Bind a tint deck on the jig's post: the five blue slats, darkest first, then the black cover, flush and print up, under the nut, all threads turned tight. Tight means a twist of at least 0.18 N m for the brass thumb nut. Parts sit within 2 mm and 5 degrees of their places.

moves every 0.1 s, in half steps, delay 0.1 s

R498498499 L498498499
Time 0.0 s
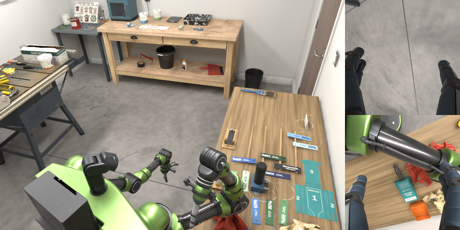C538 R512731393500600500559500580126t500425646i512574647m488574647e550755419 L472889575528588539448548429126t500575645i512426647m488426647e414818497

L498496499
R498492499e498496504 L498492499e501490503
R496486498e498490504 L498484499e501482503
R496476498e498480504 L498476499e501472503
R496468498e498472504 L498468499e501464503
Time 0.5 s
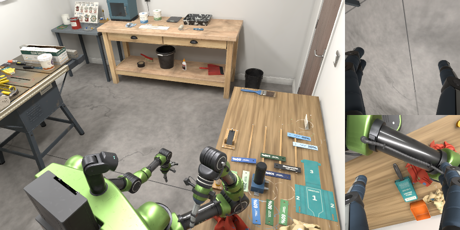C538 R512730393500600500559500580126t500425646i512574647m488574647e550754419 L472888575528588539448548429126t500575645i512426647m488426647e414817497

R498460499e498464504 L498460499e503456504
R498452499e498456504 L498452499e503450504
R498444499e498448504 L498442499e501446503
R496436498e498440504 L498436499e502444501
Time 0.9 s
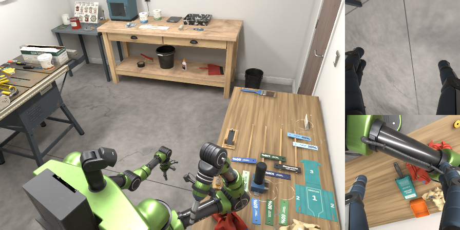C538 R512724393500600500559500580126t500425646i512574647m488574647e550748419 L472882575528588538448548429126t500575645i512426647m488426647e414811497

R496434498e498438504 L499434497e502444501
R496436498e498440504 L498436499e502442501
R498438499e498444504 L500438500e501442503
R498444499e498450504 L498444499e503442504
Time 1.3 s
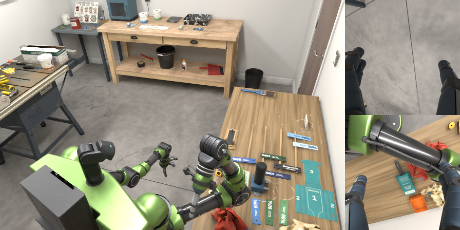C538 R512714393500600500559500580126t500425646i512574647m488574647e550738419 L472872575528588539448548429126t500575645i512426647m488426647e414802497

R498444499e498448504 L498442499e503442504
R498446499e498450504 L498446499e503442504
R496444498e498448504 L498444499e501442503
R496446498e498450504 L498446499e503442504
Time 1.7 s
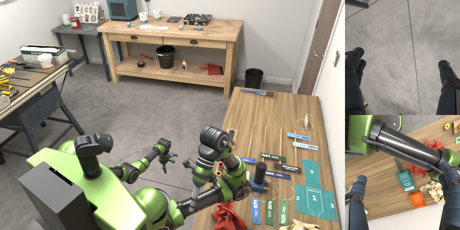C538 R512705393500600500559500580126t500425646i512574647m488574647e550729419 L472863575528588539448548429126t500575645i512426647m488426647e414793497

R496444498e498448504 L498444499e501442503
R498446499e497450505 L498444499e503442504
R498446499e497452505 L498446499e503442504
R498444499e497448505 L498442499e503442504
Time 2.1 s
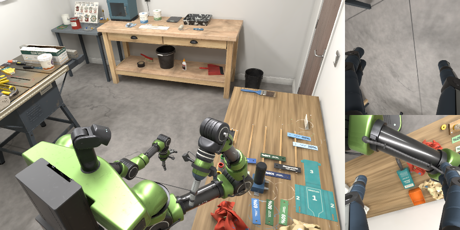C538 R512696393500600500559500580126t500425646i512574647m488574647e550720419 L472854575528588539448548429126t500575645i512426647m488426647e414785497

R496444498e498448504 L498444499e503442504
R496444498e498448504 L498444499e503442504
R496446498e498450504 L499446497e503442504
R496446498e497450505 L499446497e503442504
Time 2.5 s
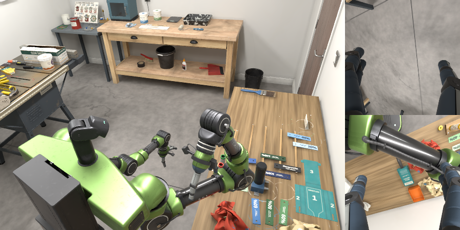C538 R512687393500600500559500580126t500425646i512574647m488574647e550711419 L472845575528588538448548429126t500575645i512426647m488426647e414776497

R497446501e497452505 L498446499e503442504
R498446499e497452505 L498446499e503442504
R498444499e498448504 L498442499e501442503
R496444498e498448504 L498442499e503442504
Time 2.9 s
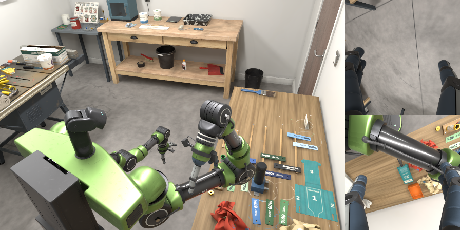C538 R512678393500600500559500580126t500425646i512574647m488574647e550702419 L472836575528588538448548429126t500575645i512426647m488426647e414767497

R496444498e498448504 L498442499e503442504
R496446498e497450505 L498446499e503442504
R496448498e497452505 L498446499e503442504
R496446498e497450505 L498444499e503442504
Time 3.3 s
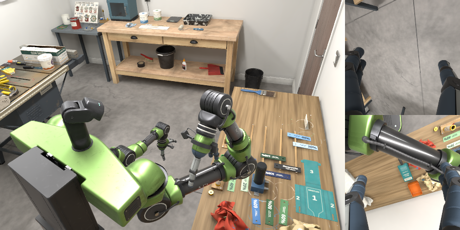C538 R512669393500600500559500580126t500425646i512574647m488574647e550694419 L472827575528588539448548429126t500575645i512426647m488426647e414758497

R496446498e497450505 L498446499e503442504
R496444498e498448504 L498444499e501442503
R496444498e498448504 L496444498e501442503
R498444499e498448504 L498442499e503440504
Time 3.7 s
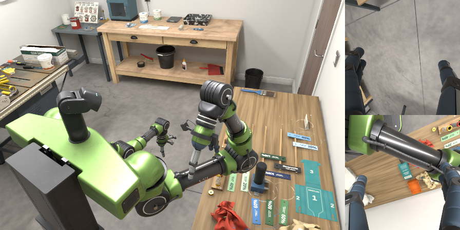C538 R512661393500600500559500580126t500425646i512574647m488574647e550685419 L472819575528588538448548429126t500575645i512426647m488426647e414749497

R498444499e497450505 L496444498e503440504
R498444499e497448505 L498444499e503440504
R496444498e497448505 L498444499e503442504
R496446498e497450505 L498446499e503442504
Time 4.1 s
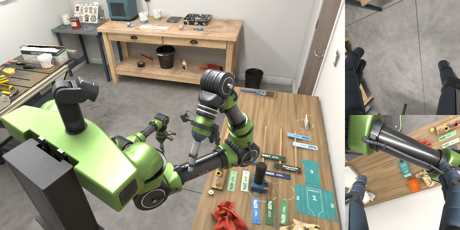C538 R512652393500600500559500580126t500425646i512574647m488574647e550676419 L472810575528588539448548429126t500575645i512426647m488426647e414740497

R496446498e497450505 L498444499e503442504
R496446498e497450505 L498446499e503442504
R496446498e497450505 L498444499e503442504
R496446498e497450505 L496446498e503442504
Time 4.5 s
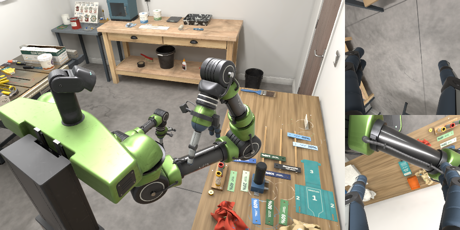C538 R512643393500600500559500580126t500425646i512574647m488574647e550667419 L472801575528588539448548429126t500575645i512426647m488426647e414732497

R496450500e497454505 L496448498e503440504
R496456500e497460505 L496456498e504438504
R496464498e497468505 L498464499e504446506
R496472498e498476504 L498470499e504458504
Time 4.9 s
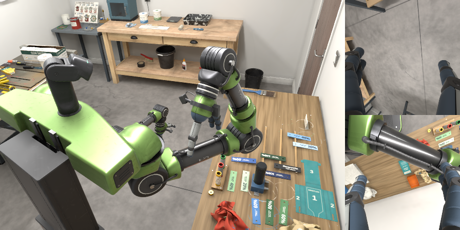C538 R512635393500600500559500580126t500425646i512574647m488574647e550659419 L472793575528588538448548429126t500575645i512426647m488426647e414723497

R498480499 L498480499e503474504
hold
hold
hold
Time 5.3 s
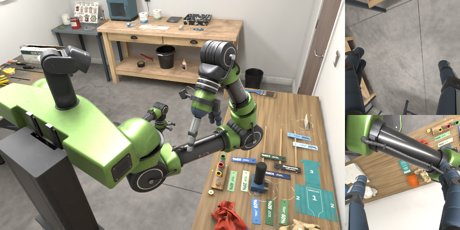C538 R512631393500600500559500580126t500425646i512574647m488574647e550656419 L472789575528588539448548429126t500575645i512426647m488426647e414718497

hold
R496496494496500500500 L496492500501504498500
R497494487487498500500 L491486505504512497500
R503488472466492501500 L475470514511530496500
R512476457441486498500 L457452523518552495500
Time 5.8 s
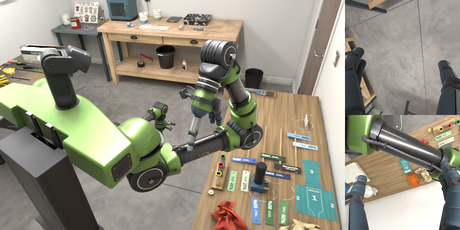C538 R512631392500600498559502581126t500425646i512574647m488574647e550656420 L472789575529588538447548431126t500575645i512426647m488426647e414718497

R535452451413474486500 L426430524526574497500
R563428458395464473500 L396414516530592503500
R594402486389452454500 L367404494531600513500
R613386520394442439500 L348400474531602522500
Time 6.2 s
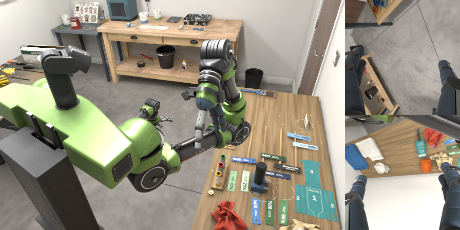C538 R517625384506591459551533580126t500425646i512574647m488574647e541662434 L463779579544582535428556460126t500575645i512426647m488426647e405725493

R618374560406434429500 L332404451529596532500
R610366590414434426500 L325408434526588537500
R587352599415446424500 L322414419521580544500
R564340596410462424500 L322418408515572547500
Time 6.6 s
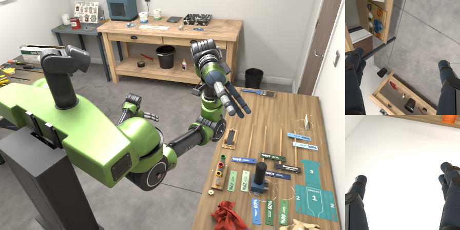C538 R537605389551547428542559569126t500425646i512574647m488574647e523674450 L437763573549584523413547514126t500575645i512426647m488426647e392734482

R544330595402476427500 L326422401511564550500
R534332604393486432500 L329424394507556550500
R533350628389486441500 L336424386503550553500
R540376654385482452500 L344426383499544551500
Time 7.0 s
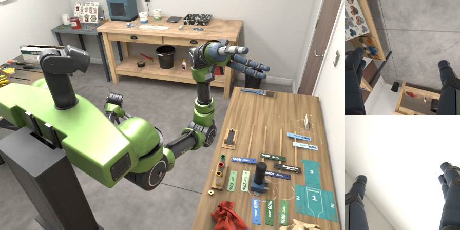C538 R546577406570484431559569543126t500425646i512574647m488574647e517684450 L408751558532594514416521550126t500575645i512426647m488426647e384740471

R553418678387474467500 L363434388497536547500
R562456691389470481500 L387444404496528540500
R573500692395468495500 L423460431495518529500
R578534686403468506500 L452476456496510518500
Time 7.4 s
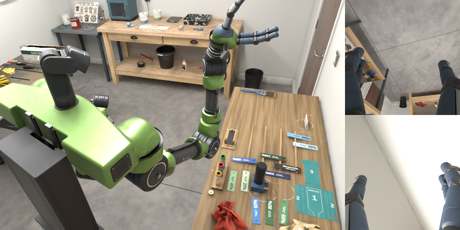C538 R553559433567434466572569507126t500425646i512574647m488574647e519693443 L385740540509599509427500568126t500575645i512426647m488426647e379742460

R584570673409466518500 L478488478
R588596661413466526500 L491494491500502504500
R590624643418468535500
R590644625423472542500
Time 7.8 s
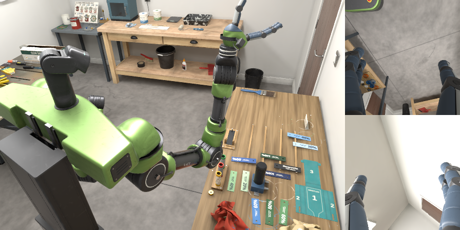C538 R567567465573434515568571483126t500425646i512574647m488574647e521699436 L378737535502600508430496571126t500575645i512426647m488426647e378743458

R587664603427476549500
R583678585431478553500
R575690564436480558500
R566698546439484561500
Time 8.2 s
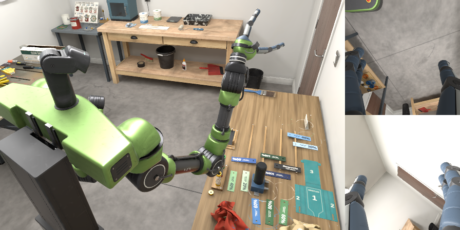C538 R581593485581467548554575461126t500425646i512574647m488574647e522705430 L378737535501600508430495571126t500575645i512426647m488426647e378743458

R555702525443488566500
R546708507446492569500
R533708487449496573500
R524710469450500574500
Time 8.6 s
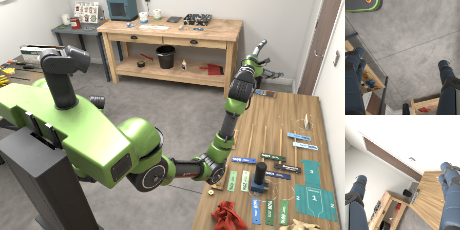C538 R591627491580514558531574440126t500425646i512574647m488574647e522709424 L378737535501600508430495571126t500575645i512426647m488426647e378743458

R510706452451504576500
R498706437453508577500
R483698422454514580500
R469692409453518582500
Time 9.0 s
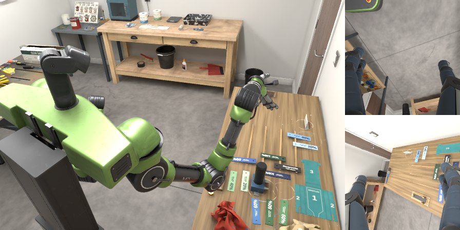C538 R594663485565559547501562421126t500425646i512574647m488574647e521714419 L378737535501600508430495571126t500575645i512426647m488426647e378743458

R456678396455524583500 L498500499
R442666387455528583500
R437638389458530575500
R435610401463528566500
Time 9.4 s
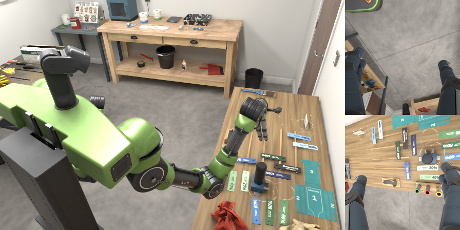C538 R588694469534592522468533411126t500425646i512574647m488574647e520718414 L378737535501600508430495571126t500575645i512426647m488426647e378743458

R451572427473520547500
R467542455483514530500
R482518478490506515500
hold
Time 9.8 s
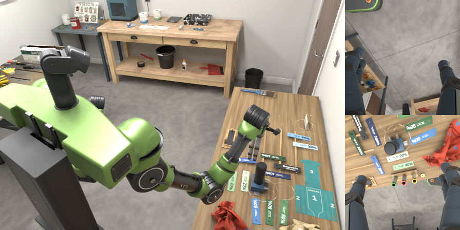C538 R578709455505600503451505413126t500425646i512574647m488574647e518721410 L379737535501600508430495571126t500575645i512426647m488426647e378743458

hold
hold
hold
hold
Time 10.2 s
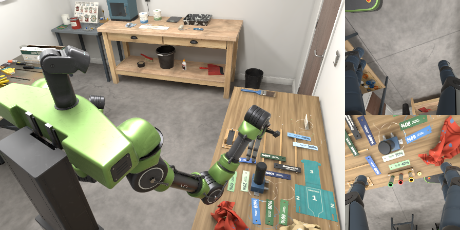C538 R577710454502600501450502414126t500425646i512574647m488574647e519720410 L379737535501600508430495571126t500575645i512426647m488426647e378743458

L497498496
R497496496
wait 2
L496500498
hold
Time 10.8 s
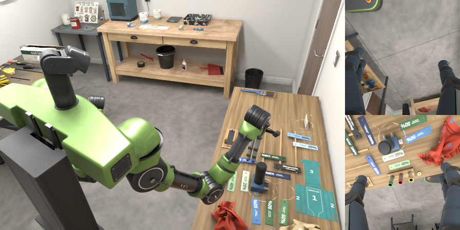C538 R577710454502600501450502414126t500425646i512574647m488574647e519720410 L378737535501600508430495571126t500575645i512426647m488426647e378743458

hold
L498498499
R498492499e500494500 L498492499e501494503
R498482499e500482500 L498482499e501482503
R498466499e500468500 L498468499e501468503
R498452499e502454501 L499454497e500456504
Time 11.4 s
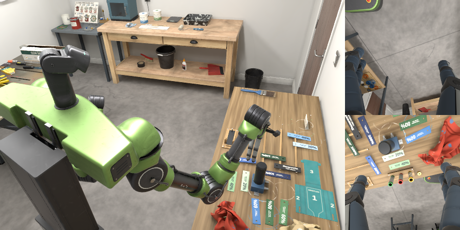C538 R577709454502600501450502414126t500425646i512574647m488574647e519719410 L378736535501600508430495571126t500575645i512426647m488426647e378742458

R496438498e505444503 L499440497e502448510
R496434498e505442503 L499436497e501444512
R496438498e504442502 L498438499e502444510
R498444499e500444500 L498442499e502444505
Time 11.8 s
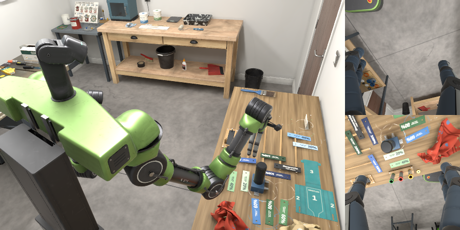C538 R577700454502600501450502414126t500425646i512574647m488574647e519711411 L378727535501600508430495571126t500575645i512426647m488426647e378734459

R498444499e500444500 L498444499e501444503
R499444497e500444500 L498444499e501444503
R499442497e500444500 L496444498e501444503
R499442497e500444500 L496444498e501444503
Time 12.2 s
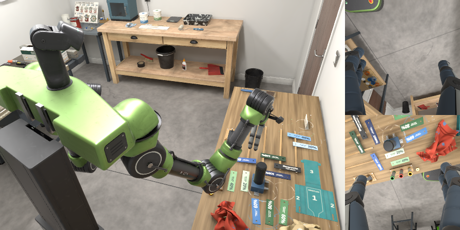C538 R577691454502600501450502414126t500425646i512574647m488574647e520702411 L378718535501600508430495571126t500575645i512426647m488426647e378725459

R498444499e500444500 L496444498e499444502
R496446498e498446499 L498446499e500444500
R496446498e498446499 L499446497e500444500
R496444498e500446500 L499446497e502444501
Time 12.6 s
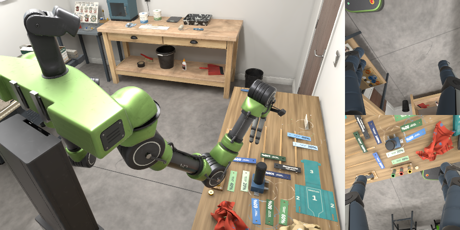C538 R577682454502600501450502414126t500425646i512574647m488574647e520693411 L378709535501600508430495571126t500575645i512426647m488426647e378716459

R498444499e500446500 L499446497e501446503
R498446499e500446500 L498448499e501446503
R498454499e496450498 L498454499e500448496
R498466499e493460496 L498466499e498454490
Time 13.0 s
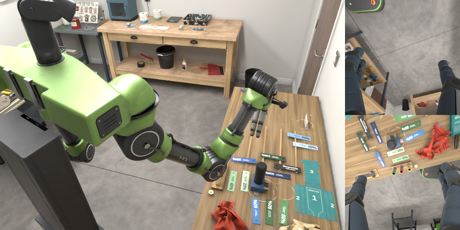C538 R577673454502600501450502414126t500425646i512574647m488574647e519684411 L378700535501600508430495571126t500575645i512426647m488426647e378707459

hold
R497490496
hold
hold
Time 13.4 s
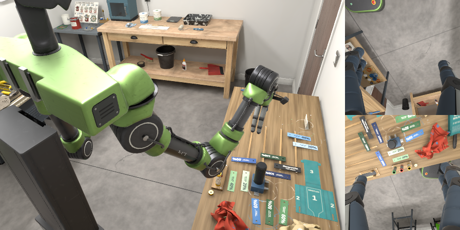C538 R577669454502600501450502414126t500425646i512574647m488574647e518679410 L378696535501600508430495571126t500575645i512426647m488426647e378702457

hold
R498498499
hold
B501501499
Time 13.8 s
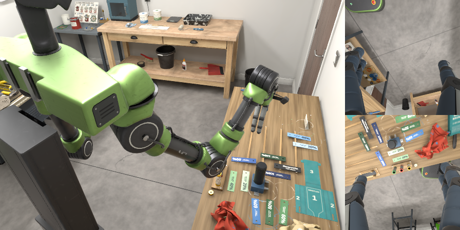C538 R577669454502600501450502414126t500425646i512574647m488574647e519679410 L378696535501600508430495571126t500575645i512426647m488426647e378702458

B505502498
B510504496
B515507494
B520509492
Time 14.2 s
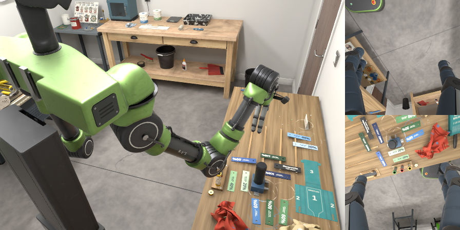C538 R578669454502600501449502414126t500425646i512574647m488574647e519679412 L380695537502600508431495572126t500575645i512426647m488426647e379702460

B525511490
B530513489
B534515487
B538517485
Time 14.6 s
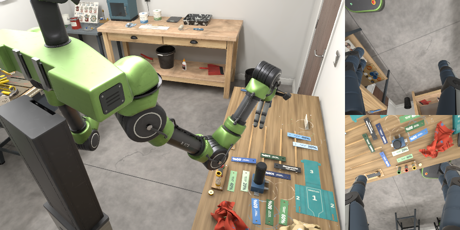C538 R583669462502600501447502416126t500425646i512574647m488574647e522679419 L387696550502600508433495574126t500575645i512426647m488426647e383702471

B541519483
B545520482
B549521481
B552523479
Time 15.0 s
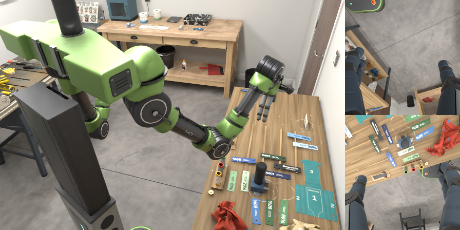C538 R590669472502600501442502418126t500425646i512574647m488574647e527679432 L399696570502600508437495577126t500575645i512426647m488426647e391702490

B554524478
B557525477
B559525477
B560526476
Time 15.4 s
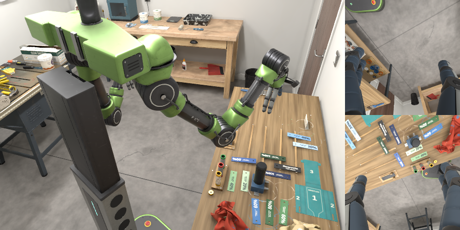C538 R600669485502600501437502422126t500425646i512574647m488574647e535679448 L416696595503600508442495581126t500575645i512426647m488426647e402702515

B561526476
B562527475
B562527475
B562527475
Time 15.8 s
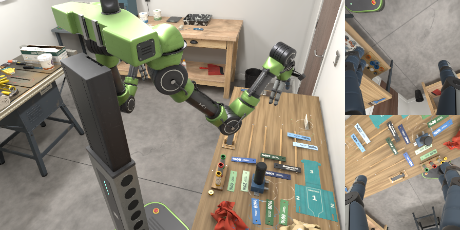C538 R613669498503600501432502427126t500425646i512574647m488574647e545679466 L437696621503600508448495585126t500575645i512426647m488426647e417702542

B561526476
B560526477
B558526477
B557525477
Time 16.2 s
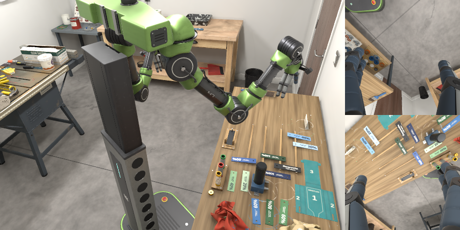C538 R626669511503600500427502432126t500425646i512574647m488574647e556679483 L459696645504600507453495588126t500575645i512426647m488426647e434702568

B554523478
B551522480
B548521481
B545520482
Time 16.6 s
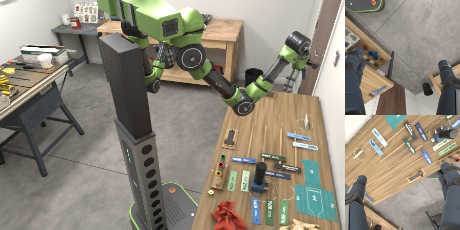C538 R638669520503600500423502436126t500425646i512574647m488574647e567679498 L480696665504600507459495591126t500575645i512426647m488426647e451702590

B542519483
B538517485
B533515487
B528513489
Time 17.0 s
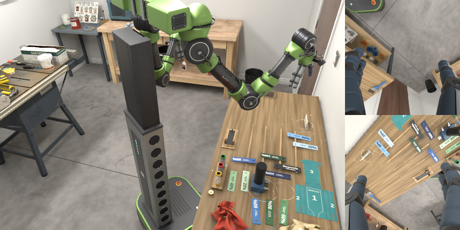C538 R648669527503600500420502440126t500425646i512574647m488574647e576679509 L496696680504600507463495593126t500575645i512426647m488426647e465702607

B524511490
B520508492
B515506494
B509504496
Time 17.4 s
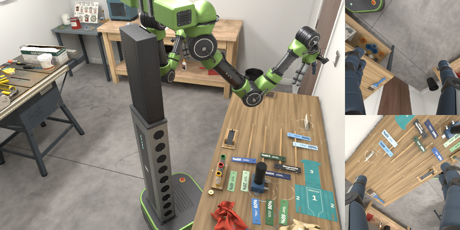C538 R654669531503600500418502442126t500425646i512574647m488574647e582679515 L506696687505600507466495594126t500575645i512426647m488426647e473702616

B504502498
hold
hold
E502506
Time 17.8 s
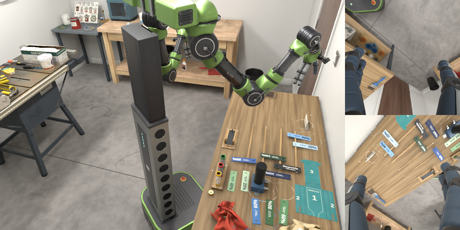C538 R655669531503600500418502443126t500425646i512574647m488574647e583679516 L508696688505600507466495594126t500575645i512426647m488426647e475702618

E511526
E523556
E534583
E538592
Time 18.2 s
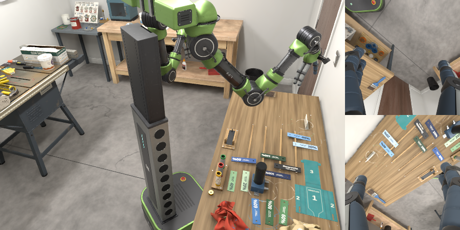C538 R655669531503600500418502443126t500425646i512574647m488574647e583679516 L508696688505600507466495594126t500575645i512426647m488426647e475702618

E532578
hold
hold
hold
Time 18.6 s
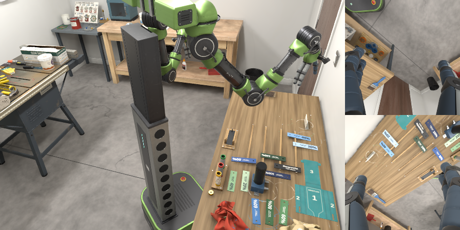C538 R655669531503600500418502443126t500425646i512574647m488574647e583679516 L508696688505600507466495594126t500575645i512426647m488426647e475702618

hold
hold
hold
hold
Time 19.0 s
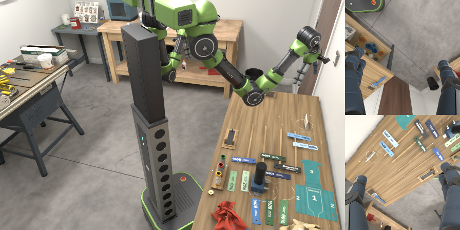C538 R655669531503600500418502443126t500425646i512574647m488574647e583679516 L508696688505600507466495594126t500575645i512426647m488426647e475702618

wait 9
R497504497t500507500i500494500m500494500
R493514492500498500500t500512500i500488500m500488500
R486540481500492500500t500511500i500489500m500489500
R476570466500486500500t500511499i500490499m500490499
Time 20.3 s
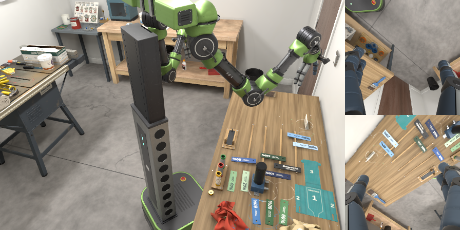C538 R655670531503600500418502442119t500431646i512568647m488568647e583680516 L508696688505600507466495594126t500575645i512426647m488426647e475702618

R466604448500480500500t500511500i500489500m500489500
R460628436500476500500t500511500i500489500m500489500
R454646429500474502500t500512500i500488500m500488500
R452652428500474502500t500511498i500489498m500489498
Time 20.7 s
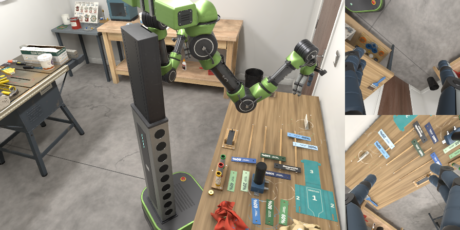C538 R651684524502600500424502435092t500445646i512554647m488554647e572688512 L508696688505600507466495594126t500575645i512426647m488426647e475702618

R452654428500474502500t500511494i500489494m500489494
R454654429500474500500t500512488i500488488m500488488
R454656429498474500500t500513486i500487486m500487486
R452656428498474500500t500510491i500491492m500491492
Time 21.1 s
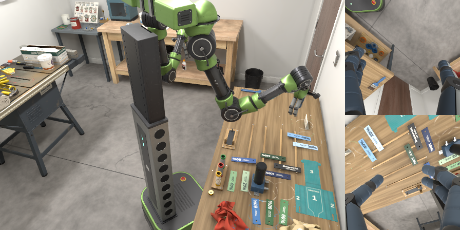C538 R643710512501600500435501424063t500459640i512539641m488539641e556696507 L508696688505600507466495594126t500575645i512426647m488426647e475702618

R452656426500474502500t500505498i500497499m500497499
R452654426500474502500t500501498i500499498m500499498
R452654426500474500500t500502499i500499499m500499499
R454654429500474500500t500509495i500493497m500493497
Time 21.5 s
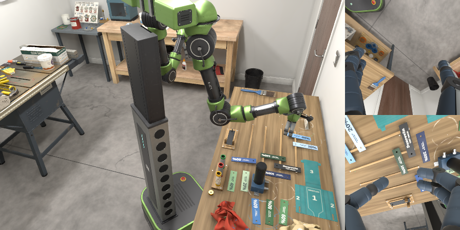C538 R636735501500600500447500415045t500469632i512531634m488531634e545700505 L508696688505600507466495594126t500575645i512426647m488426647e475702618

R454654429500474500500t500500498i500500498m500500498
R453650431500474500500t500505498i500497498m500497498
R458634436498476500500t500497501i500501500m500501500
R465612445498480500500
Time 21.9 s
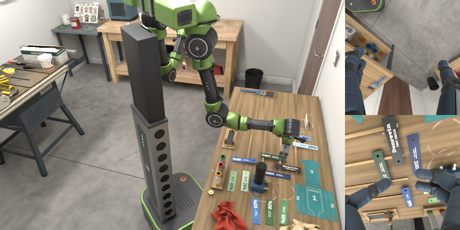C538 R629761489500600501460501409039t500472629i512528630m488528630e541700503 L508696688505600507466495594126t500575645i512426647m488426647e476702618

R475576462498486500500i500501500m500501500
R484546478
R492520490500496500500
hold
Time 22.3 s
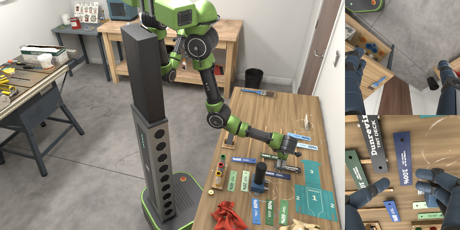C538 R624776482500600500468500405040t500471630i512528631m488528631e543700501 L508696688505600507466495594126t500575645i512426647m488426647e476702618

hold
hold
R494508501
R490520500500498500500
R485540501
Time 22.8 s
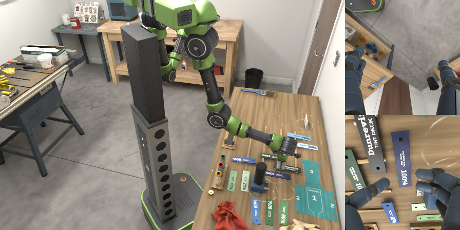C538 R624777481500600500469500405041t500471630i512528630m488528630e543699501 L508696688505600507466495594126t500575645i512426647m488426647e476702618

R485554501
R487562501
R492562500
R496552499
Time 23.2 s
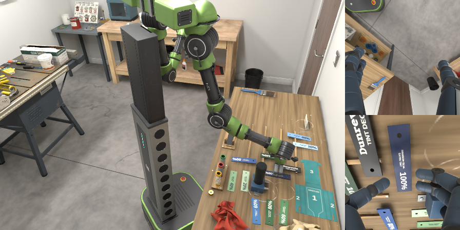C538 R622785482500600500470500405041t500471630i512528630m488528630e544699500 L508696688505600507466495594126t500575645i512426647m488426647e476702618

R498540500
R498526500
R498516500
hold
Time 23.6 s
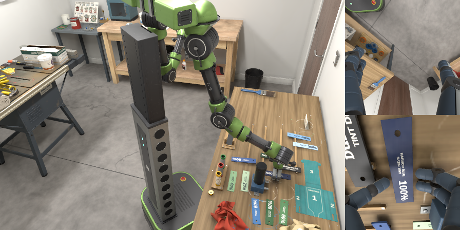C538 R621793482500600500470500405040t500471629i512528630m488528630e547698498 L508696688505600507466495594126t500575645i512426647m488426647e476702618

R498506500498500500500t500499501
hold
Rt500498501
R496506499
Rt500497502
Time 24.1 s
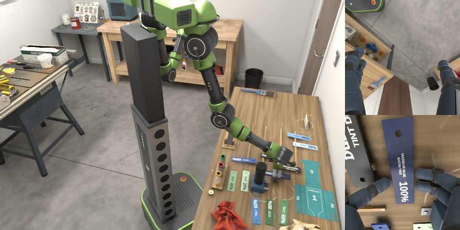C538 R622793482500600500470500405040t500472628i512528630m488528630e547698498 L508696688505600507466495594126t500575645i512426647m488426647e476702618

Rt500503501i500495500m500495500
R496504499
Rt500504501
R497504497t500504501i500495500m500495500
R497504497t500504501i500495500m500495500
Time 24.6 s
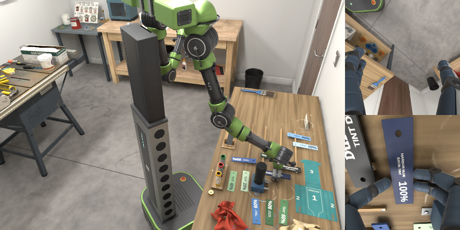C538 R622793482500600500470500405034t500473629i512524630m488524630e547698498 L508696689505600507466495594126t500575645i512426647m488426647e476702618

Rt500504501i500495500
Rt500499501i500501500m500498500
Rt500501500i500499500
Rt500502499i500498499m500499499
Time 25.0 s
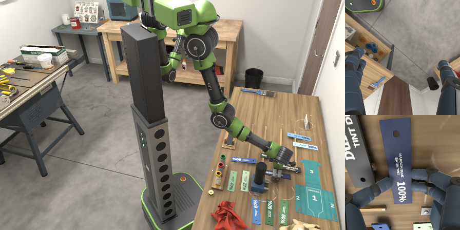C538 R622793482500600500470500405028t500476629i512521630m488520630e547698498 L508696688505600507466495594126t500575645i512426647m488426647e476702618

R496500499t500503499
R496494499m500498499
R496484499
R496472501500498500500
R494454507500496500500t500503500i500498500m500498500
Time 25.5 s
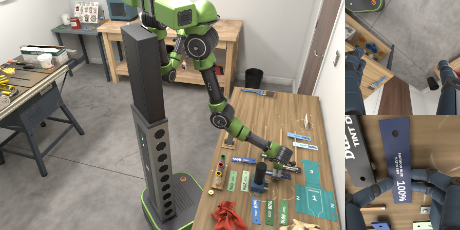C538 R621792482500600500470500405026t500477628i512520630m488520630e546698499 L508696688505600507466495594126t500575645i512426647m488426647e476702618

R485440521500490500500t500504499i500497499m500497500
R471436549500478500500
R455440576500464500500t500505498i500496499m500495499
R439454606500448500500
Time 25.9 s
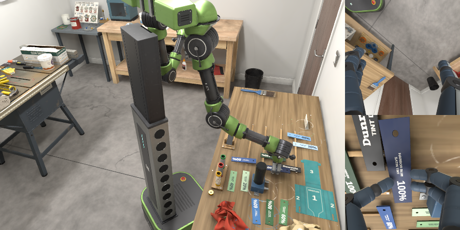C538 R619783486500600500477500403025t500478629i512520630m488520630e541700502 L508696688505600507466495594126t500575645i512426647m488426647e476702618

R429468624500438500500
R423482633500430502500
R422490637500424502500i500496498
R422496635502420502500
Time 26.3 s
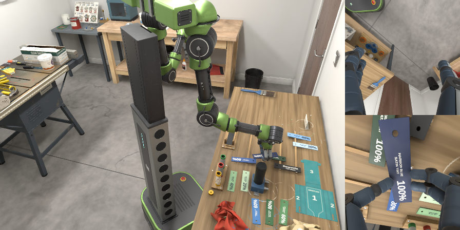C538 R608778506500600499512499401025t500477629i512520631m488519631e530702509 L508696688505600507466495594126t500575645i512426647m488426647e476702618

R423498633502418502500
R426500629502416500500
R426500627502414500500
R428500626502412502500
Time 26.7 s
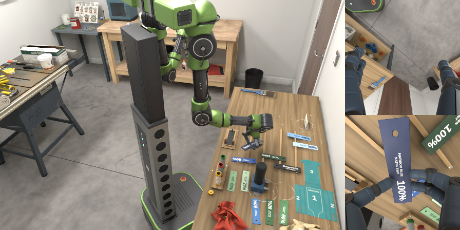C538 R596778528500600498555498416025t500477629i512520631m488519631e522703511 L508696688505600507466495594126t500575645i512426647m488426647e476702618

R430500620502414502500
R438500608502422502500
R448500589503434503500
R464500562503452503500
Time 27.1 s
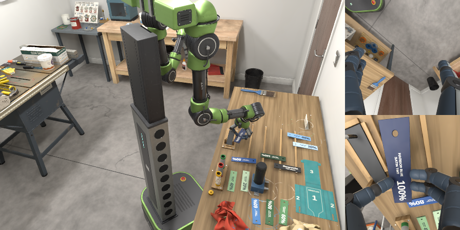C538 R585778547500600498587499451025t500477629i512520631m488519631e521703511 L508696688505600507466495594126t500575645i512426647m488426647e476702618

R478500538502472500500
R488500516502486500500
hold
hold
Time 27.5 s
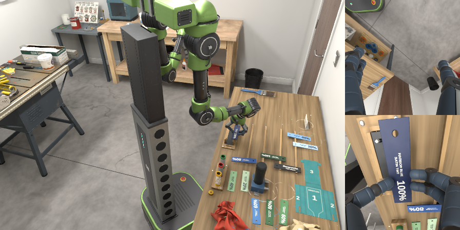C538 R582778553500600499594500466025t500477629i512520631m488519631e522703512 L508696689505600507466495594126t500575645i512426647m488426647e476702618

R500498500
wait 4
R500500498
hold
hold
hold
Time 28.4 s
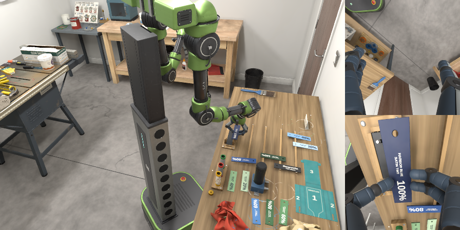C538 R582778554500600500594500466025t500477629i512520631m488519631e523703512 L508696688505600507466495594126t500575645i512426647m488426647e476702618

R486500499
R473502500
R459504501
R457506501
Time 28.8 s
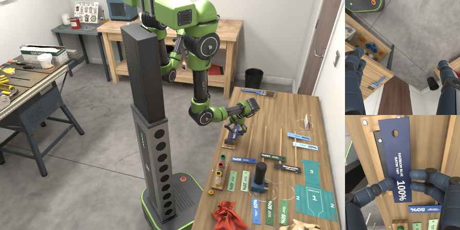C538 R580778554500600500594500466025t500477629i512520631m488519631e521703511 L508696688505600507466495594126t500575645i512426647m488426647e476702618

R465506501
R476506499
R488504499
hold
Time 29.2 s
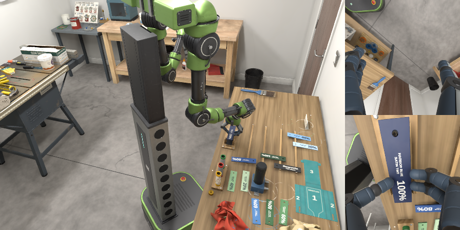C538 R574779554500600499594500466025t500477629i512520631m488519631e517703509 L508696688505600507466495594126t500575645i512426647m488426647e476702618

hold
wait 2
R498502498i500496499m500495497
R498506498
R498510500
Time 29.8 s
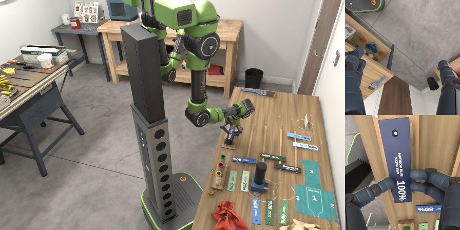C538 R574779554500600500594500466025t500477629i512520631m488519631e517703509 L508696688505600507466495594126t500575645i512426647m488426647e476702618

R498512500
R500518500
R500526498
R498532498
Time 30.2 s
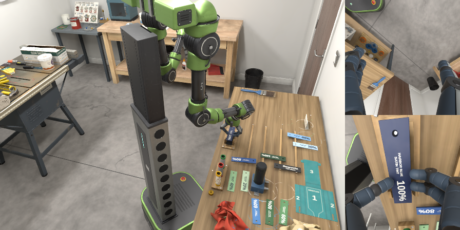C538 R574782554500600500594500466025t500477629i512519631m488519630e517703509 L508696688505600507466495594126t500575645i512426647m488426647e476702618

R498534498
R498530500
R498522500
R498512500
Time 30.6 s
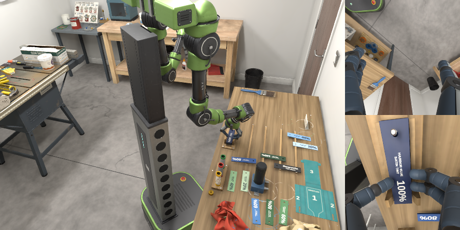C538 R574787554500600499594500466025t500477629i512519631m488519630e519703510 L508696688505600507466495594126t500575645i512426647m488426647e476702618

hold
hold
hold
Rt500504498i500497499m500496498
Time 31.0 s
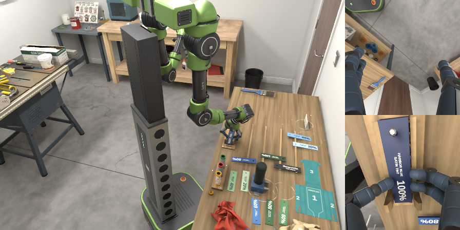C538 R574789554500600500594500466025t500477629i512519631m488519630e519703510 L508696688505600507466495594126t500575645i512426647m488426647e476702618

Rt500501500i500499500m500499500
Rt500499500i500501500m500501500
Rt500498500i500502500m500502500
Rt500496500i500504500m500504500
Rt500495500i500506500m500506500
Rt500495500i500508500m500507500
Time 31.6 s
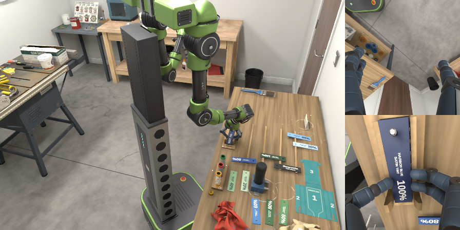C538 R574789554500600500594500466029t500476629i512521631m488521630e519703510 L508696688505600507466495594126t500575645i512426647m488426647e476702618

hold
hold
hold
Rm500501500
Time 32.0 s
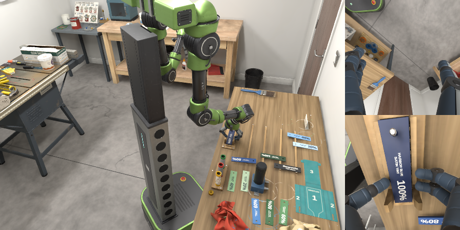C538 R574789554500600500594500466041t500471629i512529631m488528630e519703510 L508696688505600507466495594126t500575645i512426647m488426647e476702618

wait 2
R498496498500500498500
R498490498
R500474498502498498500
R503458497503494497500
R512448490504482489500
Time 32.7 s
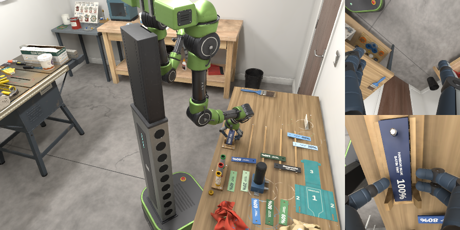C538 R574787554500600500594500467041t500471629i512529631m488528631e519703510 L508696688505600507466495594126t500575645i512426647m488426647e476702618

R522446482508468479500
R535456469509448467500
R544468456509430459500
R549480443501418455500
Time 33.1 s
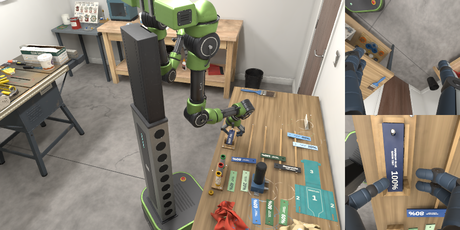C538 R577779552510599505598491481041t500471629i512529631m488528631e514702508 L508696688505600507466495594126t500575645i512426647m488426647e476702618

R547488430492410460500
R540494417482408470500
R530500406473406482500
R515504399466406497500
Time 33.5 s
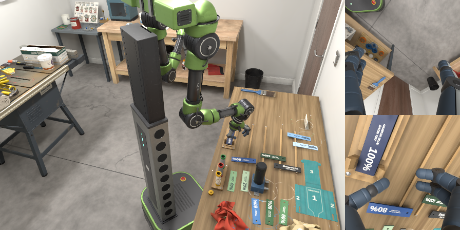C538 R586776542528595513591469528041t500471629i512529631m488528631e509702506 L508696688505600507466495594126t500575645i512426647m488426647e476702618

R500506394463406509500
R482506394465408519500
R469506397468412528500
R462504410473420529500
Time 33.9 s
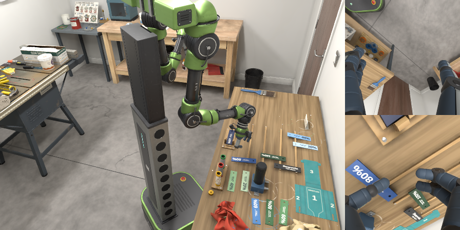C538 R587777525521597509563480575041t500471629i512529631m488528631e507701506 L508696688505600507466495594126t500575645i512426647m488426647e476702618

R463504425480432526500
R470504449488454520500
R480502469491472512500
hold
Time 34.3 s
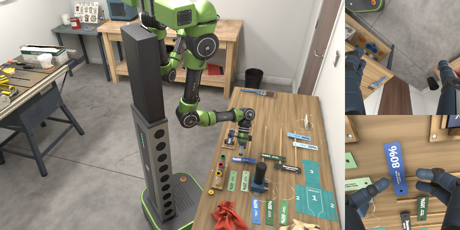C538 R581778512503600502530497595041t500471629i512529631m488528631e504701506 L508696688505600507466495594126t500575645i512426647m488426647e476702618

hold
R498500498
hold
hold
R503508497
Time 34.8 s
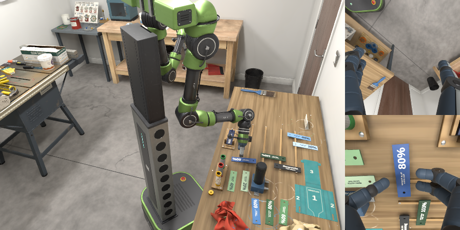C538 R580778511500600500525500597041t500471629i512529631m488528631e503701506 L508696688505600507466495594126t500575645i512426647m488426647e476702618

R507518495
R511532494500502500500
R511544494
R509550496
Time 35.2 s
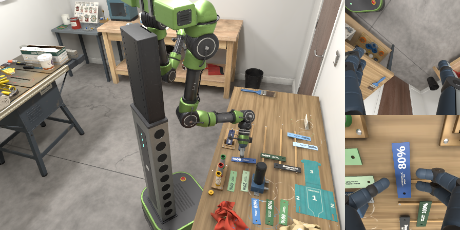C538 R581781510501600500525500597041t500471629i512529631m488528631e505701507 L508696688505600507466495594126t500575645i512426647m488426647e476702618

R505550497500502500500
R502542498
R498532498
R498522498
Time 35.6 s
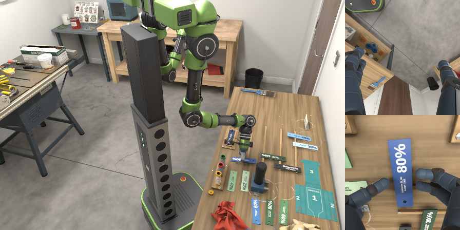C538 R582789510500600500526500596041t500471629i512529631m488528631e508702508 L508696688505600507466495594126t500575645i512426647m488426647e476702618

R498514498
hold
hold
hold
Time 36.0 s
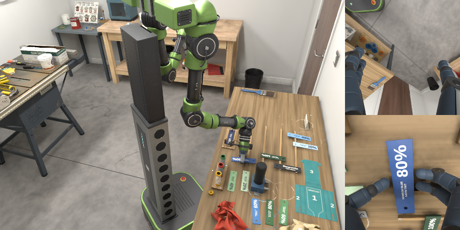C538 R582792510500600500526500596041t500471629i512529631m488528631e510702508 L508696688505600507466495594126t500575645i512426647m488426647e476702618

Rt500504500i500495499m500496500
Rt500505500i500494499m500495500
Rm500495500
Rt500505500i500495500m500495500
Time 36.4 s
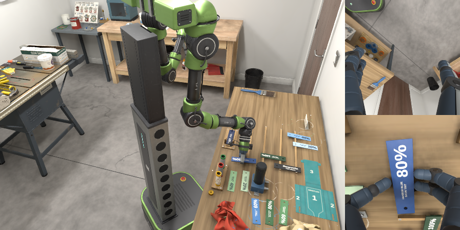C538 R582792510500600500526500596034t500474629i512525630m488525630e510702508 L508696688505600507466495594126t500575645i512426647m488426647e476702618

Rt500505500i500495500m500495500
Rt500502500i500495500m500500501
Ri500499500m500499500
Rt500502499i500498499m500498499
hold
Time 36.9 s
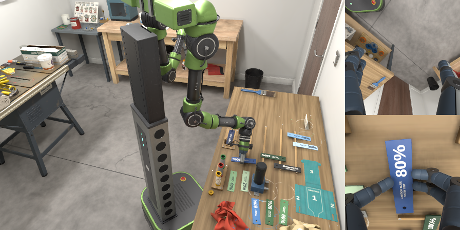C538 R582792510500600500526500596026t500479629i512522631m488522631e510702508 L508696688505600507466495594126t500575645i512426647m488426647e476702618

Rt500504499i500497499m500496499
Rt500503499
Rm500497499
Rt500503499i500496499m500497499
Rm500496499
Rt500504498i500496498
R498500500
R498498500
R498490500
R498480498
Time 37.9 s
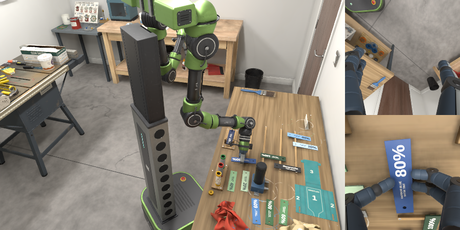C538 R582791510500600500526500596025t500479628i512521631m488521630e510702508 L508696688505600507466495594126t500575645i512426647m488426647e476702618

R500464502502496500500
R499450506500490500500
R498446518500476500500
R495450534500458500500
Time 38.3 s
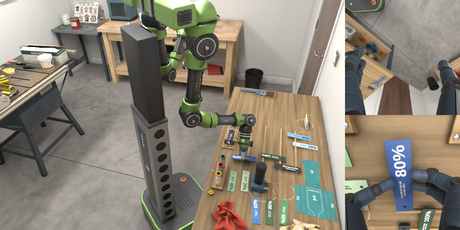C538 R582786510500600500523500597025t500479628i512521631m488521631e508702508 L508696688505600507466495594126t500575645i512426647m488426647e476702618

R495462552500438500500
R494472566502422500500
R492480574500412500500
R493486580502408500500
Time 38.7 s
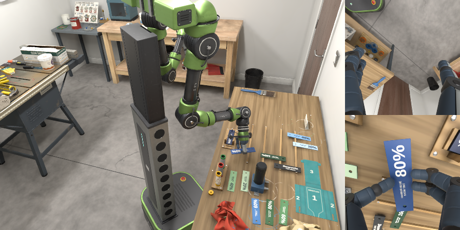C538 R582779519500600500489500599025t500479628i512521631m488521631e504701504 L508696688505600507466495594126t500575645i512426647m488426647e476702618

R491490582502408500500
R490492584502408500500
R490494586502408498500
R492496588502410498500
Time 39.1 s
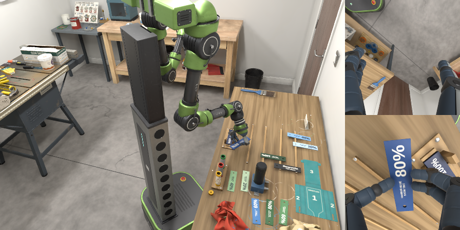C538 R581778533499600500441500581025t500479628i512521631m488521631e503700498 L508696688505600507466495594126t500575645i512426647m488426647e476702618

R492498584502416498500
R492498576502426500500
R494500558502444500500
R496500538502464500500
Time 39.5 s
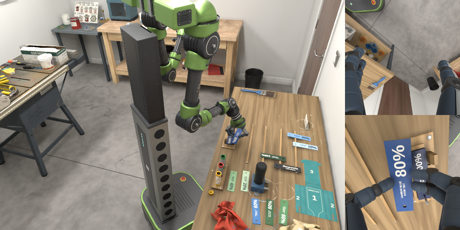C538 R580777546500600500411500545025t500479628i512521631m488521631e505700495 L508696688505600507466495594126t500575645i512426647m488426647e476702618

R496500520502480498500
hold
hold
hold
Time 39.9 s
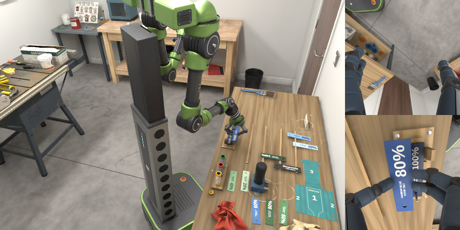C538 R579778550500600501406500534025t500479628i512521631m488521631e506700495 L508696688505600507466495594126t500575645i512426647m488426647e476702618

hold
R490500508498502502500
R480502516496502501500
R470504524493502503500
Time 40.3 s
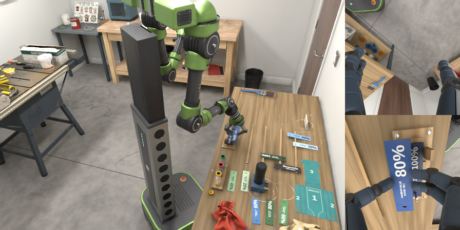C538 R579778551500600500406500534025t500479628i512521631m488521631e506700494 L508696688505600507466495594126t500575645i512426647m488426647e476702618

R466506527491502502500
R471508522
R481508514
R491504506498500502500
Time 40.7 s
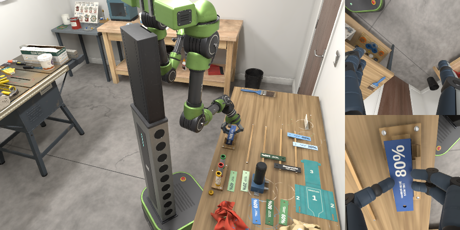C538 R574779555499600496406500535025t500479628i512521631m488521631e510701495 L508696689505600507466495594126t500575645i512426647m488426647e476702618

R496502501
hold
hold
hold
R498502500
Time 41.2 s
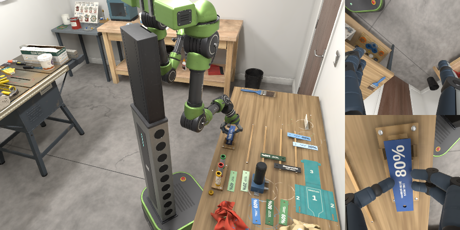C538 R573779555498600495406500535025t500479628i512521631m488521631e511701495 L508696688505600507466495594126t500575645i512426647m488426647e476702618

R498504500
R498508500
R498512500
R498518498
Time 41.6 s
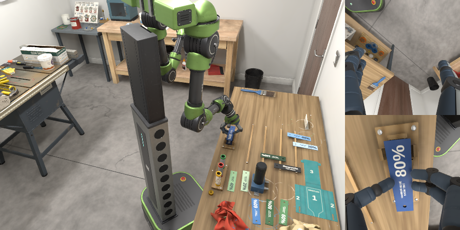C538 R573780555498600495406500535025t500479628i512521631m488521631e511701496 L508696689505600507466495594126t500575645i512426647m488426647e476702618

R498522498
R498528498
R498528498
R498526500
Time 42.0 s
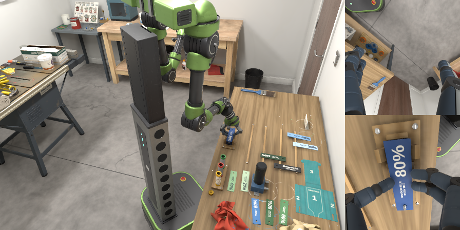C538 R573784555498600495406500535025t500479628i512521631m488521631e511701496 L508696688505600507466495594126t500575645i512426647m488426647e476702618

R498520500
hold
hold
hold
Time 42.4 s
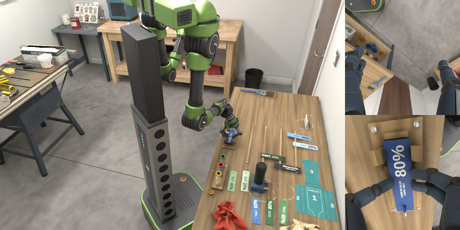C538 R573787555498600495406500535025t500479628i512521631m488521631e512701498 L508696688505600507466495594126t500575645i512426647m488426647e476702618

hold
Ri500497499
Rt500501500i500499500m500499500
Rt500499500i500501500m500501500
Rt500498500i500502500m500502500
Rt500496500i500504500m500504500
Rt500493500i500507500m500507500
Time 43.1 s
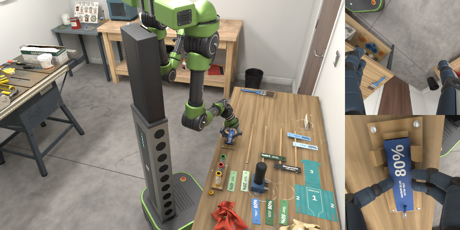C538 R573788556498600495406500535027t500478629i512521631m488522631e512701498 L508696688505600507466495594126t500575645i512426647m488426647e476702618

Rt500494501
hold
hold
Rt500499500
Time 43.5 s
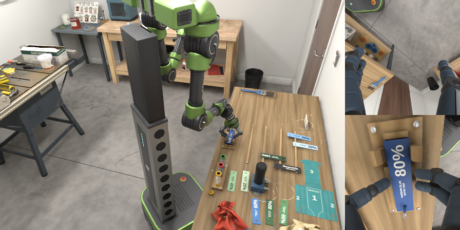C538 R573788555498600495406500535040t500471629i512528631m488528631e512701498 L508696688505600507466495594126t500575645i512426647m488426647e476702618

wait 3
R498496498505500497500
R498490498509500494500
R501474496509504494500
R503458495505510495500
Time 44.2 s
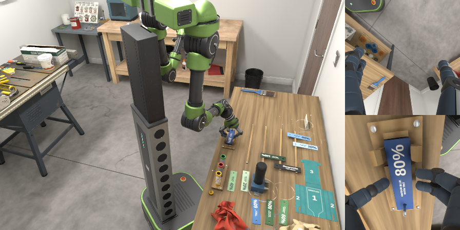C538 R573787556500600498406501535041t500471629i512528631m488528631e511701496 L508696689505600507466495594126t500575645i512426647m488426647e476702618

R515446489503524497500
R526444483505542497500
R542450474511564496500
R552458466516580491500
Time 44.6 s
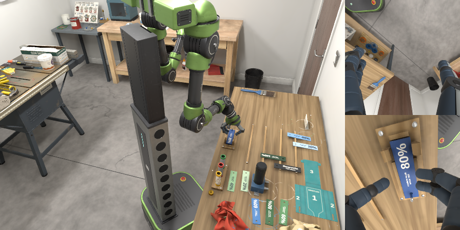C538 R576779554502600501413501549041t500471629i512528631m488528631e510700495 L508696688505600507466495594126t500575645i512426647m488426647e476702618

R560464458519592490500
R564468450521598488500
R565468446523600488500
R562470440523600488500
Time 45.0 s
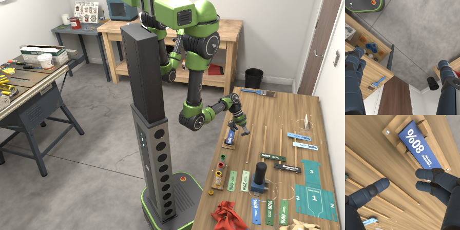C538 R586773548510599509448497585041t500470629i512528631m488528631e509701499 L508696689505600507466495594126t500575645i512426647m488426647e476702618

R561472435523598488500
R559472433523598488500
R556472428523598488500
R553474421523598488500
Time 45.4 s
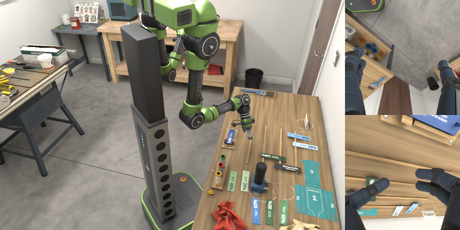C538 R596768537523596514500486599041t500470629i512528631m488528631e509702504 L508696688505600507466495594126t500575645i512426647m488426647e476702618

R550474417525596489500
R547474414525596487500
R544474409526596485500
R540474406526596485500
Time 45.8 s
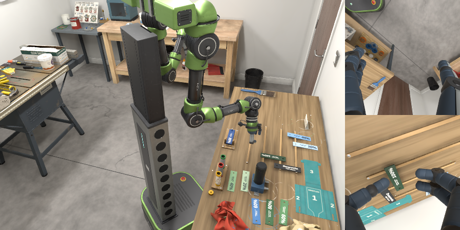C538 R605764524536592511550471581041t500470629i512528631m488528631e511702508 L508696688505600507466495594126t500575645i512426647m488426647e476702618

R535474401528594483500
R531474400528594483500
R526474397528594481500
R520474396528594481500
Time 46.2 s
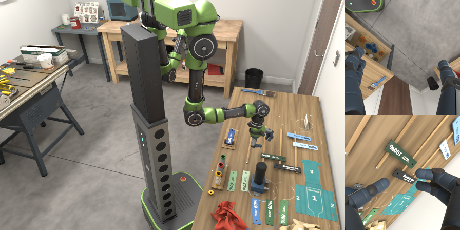C538 R612760508548587502580455539041t500470629i512528631m488528631e512702511 L508696688505600507466495594126t500575645i512426647m488426647e476702618

R515472393528594483500
R511472392530594486500
R505472391532592486500
R502474396529588488500
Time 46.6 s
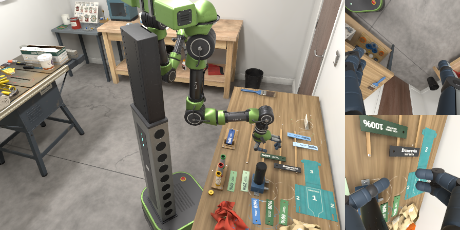C538 R614755491554583489582445486041t500470629i512528631m488528631e514702512 L508696688505600507466495594126t500575645i512426647m488426647e476702618

R498480424522564492500
hold
hold
hold
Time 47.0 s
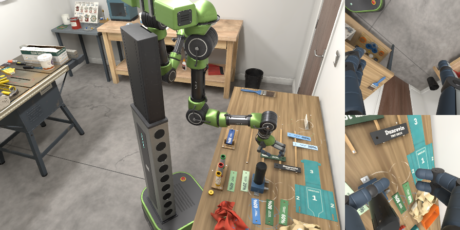C538 R614752479552583481569445453041t500470629i512528631m488528631e517703513 L508696688505600507466495594126t500575645i512426647m488426647e476702618

hold
R495490466509530496500
R490480432520558492500
R485472405531582490500
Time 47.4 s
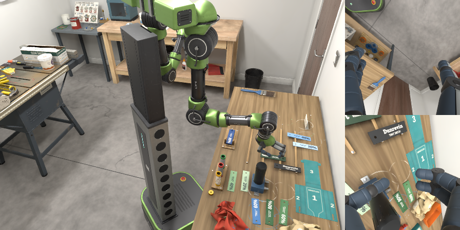C538 R614752477551583479565446447041t500470629i512528631m488528631e518703513 L508696688505600507466495594126t500575645i512426647m488426647e476702618

R480474400535590491500
R474482402536594493500
R469492406538594496500
R466508411538594496500
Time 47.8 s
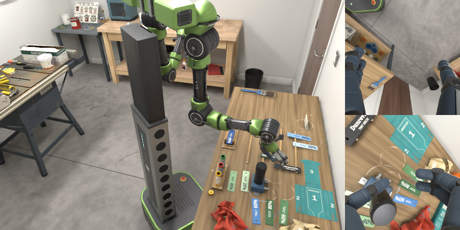C538 R611748460542586471526457413041t500470629i512528631m488528631e521703511 L508696688505600507466495594126t500575645i512426647m488426647e476702618

R463522414538594496500
R460536420538594496500
R455544425538594496500
R451550430536594495500
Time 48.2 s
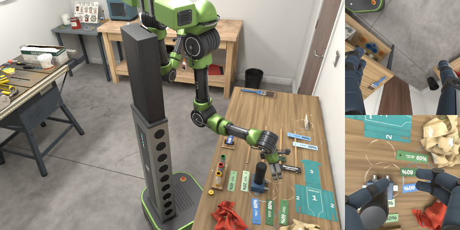C538 R605752447529591471476478405041t500470629i512528631m488528631e525703508 L508696688505600507466495594126t500575645i512426647m488426647e476702618

R450554436533596497500
R449556442533596497500
R448558448533596499500
R444560453531596500500
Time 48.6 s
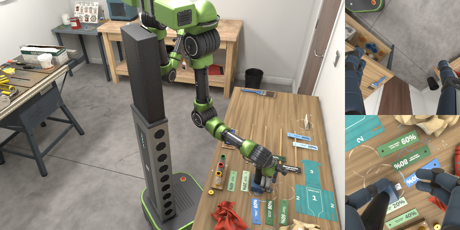C538 R597761436516596478430496429041t500470629i512528631m488528631e525702506 L508696688505600507466495594126t500575645i512426647m488426647e476702618

R446562458530598502500
R445562462528598502500
R448562466528596504500
R452556474523584505500
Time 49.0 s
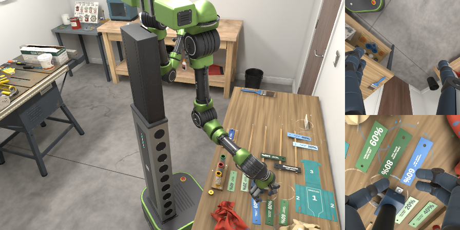C538 R588771430506599490403504477041t500470629i512528631m488528631e525702505 L508696688505600507466495594126t500575645i512426647m488426647e476702618

R459548479519572506500
R472532486513550505500
R482520490507530504500
R491508496503514503500
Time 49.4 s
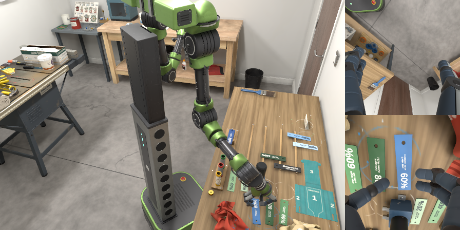C538 R582779426501600500401501515041t500470629i512528631m488528631e525702504 L508696688505600507466495594126t500575645i512426647m488426647e476702618

hold
hold
hold
hold
hold
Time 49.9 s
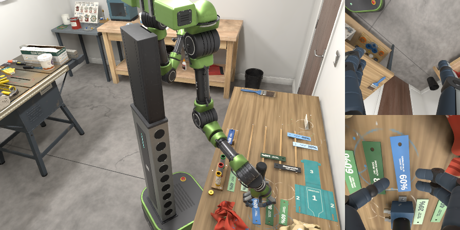C538 R581780426500600501402500519041t500470629i512528631m488528631e525702503 L508696688505600507466495594126t500575645i512426647m488426647e476702618

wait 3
R499514504498500500500
R500530508
R502546511
R503554507
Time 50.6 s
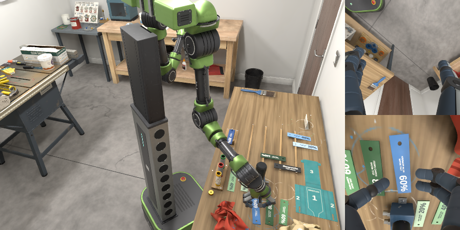C538 R581783427500600500402500519041t500470629i512528631m488528631e525702503 L508696688505600507466495594126t500575645i512426647m488426647e476702618

R501554504
R500548502
R498536500
R498524500
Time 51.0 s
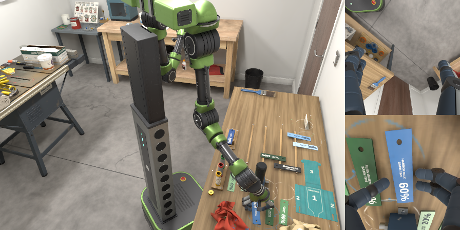C538 R582791428500600500402500519041t500470629i512528631m488528631e527702501 L508696688505600507466495594126t500575645i512426647m488426647e476702618

hold
hold
hold
Rt500503501i500496500m500496500
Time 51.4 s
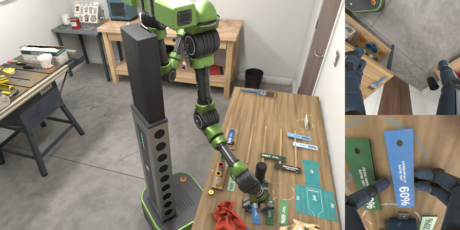C538 R582793428500600499402500519041t500471629i512528631m488528631e527702500 L508696688505600507466495594126t500575645i512426647m488426647e476702618

Rt500504501i500495500m500495500
Ri500495500m500495500
Rt500505500i500495500m500495500
Rt500505500i500495500m500495500
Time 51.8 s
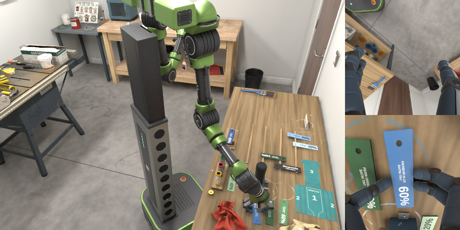C538 R582793427501600499402501519033t500474629i512524631m488524631e527702500 L508696688505600507466495594126t500575645i512426647m488426647e476702618

Rt500505500i500495500m500495500
Rt500501500i500499500m500499500
Rt500502499i500498499m500498499
Rt500503498
Rt500504499i500497499m500497499
Rm500497499
hold
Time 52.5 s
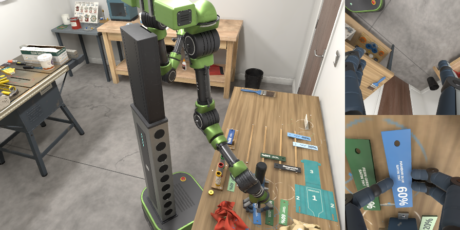C538 R582793428500600499402500519026t500478628i512521631m488521631e527702500 L508696688505600507466495594126t500575645i512426647m488426647e476702618

hold
R498500502
R498496502
R498484502
R498468502t500504499i500497499m500497499
R500442502500498500500t500505498
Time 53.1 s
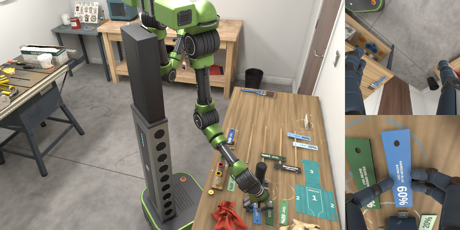C538 R582792428500600500402500519025t500478629i512520631m488520630e527702501 L508696688505600507466495594126t500575645i512426647m488426647e476702618

R499418504500496500500i500496499m500496499
R501390515500490500500t500506497
R503370525500486500500i500495498
R509352537500478500500m500495498
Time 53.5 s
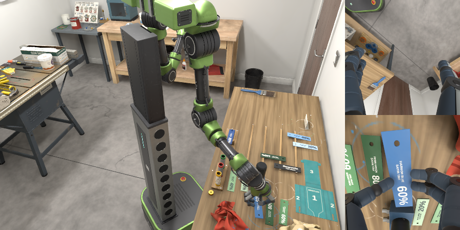C538 R582778429500600499401500516025t500478629i512520631m488520631e525702505 L508696688505600507466495594126t500575645i512426647m488426647e476702618

R510348547500472500500
R515356563500464500500
R518374577502454500500
R524408597502442500500
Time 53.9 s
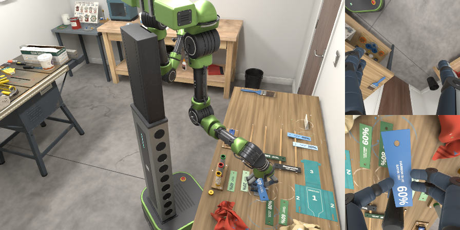C538 R584754437500600498400500500025t500478629i512520631m488520631e522703510 L508696688505600507466495594126t500575645i512426647m488426647e476702618

R527442614502430500500
R528472629500420500500
R528488639500416500500
R527498643500414500500
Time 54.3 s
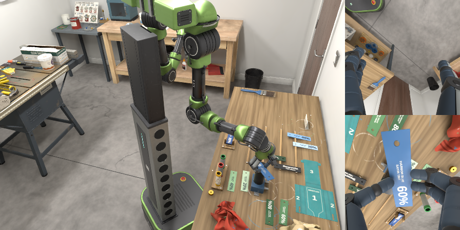C538 R589745455500600498407500462025t500478629i512520631m488520631e519703514 L508696688505600507466495594126t500575645i512426647m488426647e476702618

R523506644502412500500
R519516641502412498500
R513526640502412498500
R507536639502412498500
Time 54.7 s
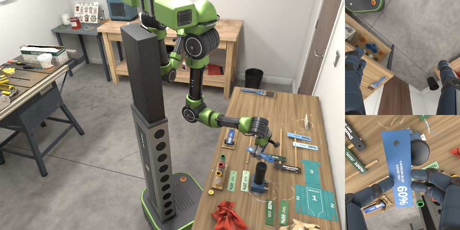C538 R593746478501600498436499423025t500478629i512520631m488520631e514702517 L508696688505600507466495594126t500575645i512426647m488426647e476702618

R502544637502412500500
R496550636502412500500
R492552635502412500500
R486554632502410498500
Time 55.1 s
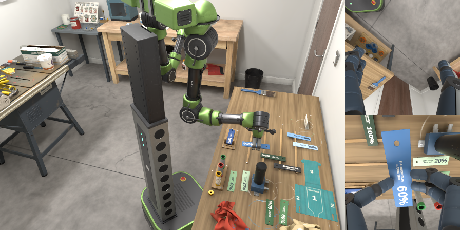C538 R594752501501600498479498402025t500478629i512520631m488520631e510702516 L508696688505600507466495594126t500575645i512426647m488426647e476702618

R482554631502410498500
R477554626502410498500
R473554625502408500500
R470554620502408500500
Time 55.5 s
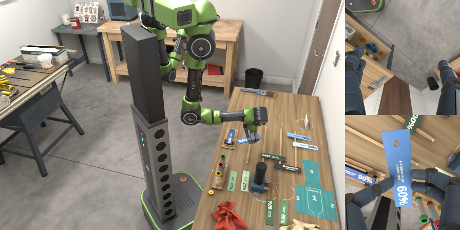C538 R591761522503600499529498404025t500478629i512520631m488520631e509702513 L508696688505600507466495594126t500575645i512426647m488426647e476702618

R468556620502406500500
R467556616502408502500
R466556611502410502500
R469550598501418504500
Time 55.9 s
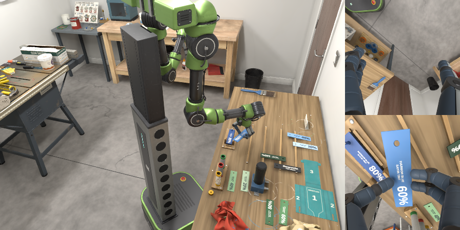C538 R587770541502600499573498431025t500478629i512520631m488520631e514702510 L508696688505600507466495594126t500575645i512426647m488426647e476702618

R472542582501430504500
R480530557501452504500
R487518534502470502500
hold
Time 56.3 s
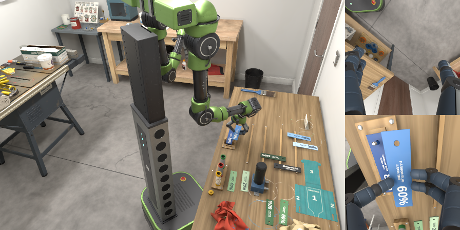C538 R583777554500600500593500463025t500478629i512520631m488520631e522703511 L508696689505600507466495594126t500575645i512426647m488426647e476702618

hold
hold
hold
hold
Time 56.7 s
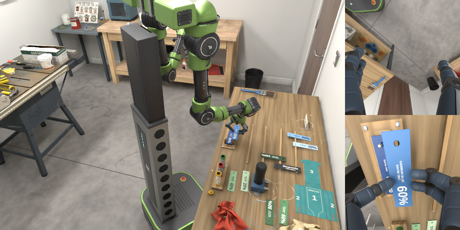C538 R582777555500600500594500466025t500478629i512520631m488520631e523703512 L508696688505600507466495594126t500575645i512426647m488426647e476702618

hold
hold
hold
R500500498
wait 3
R485500501
R474502505
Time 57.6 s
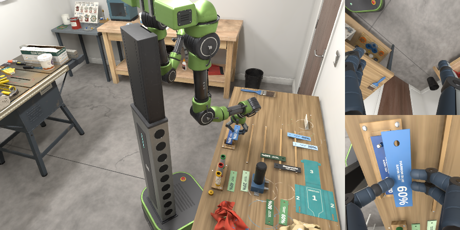C538 R582778555500600500594500466025t500478629i512520631m488520631e523703512 L508696688505600507466495594126t500575645i512426647m488426647e476702618

R462504506
R460506508498502500500
R466508507t500507496i500496499m500496499
R476506505
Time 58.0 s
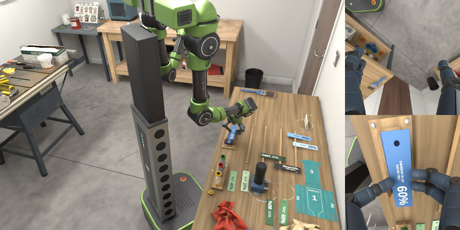C538 R577778556500600500594500466025t500478629i512520631m488520631e520703510 L508696688505600507466495594126t500575645i512426647m488426647e476702618

R487504501
hold
hold
hold
R498504500
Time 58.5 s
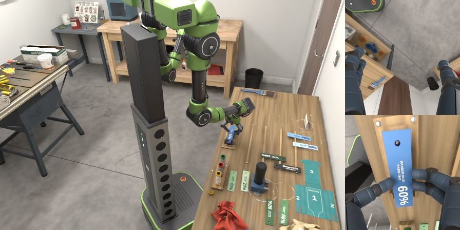C538 R575779557500600499594500465025t500479628i512521632m488521632e519703510 L508696688505600507466495594126t500575645i512426647m488426647e476702618

R498506500
R498510500
R498512500
R498516500
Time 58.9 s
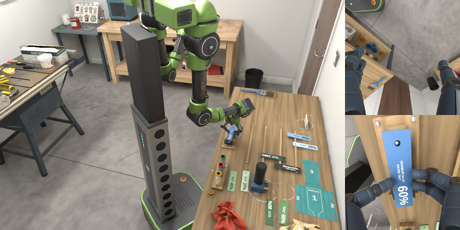C538 R575780557500600499594500465025t500479628i512521632m488521632e519703510 L508696688505600507466495594126t500575645i512426647m488426647e476702618

R498520500
R498524500t500505497i500494497m500494497
R498526498
R498522498
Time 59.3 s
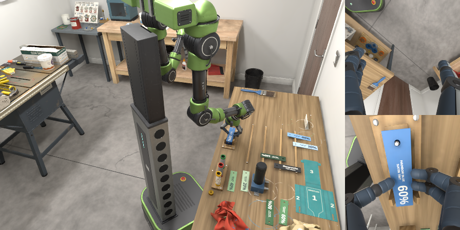C538 R575784557500600499594500465025t500479628i512521632m488521632e520703510 L508696688505600507466495594126t500575645i512426647m488426647e476702618

R498516498
hold
hold
hold
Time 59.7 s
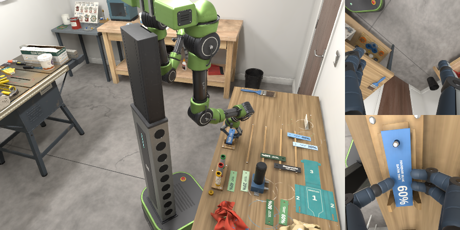C538 R575786557500600499594500466025t500478628i512521631m488521631e520703511 L508696688505600507466495594126t500575645i512426647m488426647e476702618

hold
Rt500503499i500497499m500497499
Rt500499500i500499500m500499500
Rt500498500i500502500m500502500
Rt500497500i500503500m500503500
Rt500493501i500508500m500508500
hold
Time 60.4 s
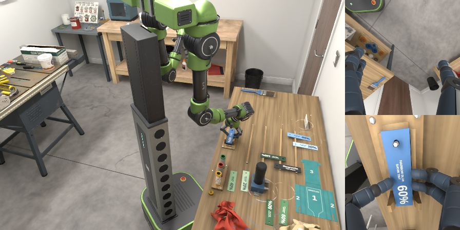C538 R575787557500600499594500465028t500477628i512522631m488522631e520703511 L508696688505600507466495594126t500575645i512426647m488426647e476702618

Ri500505499m500505499
hold
hold
hold
hold
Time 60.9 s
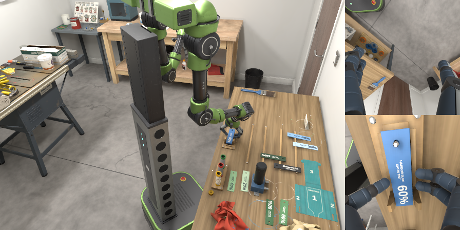C538 R575786557500600499594500465041t500471629i512528631m488528631e520703511 L508696688505600507466495594126t500575645i512426647m488426647e476702618

Rt500499501
R500498500
R500494500
R500482498
R500466498
R513448497500508500500
R531436496500520500500
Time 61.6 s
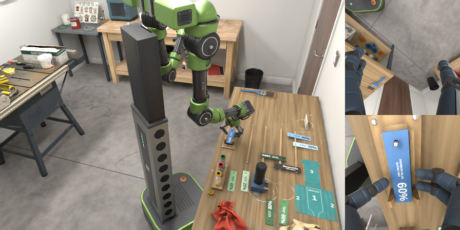C538 R575783557500600500594500465041t500470630i512528631m488528631e520703510 L508696688505600507466495594126t500575645i512426647m488426647e476702618

R560430496500536500500
R591434495500552500500
R616438494502562498500
R632442493500568500500
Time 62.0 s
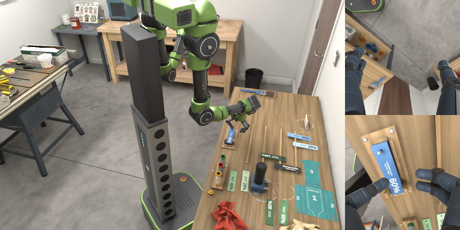C538 R585772557500600500585500447041t500470630i512528631m488528631e522703511 L508696688505600507466495594126t500575645i512426647m488426647e476702618

R641442493500570500500
R643442491500570500500
R645440492500568498500
R645440492500566498500
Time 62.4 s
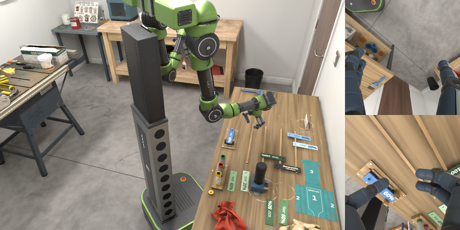C538 R608763556499600500558500418041t500470630i512528631m488528631e535702515 L508696688505600507466495594126t500575645i512426647m488426647e476702618

R647440492500564498500
R649440493500562498500
R649440493500560498500
R649440493500560498500
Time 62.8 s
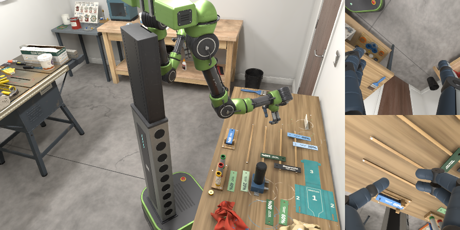C538 R633754555499600500525500403041t500470630i512528631m488528631e551698518 L508696688505600507466495594126t500575645i512426647m488426647e475702618

R649440493500558500500
R649438493500558500500
R649438493500556498500
R647438492500554498500
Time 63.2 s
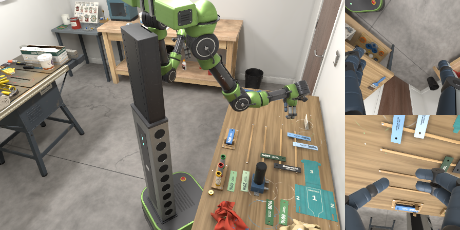C538 R657744553499600500492500400041t500470630i512528631m488528631e569689520 L508696688505600507466495594126t500575645i512426647m488426647e475702618

R637442492498550498500
R620448493500544498500
R591460495498534498500
R558474498500522498500
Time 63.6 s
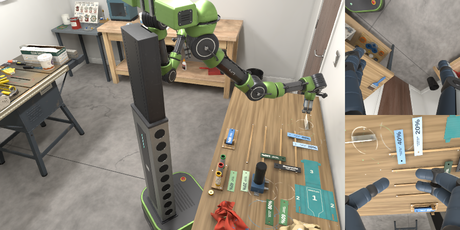C538 R680736552499600500465500407041t500470630i512528631m488528631e587675522 L508696688505600507466495594126t500575645i512426647m488426647e475702618

R529484500
hold
hold
hold
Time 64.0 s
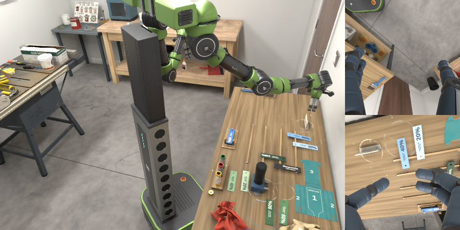C538 R686733552499600501458500409041t500470630i512528631m488528631e593668522 L508696688505600507466495594126t500575645i512426647m488426647e475702618

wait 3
R496498499
hold
R494498499
hold
hold
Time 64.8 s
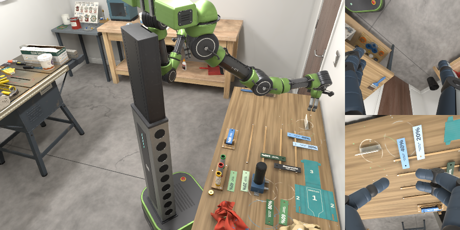C538 R685733552500600500458500409041t500470630i512528631m488528631e593669522 L508696688505600507466495594126t500575645i512426647m488426647e475702618

hold
R498498500 L498500500
R498504500e503502503 L498506500e502506502
R498514500e503514503 L498516500e502516502
R496528499e502528502 L498530500e502532502
R496542499e502540502 L498544500e502544500
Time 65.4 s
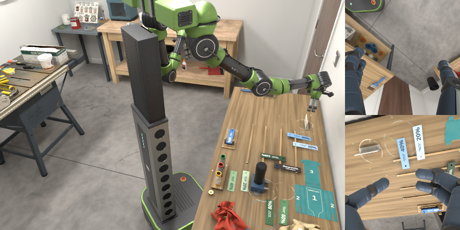C538 R685735552500600500458500409041t500470630i512528631m488528631e593670522 L508697688505600507466495594126t500575645i512426647m488426647e475703618

R498556500e503546503 L498558500e498552498
R498566500e505550503 L496566499e495556493
R498562500e503550503 L496564499e497558495
R498558500e502552502 L496558499e500556500
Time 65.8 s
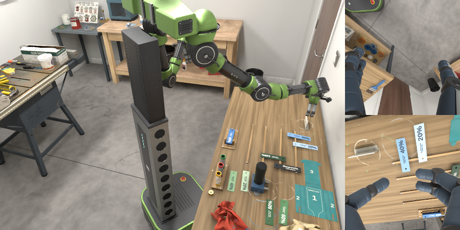C538 R685744552500600500458500409041t500470630i512528631m488528631e593677522 L508707688505600507466495594126t500575645i512426647m488426647e475710617

R498552500e502554502 L498554500e503556503
R496556499e502554502 L498558500e502556502
R496554499e502554502 L498554500e503556503
R496554499e502552502 L498554500e502556502
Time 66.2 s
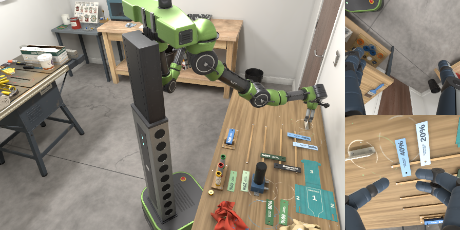C538 R685754552500600500458500409041t500470630i512528631m488528631e593686522 L508716688505600507466495594126t500575645i512426647m488426647e475720617

R498552500e503552503 L498554500e502554502
R498552500e503552503 L498554500e502556502
R498554500e503552503 L498556500e502556502
R498554500e502552502 L498556500e502556502
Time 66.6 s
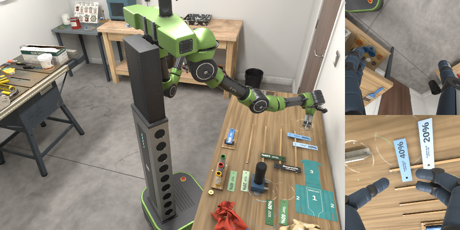C538 R685763552500600500458500409041t500470630i512528631m488528631e593695522 L508726688505600507466495594126t500575645i512426647m488426647e475729617

R498554500e502552502 L498554500e502556502
R498554500e502552502 L498554500e502556502
R498552500e502554502 L496554499e503556503
R496546499e500556502 L496548499e507556508
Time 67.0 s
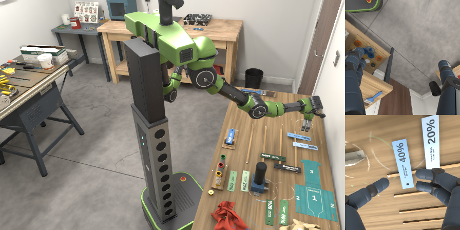C538 R685772552500600500458500409041t500470630i512528631m488528631e593705522 L508735688505600507466495594126t500575645i512426647m488426647e475738617

R496534499e500550502 L496536499e508548510
R496520499e500532502 L498522500e506530509
hold
hold
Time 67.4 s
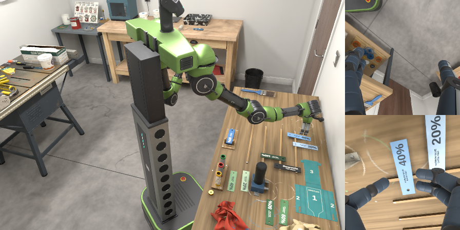C538 R685778552500600500458500409041t500470630i512528631m488528631e593713522 L508740688505600507466495594126t500575645i512426647m488426647e475746618

hold
R494514499500492500500
R492528500498484500500 L498500500
R492546500498482500500
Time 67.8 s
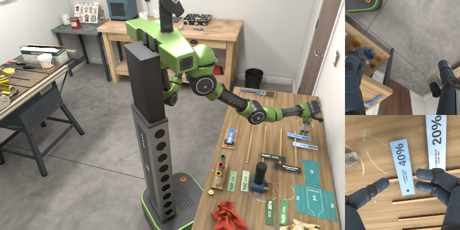C538 R685779552500600500460500408041t500470630i512528631m488528631e593714522 L508741688505600507466495594126t500575645i512426647m488426647e475747618

R492554500498484498500
R494554499500490498500
R496546499
R496532499
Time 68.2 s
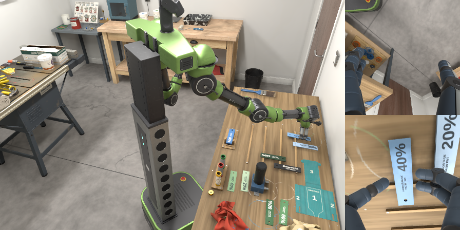C538 R684788552500600500468500405041t500470630i512528631m488528631e595711523 L508741688505600507466495594126t500575645i512426647m488426647e475747618

R496522499
R498510500500500500500
hold
hold
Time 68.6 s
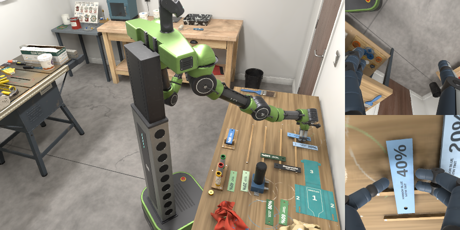C538 R684792552500600500468500405041t500470630i512528631m488528631e597708523 L508741688505600507466495594126t500575645i512426647m488426647e475747618

Rt500505500i500496500m500496500
Ri500495500m500495500
Rt500505500i500495500m500495500
Rt500505500i500495500m500495500
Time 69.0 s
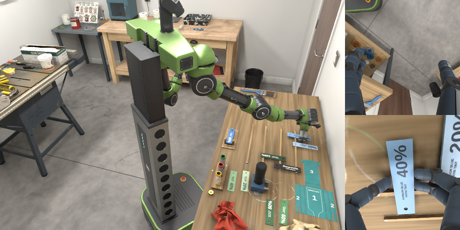C538 R684792552500600500468500405034t500474630i512525631m488525631e598707523 L508741688505600507466495594126t500575645i512426647m488426647e475747618

Rt500505500i500495500m500495500
Rt500500499i500495500m500500499
Rt500502498i500499499m500499499
Rt500503498i500498499m500498499
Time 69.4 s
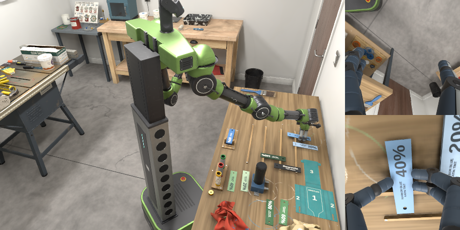C538 R685792552500600500468500405029t500476630i512521631m488523630e598707523 L508741688505600507466495594126t500575645i512426647m488426647e475747618

hold
Rt500503499i500498499
Rm500497500
Rt500502500
Rt500503499i500497499m500497499
hold
Rt500504499m500496499
R496500499501500496500i500496499
R494498499502500492500
R494496499502500492500
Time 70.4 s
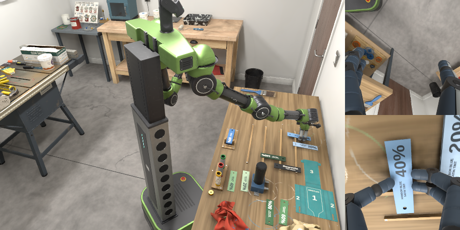C538 R685792552501600500468500405025t500479628i512521631m488522630e598707523 L508741688505600507466495594126t500575645i512426647m488426647e475747618

R494492499501500496500
R496486499500500502500t500506498i500496498m500496499
R498476500499500506500
R498464500499498506500
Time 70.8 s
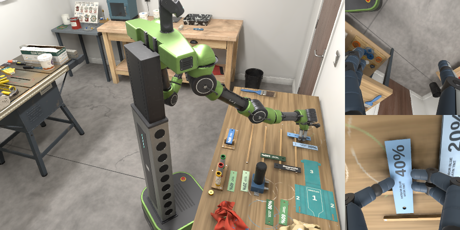C538 R684791552503600500468501405025t500479629i512521631m488521630e594712522 L508741688505600507466495594126t500575645i512426647m488426647e475747618

R494452501500496502500
R486448499499488496500
R472448498501476488500
R455452499501458478500
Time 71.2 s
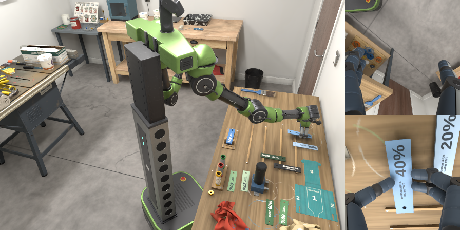C538 R684785552502600500470500404025t500479629i512521631m488521630e593713522 L508741688505600507466495594126t500575645i512426647m488426647e475747618

R439456497498442469500
R427460499496428462500
R419462497491420457500
R415466498485416454500
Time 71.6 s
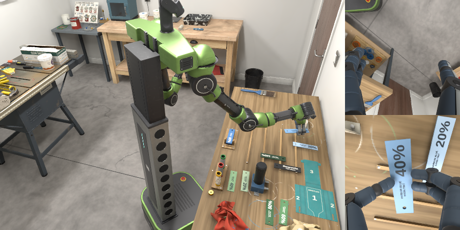C538 R676777552517599502498502400025t500479629i512521631m488521630e581726520 L508741688505600507466495594126t500575645i512426647m488426647e475747618

R415470498481414453500
R415476498475414452500
R417482497471416453500
R417488497467418452500
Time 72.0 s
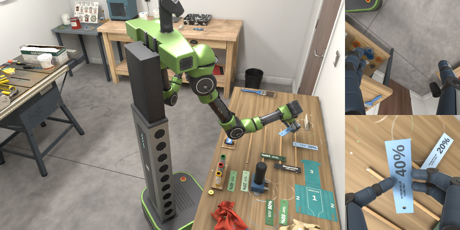C538 R663772552541591506543487411025t500479629i512521631m488521630e565737518 L508741688505600507466495594126t500575645i512426647m488426647e475747618

R419490497463420451500
R418494499459422451500
R419498497457424450500
R419500497453424453500t500506496
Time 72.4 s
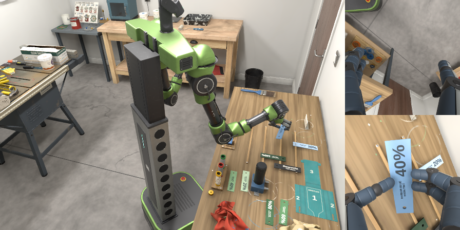C538 R651770552561579513569456443025t500479629i512521631m488521630e548743517 L508741688505600507466495594126t500575645i512426647m488426647e476747618

R419500497450424455500
R419498497445424460500
R419498497442424463500
R419498497439424469500
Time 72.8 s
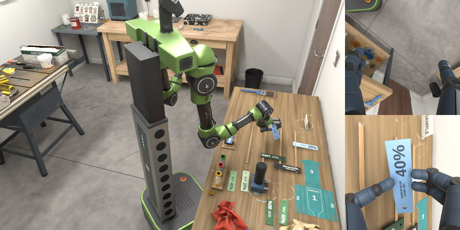C538 R638770552572566522569428490025t500479628i512521631m488521630e531747514 L508741688505600507466495594126t500575645i512426647m488426647e476747618

R419498495438424475500
R421498496437426480500
R423498496435424486500
R425498496435424490500
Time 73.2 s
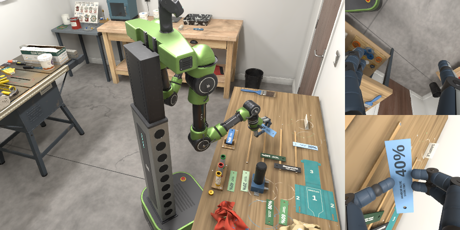C538 R625769551571563531549424543025t500479628i512521631m488521630e518748510 L508741688505600507466495594126t500575645i512426647m488426647e476747618

R427498497435422497500
R429498497436422503500
R431500498437422507500
R433504498439420509500
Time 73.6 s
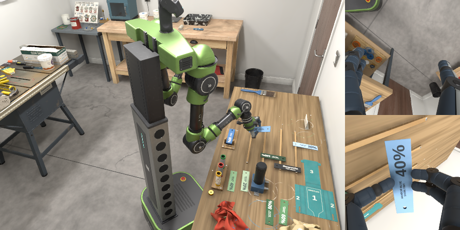C538 R613769551559573535518446582025t500479628i512521631m488521630e512747506 L508741688505600507466495594126t500575645i512426647m488426647e476747618

R435506498441418510500
R435510498442416512500
R435512498444414513500
R435516498448414515500
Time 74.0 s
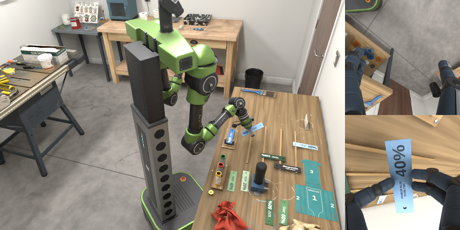C538 R602771551539587530479477595025t500479628i512521631m488521630e510747503 L508741688505600507466495594126t500575645i512426647m488426647e476747618

R434518500452412516500
R434520500455412519500
R434522500459410520500
R439522499463416521500
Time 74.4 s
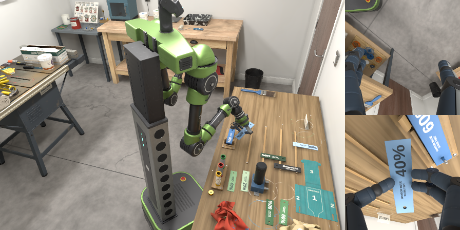C538 R591774551519597517436499577025t500479628i512521631m488521630e508746499 L508741688505600507466495594126t500575645i512426647m488426647e476747618

R445520499469426520500
R457514499476442517500
R472510498485462511500
R484504499492480507500
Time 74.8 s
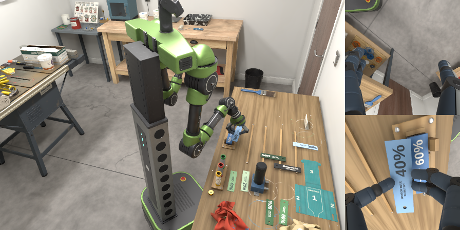C538 R581777551503600503409502542025t500479628i512521631m488521630e507745496 L508741688505600507466495594126t500575645i512426647m488426647e476747618

hold
hold
hold
hold
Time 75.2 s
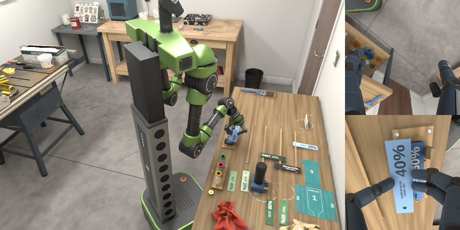C538 R579778551500600500406500534025t500479628i512521631m488521630e507745495 L508741688505600507466495594126t500575645i512426647m488426647e476747618

hold
hold
R500500498
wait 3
R489500506496500501500
R479502514491500502500
R469502522487500505500
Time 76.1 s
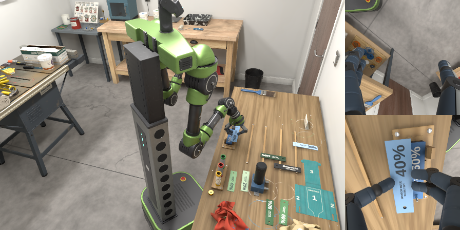C538 R579778551500600499406500534025t500479628i512521631m488521630e507745495 L508741688505600507466495594126t500575645i512426647m488426647e476747618

R466504524487500505500
R472504519489500504500
R481506512493500503500
R489504504
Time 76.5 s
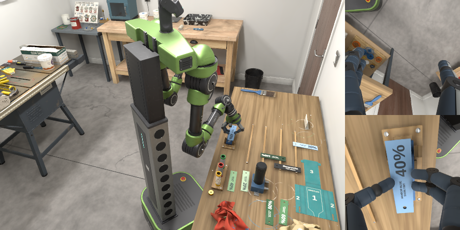C538 R574779555498600492406500534025t500479628i512521631m488521630e511746497 L508741689505600507466495594126t500575645i512426647m488426647e476747618

R494502501500500502500
hold
hold
hold
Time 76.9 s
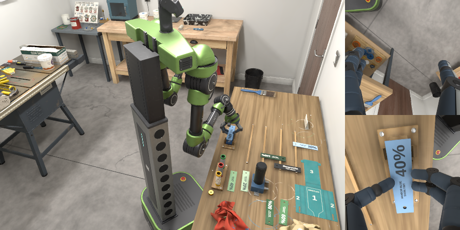C538 R573779555497600491406500534025t500479628i512521631m488521630e512746497 L508741688505600507466495594126t500575645i512426647m488426647e476747618

R500502498
R500506498
R500510498
R500514500
R500518500
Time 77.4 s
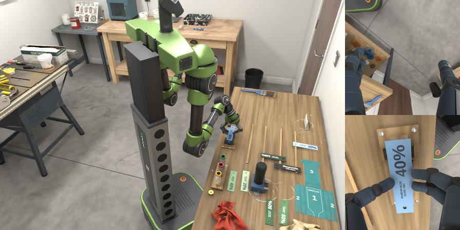C538 R573780555496600491406500534025t500479628i512521631m488521630e512746497 L508741688505600507466495594126t500575645i512426647m488426647e476747618

R500524500
R498524498
R498522498
R498514498
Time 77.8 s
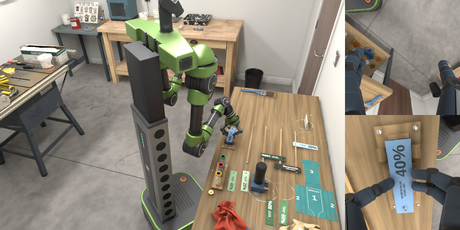C538 R573784555496600491406500534025t500479628i512521631m488521630e512746497 L508741688505600507466495594126t500575645i512426647m488426647e476747618

hold
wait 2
Rt500505498i500497499m500497499
Rt500502500i500499500m500499500
Rt500499500i500501500m500501500
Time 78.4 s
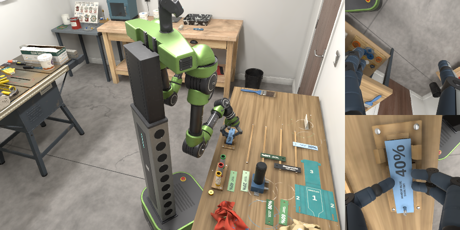C538 R573786555497600491406500534025t500479628i512521631m488521631e511746496 L508741688505600507466495594126t500575645i512426647m488426647e476747618

Rt500497500i500502500m500502500
Rt500496500i500504500m500504500
Rt500493500i500507500m500506500
Rt500494501
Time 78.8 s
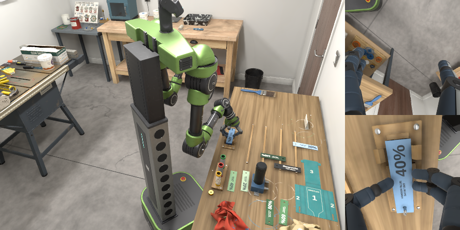C538 R573786555497600491406500534029t500477629i512523631m488523631e511746496 L508741688505600507466495594126t500575645i512426647m488426647e476747618

hold
Rm500502500
Rt500499500
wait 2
R498498500500500498500
R498496498508500493500
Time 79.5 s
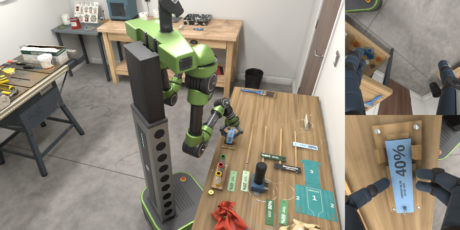C538 R573786555497600491406500534041t500471629i512529631m488528631e511746496 L508741688505600507466495594126t500575645i512426647m488426647e476747618

R498490498517500489500
R501478496517504489500
R505466495512510492500
R520460494509526494500
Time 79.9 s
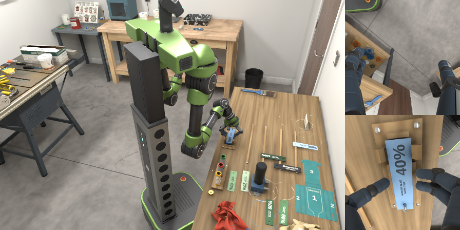C538 R573784555501600497406502535041t500471629i512529631m488528631e509745493 L508741689505600507466495594126t500575645i512426647m488426647e476747618

R533462491512544492500
R546470487521564488500
R552480485532576482500
R559486482541584480500
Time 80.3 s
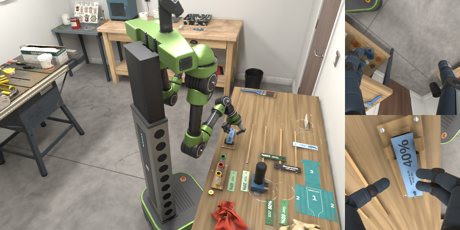C538 R578778554505600504415503553041t500471629i512529631m488528631e509746496 L508741689505600507466495594126t500575645i512426647m488426647e476747618

R561486480545588479500
R561486480547588479500
R563488481549588482500
R563488483551586482500
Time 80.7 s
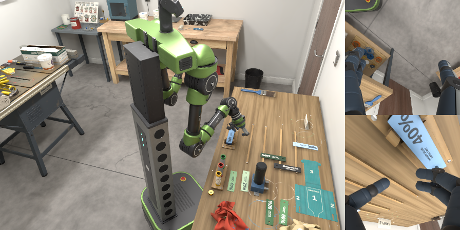C538 R588776552522595521450493586041t500471629i512529631m488528631e508746498 L508741688505600507466495594126t500575645i512426647m488426647e476747618

R565488483552586485500
R565488483554584485500
R565488481556584487500
R567488482557582490500
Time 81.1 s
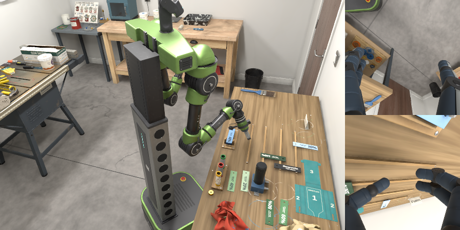C538 R599774550544584531493468595041t500471629i512529631m488528631e507746501 L508741689505600507466495594126t500575645i512426647m488426647e476747618

R569488482559582492500
R571488482560582496500
R573488483562580499500
R576488481563580503500
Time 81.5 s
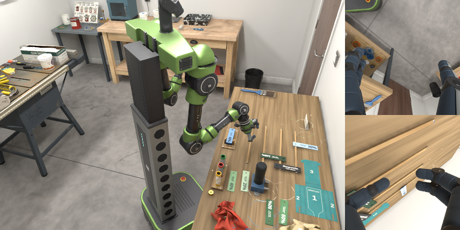C538 R611772547563571532531439573041t500471629i512529631m488528631e508746504 L508741688505600507466495594126t500575645i512426647m488426647e476747618

R577492482564578507500
R579494482563578513500
R581498482561576519500
R583502483558576525500
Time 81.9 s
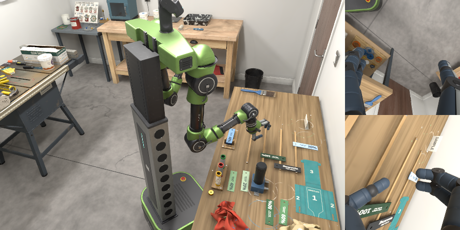C538 R624770545574563525557422528041t500471629i512529631m488528631e515747509 L508741688505600507466495594126t500575645i512426647m488426647e476747618

R585504483557576530500
R585506483553576538500
R583508483550576543500
R581508482547576547500
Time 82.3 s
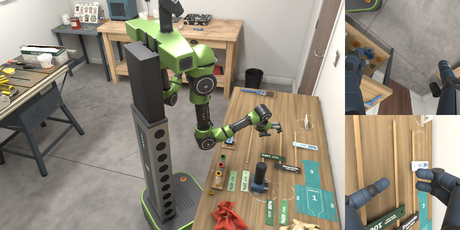C538 R638771542572568514569432475041t500471629i512529631m488529631e530747513 L508741688505600507466495594126t500575645i512426647m488426647e476747618

R581508482545576546500
R584508481543578546500
R584508481539580547500
R586508481535582546500
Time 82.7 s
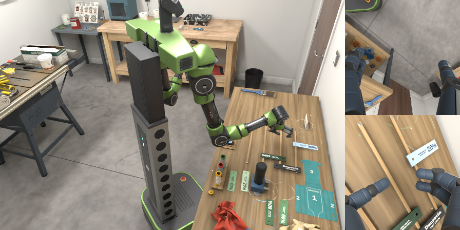C538 R652773539556583506562462432041t500471629i512529631m488529631e549743514 L508741688505600507466495594126t500575645i512426647m488426647e476747618

R585508483531584545500
R586510481527586545500
R588510482523586546500
R585510483519586545500
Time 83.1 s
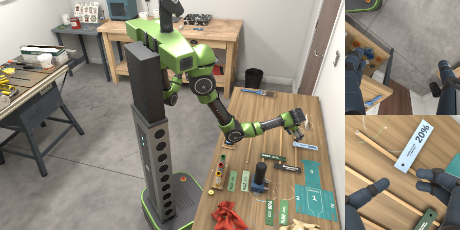C538 R666776536534594501529491405041t500471629i512529631m488529631e567736514 L508741688505600507466495594126t500575645i512426647m488426647e476747618

R583508483516582542500
R573508485509572537500
R558504488504560529500
R539502492502540519500
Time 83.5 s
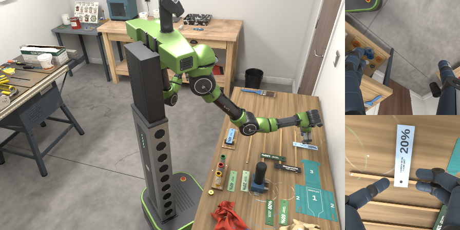C538 R680778533509600500483502401041t500471629i512529631m488529631e585723513 L508741688505600507466495594126t500575645i512426647m488426647e475747618

R519500496500524510500
R507500497
hold
hold
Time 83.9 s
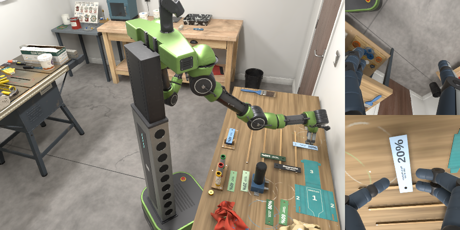C538 R685778532500600500465500406041t500471629i512529631m488529631e592716513 L508741688505600507466495594126t500575645i512426647m488426647e475747618

hold
R496512501500494500500
R491526502500490500500
R491544502500488500500
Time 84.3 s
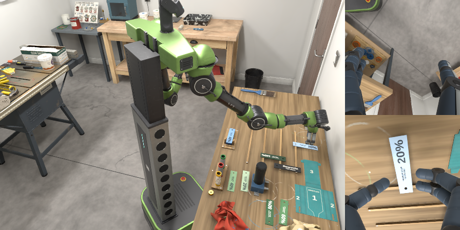C538 R685780532500600500466500406041t500471629i512529631m488529631e592715513 L508741688505600507466495594126t500575645i512426647m488426647e475747618

R491554502
R494554501500494500500
R496546501
R496532501
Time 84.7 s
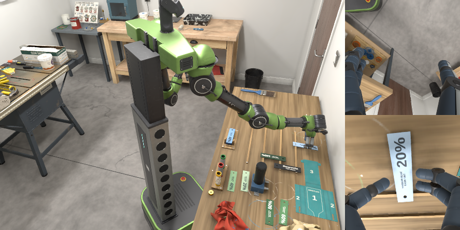C538 R684788532500600500471500404041t500471629i512529631m488529631e594714513 L508741688505600507466495594126t500575645i512426647m488426647e475747618

R496522501
hold
hold
hold
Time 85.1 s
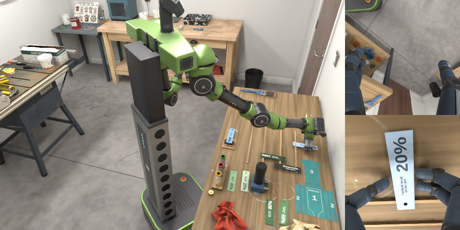C538 R684792532500600500471500404041t500471629i512529631m488529631e596711513 L508741688505600507466495594126t500575645i512426647m488426647e475747618

Rt500504500i500495499m500496500
Rt500505500m500495500
Ri500495500m500495500
Rt500505500i500495500m500495500
Rt500505500i500495500m500495500
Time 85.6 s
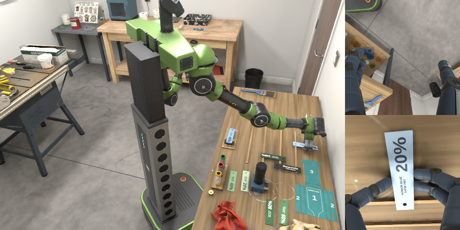C538 R684792532500600500471500404033t500475629i512525630m488525631e596711513 L508741688505600507466495594126t500575645i512426647m488426647e475747618

Rt500499500i500495500m500500499
Rt500501499i500499499m500499499
Rt500502499i500498499m500498499
Rt500503499i500499499
Rt500503499i500498499m500497499
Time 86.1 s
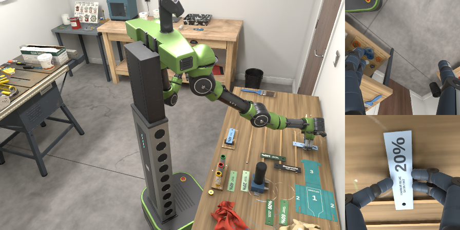C538 R684792532500600500471500404028t500477629i512522630m488522630e596711513 L508741688505600507466495594126t500575645i512426647m488426647e475747618

Rt500503499
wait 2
R496498499t500502499i500497499
R496496499t500503499m500497499
R496488499t500504499i500496499m500496499
R496480499
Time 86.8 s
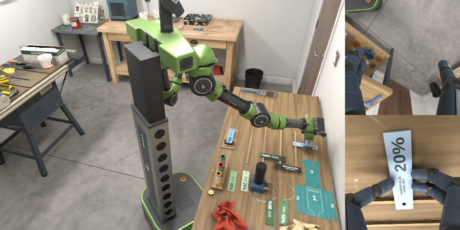C538 R684792532500600500471500404026t500479628i512521630m488521630e595711513 L508741688505600507466495594126t500575645i512426647m488426647e475747618

R498464500500498498500
R494450501501496496500t500505498
R483442503500486492500
R471440504499474485500
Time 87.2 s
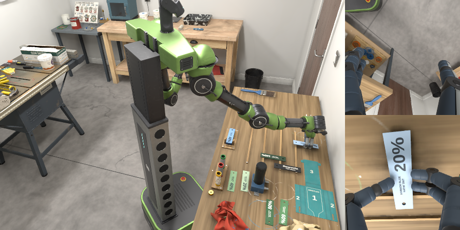C538 R684788532501600500472500404025t500479629i512521630m488521630e593714513 L508741688505600507466495594126t500575645i512426647m488426647e475747618

R453446508497456475500
R438452511495442466500
R425456515490428459500
R419460516485420454500
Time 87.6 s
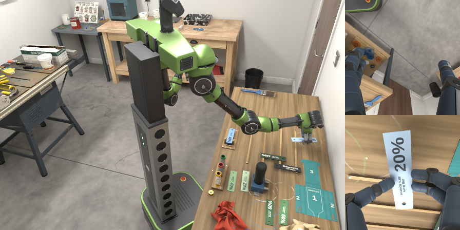C538 R678779533513599500492501400025t500479629i512521630m488521630e583725513 L508741688505600507466495594126t500575645i512426647m488426647e475747618

R415464515479416453500
R415470515475416452500
R415478515470418451500
R417484515465418452500
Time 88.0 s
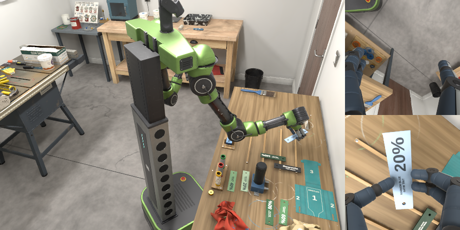C538 R666772536538592502535487407025t500479629i512521630m488521630e566736514 L508741688505600507466495594126t500575645i512426647m488426647e475747618

R417490515461420451500
R419492514459422452500
R417496513455422454500
R417498513450424455500
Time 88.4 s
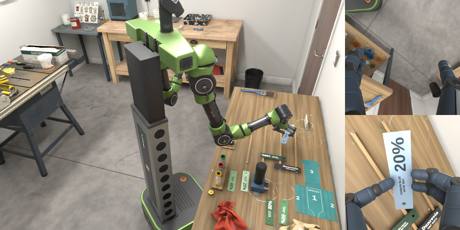C538 R653770539561579507564456437025t500479629i512521630m488521630e548744514 L508741688505600507466495594126t500575645i512426647m488426647e476747618

R417500515448424458500
R417500515444424464500
R419498514441424469500
R417498513438424475500
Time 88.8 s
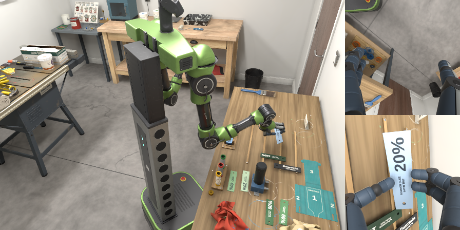C538 R640770541574565516567428483025t500479629i512521630m488521630e530747513 L508741688505600507466495594126t500575645i512426647m488426647e476747618

R419498514437424480500
R419498514436424484500
R421498514437422491500
R424498512436422495500
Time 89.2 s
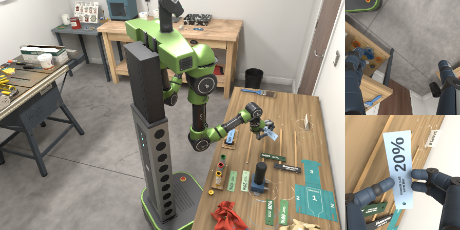C538 R627769544573563525553424537025t500479629i512521630m488521630e518748510 L508741688505600507466495594126t500575645i512426647m488426647e476747618

R426498513437420499500
R428498513438420501500
R430500514440418506500
R432502512439418508500
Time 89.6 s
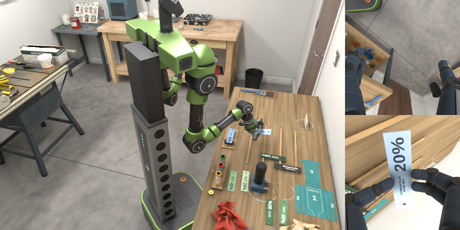C538 R615769546562572532524444579025t500479629i512521630m488521630e511747506 L508741688505600507466495594126t500575645i512426647m488426647e476747618

R434506513440418512500
R434510513444416515500
R434512513446416515500
R434514513450414516500
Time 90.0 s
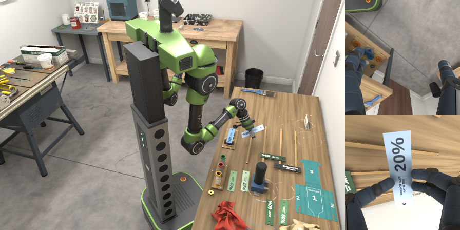C538 R603770549543586529485475596025t500479629i512521630m488521630e510747503 L508741688505600507466495594126t500575645i512426647m488426647e476747618

R435516515452412516500
R435518515453410519500
R435520515457410520500
R438522513461412520500
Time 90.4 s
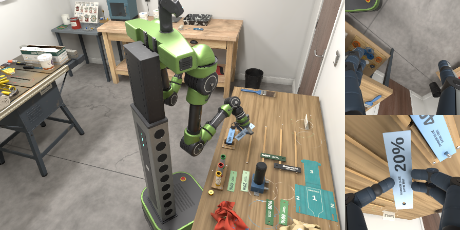C538 R592773551522596519441497581025t500479629i512521630m488521630e509746500 L508741688505600507466495594126t500575645i512426647m488426647e476747618

R442520512467420520500
R451516510474432519500
R466510507481452514500
R479506504490472508500
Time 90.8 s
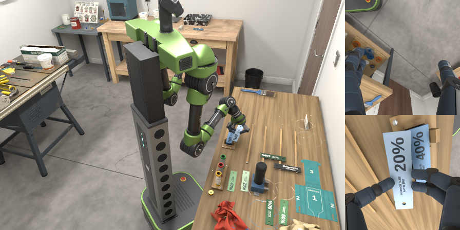C538 R582777553505600505411502546025t500479629i512521630m488521630e509746497 L508741688505600507466495594126t500575645i512426647m488426647e476747618

R489502502495486505500
Rt500506497m500496500
hold
hold
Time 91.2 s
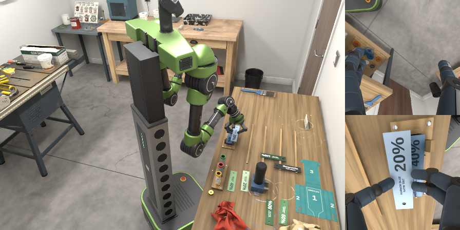C538 R580778554500600500406500534025t500479629i512521631m488521630e509746497 L508741689505600507466495594126t500575645i512426647m488426647e476747618

hold
R491502504
R481502512498502500500
R472506519496502501500
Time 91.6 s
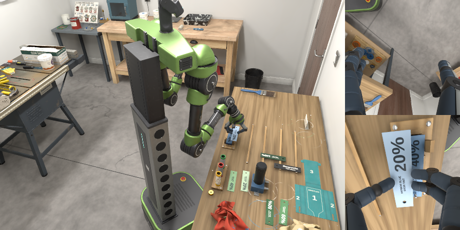C538 R580778554500600500406500534025t500479628i512521631m488521631e509746497 L508741688505600507466495594126t500575645i512426647m488426647e476747618

R469506522494502501500
R474508517
R481506510496500501500
R489504504
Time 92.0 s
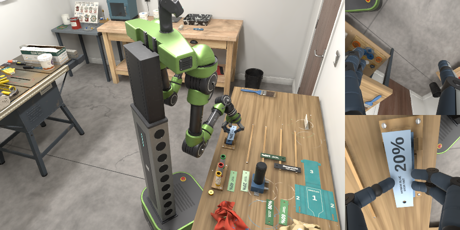C538 R575779557500600497406501535025t500479628i512521631m488521631e511746497 L508741688505600507466495594126t500575645i512426647m488426647e476747618

hold
hold
Rm500495498
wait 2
R498502498
R498506498
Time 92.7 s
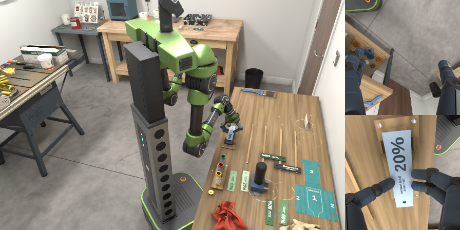C538 R574779558499600496406500535025t500479628i512521631m488521631e512746497 L508741688505600507466495594126t500575645i512426647m488426647e476747618

R498510498
R498512498
R498516498
R498520498
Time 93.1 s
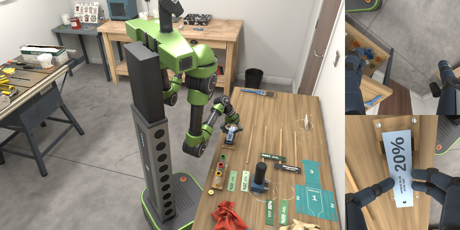C538 R574781558499600496406501535025t500479628i512521631m488521631e511746496 L508741688505600507466495594126t500575645i512426647m488426647e476747618

R498520500
R500516500
R500510500
hold
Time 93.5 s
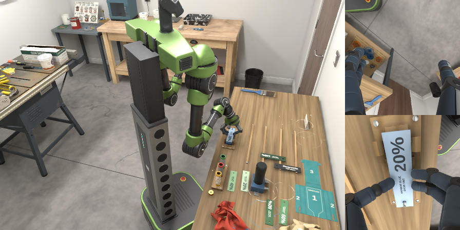C538 R574784558499600496406500535025t500479628i512521631m488521631e511746496 L508741688505600507466495594126t500575645i512426647m488426647e476747618

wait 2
Rt500503499i500498500m500497499
Rt500501500i500499500m500499500
Rt500498500i500502500m500502500
Rt500497500i500504500m500503500
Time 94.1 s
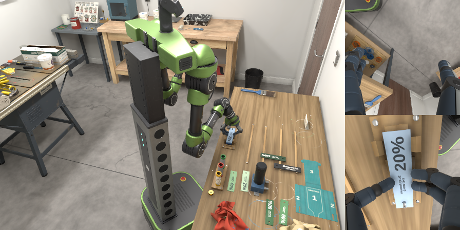C538 R574785558499600496406500535025t500479629i512521631m488521631e511746496 L508741688505600507466495594126t500575645i512426647m488426647e476747618

Rt500495500i500506500m500505500
Rt500494500i500507500m500507500
Rt500495501i500505500m500505500
Rt500496501
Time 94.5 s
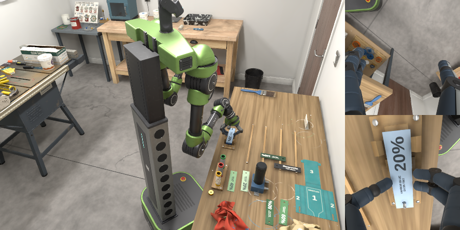C538 R574785558499600496406500535034t500474629i512526631m488526631e511746496 L508741689505600507466495594126t500575645i512426647m488426647e476747618

hold
Rm500500499
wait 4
R498496498 L498496498
R498486498e500486500 L498486498e500486500
R498472498e500472500 L498470498e500472500
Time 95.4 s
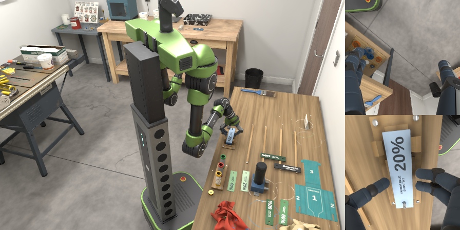C538 R574785558499600496406500535041t500471630i512529631m488528630e511746496 L508741688505600507466495594126t500575645i512426647m488426647e476747618

R498454500e500456500 L498454498e502456502
R498440500e502450502 L498440498e505448507
R498436500e502446502 L498436500e505446507
R500436498e502446502 L498436500e505444507
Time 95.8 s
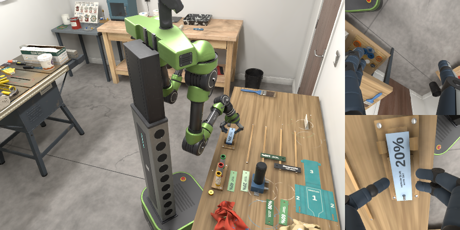C538 R574778558499600496406500535041t500471630i512529631m488528630e511740496 L508735688505600507466495594126t500575645i512426647m488426647e476741619

R500442498e500446500 L498440500e503444505
R500444498e500446500 L498442498e502446502
R498446500e500446500 L498444498e500446500
R498446500e500446500 L498446498e500446498
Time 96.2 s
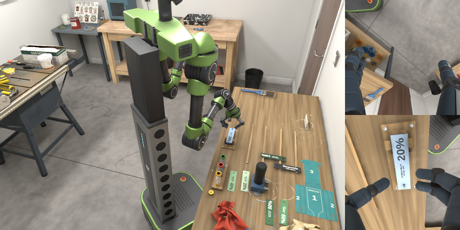C538 R574768558499600496406500535041t500471630i512529631m488528630e511731496 L508724689505600507466495594126t500575645i512426647m488426647e477732620

R498448500e500446500 L498448498e498446498
R498446498e500446500 L498446498e500446500
R498448498e498446500 L498448498e498446498
R498446498e498446500 L498446498e500446498
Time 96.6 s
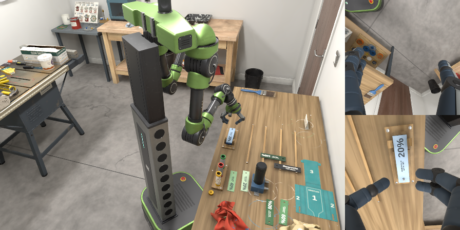C538 R574760558499600496406500535041t500471630i512529631m488528630e511723496 L508716688505600507466495594126t500575645i512426647m488426647e476723620

R498452498e498446498 L498452498e497446495
R498464498e498450498 L498464498e494452491
R498480498
hold
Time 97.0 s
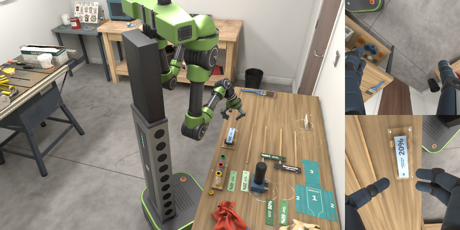C538 R574752558499600496406501535041t500471630i512529631m488528630e511714496 L508708688505600507466495594126t500575645i512426647m488426647e476715619

L498496498
hold
hold
hold
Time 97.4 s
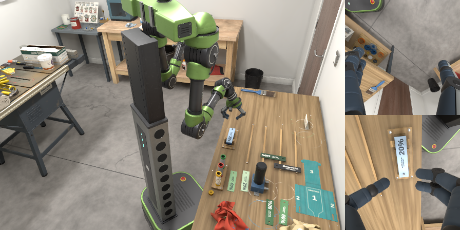C538 R574751558499600496406500535041t500471630i512529631m488528630e511712496 L508707688505600507466495594126t500575645i512426647m488426647e476713618

R501498496505502497500
R506502489507508495500
R525510470507522495500
R543518452505538497500
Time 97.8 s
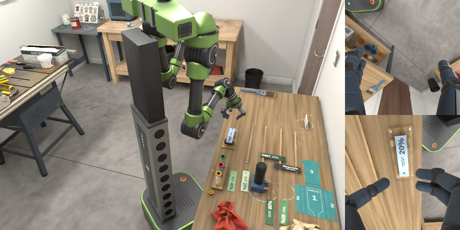C538 R575751557500600498407501536041t500471630i512529631m488528630e510712495 L508707688505600507466495594126t500575645i512426647m488426647e476713618

R568526431502556498500
R586534414502568500500
R596538402502578500500
R602540395500580500500
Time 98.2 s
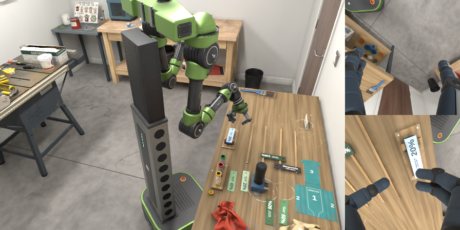C538 R584755548501600500419500559041t500471630i512529631m488528630e509712499 L508707688505600507466495594126t500575645i512426647m488426647e476713618

R605540391500582500500
R605542389498580500500
R608542388498578500500
R610544386498576500500
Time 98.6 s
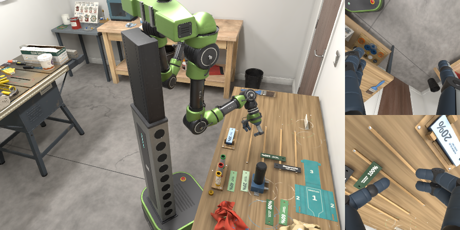C538 R601762531500600501453499588041t500471630i512529631m488528630e515714508 L508707688505600507466495594126t500575645i512426647m488426647e476713618

R612544387498572500500
R612544385498570500500
R612542385498566500500
R610542386498562500500
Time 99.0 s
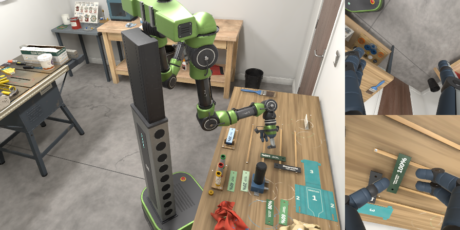C538 R619769513500600501493499600041t500471630i512529631m488528630e533713513 L508707688505600507466495594126t500575645i512426647m488426647e476713618

R599536398498554500500
R583530415498544500500
R556520440498530498500
R532510464498518498500
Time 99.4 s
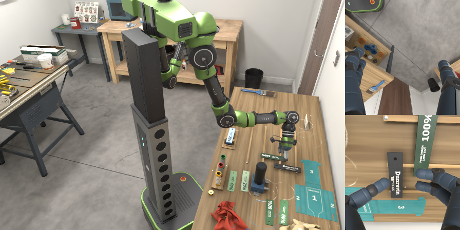C538 R636776496499600501525499597041t500471630i512529631m488528630e555708512 L508707688505600507466495594126t500575645i512426647m488426647e475713618

hold
L496500501
R500498500
hold
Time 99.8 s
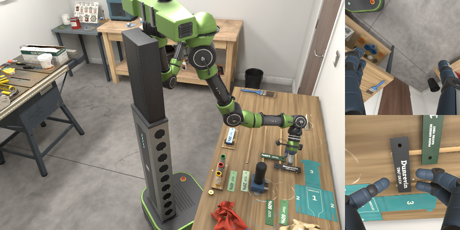C538 R640778492500600500533500594041t500471630i512529631m488528630e561705510 L508707688505600507466495594126t500575645i512426647m488426647e475713618

hold
hold
R500506498
R505516497
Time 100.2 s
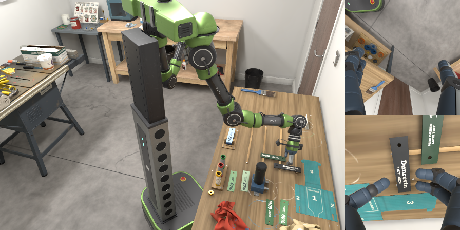C538 R640778492500600500533500595041t500471630i512529631m488528630e561705510 L508707688505600507466495594126t500575645i512426647m488426647e475713618

R507532495500498500500
R509542494
R507548495
R505546497
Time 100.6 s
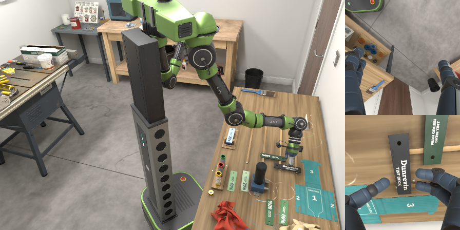C538 R641782491500600500532500595041t500471630i512529631m488528630e564704510 L508707688505600507466495594126t500575645i512426647m488426647e475713618

R500540498
R498532500
R498520500
R498514502
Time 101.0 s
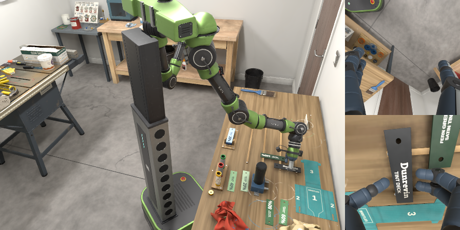C538 R642789491500600500532500595041t500471630i512529631m488528630e567702510 L508707688505600507466495594126t500575645i512426647m488426647e475713618

hold
R498502500
hold
Rt500504500i500496500m500496500
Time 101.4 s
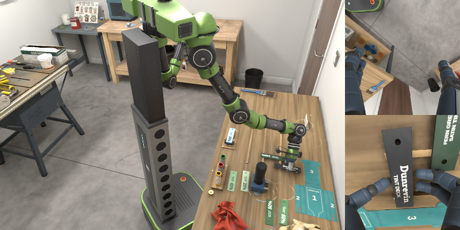C538 R642791491500600500532500595041t500471630i512529631m488528630e568701510 L508707688505600507466495594126t500575645i512426647m488426647e475713618

Rt500505500i500495500m500495500
Rt500505500i500495500
Rt500505500i500495500m500495500
Rt500505500i500495500m500495500
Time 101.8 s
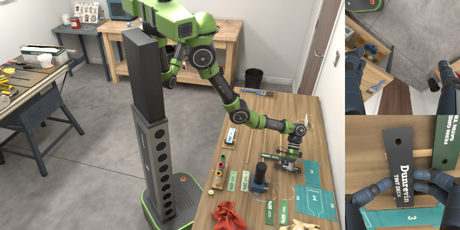C538 R642791491500600500532500595031t500476630i512524631m488524630e568701510 L508707688505600507466495594126t500575645i512426647m488426647e475713618

Rt500501500i500499500m500499500
Rt500502498i500498499m500499499
Rt500503498m500498499
Rt500505498i500497499m500497499
Rt500504499i500497499
hold
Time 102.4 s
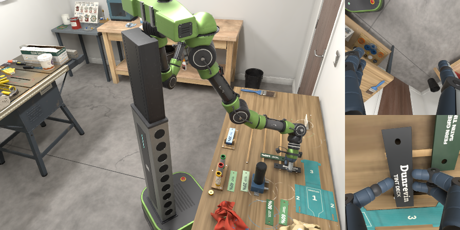C538 R642791491500600500532500595027t500478629i512523631m488522630e568701510 L508707688505600507466495594126t500575645i512426647m488426647e475713618

Ri500497499
Rt500502499i500497499m500497499
Rt500503499
Rt500504499i500496499m500496499
R498496500 L498494500
R498482500e504480501 L498480500e502482502
R498464500e502462500 L498462500e502464502
R498446500e502448500 L498446500e502448502
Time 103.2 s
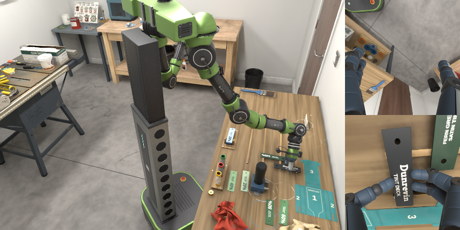C538 R642791491500600500532500595025t500479629i512521631m488522630e568701510 L508706688505600507466495594126t500575645i512426647m488426647e476713619

R496442499t500505497i500496498e502442500 L496444499e502444500
R496450499e504444499 L496452499e498448498
R496466499e506460499 L496468499e498464498
hold
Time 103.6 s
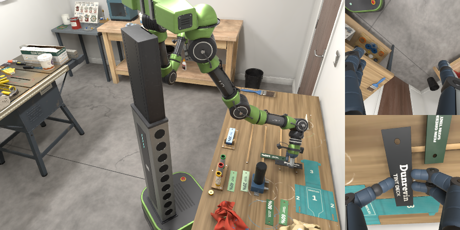C538 R642782491500600500532500595025t500479629i512521631m488521630e568693510 L508698688505600507466495594126t500575645i512426647m488426647e476704619

hold
hold
R497496503
R490494510500506498500
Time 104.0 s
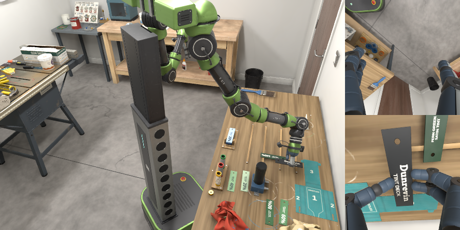C538 R642780491500600500532500595025t500479628i512521631m488521630e568690510 L508696688505600507466495594126t500575645i512426647m488426647e475702618

R472490525502518492500
R454484543503532486500
R431482567504550480500
R414478586507564475500
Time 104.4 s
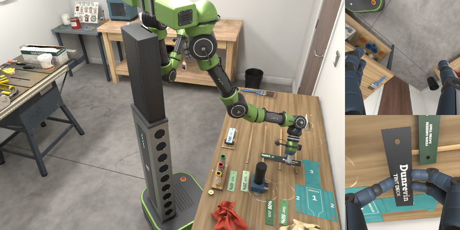C538 R639779494503600501539498592025t500479628i512521631m488521630e563693511 L508696688505600507466495594126t500575645i512426647m488426647e475702618

R402480598514574474500
R396484603520578474500
R394490604524578474500
R394496606527578477500
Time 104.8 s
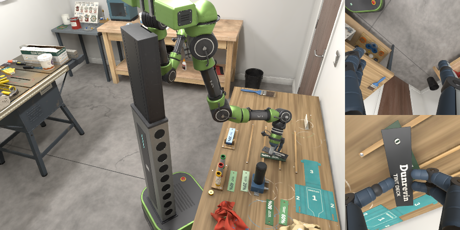C538 R626776509519598502569485570025t500479628i512521631m488521630e543700513 L508696688505600507466495594126t500575645i512426647m488426647e475702618

R394498606532578484500
R393498608534578493500
R393498608534576505500
R395500609529574516500
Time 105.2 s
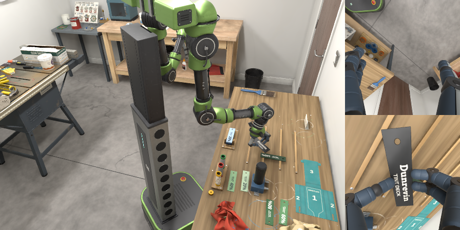C538 R609775526531595506590469531025t500479628i512521631m488521630e524703512 L508696688505600507466495594126t500575645i512426647m488426647e475702618

R400502608520572531500
R407506603512568541500
R419508591502558547500
R435508576496546546500
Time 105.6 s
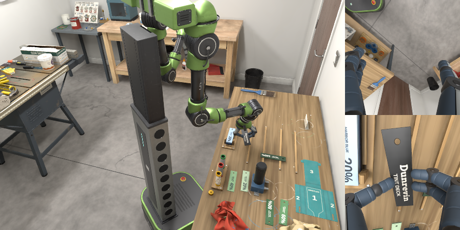C538 R592776544522597506597479489025t500479628i512521631m488521630e517703510 L508696688505600507466495594126t500575645i512426647m488426647e476702618

R456506552495532534500
R473504531495518522500
hold
R493500505499504506500
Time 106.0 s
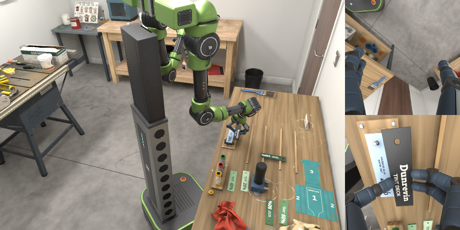C538 R583777554502600501595498468025t500479628i512521631m488521630e522703512 L508696689505600507466495594126t500575645i512426647m488426647e476702618

hold
hold
hold
hold
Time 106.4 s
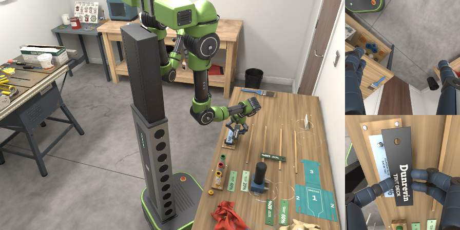C538 R582777555499600500594501466025t500479628i512521631m488521630e523703512 L508696688505600507466495594126t500575645i512426647m488426647e475702618

hold
R485500501500500498500
R472504504
R460508508
R458512507
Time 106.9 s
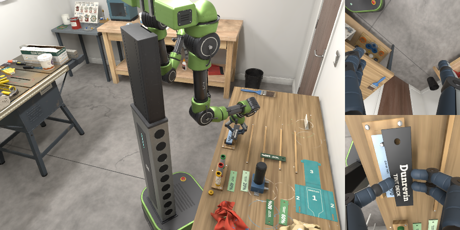C538 R580777556500600500594500466025t500479628i512521631m488521630e522703512 L508696688505600507466495594126t500575645i512426647m488426647e476702618

R464512507
R477508503
R487504501500502500500
R494502499
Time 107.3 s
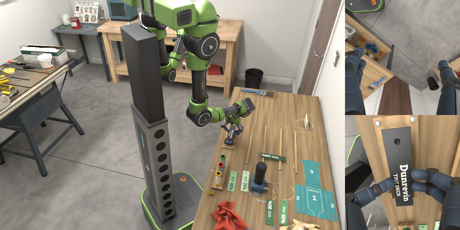C538 R575779557500600500594500466025t500479628i512521631m488521630e519703510 L508696688505600507466495594126t500575645i512426647m488426647e476702618

hold
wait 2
R498500500
R498504500
R498508500
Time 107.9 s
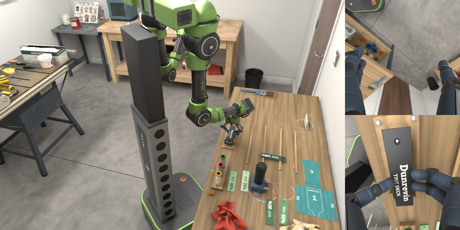C538 R575780557500600500594500465025t500479628i512521631m488521630e518703509 L508696688505600507466495594126t500575645i512426647m488426647e476702618

R498510500
R498512500
R498514500
R498514498
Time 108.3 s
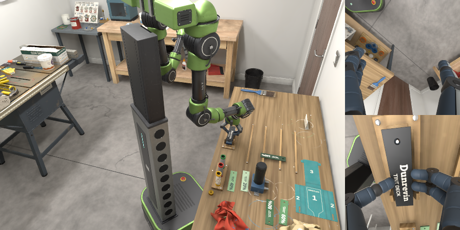C538 R574781557500600500594500465025t500479628i512521631m488521630e518703510 L508696688505600507466495594126t500575645i512426647m488426647e476702618

R500512498
R498508498
hold
hold
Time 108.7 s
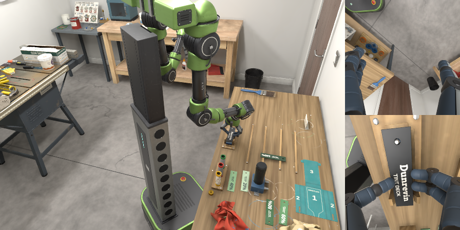C538 R575783557500600500594500465025t500479628i512521631m488521630e519703510 L508696688505600507466495594126t500575645i512426647m488426647e476702618

hold
Rt500503499i500498499m500498499
Rt500499500i500499500m500499500
Rt500498500i500502500m500502500
Rt500497500i500503500m500503500
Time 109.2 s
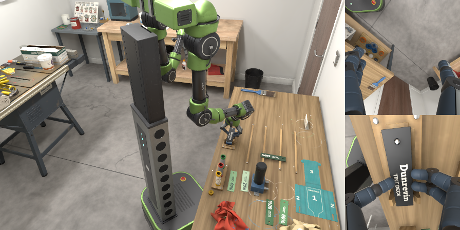C538 R574784557500600500594500465026t500479628i512521631m488522631e519703510 L508696688505600507466495594126t500575645i512426647m488426647e476702618

Rt500495500i500505500m500505500
Rt500493501i500506500m500506500
hold
hold
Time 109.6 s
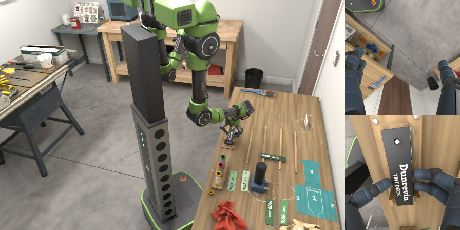C538 R574784557500600500594500465037t500473629i512527631m488527631e519703510 L508696688505600507466495594126t500575645i512426647m488426647e476702618

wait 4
R500498498
R500494498
R503482497500504500500
R506466491500512500500
R515448479500526500500
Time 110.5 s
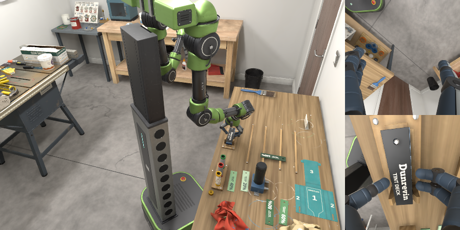C538 R575783557500600500594500465041t500471629i512529631m488529631e519703510 L508696688505600507466495594126t500575645i512426647m488426647e476702618

R528432465500546498500
R541420451500564498500
R549412441502578500500
R555408434502584500500
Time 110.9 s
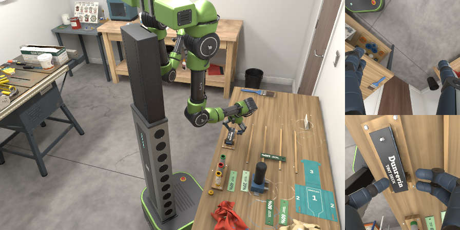C538 R579773552501600500584499446041t500471629i512529631m488529631e515702508 L508696688505600507466495594126t500575645i512426647m488426647e476702618

R558408430500588500500
R558408430500588500500
R560406429500586500500
R557410434500580500500
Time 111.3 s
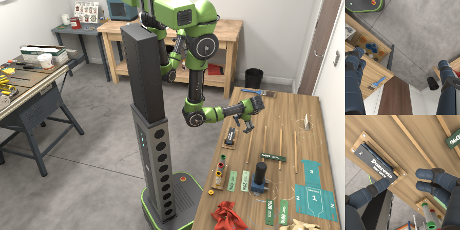C538 R588758542500600501549500413041t500471629i512529631m488529631e512702509 L508696688505600507466495594126t500575645i512426647m488426647e476702618

R552420439498570500500
R539438453498552500500
R525460469500534500500
R512478484500518500500
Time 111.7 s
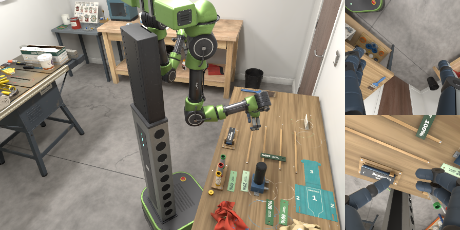C538 R597745532500600500510500400041t500471629i512529631m488529631e513702511 L508696688505600507466495594126t500575645i512426647m488426647e476702618

R504490493
hold
hold
hold
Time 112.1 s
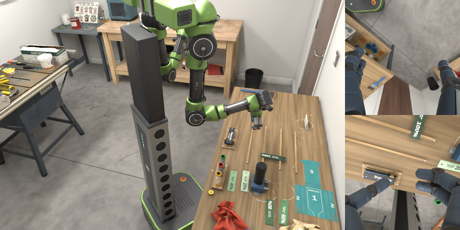C538 R599742530500600501502501400041t500471629i512529631m488529631e514702511 L508696688505600507466495594126t500575645i512426647m488426647e476702618

hold
B499499495
B498498487
B496496476
L499498496 B495494467
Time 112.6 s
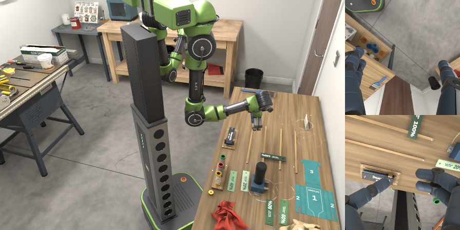C538 R598742526500600500500500400041t500471629i512529631m488529631e513702510 L511696687505600506469495595126t500575645i512426647m488426647e476702618

B493491457
B491490449
B489489441
B488488434
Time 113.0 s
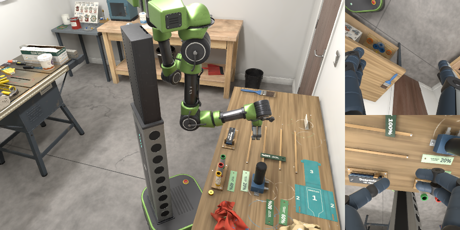C538 R593742506500600500487500401041t500471629i512529631m488529631e507702502 L527696677506600506481495598126t500575645i512426647m488426647e483702613

B488487428
B487486423
B486486420
B485485417
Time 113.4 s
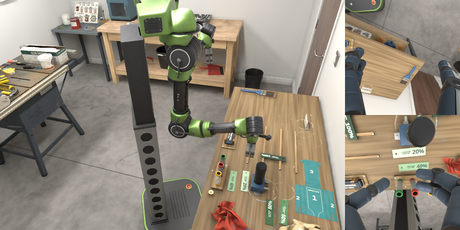C538 R578742475500600500466500406041t500471629i512529631m488529631e495702490 L551696656507600505502495600126t500575645i512426647m488426647e494702604

B485485416
B485484415
B485485416
B485485418
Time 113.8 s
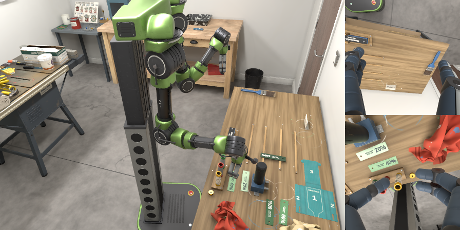C538 R555742444500600500444500417041t500471629i512529631m488529631e477702479 L571696626508600503526495596126t500575645i512426647m488426647e504702590

B486486422
B487487427
B488488432
B490489439
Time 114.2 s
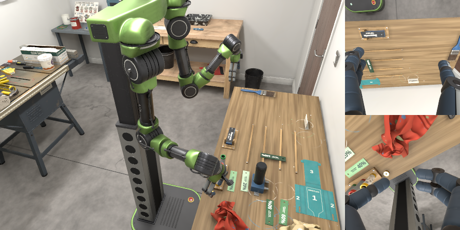C538 R527742422501600500427501431041t500471629i512529631m488529631e458702473 L583696596508600501547495588126t500575645i512426647m488426647e509702575

B491490446
B492492455
B494493464
B496495473
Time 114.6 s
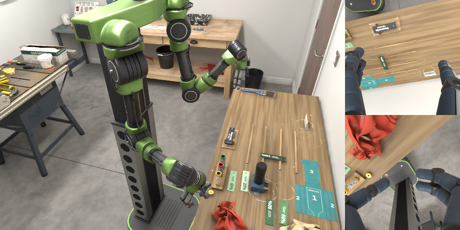C538 R506742411501600500418501443041t500471629i512529631m488529631e445702472 L588696575508600500560495580126t500575645i512426647m488426647e511702564

B497497483
hold
hold
hold
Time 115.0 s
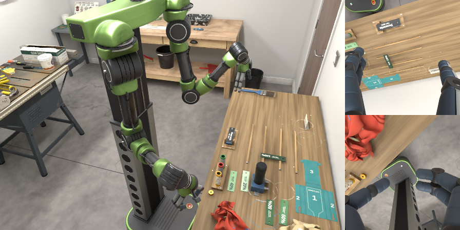C538 R500742409501600500416501446041t500471629i512529631m488529631e440702471 L588696568508600500563495578126t500575645i512426647m488426647e512702560

hold
hold
hold
E502500
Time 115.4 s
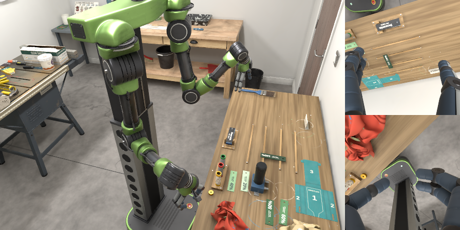C538 R500742409500600500416500446041t500471629i512529631m488529631e440702472 L589696569508600499563495578126t500575645i512426647m488426647e512702560

E518500
E547500
E582500
E610500
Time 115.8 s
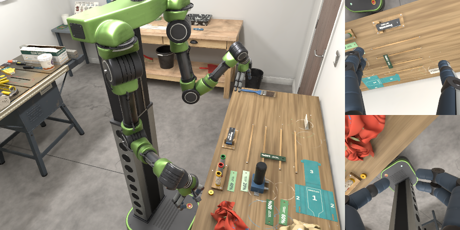C538 R500742409500600500416500446041t500471629i512529631m488529631e440702472 L588696569508600500563495578126t500575645i512426647m488426647e512702560

E622500
E615500
E589500
E554500
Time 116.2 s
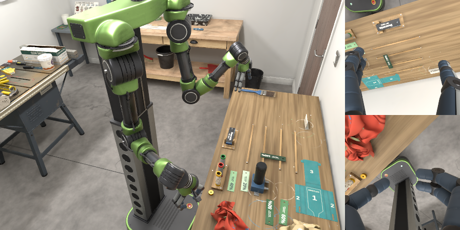C538 R500742409500600500416500446041t500471629i512529631m488529631e440702472 L588696569508600499563495578126t500575645i512426647m488426647e512702560

hold
hold
hold
hold
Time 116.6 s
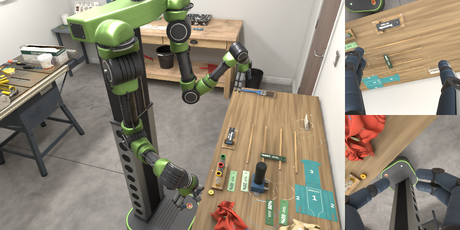C538 R500742409500600500416500446041t500471629i512529631m488529631e440702472 L588696569508600499563495578126t500575645i512426647m488426647e512702560

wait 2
L496502496500498498500t500494500i500506500m500506500
L491508489500496496500t500488500i500512500m500512500
L479522466495490492500t500488500i500512500m500512500
L466540441493484487500t500489500i500511500m500511500
L451560412486476481500t500489500i500511500m500511500
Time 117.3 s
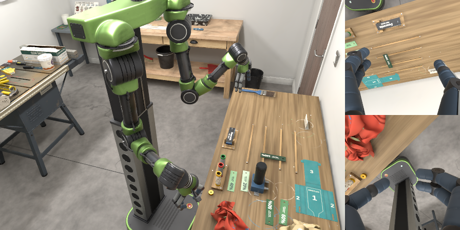C538 R500742409500600500416500446041t500471629i512529631m488529631e440702472 L587697567510600499561495579111t500565646i512437647m488437647e509702560

L439574391480470476500t500489500i500511500m500511500
L432582380472466477500t500489500i500511500m500511500
L430586376466466479500t500489500i500511500m500511500
L430588376460466484500t500489500i500511500m500511500
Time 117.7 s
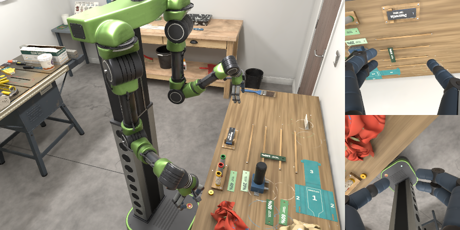C538 R500742409500600500416500446041t500471629i512529631m488529631e440702472 L579708551522597492548496588086t500552646i512449647m488449647e491702564

L431590376455464488500t500489500i500511500m500511500
L431590376451464495500t500489500i500512500m500512500
L431588376448462501500t500488500i500512500m500512500
L432588376449460509500t500496499i500503499m500503499
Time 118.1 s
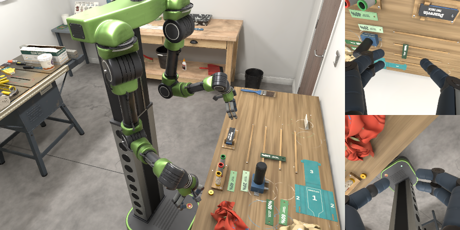C538 R500742409500600500416500446041t500471629i512529631m488529631e440702471 L569722530533591476530514594060t500539646i512462647m488462647e480700575

L434588376447458515500t500486497i500510498m500510498
L434588376450458523500t500496499i500503499m500503499
L433586374455456529500t500488497i500510498m500510498
L435586374461454536500t500503501i500500501m500500501
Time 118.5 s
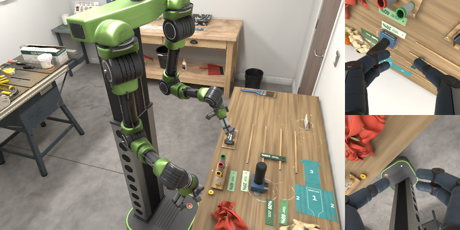C538 R500742409500600500416500446041t500471629i512529631m488529631e440702471 L558737509536584459507541591039t500527644i512471646m488471646e482699581

L435584374468452541500
L437584374476450547500
L437580376485448552500
L440578377497446555500i500499500m500499500
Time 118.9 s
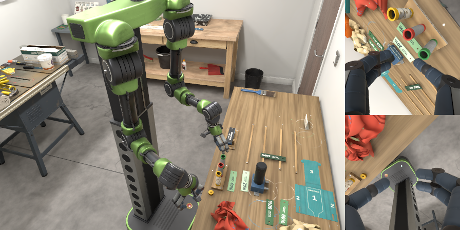C538 R500742409500600500416500446041t500471629i512529631m488529631e440702471 L547751489531582453474555579040t500529645i512472646m488472646e490701575

L444576381509446553500
L449572388525448552500
L456566400535452547500
L464558415542458542500
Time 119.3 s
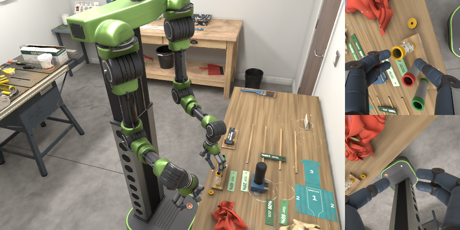C538 R500742409500600500416500446041t500471629i512529631m488529631e440702471 L538764470520591463437541566041t500530645i512471647m488471647e501703557

L469550431544464536500
L477538446539472526500
L482528462532478519500
L488516477521486512500
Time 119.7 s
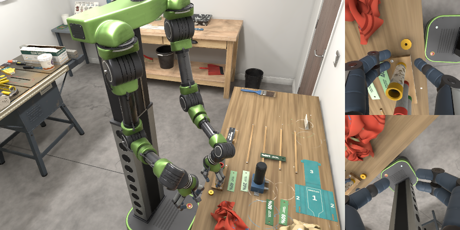C538 R500742409500600500416500446041t500471629i512529631m488529631e440702472 L532774458505599489418510556042t500530645i512471646m488471646e511697532

L493508489513492507500
hold
hold
hold
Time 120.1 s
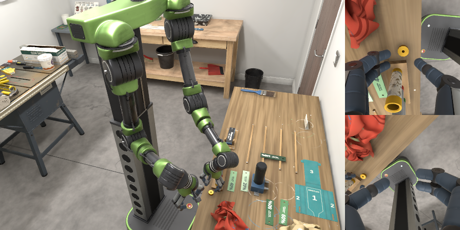C538 R500742409501600500416500446041t500471629i512529631m488529631e440702472 L531776455500600500414500551042t500530645i512471646m488471646e515693522

hold
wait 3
L500500504
hold
hold
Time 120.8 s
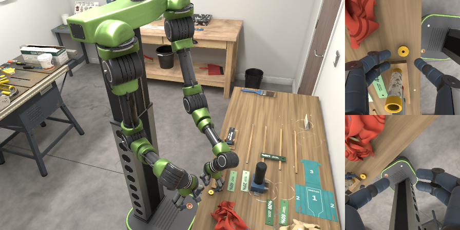C538 R500742409501600500416500446041t500471629i512529631m488529631e440702472 L531776455500600500414500551042t500530645i512471646m488471646e515693522

Rt500498502i500502502m500502502 L500498502
Rt500487511i500511510m500511510
Rt500471516i500528516m500528516
Rt500462514i500534514m500534514
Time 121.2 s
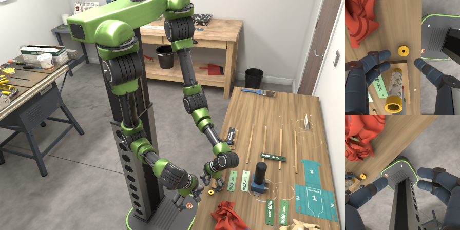C538 R500742409501600500416500446055t500464636i512535637m488535637e440702472 L531776455500600500414500551042t500530645i512471646m488471646e515692522

Rt500468506i500529507m500529507
hold
Rt500492499i500511499m500510499
Ri500506499m500506499
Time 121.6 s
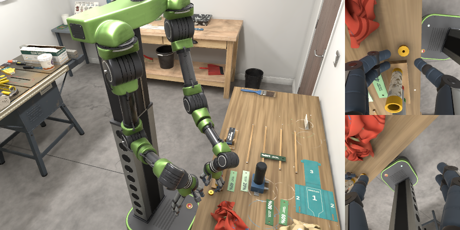C538 R500742409501600500416500446125t500427646i512569648m488569648e440702472 L531776455500600500414500551042t500530645i512471646m488471646e515692522

hold
Rt500509500i500491500m500491500 L498504504
Rt500512500i500488500m500488500 L494512505498500498500
Rt500511500i500489500m500489500 L491526507498502496500
Rt500510499i500490499m500490499 L491538507497502494500
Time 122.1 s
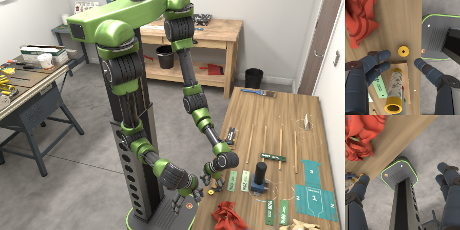C538 R500742409501600500416500446116t500433646i512566647m488565647e440702472 L531777455501600500414501551042t500530645i512471646m488471646e515693522

Rt500511500i500489500m500489500 L493546507497502494500
Rt500511500i500489500m500489500 L494548505498500496500
Rt500511500i500488500m500488500 L496544502
Rt500501500i500499500m500499500 L496536502
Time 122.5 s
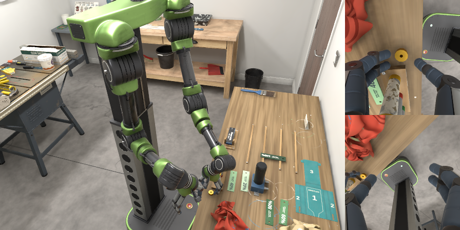C538 R500742409501600500416500446091t500445646i512553647m488553647e440702472 L530784455503600498415504552042t500530645i512471646m488471646e514692521

Rt500506500i500496500m500495500 L498524502
Ri500496500m500496500 L498514502
Rt500504500i500496500m500496500 L500508502
Ri500498500
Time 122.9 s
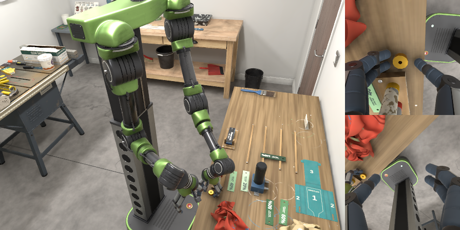C538 R500742409500600500416500446078t500452646i512547647m488547647e440702472 L529789455504600498415504552042t500530645i512471646m488471646e515691518

Rt500508500i500494500m500494500
Rt500502500i500498500m500498500 Lt500501501
Rt500508499i500493499m500493499 Lt500497501i500505500m500505500
Rt500497500i500502500m500502500
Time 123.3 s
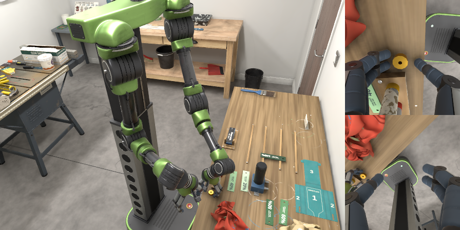C538 R500742409501600500416500446068t500458646i512542647m488542647e440702472 L529789455503600498415504552042t500530645i512471646m488471646e516690517

Rt500497500i500502500 L498504504t500496500i500505500m500505500
Lt500495500i500505500m500505500
Li500505500m500505500
Li500505500m500505500
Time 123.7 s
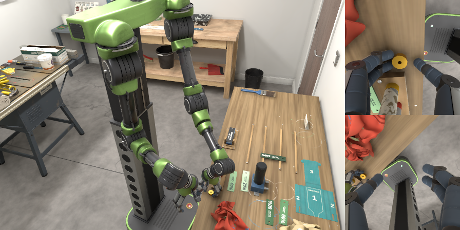C538 R500742409501600500416500446071t500456646i512543647m488543647e440702472 L529789455503600498415503552035t500528645i512477646m488476646e516690517

Lt500495500i500505500m500505500
Li500505500m500505500
Lt500495500i500505500m500505500
Lt500495500i500505500m500505500
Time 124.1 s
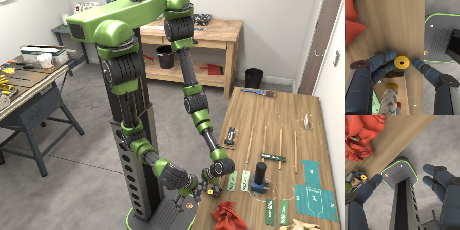C538 R500742409501600500416500446071t500455646i512543647m488544647e440702472 L529789455503600498415503552027t500526645i512482647m488482647e516690517

Lt500495500i500505500m500505500
Lt500495500i500505500m500505500
Lt500499500i500505500m500505500
Lt500496499i500502499m500502499
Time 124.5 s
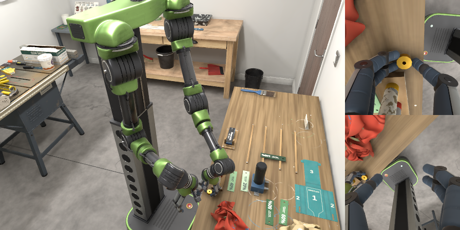C538 R500742409501600500416500446071t500455646i512543647m488544647e440702472 L529789455503600498415503552020t500524646i512487647m488487647e516690517

Lt500490497i500506497m500506497
Lt500484494i500509495m500509495
Lt500483495i500510496m500510496
Lt500485495
Li500510496m500510496
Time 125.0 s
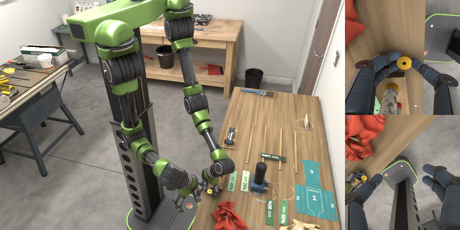C538 R500742409501600500416500446071t500455646i512543647m488544647e440702472 L529789455503600498415503552017t500522644i512488646m488488646e516690517

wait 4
R500498504
hold
hold
hold
L500500504
L500496504
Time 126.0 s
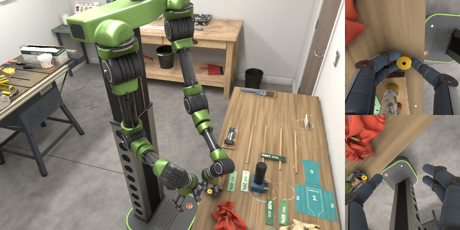C538 R500742409501600500416500446071t500455646i512543647m488544647e440702472 L529789455503600498415504552017t500522644i512488646m488488646e515690518

L500490504
L500480502
L498464502
L498448502498500498500
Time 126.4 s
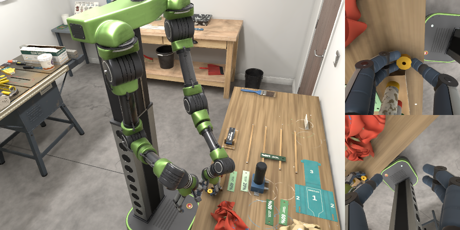C538 R500742409500600500416500446071t500455646i512543647m488544647e440702472 L529787455503600498415504552017t500522644i512488646m488488646e515691519

L501430506496496498500
L503418510492494497500
L509410513483486494500
L516404519477478492500
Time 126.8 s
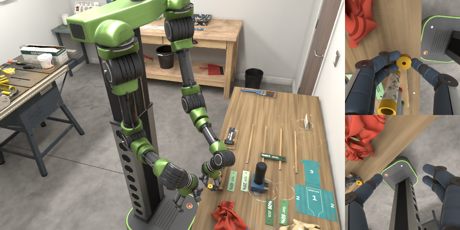C538 R500742409501600500416500446071t500455646i512543647m488544647e440702472 L530776456505600495414507550017t500522644i512488646m488488646e513695526

L527404528473464493500
L540410536476448496500
L555426545480432502500
L568444554487416507500
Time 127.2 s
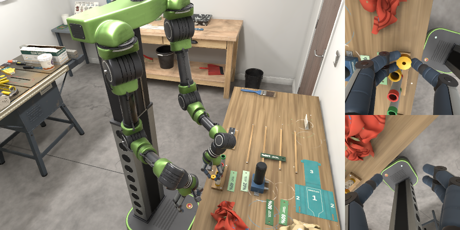C538 R500742409501600500416501446071t500455646i512543647m488544647e440702472 L534761460511598483406515529017t500522644i512488646m488488646e508700540

R500500502 L577462563493408511500
L579472569495402515500
L582478574497402514500
L580478579495400515500
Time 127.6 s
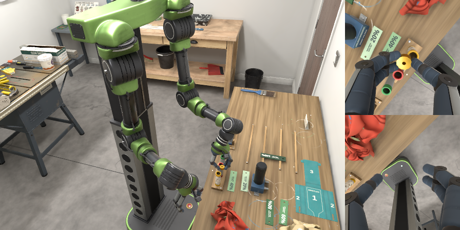C538 R500742409500600500416500446071t500455646i512543647m488544647e440702472 L547755469513598485403509478017t500522644i512488646m488488646e506702550

L579478585497402514500
L575480589497402514500
L572480595497402512500
L568480600497402510500
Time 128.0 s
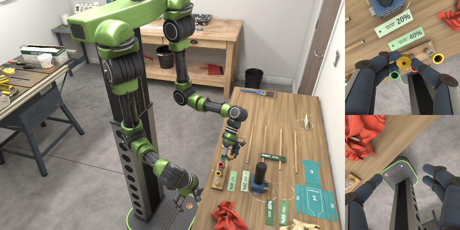C538 R500742409501600500416500446071t500455646i512543647m488544647e440702472 L560752483511599490429501430017t500522644i512488646m488488646e503702557

L565480604499402510500
L561480609499402510500
L555480611499402510500
L550480616499404508500
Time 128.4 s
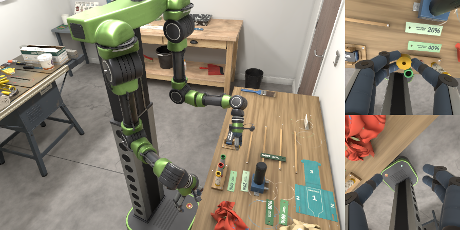C538 R500742409501600500416500446071t500455646i512543647m488544647e440702472 L571748500508599494477496403017t500522644i512488646m488488646e497703562

L544480618499404508500
L538480621501404508500
L532480621501404508500
L528480618503406508500
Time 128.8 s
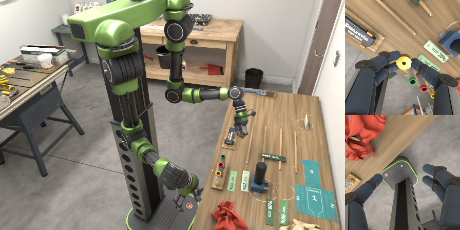C538 R500742409500600500416500446071t500455646i512543647m488544647e440702472 L578745519505600497531496405017t500522644i512488646m488488646e490702564

L523482606503414508500
L517484591503428506500
L512488563502450504500t500487496i500511495m500511495
L506492540502470502500
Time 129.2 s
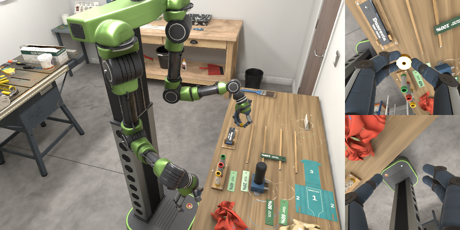C538 R500742409500600500416500446071t500455646i512543647m488544647e440702472 L582742536501600499571498430017t500522644i512488646m488488646e486702564

hold
L499498508502494500500
hold
hold
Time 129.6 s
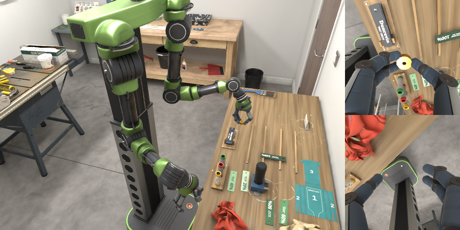C538 R500742409500600500416500446071t500455646i512543647m488544647e440702472 L583742539501600500578499437017t500522644i512489646m488488646e485702563

hold
hold
hold
L496498500
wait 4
B499506505
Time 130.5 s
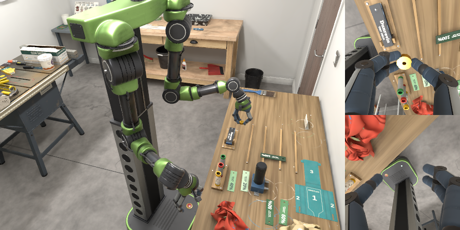C538 R500742409500600500416500446071t500455646i512543647m488544647e440702472 L583742539501600500578500437017t500522644i512489646m488488646e485702563

B498515513
B496527522
B494537531
B492547539
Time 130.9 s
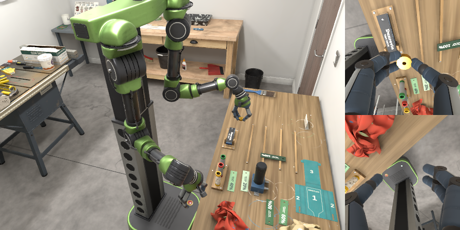C538 R507742417501600501418501443071t500455646i512544647m488544647e444702476 L584741550501600501580500440017t500523644i512489646m488488646e485702569

B490554546
B489560550
B488563553
B487565555
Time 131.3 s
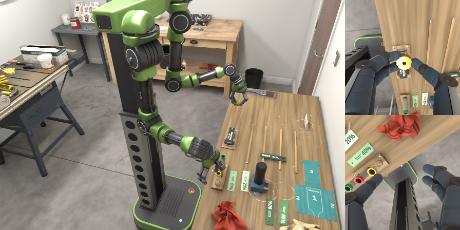C538 R529742449500600500427500432071t500455646i512544647m488544647e456702496 L587742591500600500588500452017t500523644i512489646m488488646e486702594

B487564555
B488562553
B490557549
B491552544
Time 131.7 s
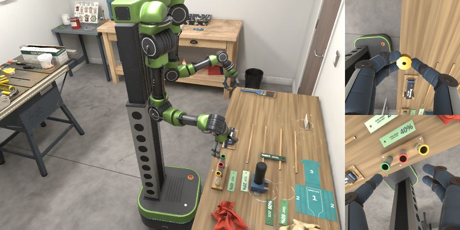C538 R547742487500600500438500422071t500455646i512544647m488544647e469702523 L583742637501600500594499466017t500522644i512489646m488488646e483702624

B492544537
B494534529
B496523520
B498512510
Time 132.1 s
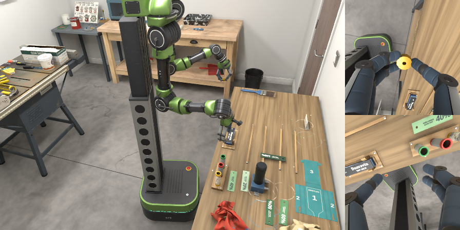C538 R556742514500600500446500416071t500455646i512544647m488544647e475702543 L576742666501600500597499476017t500522644i512489646m488488646e477702645

hold
hold
hold
hold
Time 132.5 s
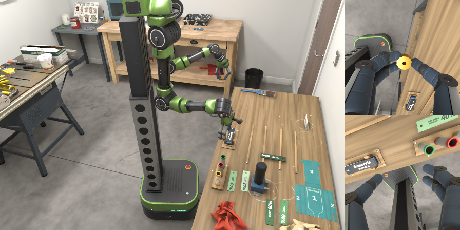C538 R557742515500600500447500415071t500455646i512544647m488544647e476702546 L575742668501600500597499476017t500522644i512489646m488488646e476702648

hold
hold
hold
hold
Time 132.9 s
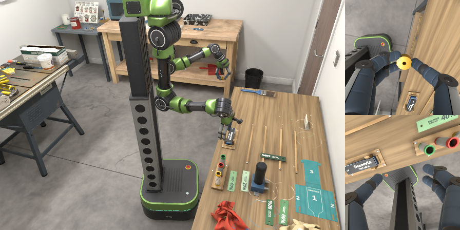C538 R557742516500600500447500415071t500455646i512544647m488544647e476702546 L575742668501600500597499477017t500522644i512489646m488488646e476702648

hold
hold
E490500
E465500
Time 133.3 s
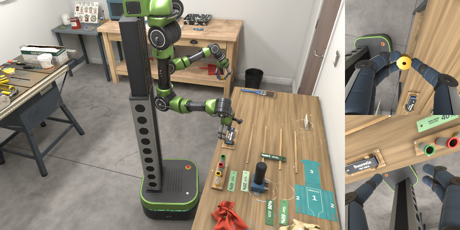C538 R557742515500600500447500415071t500455646i512544647m488544647e476702546 L575742668501600500597500477017t500522644i512489646m488488646e476702648

E432500
E403500
E391500
E399500
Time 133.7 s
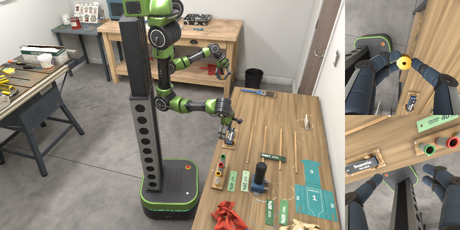C538 R557742516500600500447500415071t500455646i512544647m488544647e476702546 L575742668501600500597500477017t500522644i512489646m488488646e476702648

E426500
hold
hold
hold
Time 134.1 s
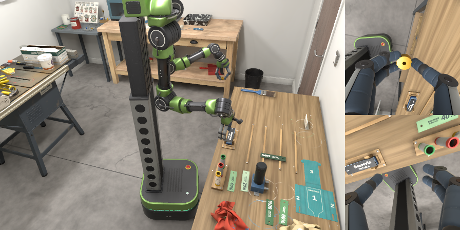C538 R557742515500600500447500415071t500455646i512544647m488544647e476702546 L575742668501600500597500477017t500522644i512489646m488488646e476702648

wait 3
Ri500499500m500499500
R498500500t500504500i500495500m500495500
R499502502502502500500
R502508508504506501500t500505500i500495500m500495500
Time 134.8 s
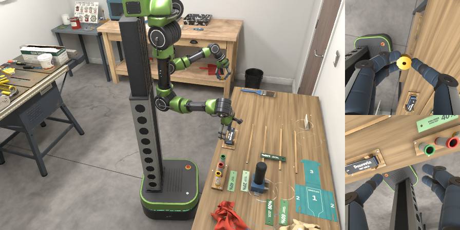C538 R557742515500600500447500415068t500457646i512541647m488542647e476702546 L575742668501600500597500477017t500522644i512489646m488488646e476702648

R505514513509508502500t500505500i500495500m500495500
R509520518513512503500t500505500i500495500m500495500
R510526522517516504500t500505500i500495500m500495500
R512528524518518506500t500505500i500495500m500495500
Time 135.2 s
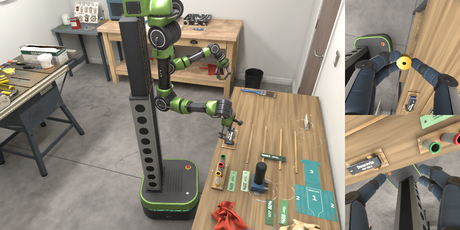C538 R558745518499600505443504418057t500462646i512536647m488536647e476702546 L575742668501600500597500477017t500522644i512489646m488488646e476702648

R511530526520520505500t500505500i500495500m500495500
R511528526520520505500t500505500i500495500m500495500
R511528526520520505500t500506500i500495500m500495500
R511526526520520507500t500506500i500495500m500494500
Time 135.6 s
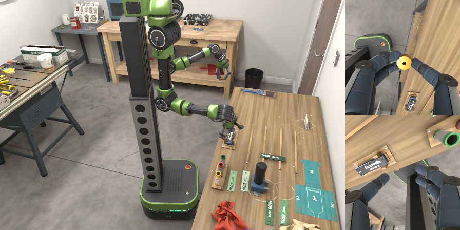C538 R560750522497599517434511426045t500468646i512530647m488531647e477702545 L575742668501600500597500477017t500522644i512489646m488488646e476702648

R511526528520520507500t500506500i500495500m500494500
R511526528520520507500t500506500i500495500m500494500
R509526529520520507500t500506500i500495500m500494500
R509524527518520508500t500506500i500495500m500494500 L497500495500502500500
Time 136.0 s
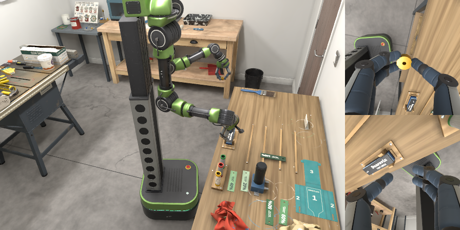C538 R562754527495596528425515435032t500475646i512525647m488524647e478703544 L575742668501600500597500477017t500522644i512489646m488488646e476702648

R509524527518520508500t500506500i500495500m500494500 L496504484500504500500
R509522527518520508500t500506500i500495500m500494500 L497512455500512500500
R509522527521522509500t500506500i500495500m500494500 L497524424500520500500
R510520524521522509500t500506500i500495500m500494500 L496534387500530500500
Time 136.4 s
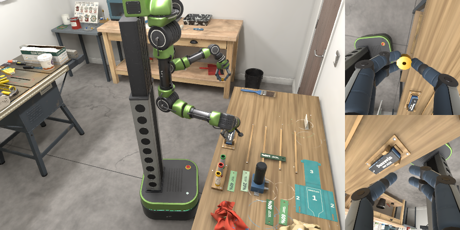C538 R564758531495592539418518446019t500482646i512519647m488517647e478703544 L575743664500600500596500473017t500522644i512489646m488488646e476701648

R510520524521522509500t500506500i500494500m500494500 L496544361500538500500
R510520522521520509500t500506500i500494500m500494500 L494550345498542500500
R508520525521520509500t500506500i500494500m500494500 L494552337498544500500
R508520525519520510500t500506500i500494500m500494500 L493552335498544499500
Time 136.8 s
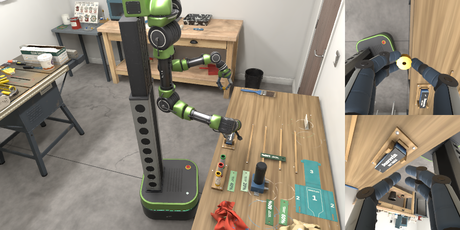C538 R566761536495586550411519458005t500489646i512513647m488510647e479703543 L575750642500600501589500454017t500523644i512489646m488488646e473701652

R508518525519522510500i500494500m500494500 L493552333498544499500
R508518523519522512500i500494500 L493552333498542499500
R508516523521522511500t500504499i500497499m500497499 L494552330498540500500
R507518521519520512500t500505498i500497498m500496498 L494552330498536500500
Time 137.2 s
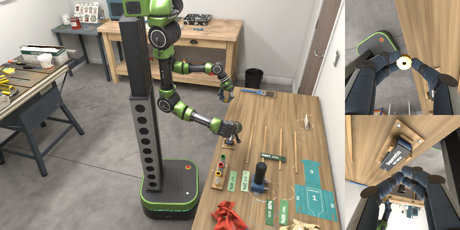C538 R568764540496580560406517472000t500494646i512506647m488505647e480703543 L574759615500600501575500434017t500523644i512489646m488488646e478702656

R509520520519520510500t500505497i500497498m500495497 L494552330498534500500
R508530516517518510500t500506497i500496498m500494497 L495552332498530500500
R505538513514514507500t500503498i500498499m500497498 L494550337498528500500
R502548508508510506500t500502499i500499500m500498499 L496544353498522500500
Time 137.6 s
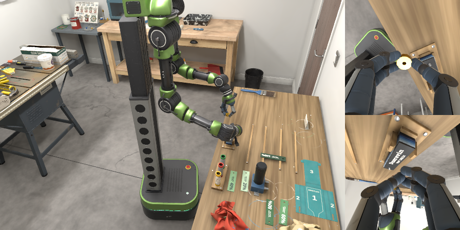C538 R570768543499573569402514484000t500496645i512505646m488504646e481703542 L574768588500600501561501421017t500523644i512489646m488488646e491703652

R500552506 L495538373498518499500
R497548505 L496526412498512499500
R497538503 L497514447
R499522502i500498499 L498504478
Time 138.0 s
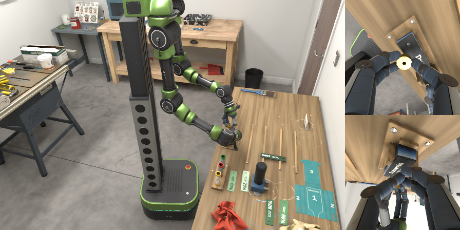C538 R570776544499571571402512487000t500496645i512506646m488504646e484703541 L573774568500600501553501415017t500523644i512489646m488488646e501701642

R498512500 L498500492
L500498500498500500500
R499506502500500500500
hold
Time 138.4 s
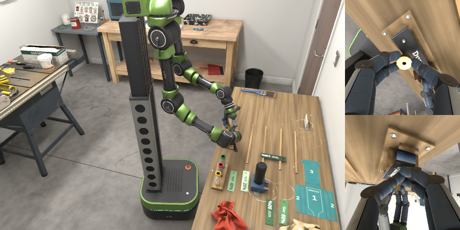C538 R570778544500571571402512487000t500496645i512504645m488504646e485703540 L573774566500600500553500415017t500522644i512489646m488488646e502701640

hold
L498500500
R496504501
hold
L503498505
L513500511502500501500
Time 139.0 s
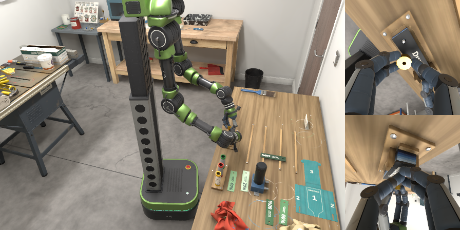C538 R570778544500571571402512487000t500495645i512503645m488504646e485703540 L573775566500600500553500415017t500522644i512489646m488488646e503701640

L521502519505500503500
Ri500501501 L529504526507500504500
L527506526t500488497i500512495m500511495
L519506520
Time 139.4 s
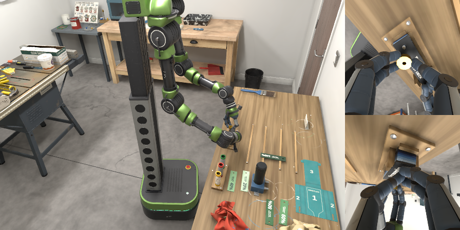C538 R570778544500571571402512487000t500495645i512503644m488504646e485703540 L576775569499600502553502415017t500522644i512489646m488488646e504701639

L511504512502500501500
hold
L500500502
hold
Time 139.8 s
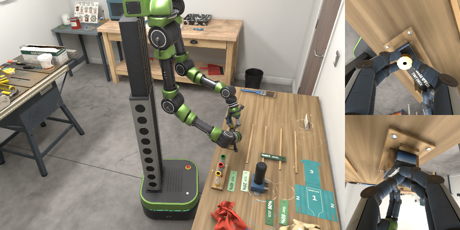C538 R570778544500571571402512487000t500495645i512503644m488504646e485703540 L579776571497600504553505415017t500523645i512489646m488489645e506700638

hold
Lt500486496i500510495m500510496
Rt500502499 L498500500
L498502500
Ri500502501 L500506500
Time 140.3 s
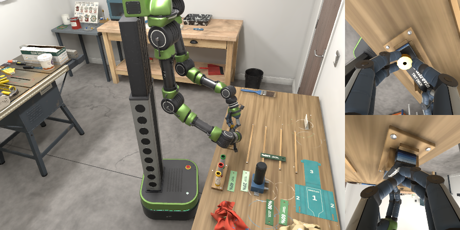C538 R570778544500571571402512487000t500495645i512503644m488504646e485703540 L579776571497600504553505415017t500523645i512489645m488489645e506700638

L500508500
L498510500
L499510502
L499508502
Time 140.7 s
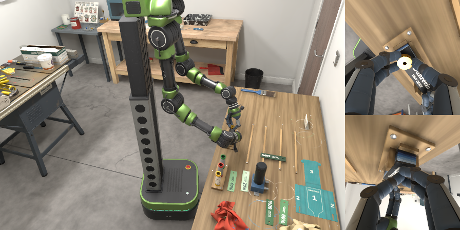C538 R570778544500571571402512487000t500495645i512503644m488504646e485703540 L579777571497600504553505415017t500523645i512489645m488489645e507700638

hold
hold
hold
L498502500500506500500
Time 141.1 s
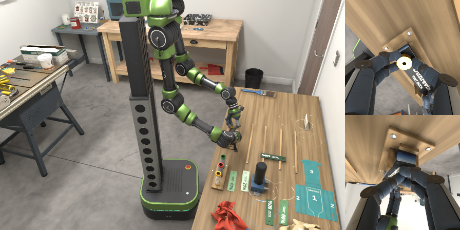C538 R570778544500571571402512487000t500495645i512503644m488504646e485703540 L579778571497600504553505415017t500523645i512489645m488488646e507700638

L498500500500514498500
L500500500500534498500
L500500500500554498500
L500500500500576500500
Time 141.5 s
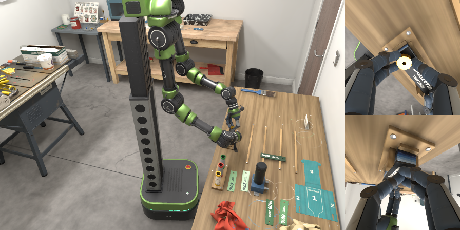C538 R570778544500571571402512487000t500495645i512503644m488504646e485703540 L579778571498600504547504412017t500523645i512489645m488488646e507700638

L500500500500592500500
L500500500500602500500
L500500500500606500500
L500500500500608500500
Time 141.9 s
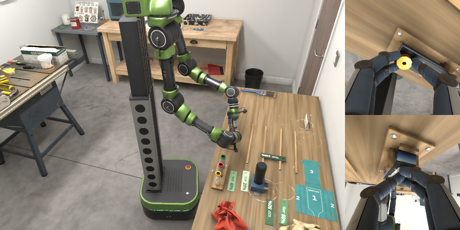C538 R570778544500571571402512487000t500495645i512503644m488504646e485703540 L579778571501600505502504400017t500523645i512489645m488488646e512699636

L500500500500608500500
L500500500500608502500
L500500498500606502500
L500500498500598500500
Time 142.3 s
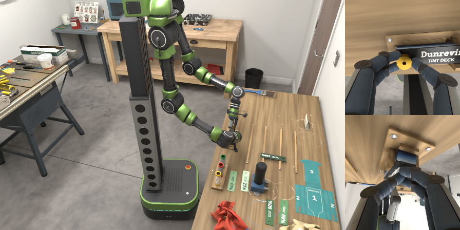C538 R570778544500571571402512487000t500495645i512503644m488504646e485703540 L579778571503600503444505417017t500523645i512489645m488488646e520695631

L500500500500588500500
L500500500502566500500
L500500500502542500500
L498500500502522500500
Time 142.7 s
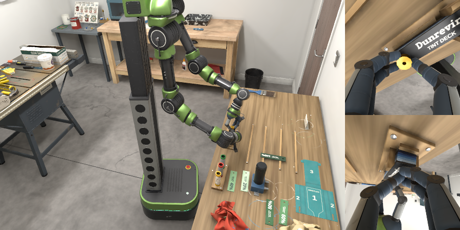C538 R570778544500571571402512487000t500495645i512503644m488504646e485703540 L580778571504600501411504455017t500523645i512489645m488488646e527691625

hold
hold
hold
Lt500490497i500508497m500508497
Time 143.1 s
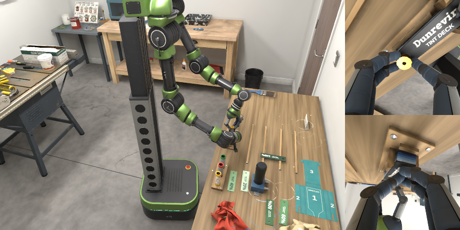C538 R570778544500571571402512487000t500495645i512503644m488504646e485703540 L580778571504600502407505464018t500523645i512488646m488488646e529689623

L499498502t500497499i500503499m500503499
Lt500501500i500499500m500499500
L498498500500498500500t500502500i500498500m500498500
L494496500500494500500t500503500i500497500m500497500
L489494497500486500500t500504500i500496500m500496500
L489494497500470500500t500509500i500484500m500484500
L493496498500458498500t500505500i500483500m500483500
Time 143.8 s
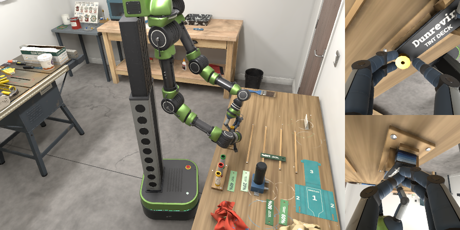C538 R570778544500571571402512487000t500495645i512503644m488504646e485703540 L579778570504600502409505460027t500527645i512483646m488483646e528690624

L496500501500458500500t500502500
L500500502498468499500t500499500i500496500m500496500
L508498508498482500500m500501500
L515498517i500502500
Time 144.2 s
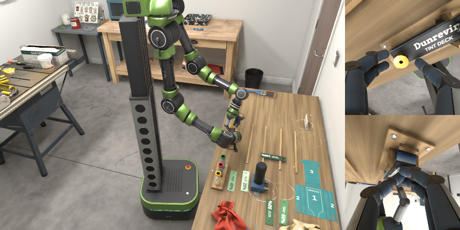C538 R570778544500571571402512487000t500495645i512503644m488504646e485703540 L578778570504600503419505441045t500531645i512469646m488469646e525692627

L514498530
Rt500502499 L506498540
L503500545
L511498543
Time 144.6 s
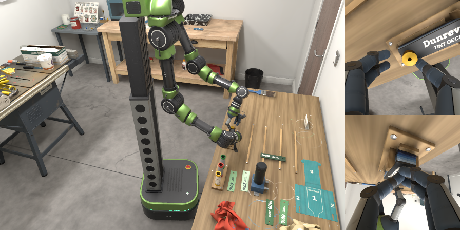C538 R570778544500571571402512487000t500495645i512503644m488504646e485703540 L580778574504600502421504439044t500532645i512470646m488471646e524693629

L525500533t500498500
L536498522
L542498504t500498500
L545498489t500497500
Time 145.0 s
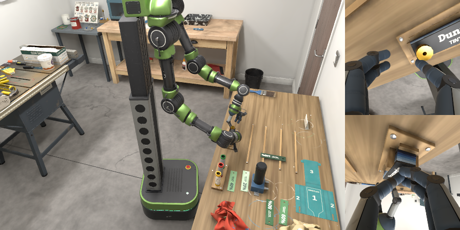C538 R570778544500571571402512487000t500495645i512503644m488504646e485703540 L584778580503600503420504440044t500531646i512470646m488471646e525693631

L536498472
L527500458500498498500
L507500455
L487500456t500504500
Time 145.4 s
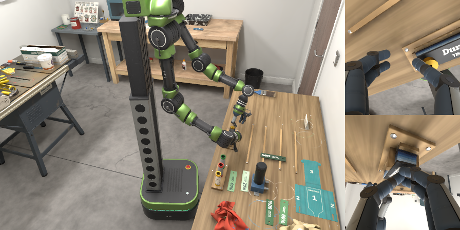C538 R570778544500571571402512487000t500495645i512503644m488504646e485703540 L590778576504600503420504440038t500526645i512470646m488471646e533689627

L469500467t500505501
L458500482t500505501
L450500498t500506501
L450502515t500506501
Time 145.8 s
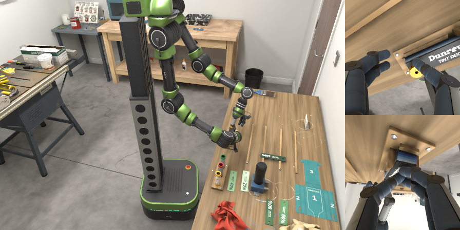C538 R570778544500570571402512487000t500495645i512503644m488504646e485703540 L587777570504600502421505439040t500528645i512470646m488471646e532688624

L456502532t500505500
L470502543t500501500
L491500546t500498500
L508500541t500497500
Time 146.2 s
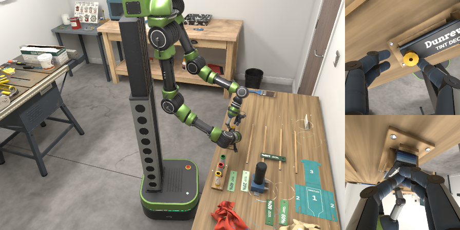C538 R570778544500571571402512487000t500495645i512503644m488504646e485703540 L580778575504600503421505439047t500535646i512470646m488471646e524693629

L526500530t500497499
L535498518t500497499
Rt500502499 L542498504t500497499
Ri500503502 L543498489t500497500
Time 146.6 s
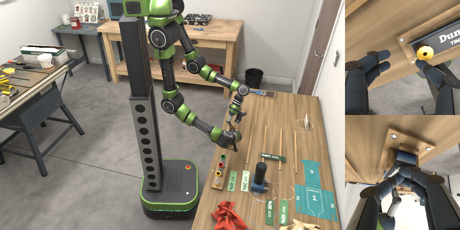C538 R570778544500571571402512487000t500495645i512503644m488504646e485703540 L584778580504600503421505439044t500532645i512470646m488471646e525693631

R497504503 L536498472t500497500
L529498460
L509500452
L489500455t500504501
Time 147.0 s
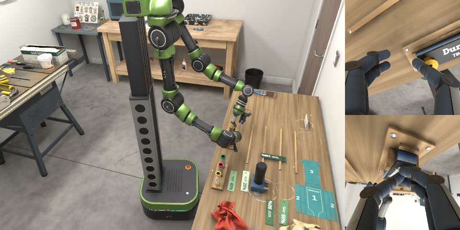C538 R570778544500571571402512487000t500495645i512503644m488504646e485703540 L590778576504600502420504440038t500526645i512470646m488471646e533689627

L469500467t500504501
L458500482t500505501
L451500500t500506501
L450500515t500506501
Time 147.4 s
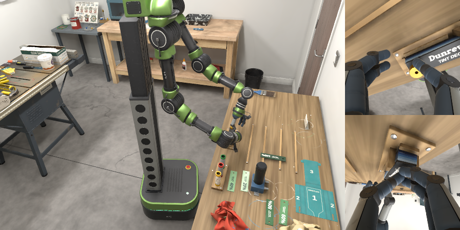C538 R570778544500570571402512487000t500495645i512503644m488504646e485703540 L587778570504600502421505439040t500528645i512470646m488471646e532688624

L456502532
L470502543
L491500546
L508500541t500498500
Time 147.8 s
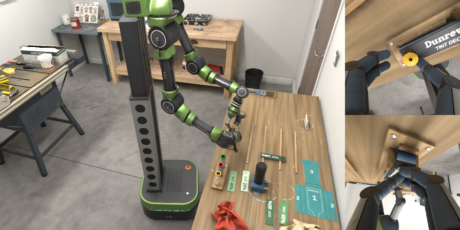C538 R570778544500571571402512487000t500495645i512503644m488504646e485703540 L580778575504600503421505439046t500534646i512470646m488471646e524693629

L526500530t500497499
L535500518t500496499
L542498504
Rt500502499 L543498489t500496500
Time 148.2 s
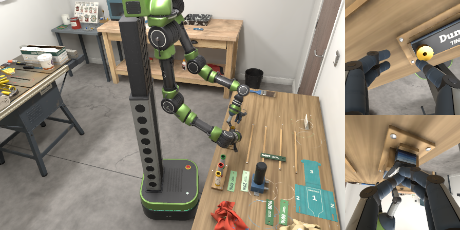C538 R570778544500571571402512487000t500495645i512502644m488504646e485703540 L584778580504600503421504439044t500532646i512470646m488471646e525693631

L538498472
L529498460
L511498452
L489500455t500504500
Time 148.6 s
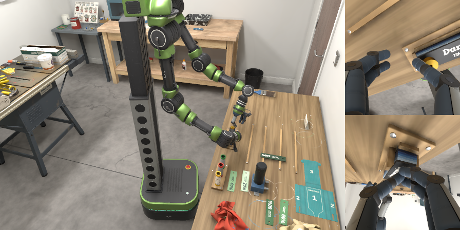C538 R570778544500571571402512487000t500495645i512503644m488504646e485703540 L590778576504600502420504440038t500526645i512470646m488471646e533689627

L469500467
L456500482t500505500
L451500500t500505501
L450500515t500506501
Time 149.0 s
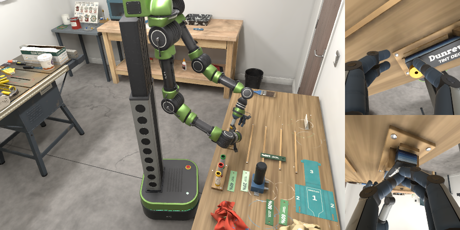C538 R570778544500570571402512487000t500495645i512503644m488504646e485703540 L587778570504600502421505439040t500528645i512470646m488471646e532688624

L456502532
L472502542
L493500545t500499500
L510500541t500498500
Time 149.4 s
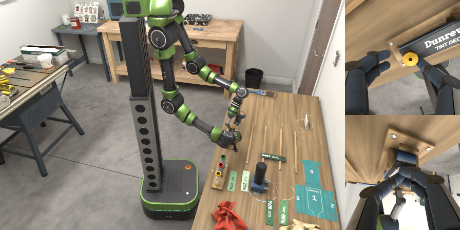C538 R570778544500571571402512487000t500495645i512503644m488504646e485703540 L580778575504600503421505439046t500534646i512470646m488471646e524693629

L525500533t500497500
L536500520t500497500
L542498504t500496500
L542498487
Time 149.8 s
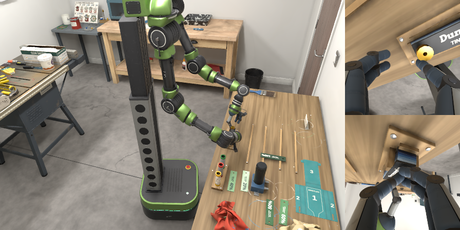C538 R570778544500571571402512487000t500495645i512502644m488504646e485703540 L584778580504600503421504439045t500533646i512470646m488471646e525693631

L538498472
L529500460t500498499
Rt500502499 L512498450t500502500
L490500453t500504500
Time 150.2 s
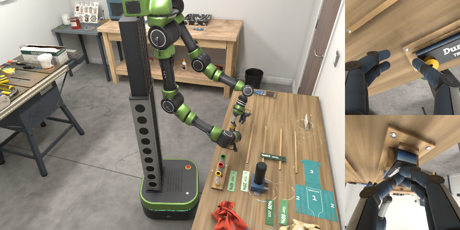C538 R570778544500571571402512487000t500495645i512503644m488504646e485703540 L590778576504600502420504440038t500526645i512470646m488471646e533689627

L469500467
L458500482t500505501
L447498495t500505501
L445500504
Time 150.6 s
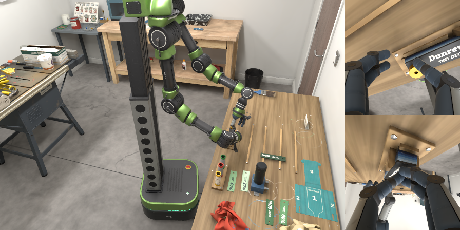C538 R570778544500570571402512487000t500495645i512503644m488504646e485703540 L586778570504600503421505439040t500528645i512470646m488471646e532688624

L454502507t500504501
L475500506
Lt500499500
Lt500498499
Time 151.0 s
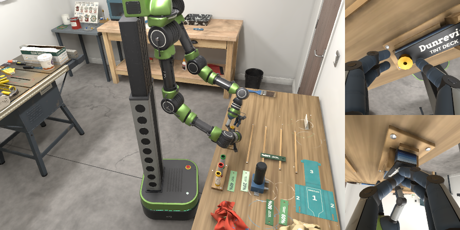C538 R570778544500571571402512487000t500494645i512502644m488504646e485703540 L580778571504600503421505439045t500533646i512470646m488471646e525692627

hold
Lt500498500
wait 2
L500500502
hold
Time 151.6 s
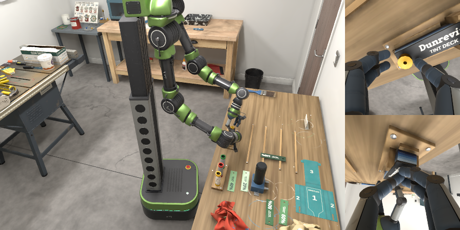C538 R570778544500571571402512487000t500494645i512502644m488504646e485703540 L580778571504600503421505439042t500530646i512470646m488471646e525692627

hold
L499498502
hold
hold
hold
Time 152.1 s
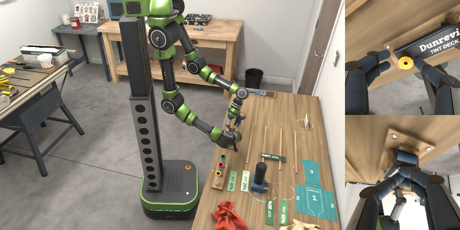C538 R570778544500571571402512487000t500494645i512502644m488504646e485703540 L580778571504600503421505439042t500530646i512470646m488471646e525692627

Ri500504502
hold
L498500507
L498500523
L500500539
L506498548
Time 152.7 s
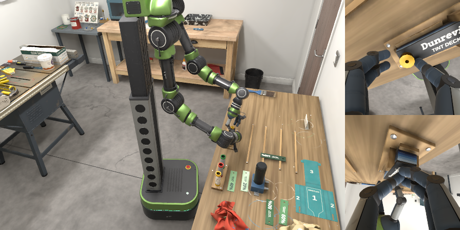C538 R570778544500571571402512487000t500494645i512503644m488504646e485703540 L580778573504600503421505439042t500530646i512470646m488471646e525693628

L517498543
L529498532
L539498517t500499499
L543498499t500498499
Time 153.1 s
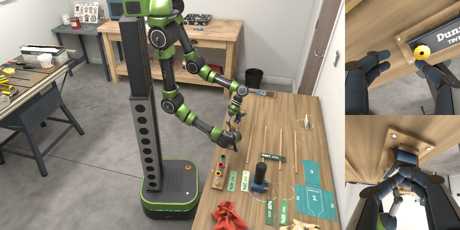C538 R570778544500571571402512487000t500494645i512503644m488504646e485703540 L583778579504600503421505439043t500531646i512470646m488471646e524694631

Rt500501499 L541498483
L535498468
L524498457
L503500456t500504501
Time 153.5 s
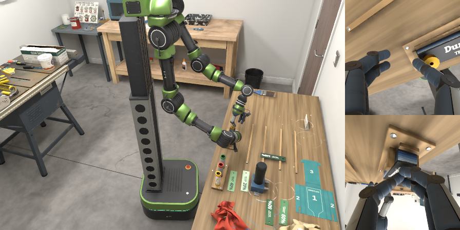C538 R570778544500571571402512487000t500494644i512503644m488503646e485703540 L589778577504600502421504439039t500526644i512470646m488471646e531690628

L483500459
Rt500502500i500503502 L466500471t500505501
L455500485
L451500502t500505501
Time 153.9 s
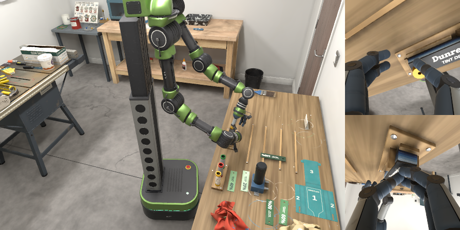C538 R570778544500571571402512487000t500494645i512503644m488503646e485703540 L588778571504600503421505439040t500528645i512470646m488471646e533687624

Rt500502499 L451502519t500505501
L459502535
L473502542
L494500543t500498500
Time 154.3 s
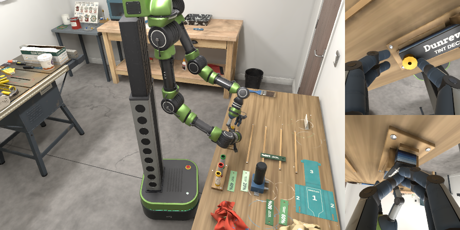C538 R570778544500571571402512487000t500494645i512502644m488503646e485703540 L581778573504600503421505439047t500534646i512470646m488471646e526692628

L512500538t500497500
L528500530t500496499
L537498517
L544498501t500496499
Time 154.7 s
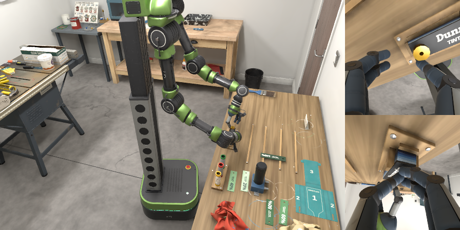C538 R570778544500571571402512487000t500494645i512502644m488503646e485703540 L583778579504600503421505439045t500533646i512470646m488471646e524694631

L542498485
L535498468t500497500
L526500456
L508500449
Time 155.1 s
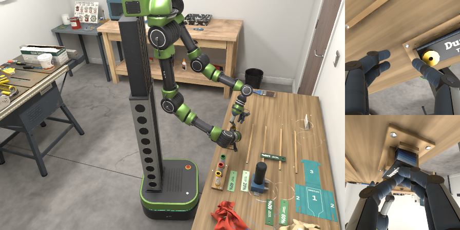C538 R570778544500571571402512487000t500494645i512502644m488503646e485702540 L589778578504600502420504440037t500525644i512470646m488471646e531690628

L487500456t500504501
L467500469t500504501
L455500487t500505501
L452500504t500505501
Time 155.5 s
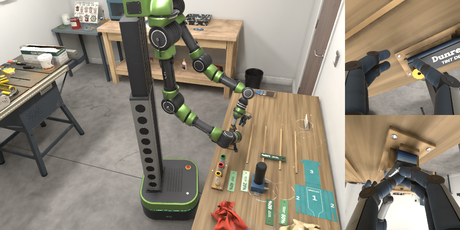C538 R570778544500570571402512487000t500494645i512503644m488503646e485703540 L588778571504600503421505439040t500527645i512470646m488471646e533687624

L452500521
L459502535t500503500
L475500541
L495500545
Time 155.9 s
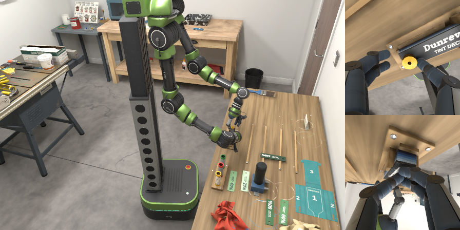C538 R570778544500570571402512487000t500494645i512502644m488503646e485703540 L581778573504600503421505439046t500534646i512470646m488471646e526692628

L512500540t500497499
L528500530
L539498515t500497500
L543498499t500497500
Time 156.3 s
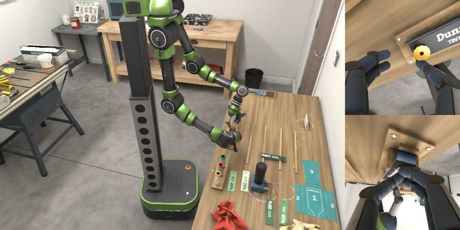C538 R570778544500571571402512487000t500494645i512502644m488503646e485703540 L583779579504600503421505439045t500532645i512470646m488471646e524694631

L542498485t500496500
L537500468
L528500456
L508500451
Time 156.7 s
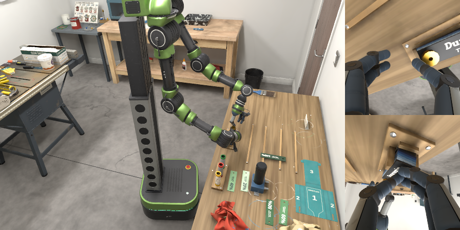C538 R570778544500571571402512487000t500494645i512502644m488503646e485702540 L589778578503600502420504440037t500525644i512470646m488471646e531690628

L485500458t500504501
L468500471t500504501
L455500487t500505501
L449500503
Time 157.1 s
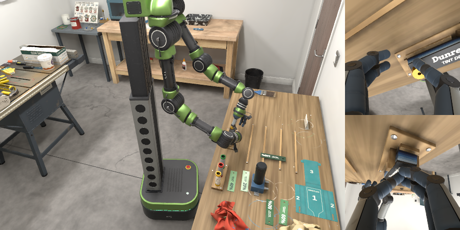C538 R570778544500570571402512487000t500494645i512502644m488503646e485703540 L588778571504600503421505439040t500527645i512470646m488471646e533687624

L451500519t500505500
L459502535t500503500
L476502543
L495500545t500498500
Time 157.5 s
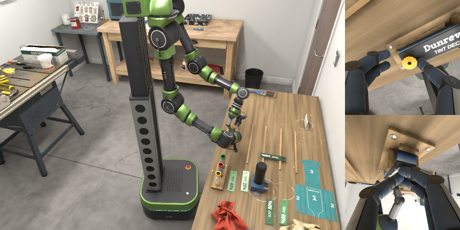C538 R570778544500570571402512487000t500494645i512502644m488503646e485703540 L581778573504600503421505439046t500534646i512470646m488471646e526692627

L512500540t500497500
L528500530
L539498517t500497499
L545498499t500496499
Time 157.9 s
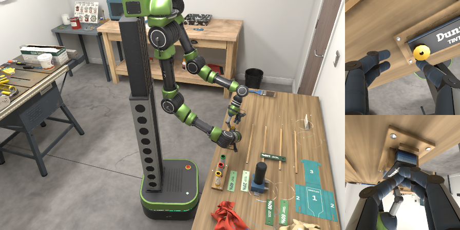C538 R570778544500571571402512487000t500494645i512502644m488503646e485703540 L582779579503600503421504439048t500535646i512470646m488471646e524694631

L547498484t500491499
L546498468t500486499
L542500454t500483498
L531504445t500482498
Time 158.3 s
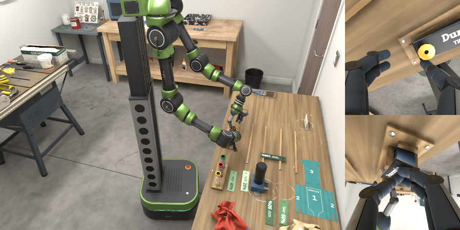C538 R569777544500571570402513487000t500494645i512500643m488503646e486702540 L585778579500600503419502442053t500540646i512471646m488471646e531690628

Ri500506503 L520506441t500481498
Rt500502499 L506508443t500483498
Ri500507504 L495508454t500484499
L486508462
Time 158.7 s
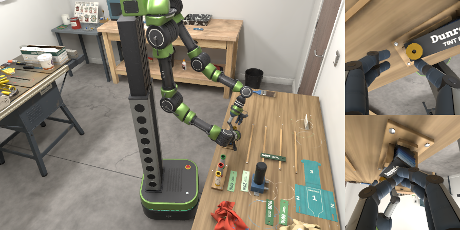C538 R569777544500571570402513487000t500493645i512499642m488503646e486702540 L583778575499600504418501443040t500527644i512471646m488471646e533687625

Ri500508504 L482506471
Rt500502499 L490506478t500500501
Lt500506503
Lt500511504
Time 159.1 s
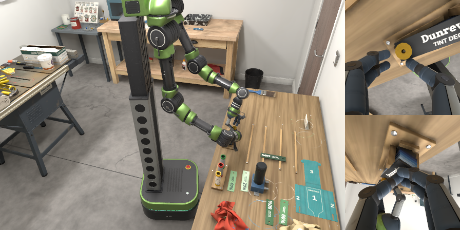C538 R570777544500571571402513487000t500493645i512500642m488503646e486703540 L579778573502600504420504441026t500514642i512471646m488471646e527692627

L508500482t500515504
Lt500518504
Lt500520504
Lt500523504
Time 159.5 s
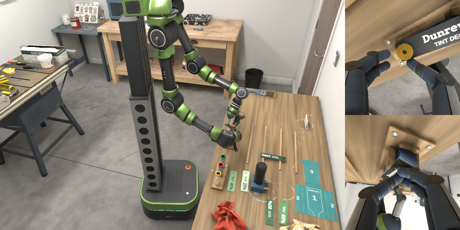C538 R570778544500571570402512487000t500493645i512500642m488503646e486703540 L579779574503600504420505440029t500516643i512471646m488471646e525692627

Ri500507504 Lt500525504
Lt500520502
Rt500501499
Ri500506503 Lt500502500
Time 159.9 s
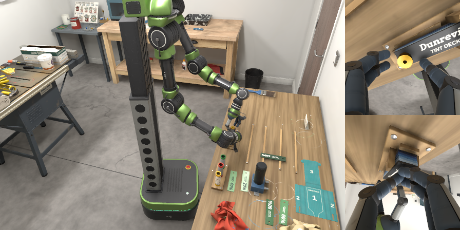C538 R570778544500571571402512487000t500493644i512502643m488503646e485703540 L580779571503600503420505440054t500542647i512471646m488471646e526692627

Lt500497500
Rt500501500 Lt500494500
Lt500492499
Lt500490499
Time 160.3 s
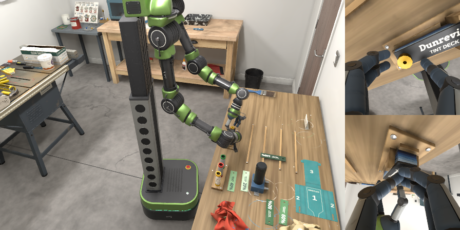C538 R570778544500571571402512487000t500493644i512502643m488503646e485703540 L580779571504600503421505439054t500541647i512471646m488471646e526692627

Lt500489499
hold
hold
Lt500499500
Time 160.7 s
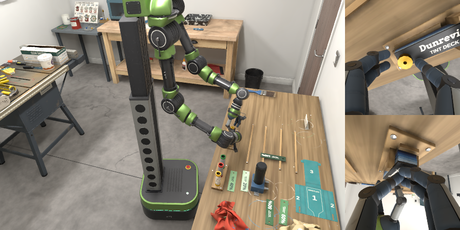C538 R570778544500571571402512487000t500493644i512503643m488503646e485703540 L580779571504600503421505439043t500530646i512471646m488471646e526692627

Rt500502500
hold
Ri500504503 L499498502
L500498516
L501498535
Ri500504502 L505500546
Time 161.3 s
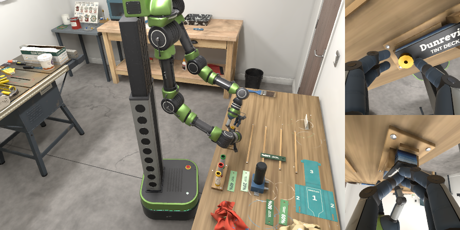C538 R570778544500571571402512487000t500494645i512503644m488503646e485703540 L580778572504600503421505439042t500530646i512471646m488471646e525692627

Rt500502499 L511500545
L523500535
L535498524t500497499
L543498508t500496499
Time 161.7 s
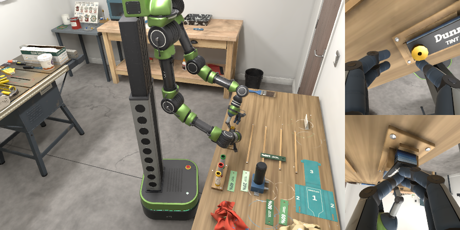C538 R570778544500571571402512487000t500494645i512502643m488503646e485703540 L582779579504600503421504439045t500533646i512471646m488471646e524694631

L545498491t500496499
L539498474
L530500462t500499500
L512500456t500503501
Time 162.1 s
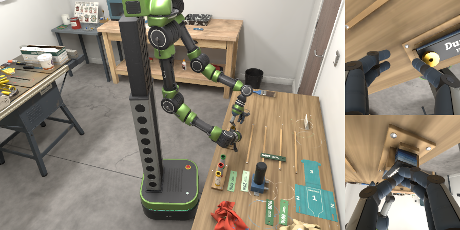C538 R570778544500571571402512487000t500494645i512503643m488503646e485703540 L589778578504600502420504440038t500525644i512471646m488471646e531690628

L494500458t500504501
L473498468t500505501
L462498479t500505501
L453498495t500504501
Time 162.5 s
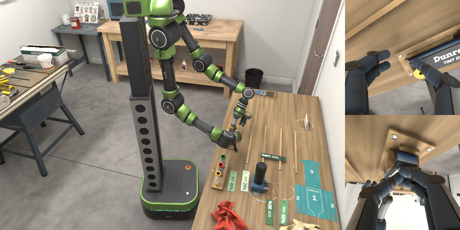C538 R570778544500571571402512487000t500494645i512503643m488503646e485703540 L588778571504600503421505439040t500528645i512471646m488471646e534687624

L452500512t500505501
L458502529
L469502541
L488500542t500498500
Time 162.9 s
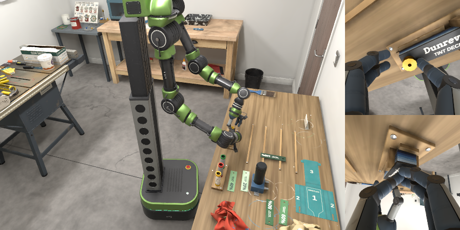C538 R570778544500570571402512487000t500494645i512502643m488503646e485703540 L581778572504600503421505439046t500534646i512471646m488471646e527691627

L506500542t500497500
L522500531t500497499
L534500522t500496499
Ri500503502 L541498506t500495499
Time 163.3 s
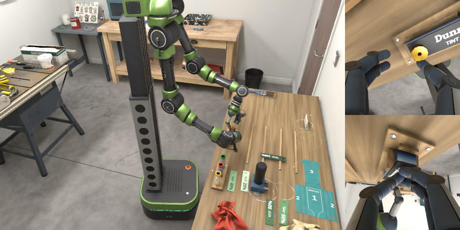C538 R570778544500571571402512487000t500494645i512503643m488503646e485703540 L582779578504600503421504439047t500535646i512471646m488471646e524694631

L546500493t500493499
L543500475t500492499
Ri500505503 L538502462t500492499
L527506452t500492500
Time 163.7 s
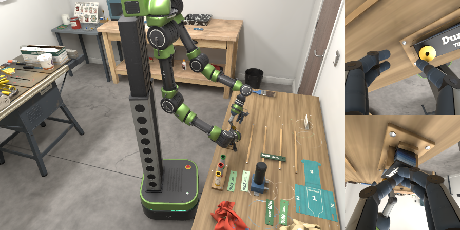C538 R570778544500571571402513487000t500494645i512500642m488503646e486702540 L587778579502600503420503441042t500529645i512471646m488471646e531690628

L507504447
L482502453t500507503
L464498472t500506501
L450496490t500506501
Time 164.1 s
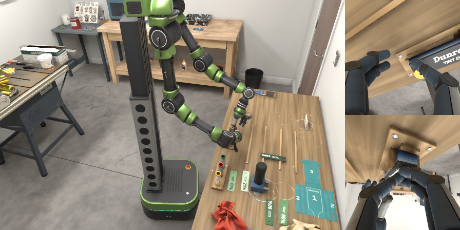C538 R571778544499570571402512487000t500494645i512502643m488503646e485703540 L589779571503600503420504440037t500525645i512471646m488471646e535687624

L445498502
L454500507t500505500
L469502508t500503500
Lt500501500
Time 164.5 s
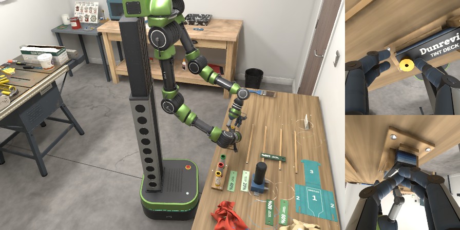C538 R570778544500571571402512487000t500494645i512502643m488503646e485703540 L581778571504600503421505439043t500531646i512471646m488471646e527691626

Lt500499500
hold
hold
L491500498500494500500t500499500
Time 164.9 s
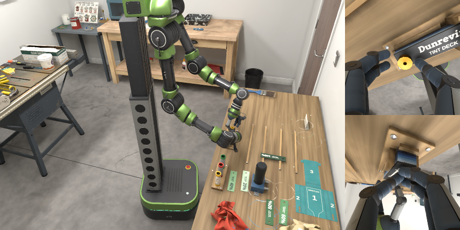C538 R570778544500571571402512487000t500494645i512502643m488503646e485703540 L580779571504600503421505439043t500531646i512471646m488471646e526692627

L486500495500486500500
L486500495500466500500
L493498496500446500500
L498498499500430500500
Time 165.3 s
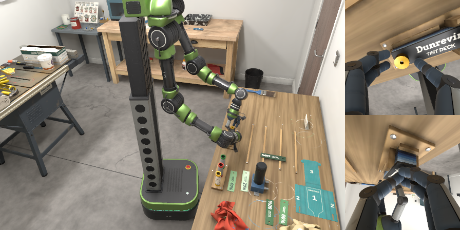C538 R570778544500571571402512487000t500494645i512502643m488503646e485703540 L579779570504600503428505431043t500530646i512471646m488471646e524693628

L500500500498426500500t500496500i500504500m500504500
L500500502498440500500t500495500m500505500
L499500502498460499500t500495500i500504500
L499500502500480498500t500495500i500504500m500505500
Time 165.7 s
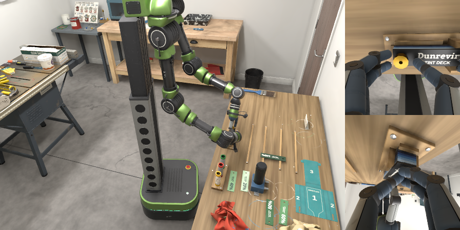C538 R570778544500571571402512487000t500494645i512502643m488503646e485703540 L579779570502600504458504409036t500527646i512474646m488474646e519696631

Lt500495500i500504500m500505500
Lt500495500i500504500
Lt500495500i500504500m500505500
Lt500495500i500504500m500505500
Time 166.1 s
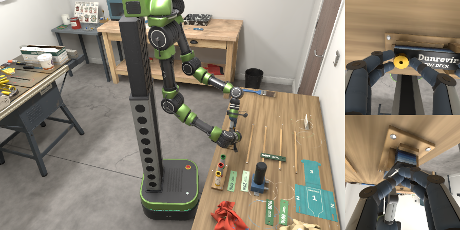C538 R570778544500571571402512487000t500494645i512502643m488503646e485703540 L579779570502600504464505407025t500521646i512478646m488479646e517696632

Lt500495500i500504500
Lt500499500i500504500m500499500
Li500504501m500499500
Lt500494498i500503499m500505499
Lt500484493i500510496m500513496
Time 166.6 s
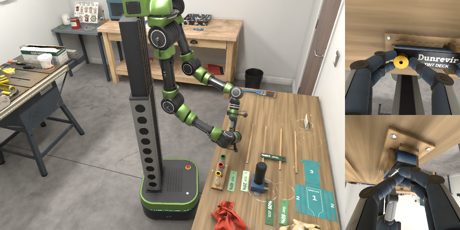C538 R570778544500571571402512487000t500494645i512502643m488503646e485703540 L579779570502600504464505407021t500519646i512482647m488480647e517697632

L498500500t500482493i500511496m500513496
Lt500481492i500512495m500514495
L498500500500504500500t500481492i500513495m500515495
L499500502500510500500
L499500502500528500500i500514495
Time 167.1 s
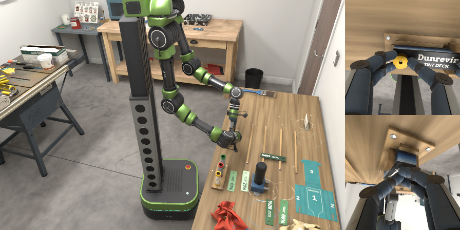C538 R570778544500571571402512487000t500494645i512502643m488503646e485703540 L579779569502600504463505407017t500516645i512482646m488482647e517696632

L499500502500546500500
L497500503500564500500
L497498503500574500500
L497498503500580502500t500479490i500516493m500517493
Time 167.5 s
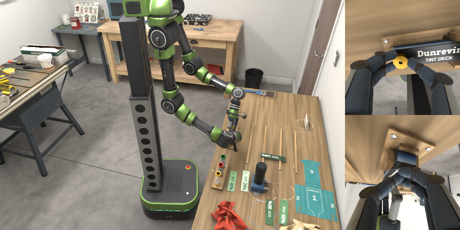C538 R570778544500571571402512487000t500494645i512502643m488503646e485703540 L578779570504600504440505420017t500516645i512482646m488482647e520695630

L497500503500582502500t500478489i500517493m500518493
L497498503500584502500
L497498505500584500500t500478490
L497498505500584500500
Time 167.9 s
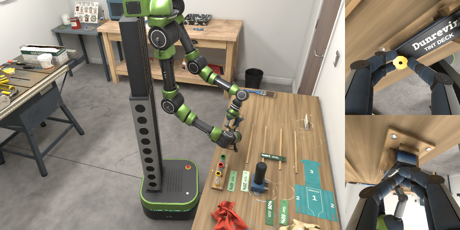C538 R570778544500571571402512487000t500494645i512502643m488503646e485703540 L578779570504600502411505455016t500516645i512482646m488482646e526691625

L499498504500584500500
L499498504500584500500
L499498504500582500500
L499498504500582502500
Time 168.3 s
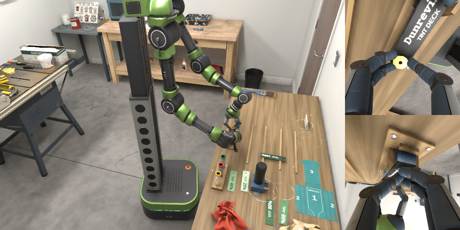C538 R570778544500571571402512487000t500494645i512502643m488503646e485703540 L578779570505600500400505501016t500516645i512482646m488482646e531687620

L499498504502582501500
L499498504502584500500
L499498502500584500500
L499498502500578500500
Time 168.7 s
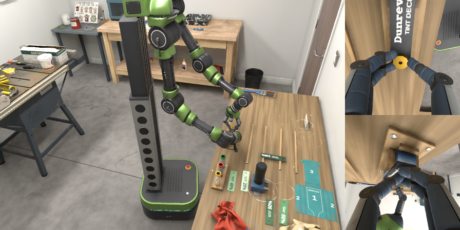C538 R570778544500571571402512487000t500494645i512502643m488503646e485703540 L578779571504600498411505546016t500516645i512482646m488482646e533683615

L499498502500570500500t500476489i500519492m500520492
L499498502500552500500t500475488i500520491m500521491
L499498502500534500500
hold
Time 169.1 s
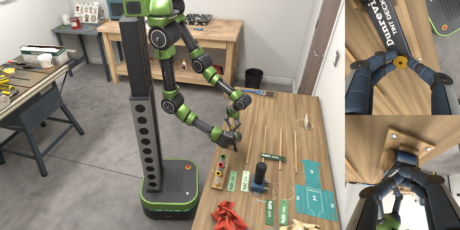C538 R570778544500571571402512487000t500494645i512502643m488503646e485703540 L579779571503600496434505575016t500516645i512483646m488482646e532683612

hold
L498498500
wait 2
L498498500500504500500
L498498500500510500500
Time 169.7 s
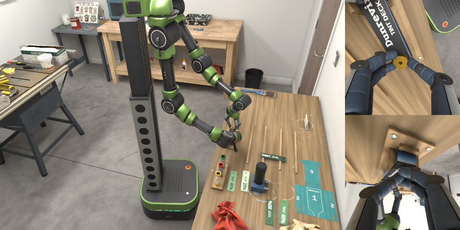C538 R570778544500571571402512487000t500494645i512502643m488503646e485703540 L579779571503600496437505578016t500516645i512483646m488482646e532683612

L499498502500528500500
L499498502500544500500
L500498502500562500500
L500498502500572500500
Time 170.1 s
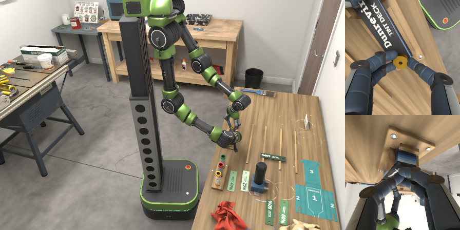C538 R570778544500571571402512487000t500494645i512502643m488503646e485703540 L579779571502600496447505585016t500516645i512483646m488482646e531683612

L500498502500578500500
L500498502500578498500
L500498502500574498500
L500498500500568498500
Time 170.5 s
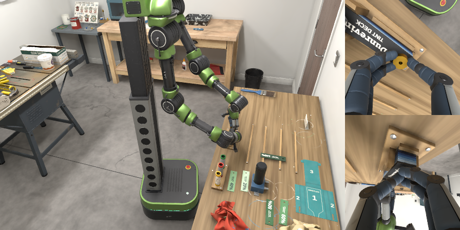C538 R570778544500571571402512487000t500494645i512502643m488503646e485703540 L579779571500600495485505599016t500516645i512483646m488483646e527686613

L500498500500550500500
L498498500500534500500
hold
hold
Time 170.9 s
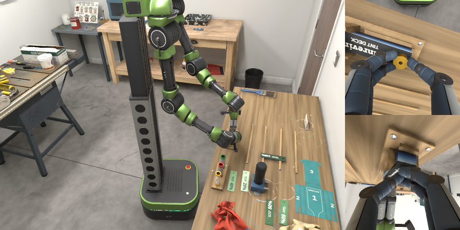C538 R570778544500571571402512487000t500494645i512502643m488503646e485703540 L579779571499600495516505599016t500516645i512483646m488483646e523689615

hold
hold
Rt500503499 L498500500500504500500
L498498500500510500500
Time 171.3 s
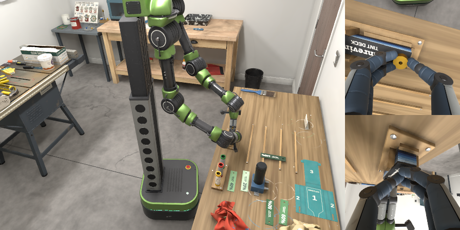C538 R570778544500571571402512487000t500494645i512502643m488503646e485703540 L579779571499600495520505598016t500516645i512483646m488483646e523689616

L498498500500526500500
Rt500502499i500503502 L498498500500544498500
L500498500500560498500
L500498500500572498500
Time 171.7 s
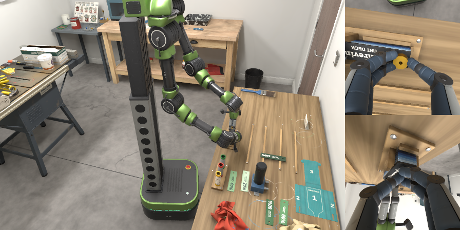C538 R570778544500571571402512487000t500494645i512502643m488503646e485703540 L579779571498600496535505594016t500516645i512483646m488483646e521690617

L500498500500578500500
L500498500500580500500
L500498498500576500500
L500500498500568498500
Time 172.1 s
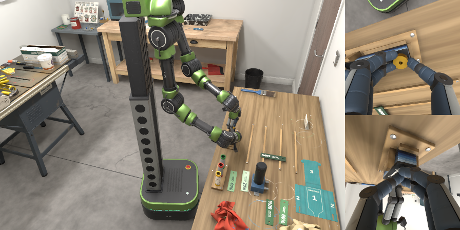C538 R570778544500571571402512487000t500494645i512502643m488503646e485703540 L580779571497600497570505571016t500516645i512483646m488483646e516694621

L498498499500550498500
L498500500500532498500
L498498500
hold
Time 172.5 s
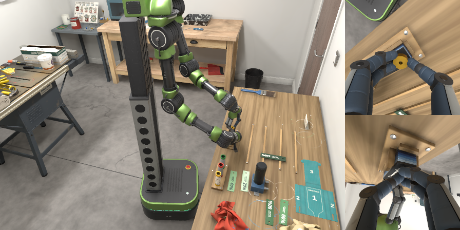C538 R570778544500571571402512487000t500494645i512502643m488503646e485703540 L580779571496600498587504550016t500516645i512483646m488483646e513696625

hold
hold
L498498500498510500500t500476488i500520491m500521490
L498498500500520500500
L498498499500542500500
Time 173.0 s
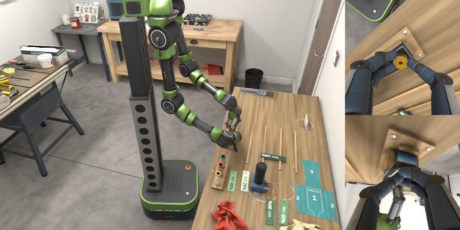C538 R570778544500571571402512487000t500494645i512502643m488503646e485703540 L580779571496600498588504548016t500516645i512483646m488483646e512696626

L500498498500560500500
L500498498500576500500
L498498499500578500500
L498498499500566498500
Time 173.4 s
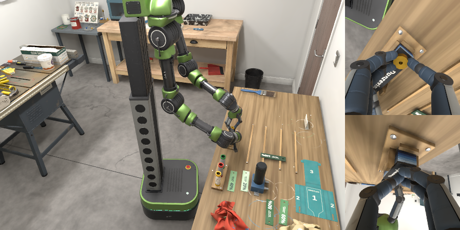C538 R570778544500571571402512487000t500494645i512502643m488503646e485703540 L580779570495600499597505522016t500516645i512483646m488483646e510698629

L498498500498548500500
L498498500
L498498500498512500500
hold
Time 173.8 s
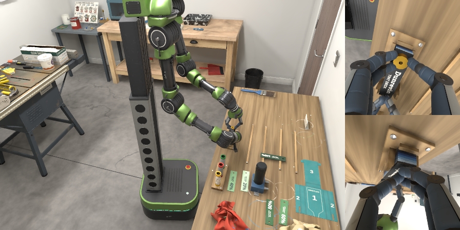C538 R570778544500571571402512487000t500494645i512502643m488503646e485703540 L580779570495600500600505491016t500516645i512483646m488483646e508699632

hold
L498498500500502500500
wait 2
L498498500500508500500
L498498500500516500500
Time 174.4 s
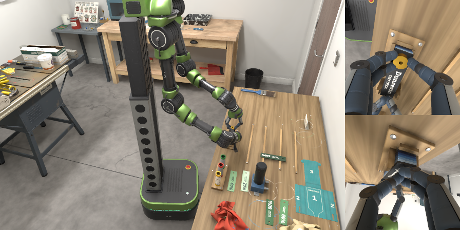C538 R570778544500571571402512487000t500494645i512502643m488503646e485703540 L580779570495600500599505490016t500516645i512483646m488483646e508699633

L498498500500530500500
L498498499500544500500
L498498499500554498500
L498498499500554498500
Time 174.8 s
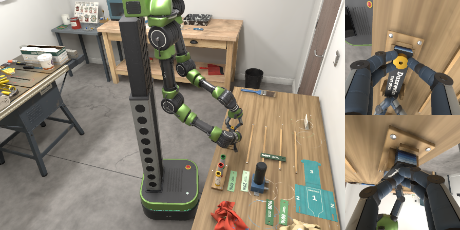C538 R570778544500571571402512487000t500494645i512502643m488503646e485703540 L580779570495600501597505477016t500516645i512483646m488483646e508699634

L496498501500544500500
L496498501500530500500
L498498500498518500500
L498498500
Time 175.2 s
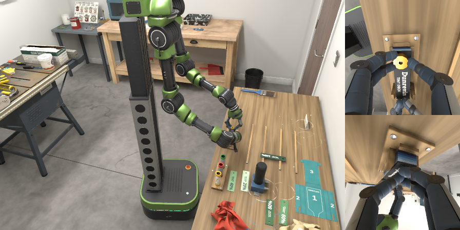C538 R570778544500571571402512487000t500494645i512502643m488503646e485703540 L580779570496600503588504453016t500516645i512483646m488483646e507700635

hold
hold
hold
L498496500t500488495i500510496m500511496
Lt500499500i500501500m500501500
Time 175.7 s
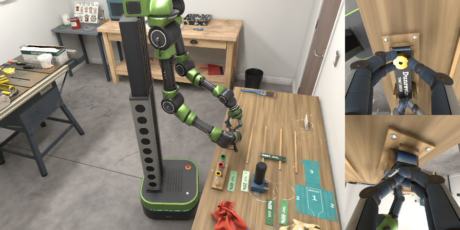C538 R570778544500571571402512487000t500494645i512502643m488503646e485703540 L580779570496600502586504449016t500516645i512483646m488483646e507700636

L496494501t500501500i500499500m500498500
L498494500500500500500t500502500i500498500m500497500
Ri500504502 L498494500500496500500t500503500i500497500m500496500
L500494502500486500500t500508500i500492500m500492500
L500492502500462500500t500511500i500489500m500491500
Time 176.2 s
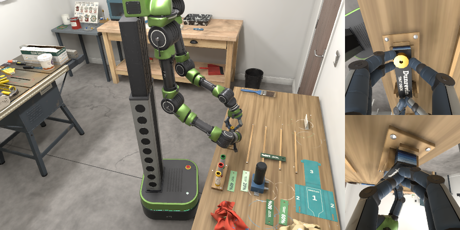C538 R570778544500571571402512487000t500494645i512502643m488503646e485703540 L580779570496600502586504450023t500520645i512480646m488480646e506700636

L501490504500436500500t500509500i500493500
L501492504500410498500
L499496504500392498500t500501500
L499498504500382498500
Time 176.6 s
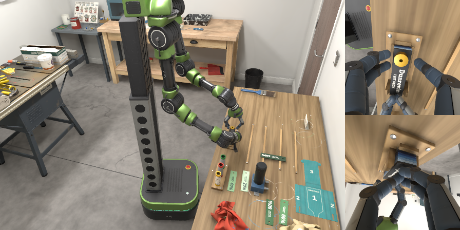C538 R570778544500571571402512487000t500494645i512502643m488503646e485703540 L580777570496600501597504477041t500530645i512471646m488472646e507699634

L499498504500376500500
L499498504500374500500
L499500502500374500500
L497502503500382500500
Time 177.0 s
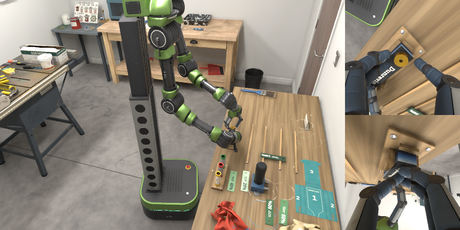C538 R570778544500571571402512487000t500494645i512502643m488503646e485703540 L580777571496600497590505543042t500530645i512471646m488471646e511697627

L497504503500394500500t500496500i500503500m500503500
L497506503500422502500t500496499i500502500m500502500
L499506502500450502500t500489497i500508498m500508498
Lt500495500i500504500m500504500
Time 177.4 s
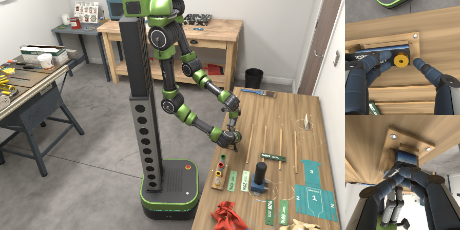C538 R570778544500571571402512487000t500494645i512502643m488503646e485703540 L579778571498600495549505587037t500527645i512473646m488473646e518692620

L499502502500490500500i500504501m500504501
Lt500499501i500502501m500502501
Lt500497501i500504501m500504501
L498498500t500496500i500505500m500505500
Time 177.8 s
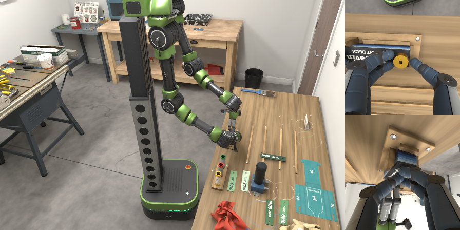C538 R570778544500571571402512487000t500494645i512502643m488503646e485703540 L579779571498600495539505592028t500522645i512478646m488477646e520691618

Lt500496500i500505500m500505500
Lt500495500i500505500m500505500
Lt500499500i500501500m500501500
Lt500490496i500509497m500508497
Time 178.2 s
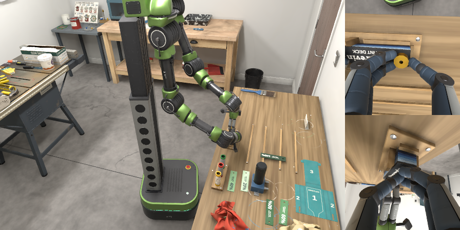C538 R570778544500571571402512487000t500494645i512502643m488503646e485703540 L579779571499600495539505592020t500518646i512481647m488482647e520691618

Lt500480490i500516493m500516493
Lt500474486i500521491m500521491
hold
L498498500500504500500t500476488i500521491
L498500500500512500500
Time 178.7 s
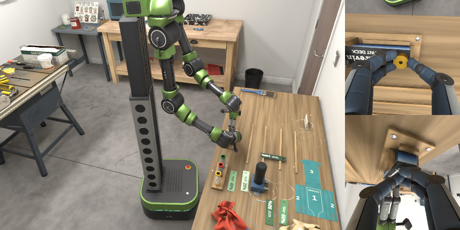C538 R570778544500571571402512487000t500494645i512503643m488503646e485703540 L579779571498600495539505592016t500516644i512483646m488483646e520691618

L498500500500528500500m500521491
L500498500500544500500
L500498500500560500500
L498498500502572500500
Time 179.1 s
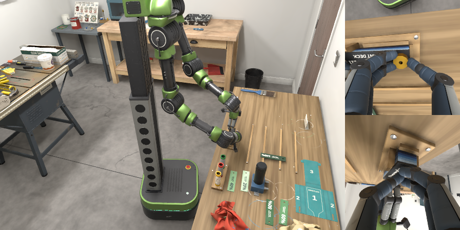C538 R570778544500571571402512487000t500494645i512503643m488503646e485703540 L579779571497600496553505584016t500516644i512483646m488483646e519692619

L498498500501578498500
L500498500500580498500
L498498500500576498500m500518492
L499500502500568500500
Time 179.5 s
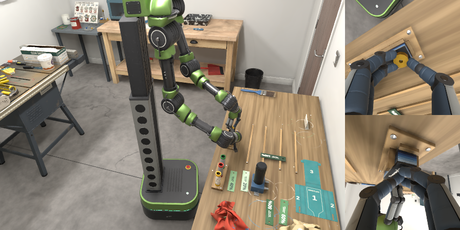C538 R570778544500571571402512487000t500494645i512503643m488503646e485703540 L580779570496600497583505555015t500516644i512482647m488486645e514695624

Ri500503502 L497500505500552500500i500524490m500515494
L496500507500534500500i500526489m500512495
hold
hold
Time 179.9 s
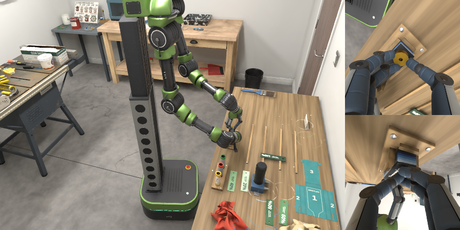C538 R570778544500570571402512487000t500494645i512502643m488503646e485703540 L580779569496600498595505530013t500515643i512480647m488490644e511697627

Lt500478489i500527488m500508496
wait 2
L496498509t500488495i500515495m500504498
Lt500499500i500501500m500501500
L496496509t500502500i500499500m500499500
L496496507t500503500i500498500m500498500
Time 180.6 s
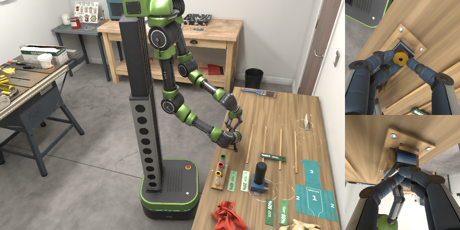C538 R570778544500570571402512487000t500494645i512502643m488503646e485703540 L580779570496600498596504529015t500516644i512478647m488489645e511697628

L496492507t500503500i500497500m500496500
Ri500504503 L496488507t500508500i500493499m500488500
R497498503t500497500i500508503m500504500 L497472505t500517500i500489499m500479500
R496492501t500487501i500517504m500513501 L499456504t500515501m500479500
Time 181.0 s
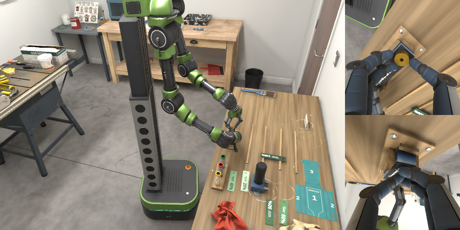C538 R570778544500571571402512487000t500494645i512502643m488503646e485703540 L580777570496600498596504529028t500522644i512474647m488481645e510697629

R496476501t500481501i500520504m500515501 L499440502t500509501i500495500m500488501
R495458497i500521503m500516501 L499432502m500497501
R494442491i500514501 L496430501
R492434484i500506500 L496434501
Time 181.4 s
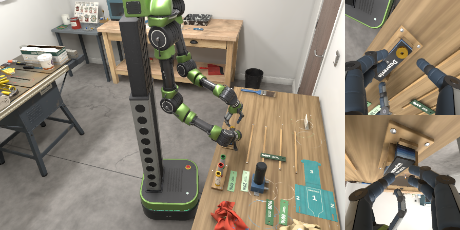C538 R570775543499571571402512487026t500477646i512522647m488519647e484703541 L580768570496600498596504529051t500534645i512467647m488466646e509698630

R490438476i500501500 L496452501
R487446472i500499500 L499470502
R490460478t500501500i500498500
R494474485
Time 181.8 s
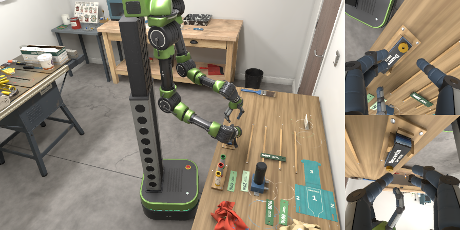C538 R568765540500571571402512487032t500475646i512525647m488522647e481703542 L579761570496600498596504529050t500534645i512467647m488467647e508699631

R496486493
hold
hold
hold
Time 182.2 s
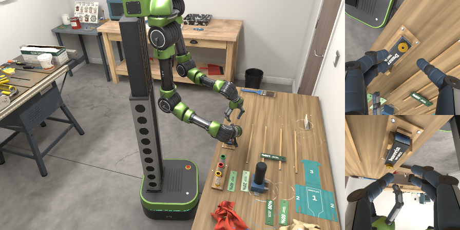C538 R568763538499571571402512487030t500476646i512523647m488523647e481703542 L580760570496600499596505529050t500534645i512467647m488467647e508699631

hold
hold
hold
hold
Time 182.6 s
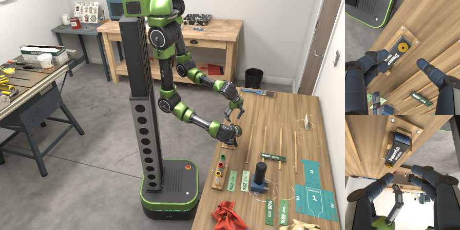C538 R568763538499571571402512487030t500476646i512523647m488523647e481703542 L580760570496600499596505529050t500534645i512467647m488467647e508698631

hold
hold
hold
hold
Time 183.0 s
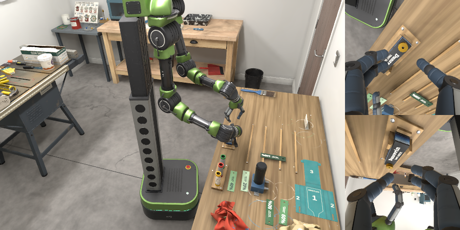C538 R568763538499571571402512487030t500476646i512523647m488523647e481703542 L580760570496600499596505529050t500534645i512467647m488467647e508698631

done
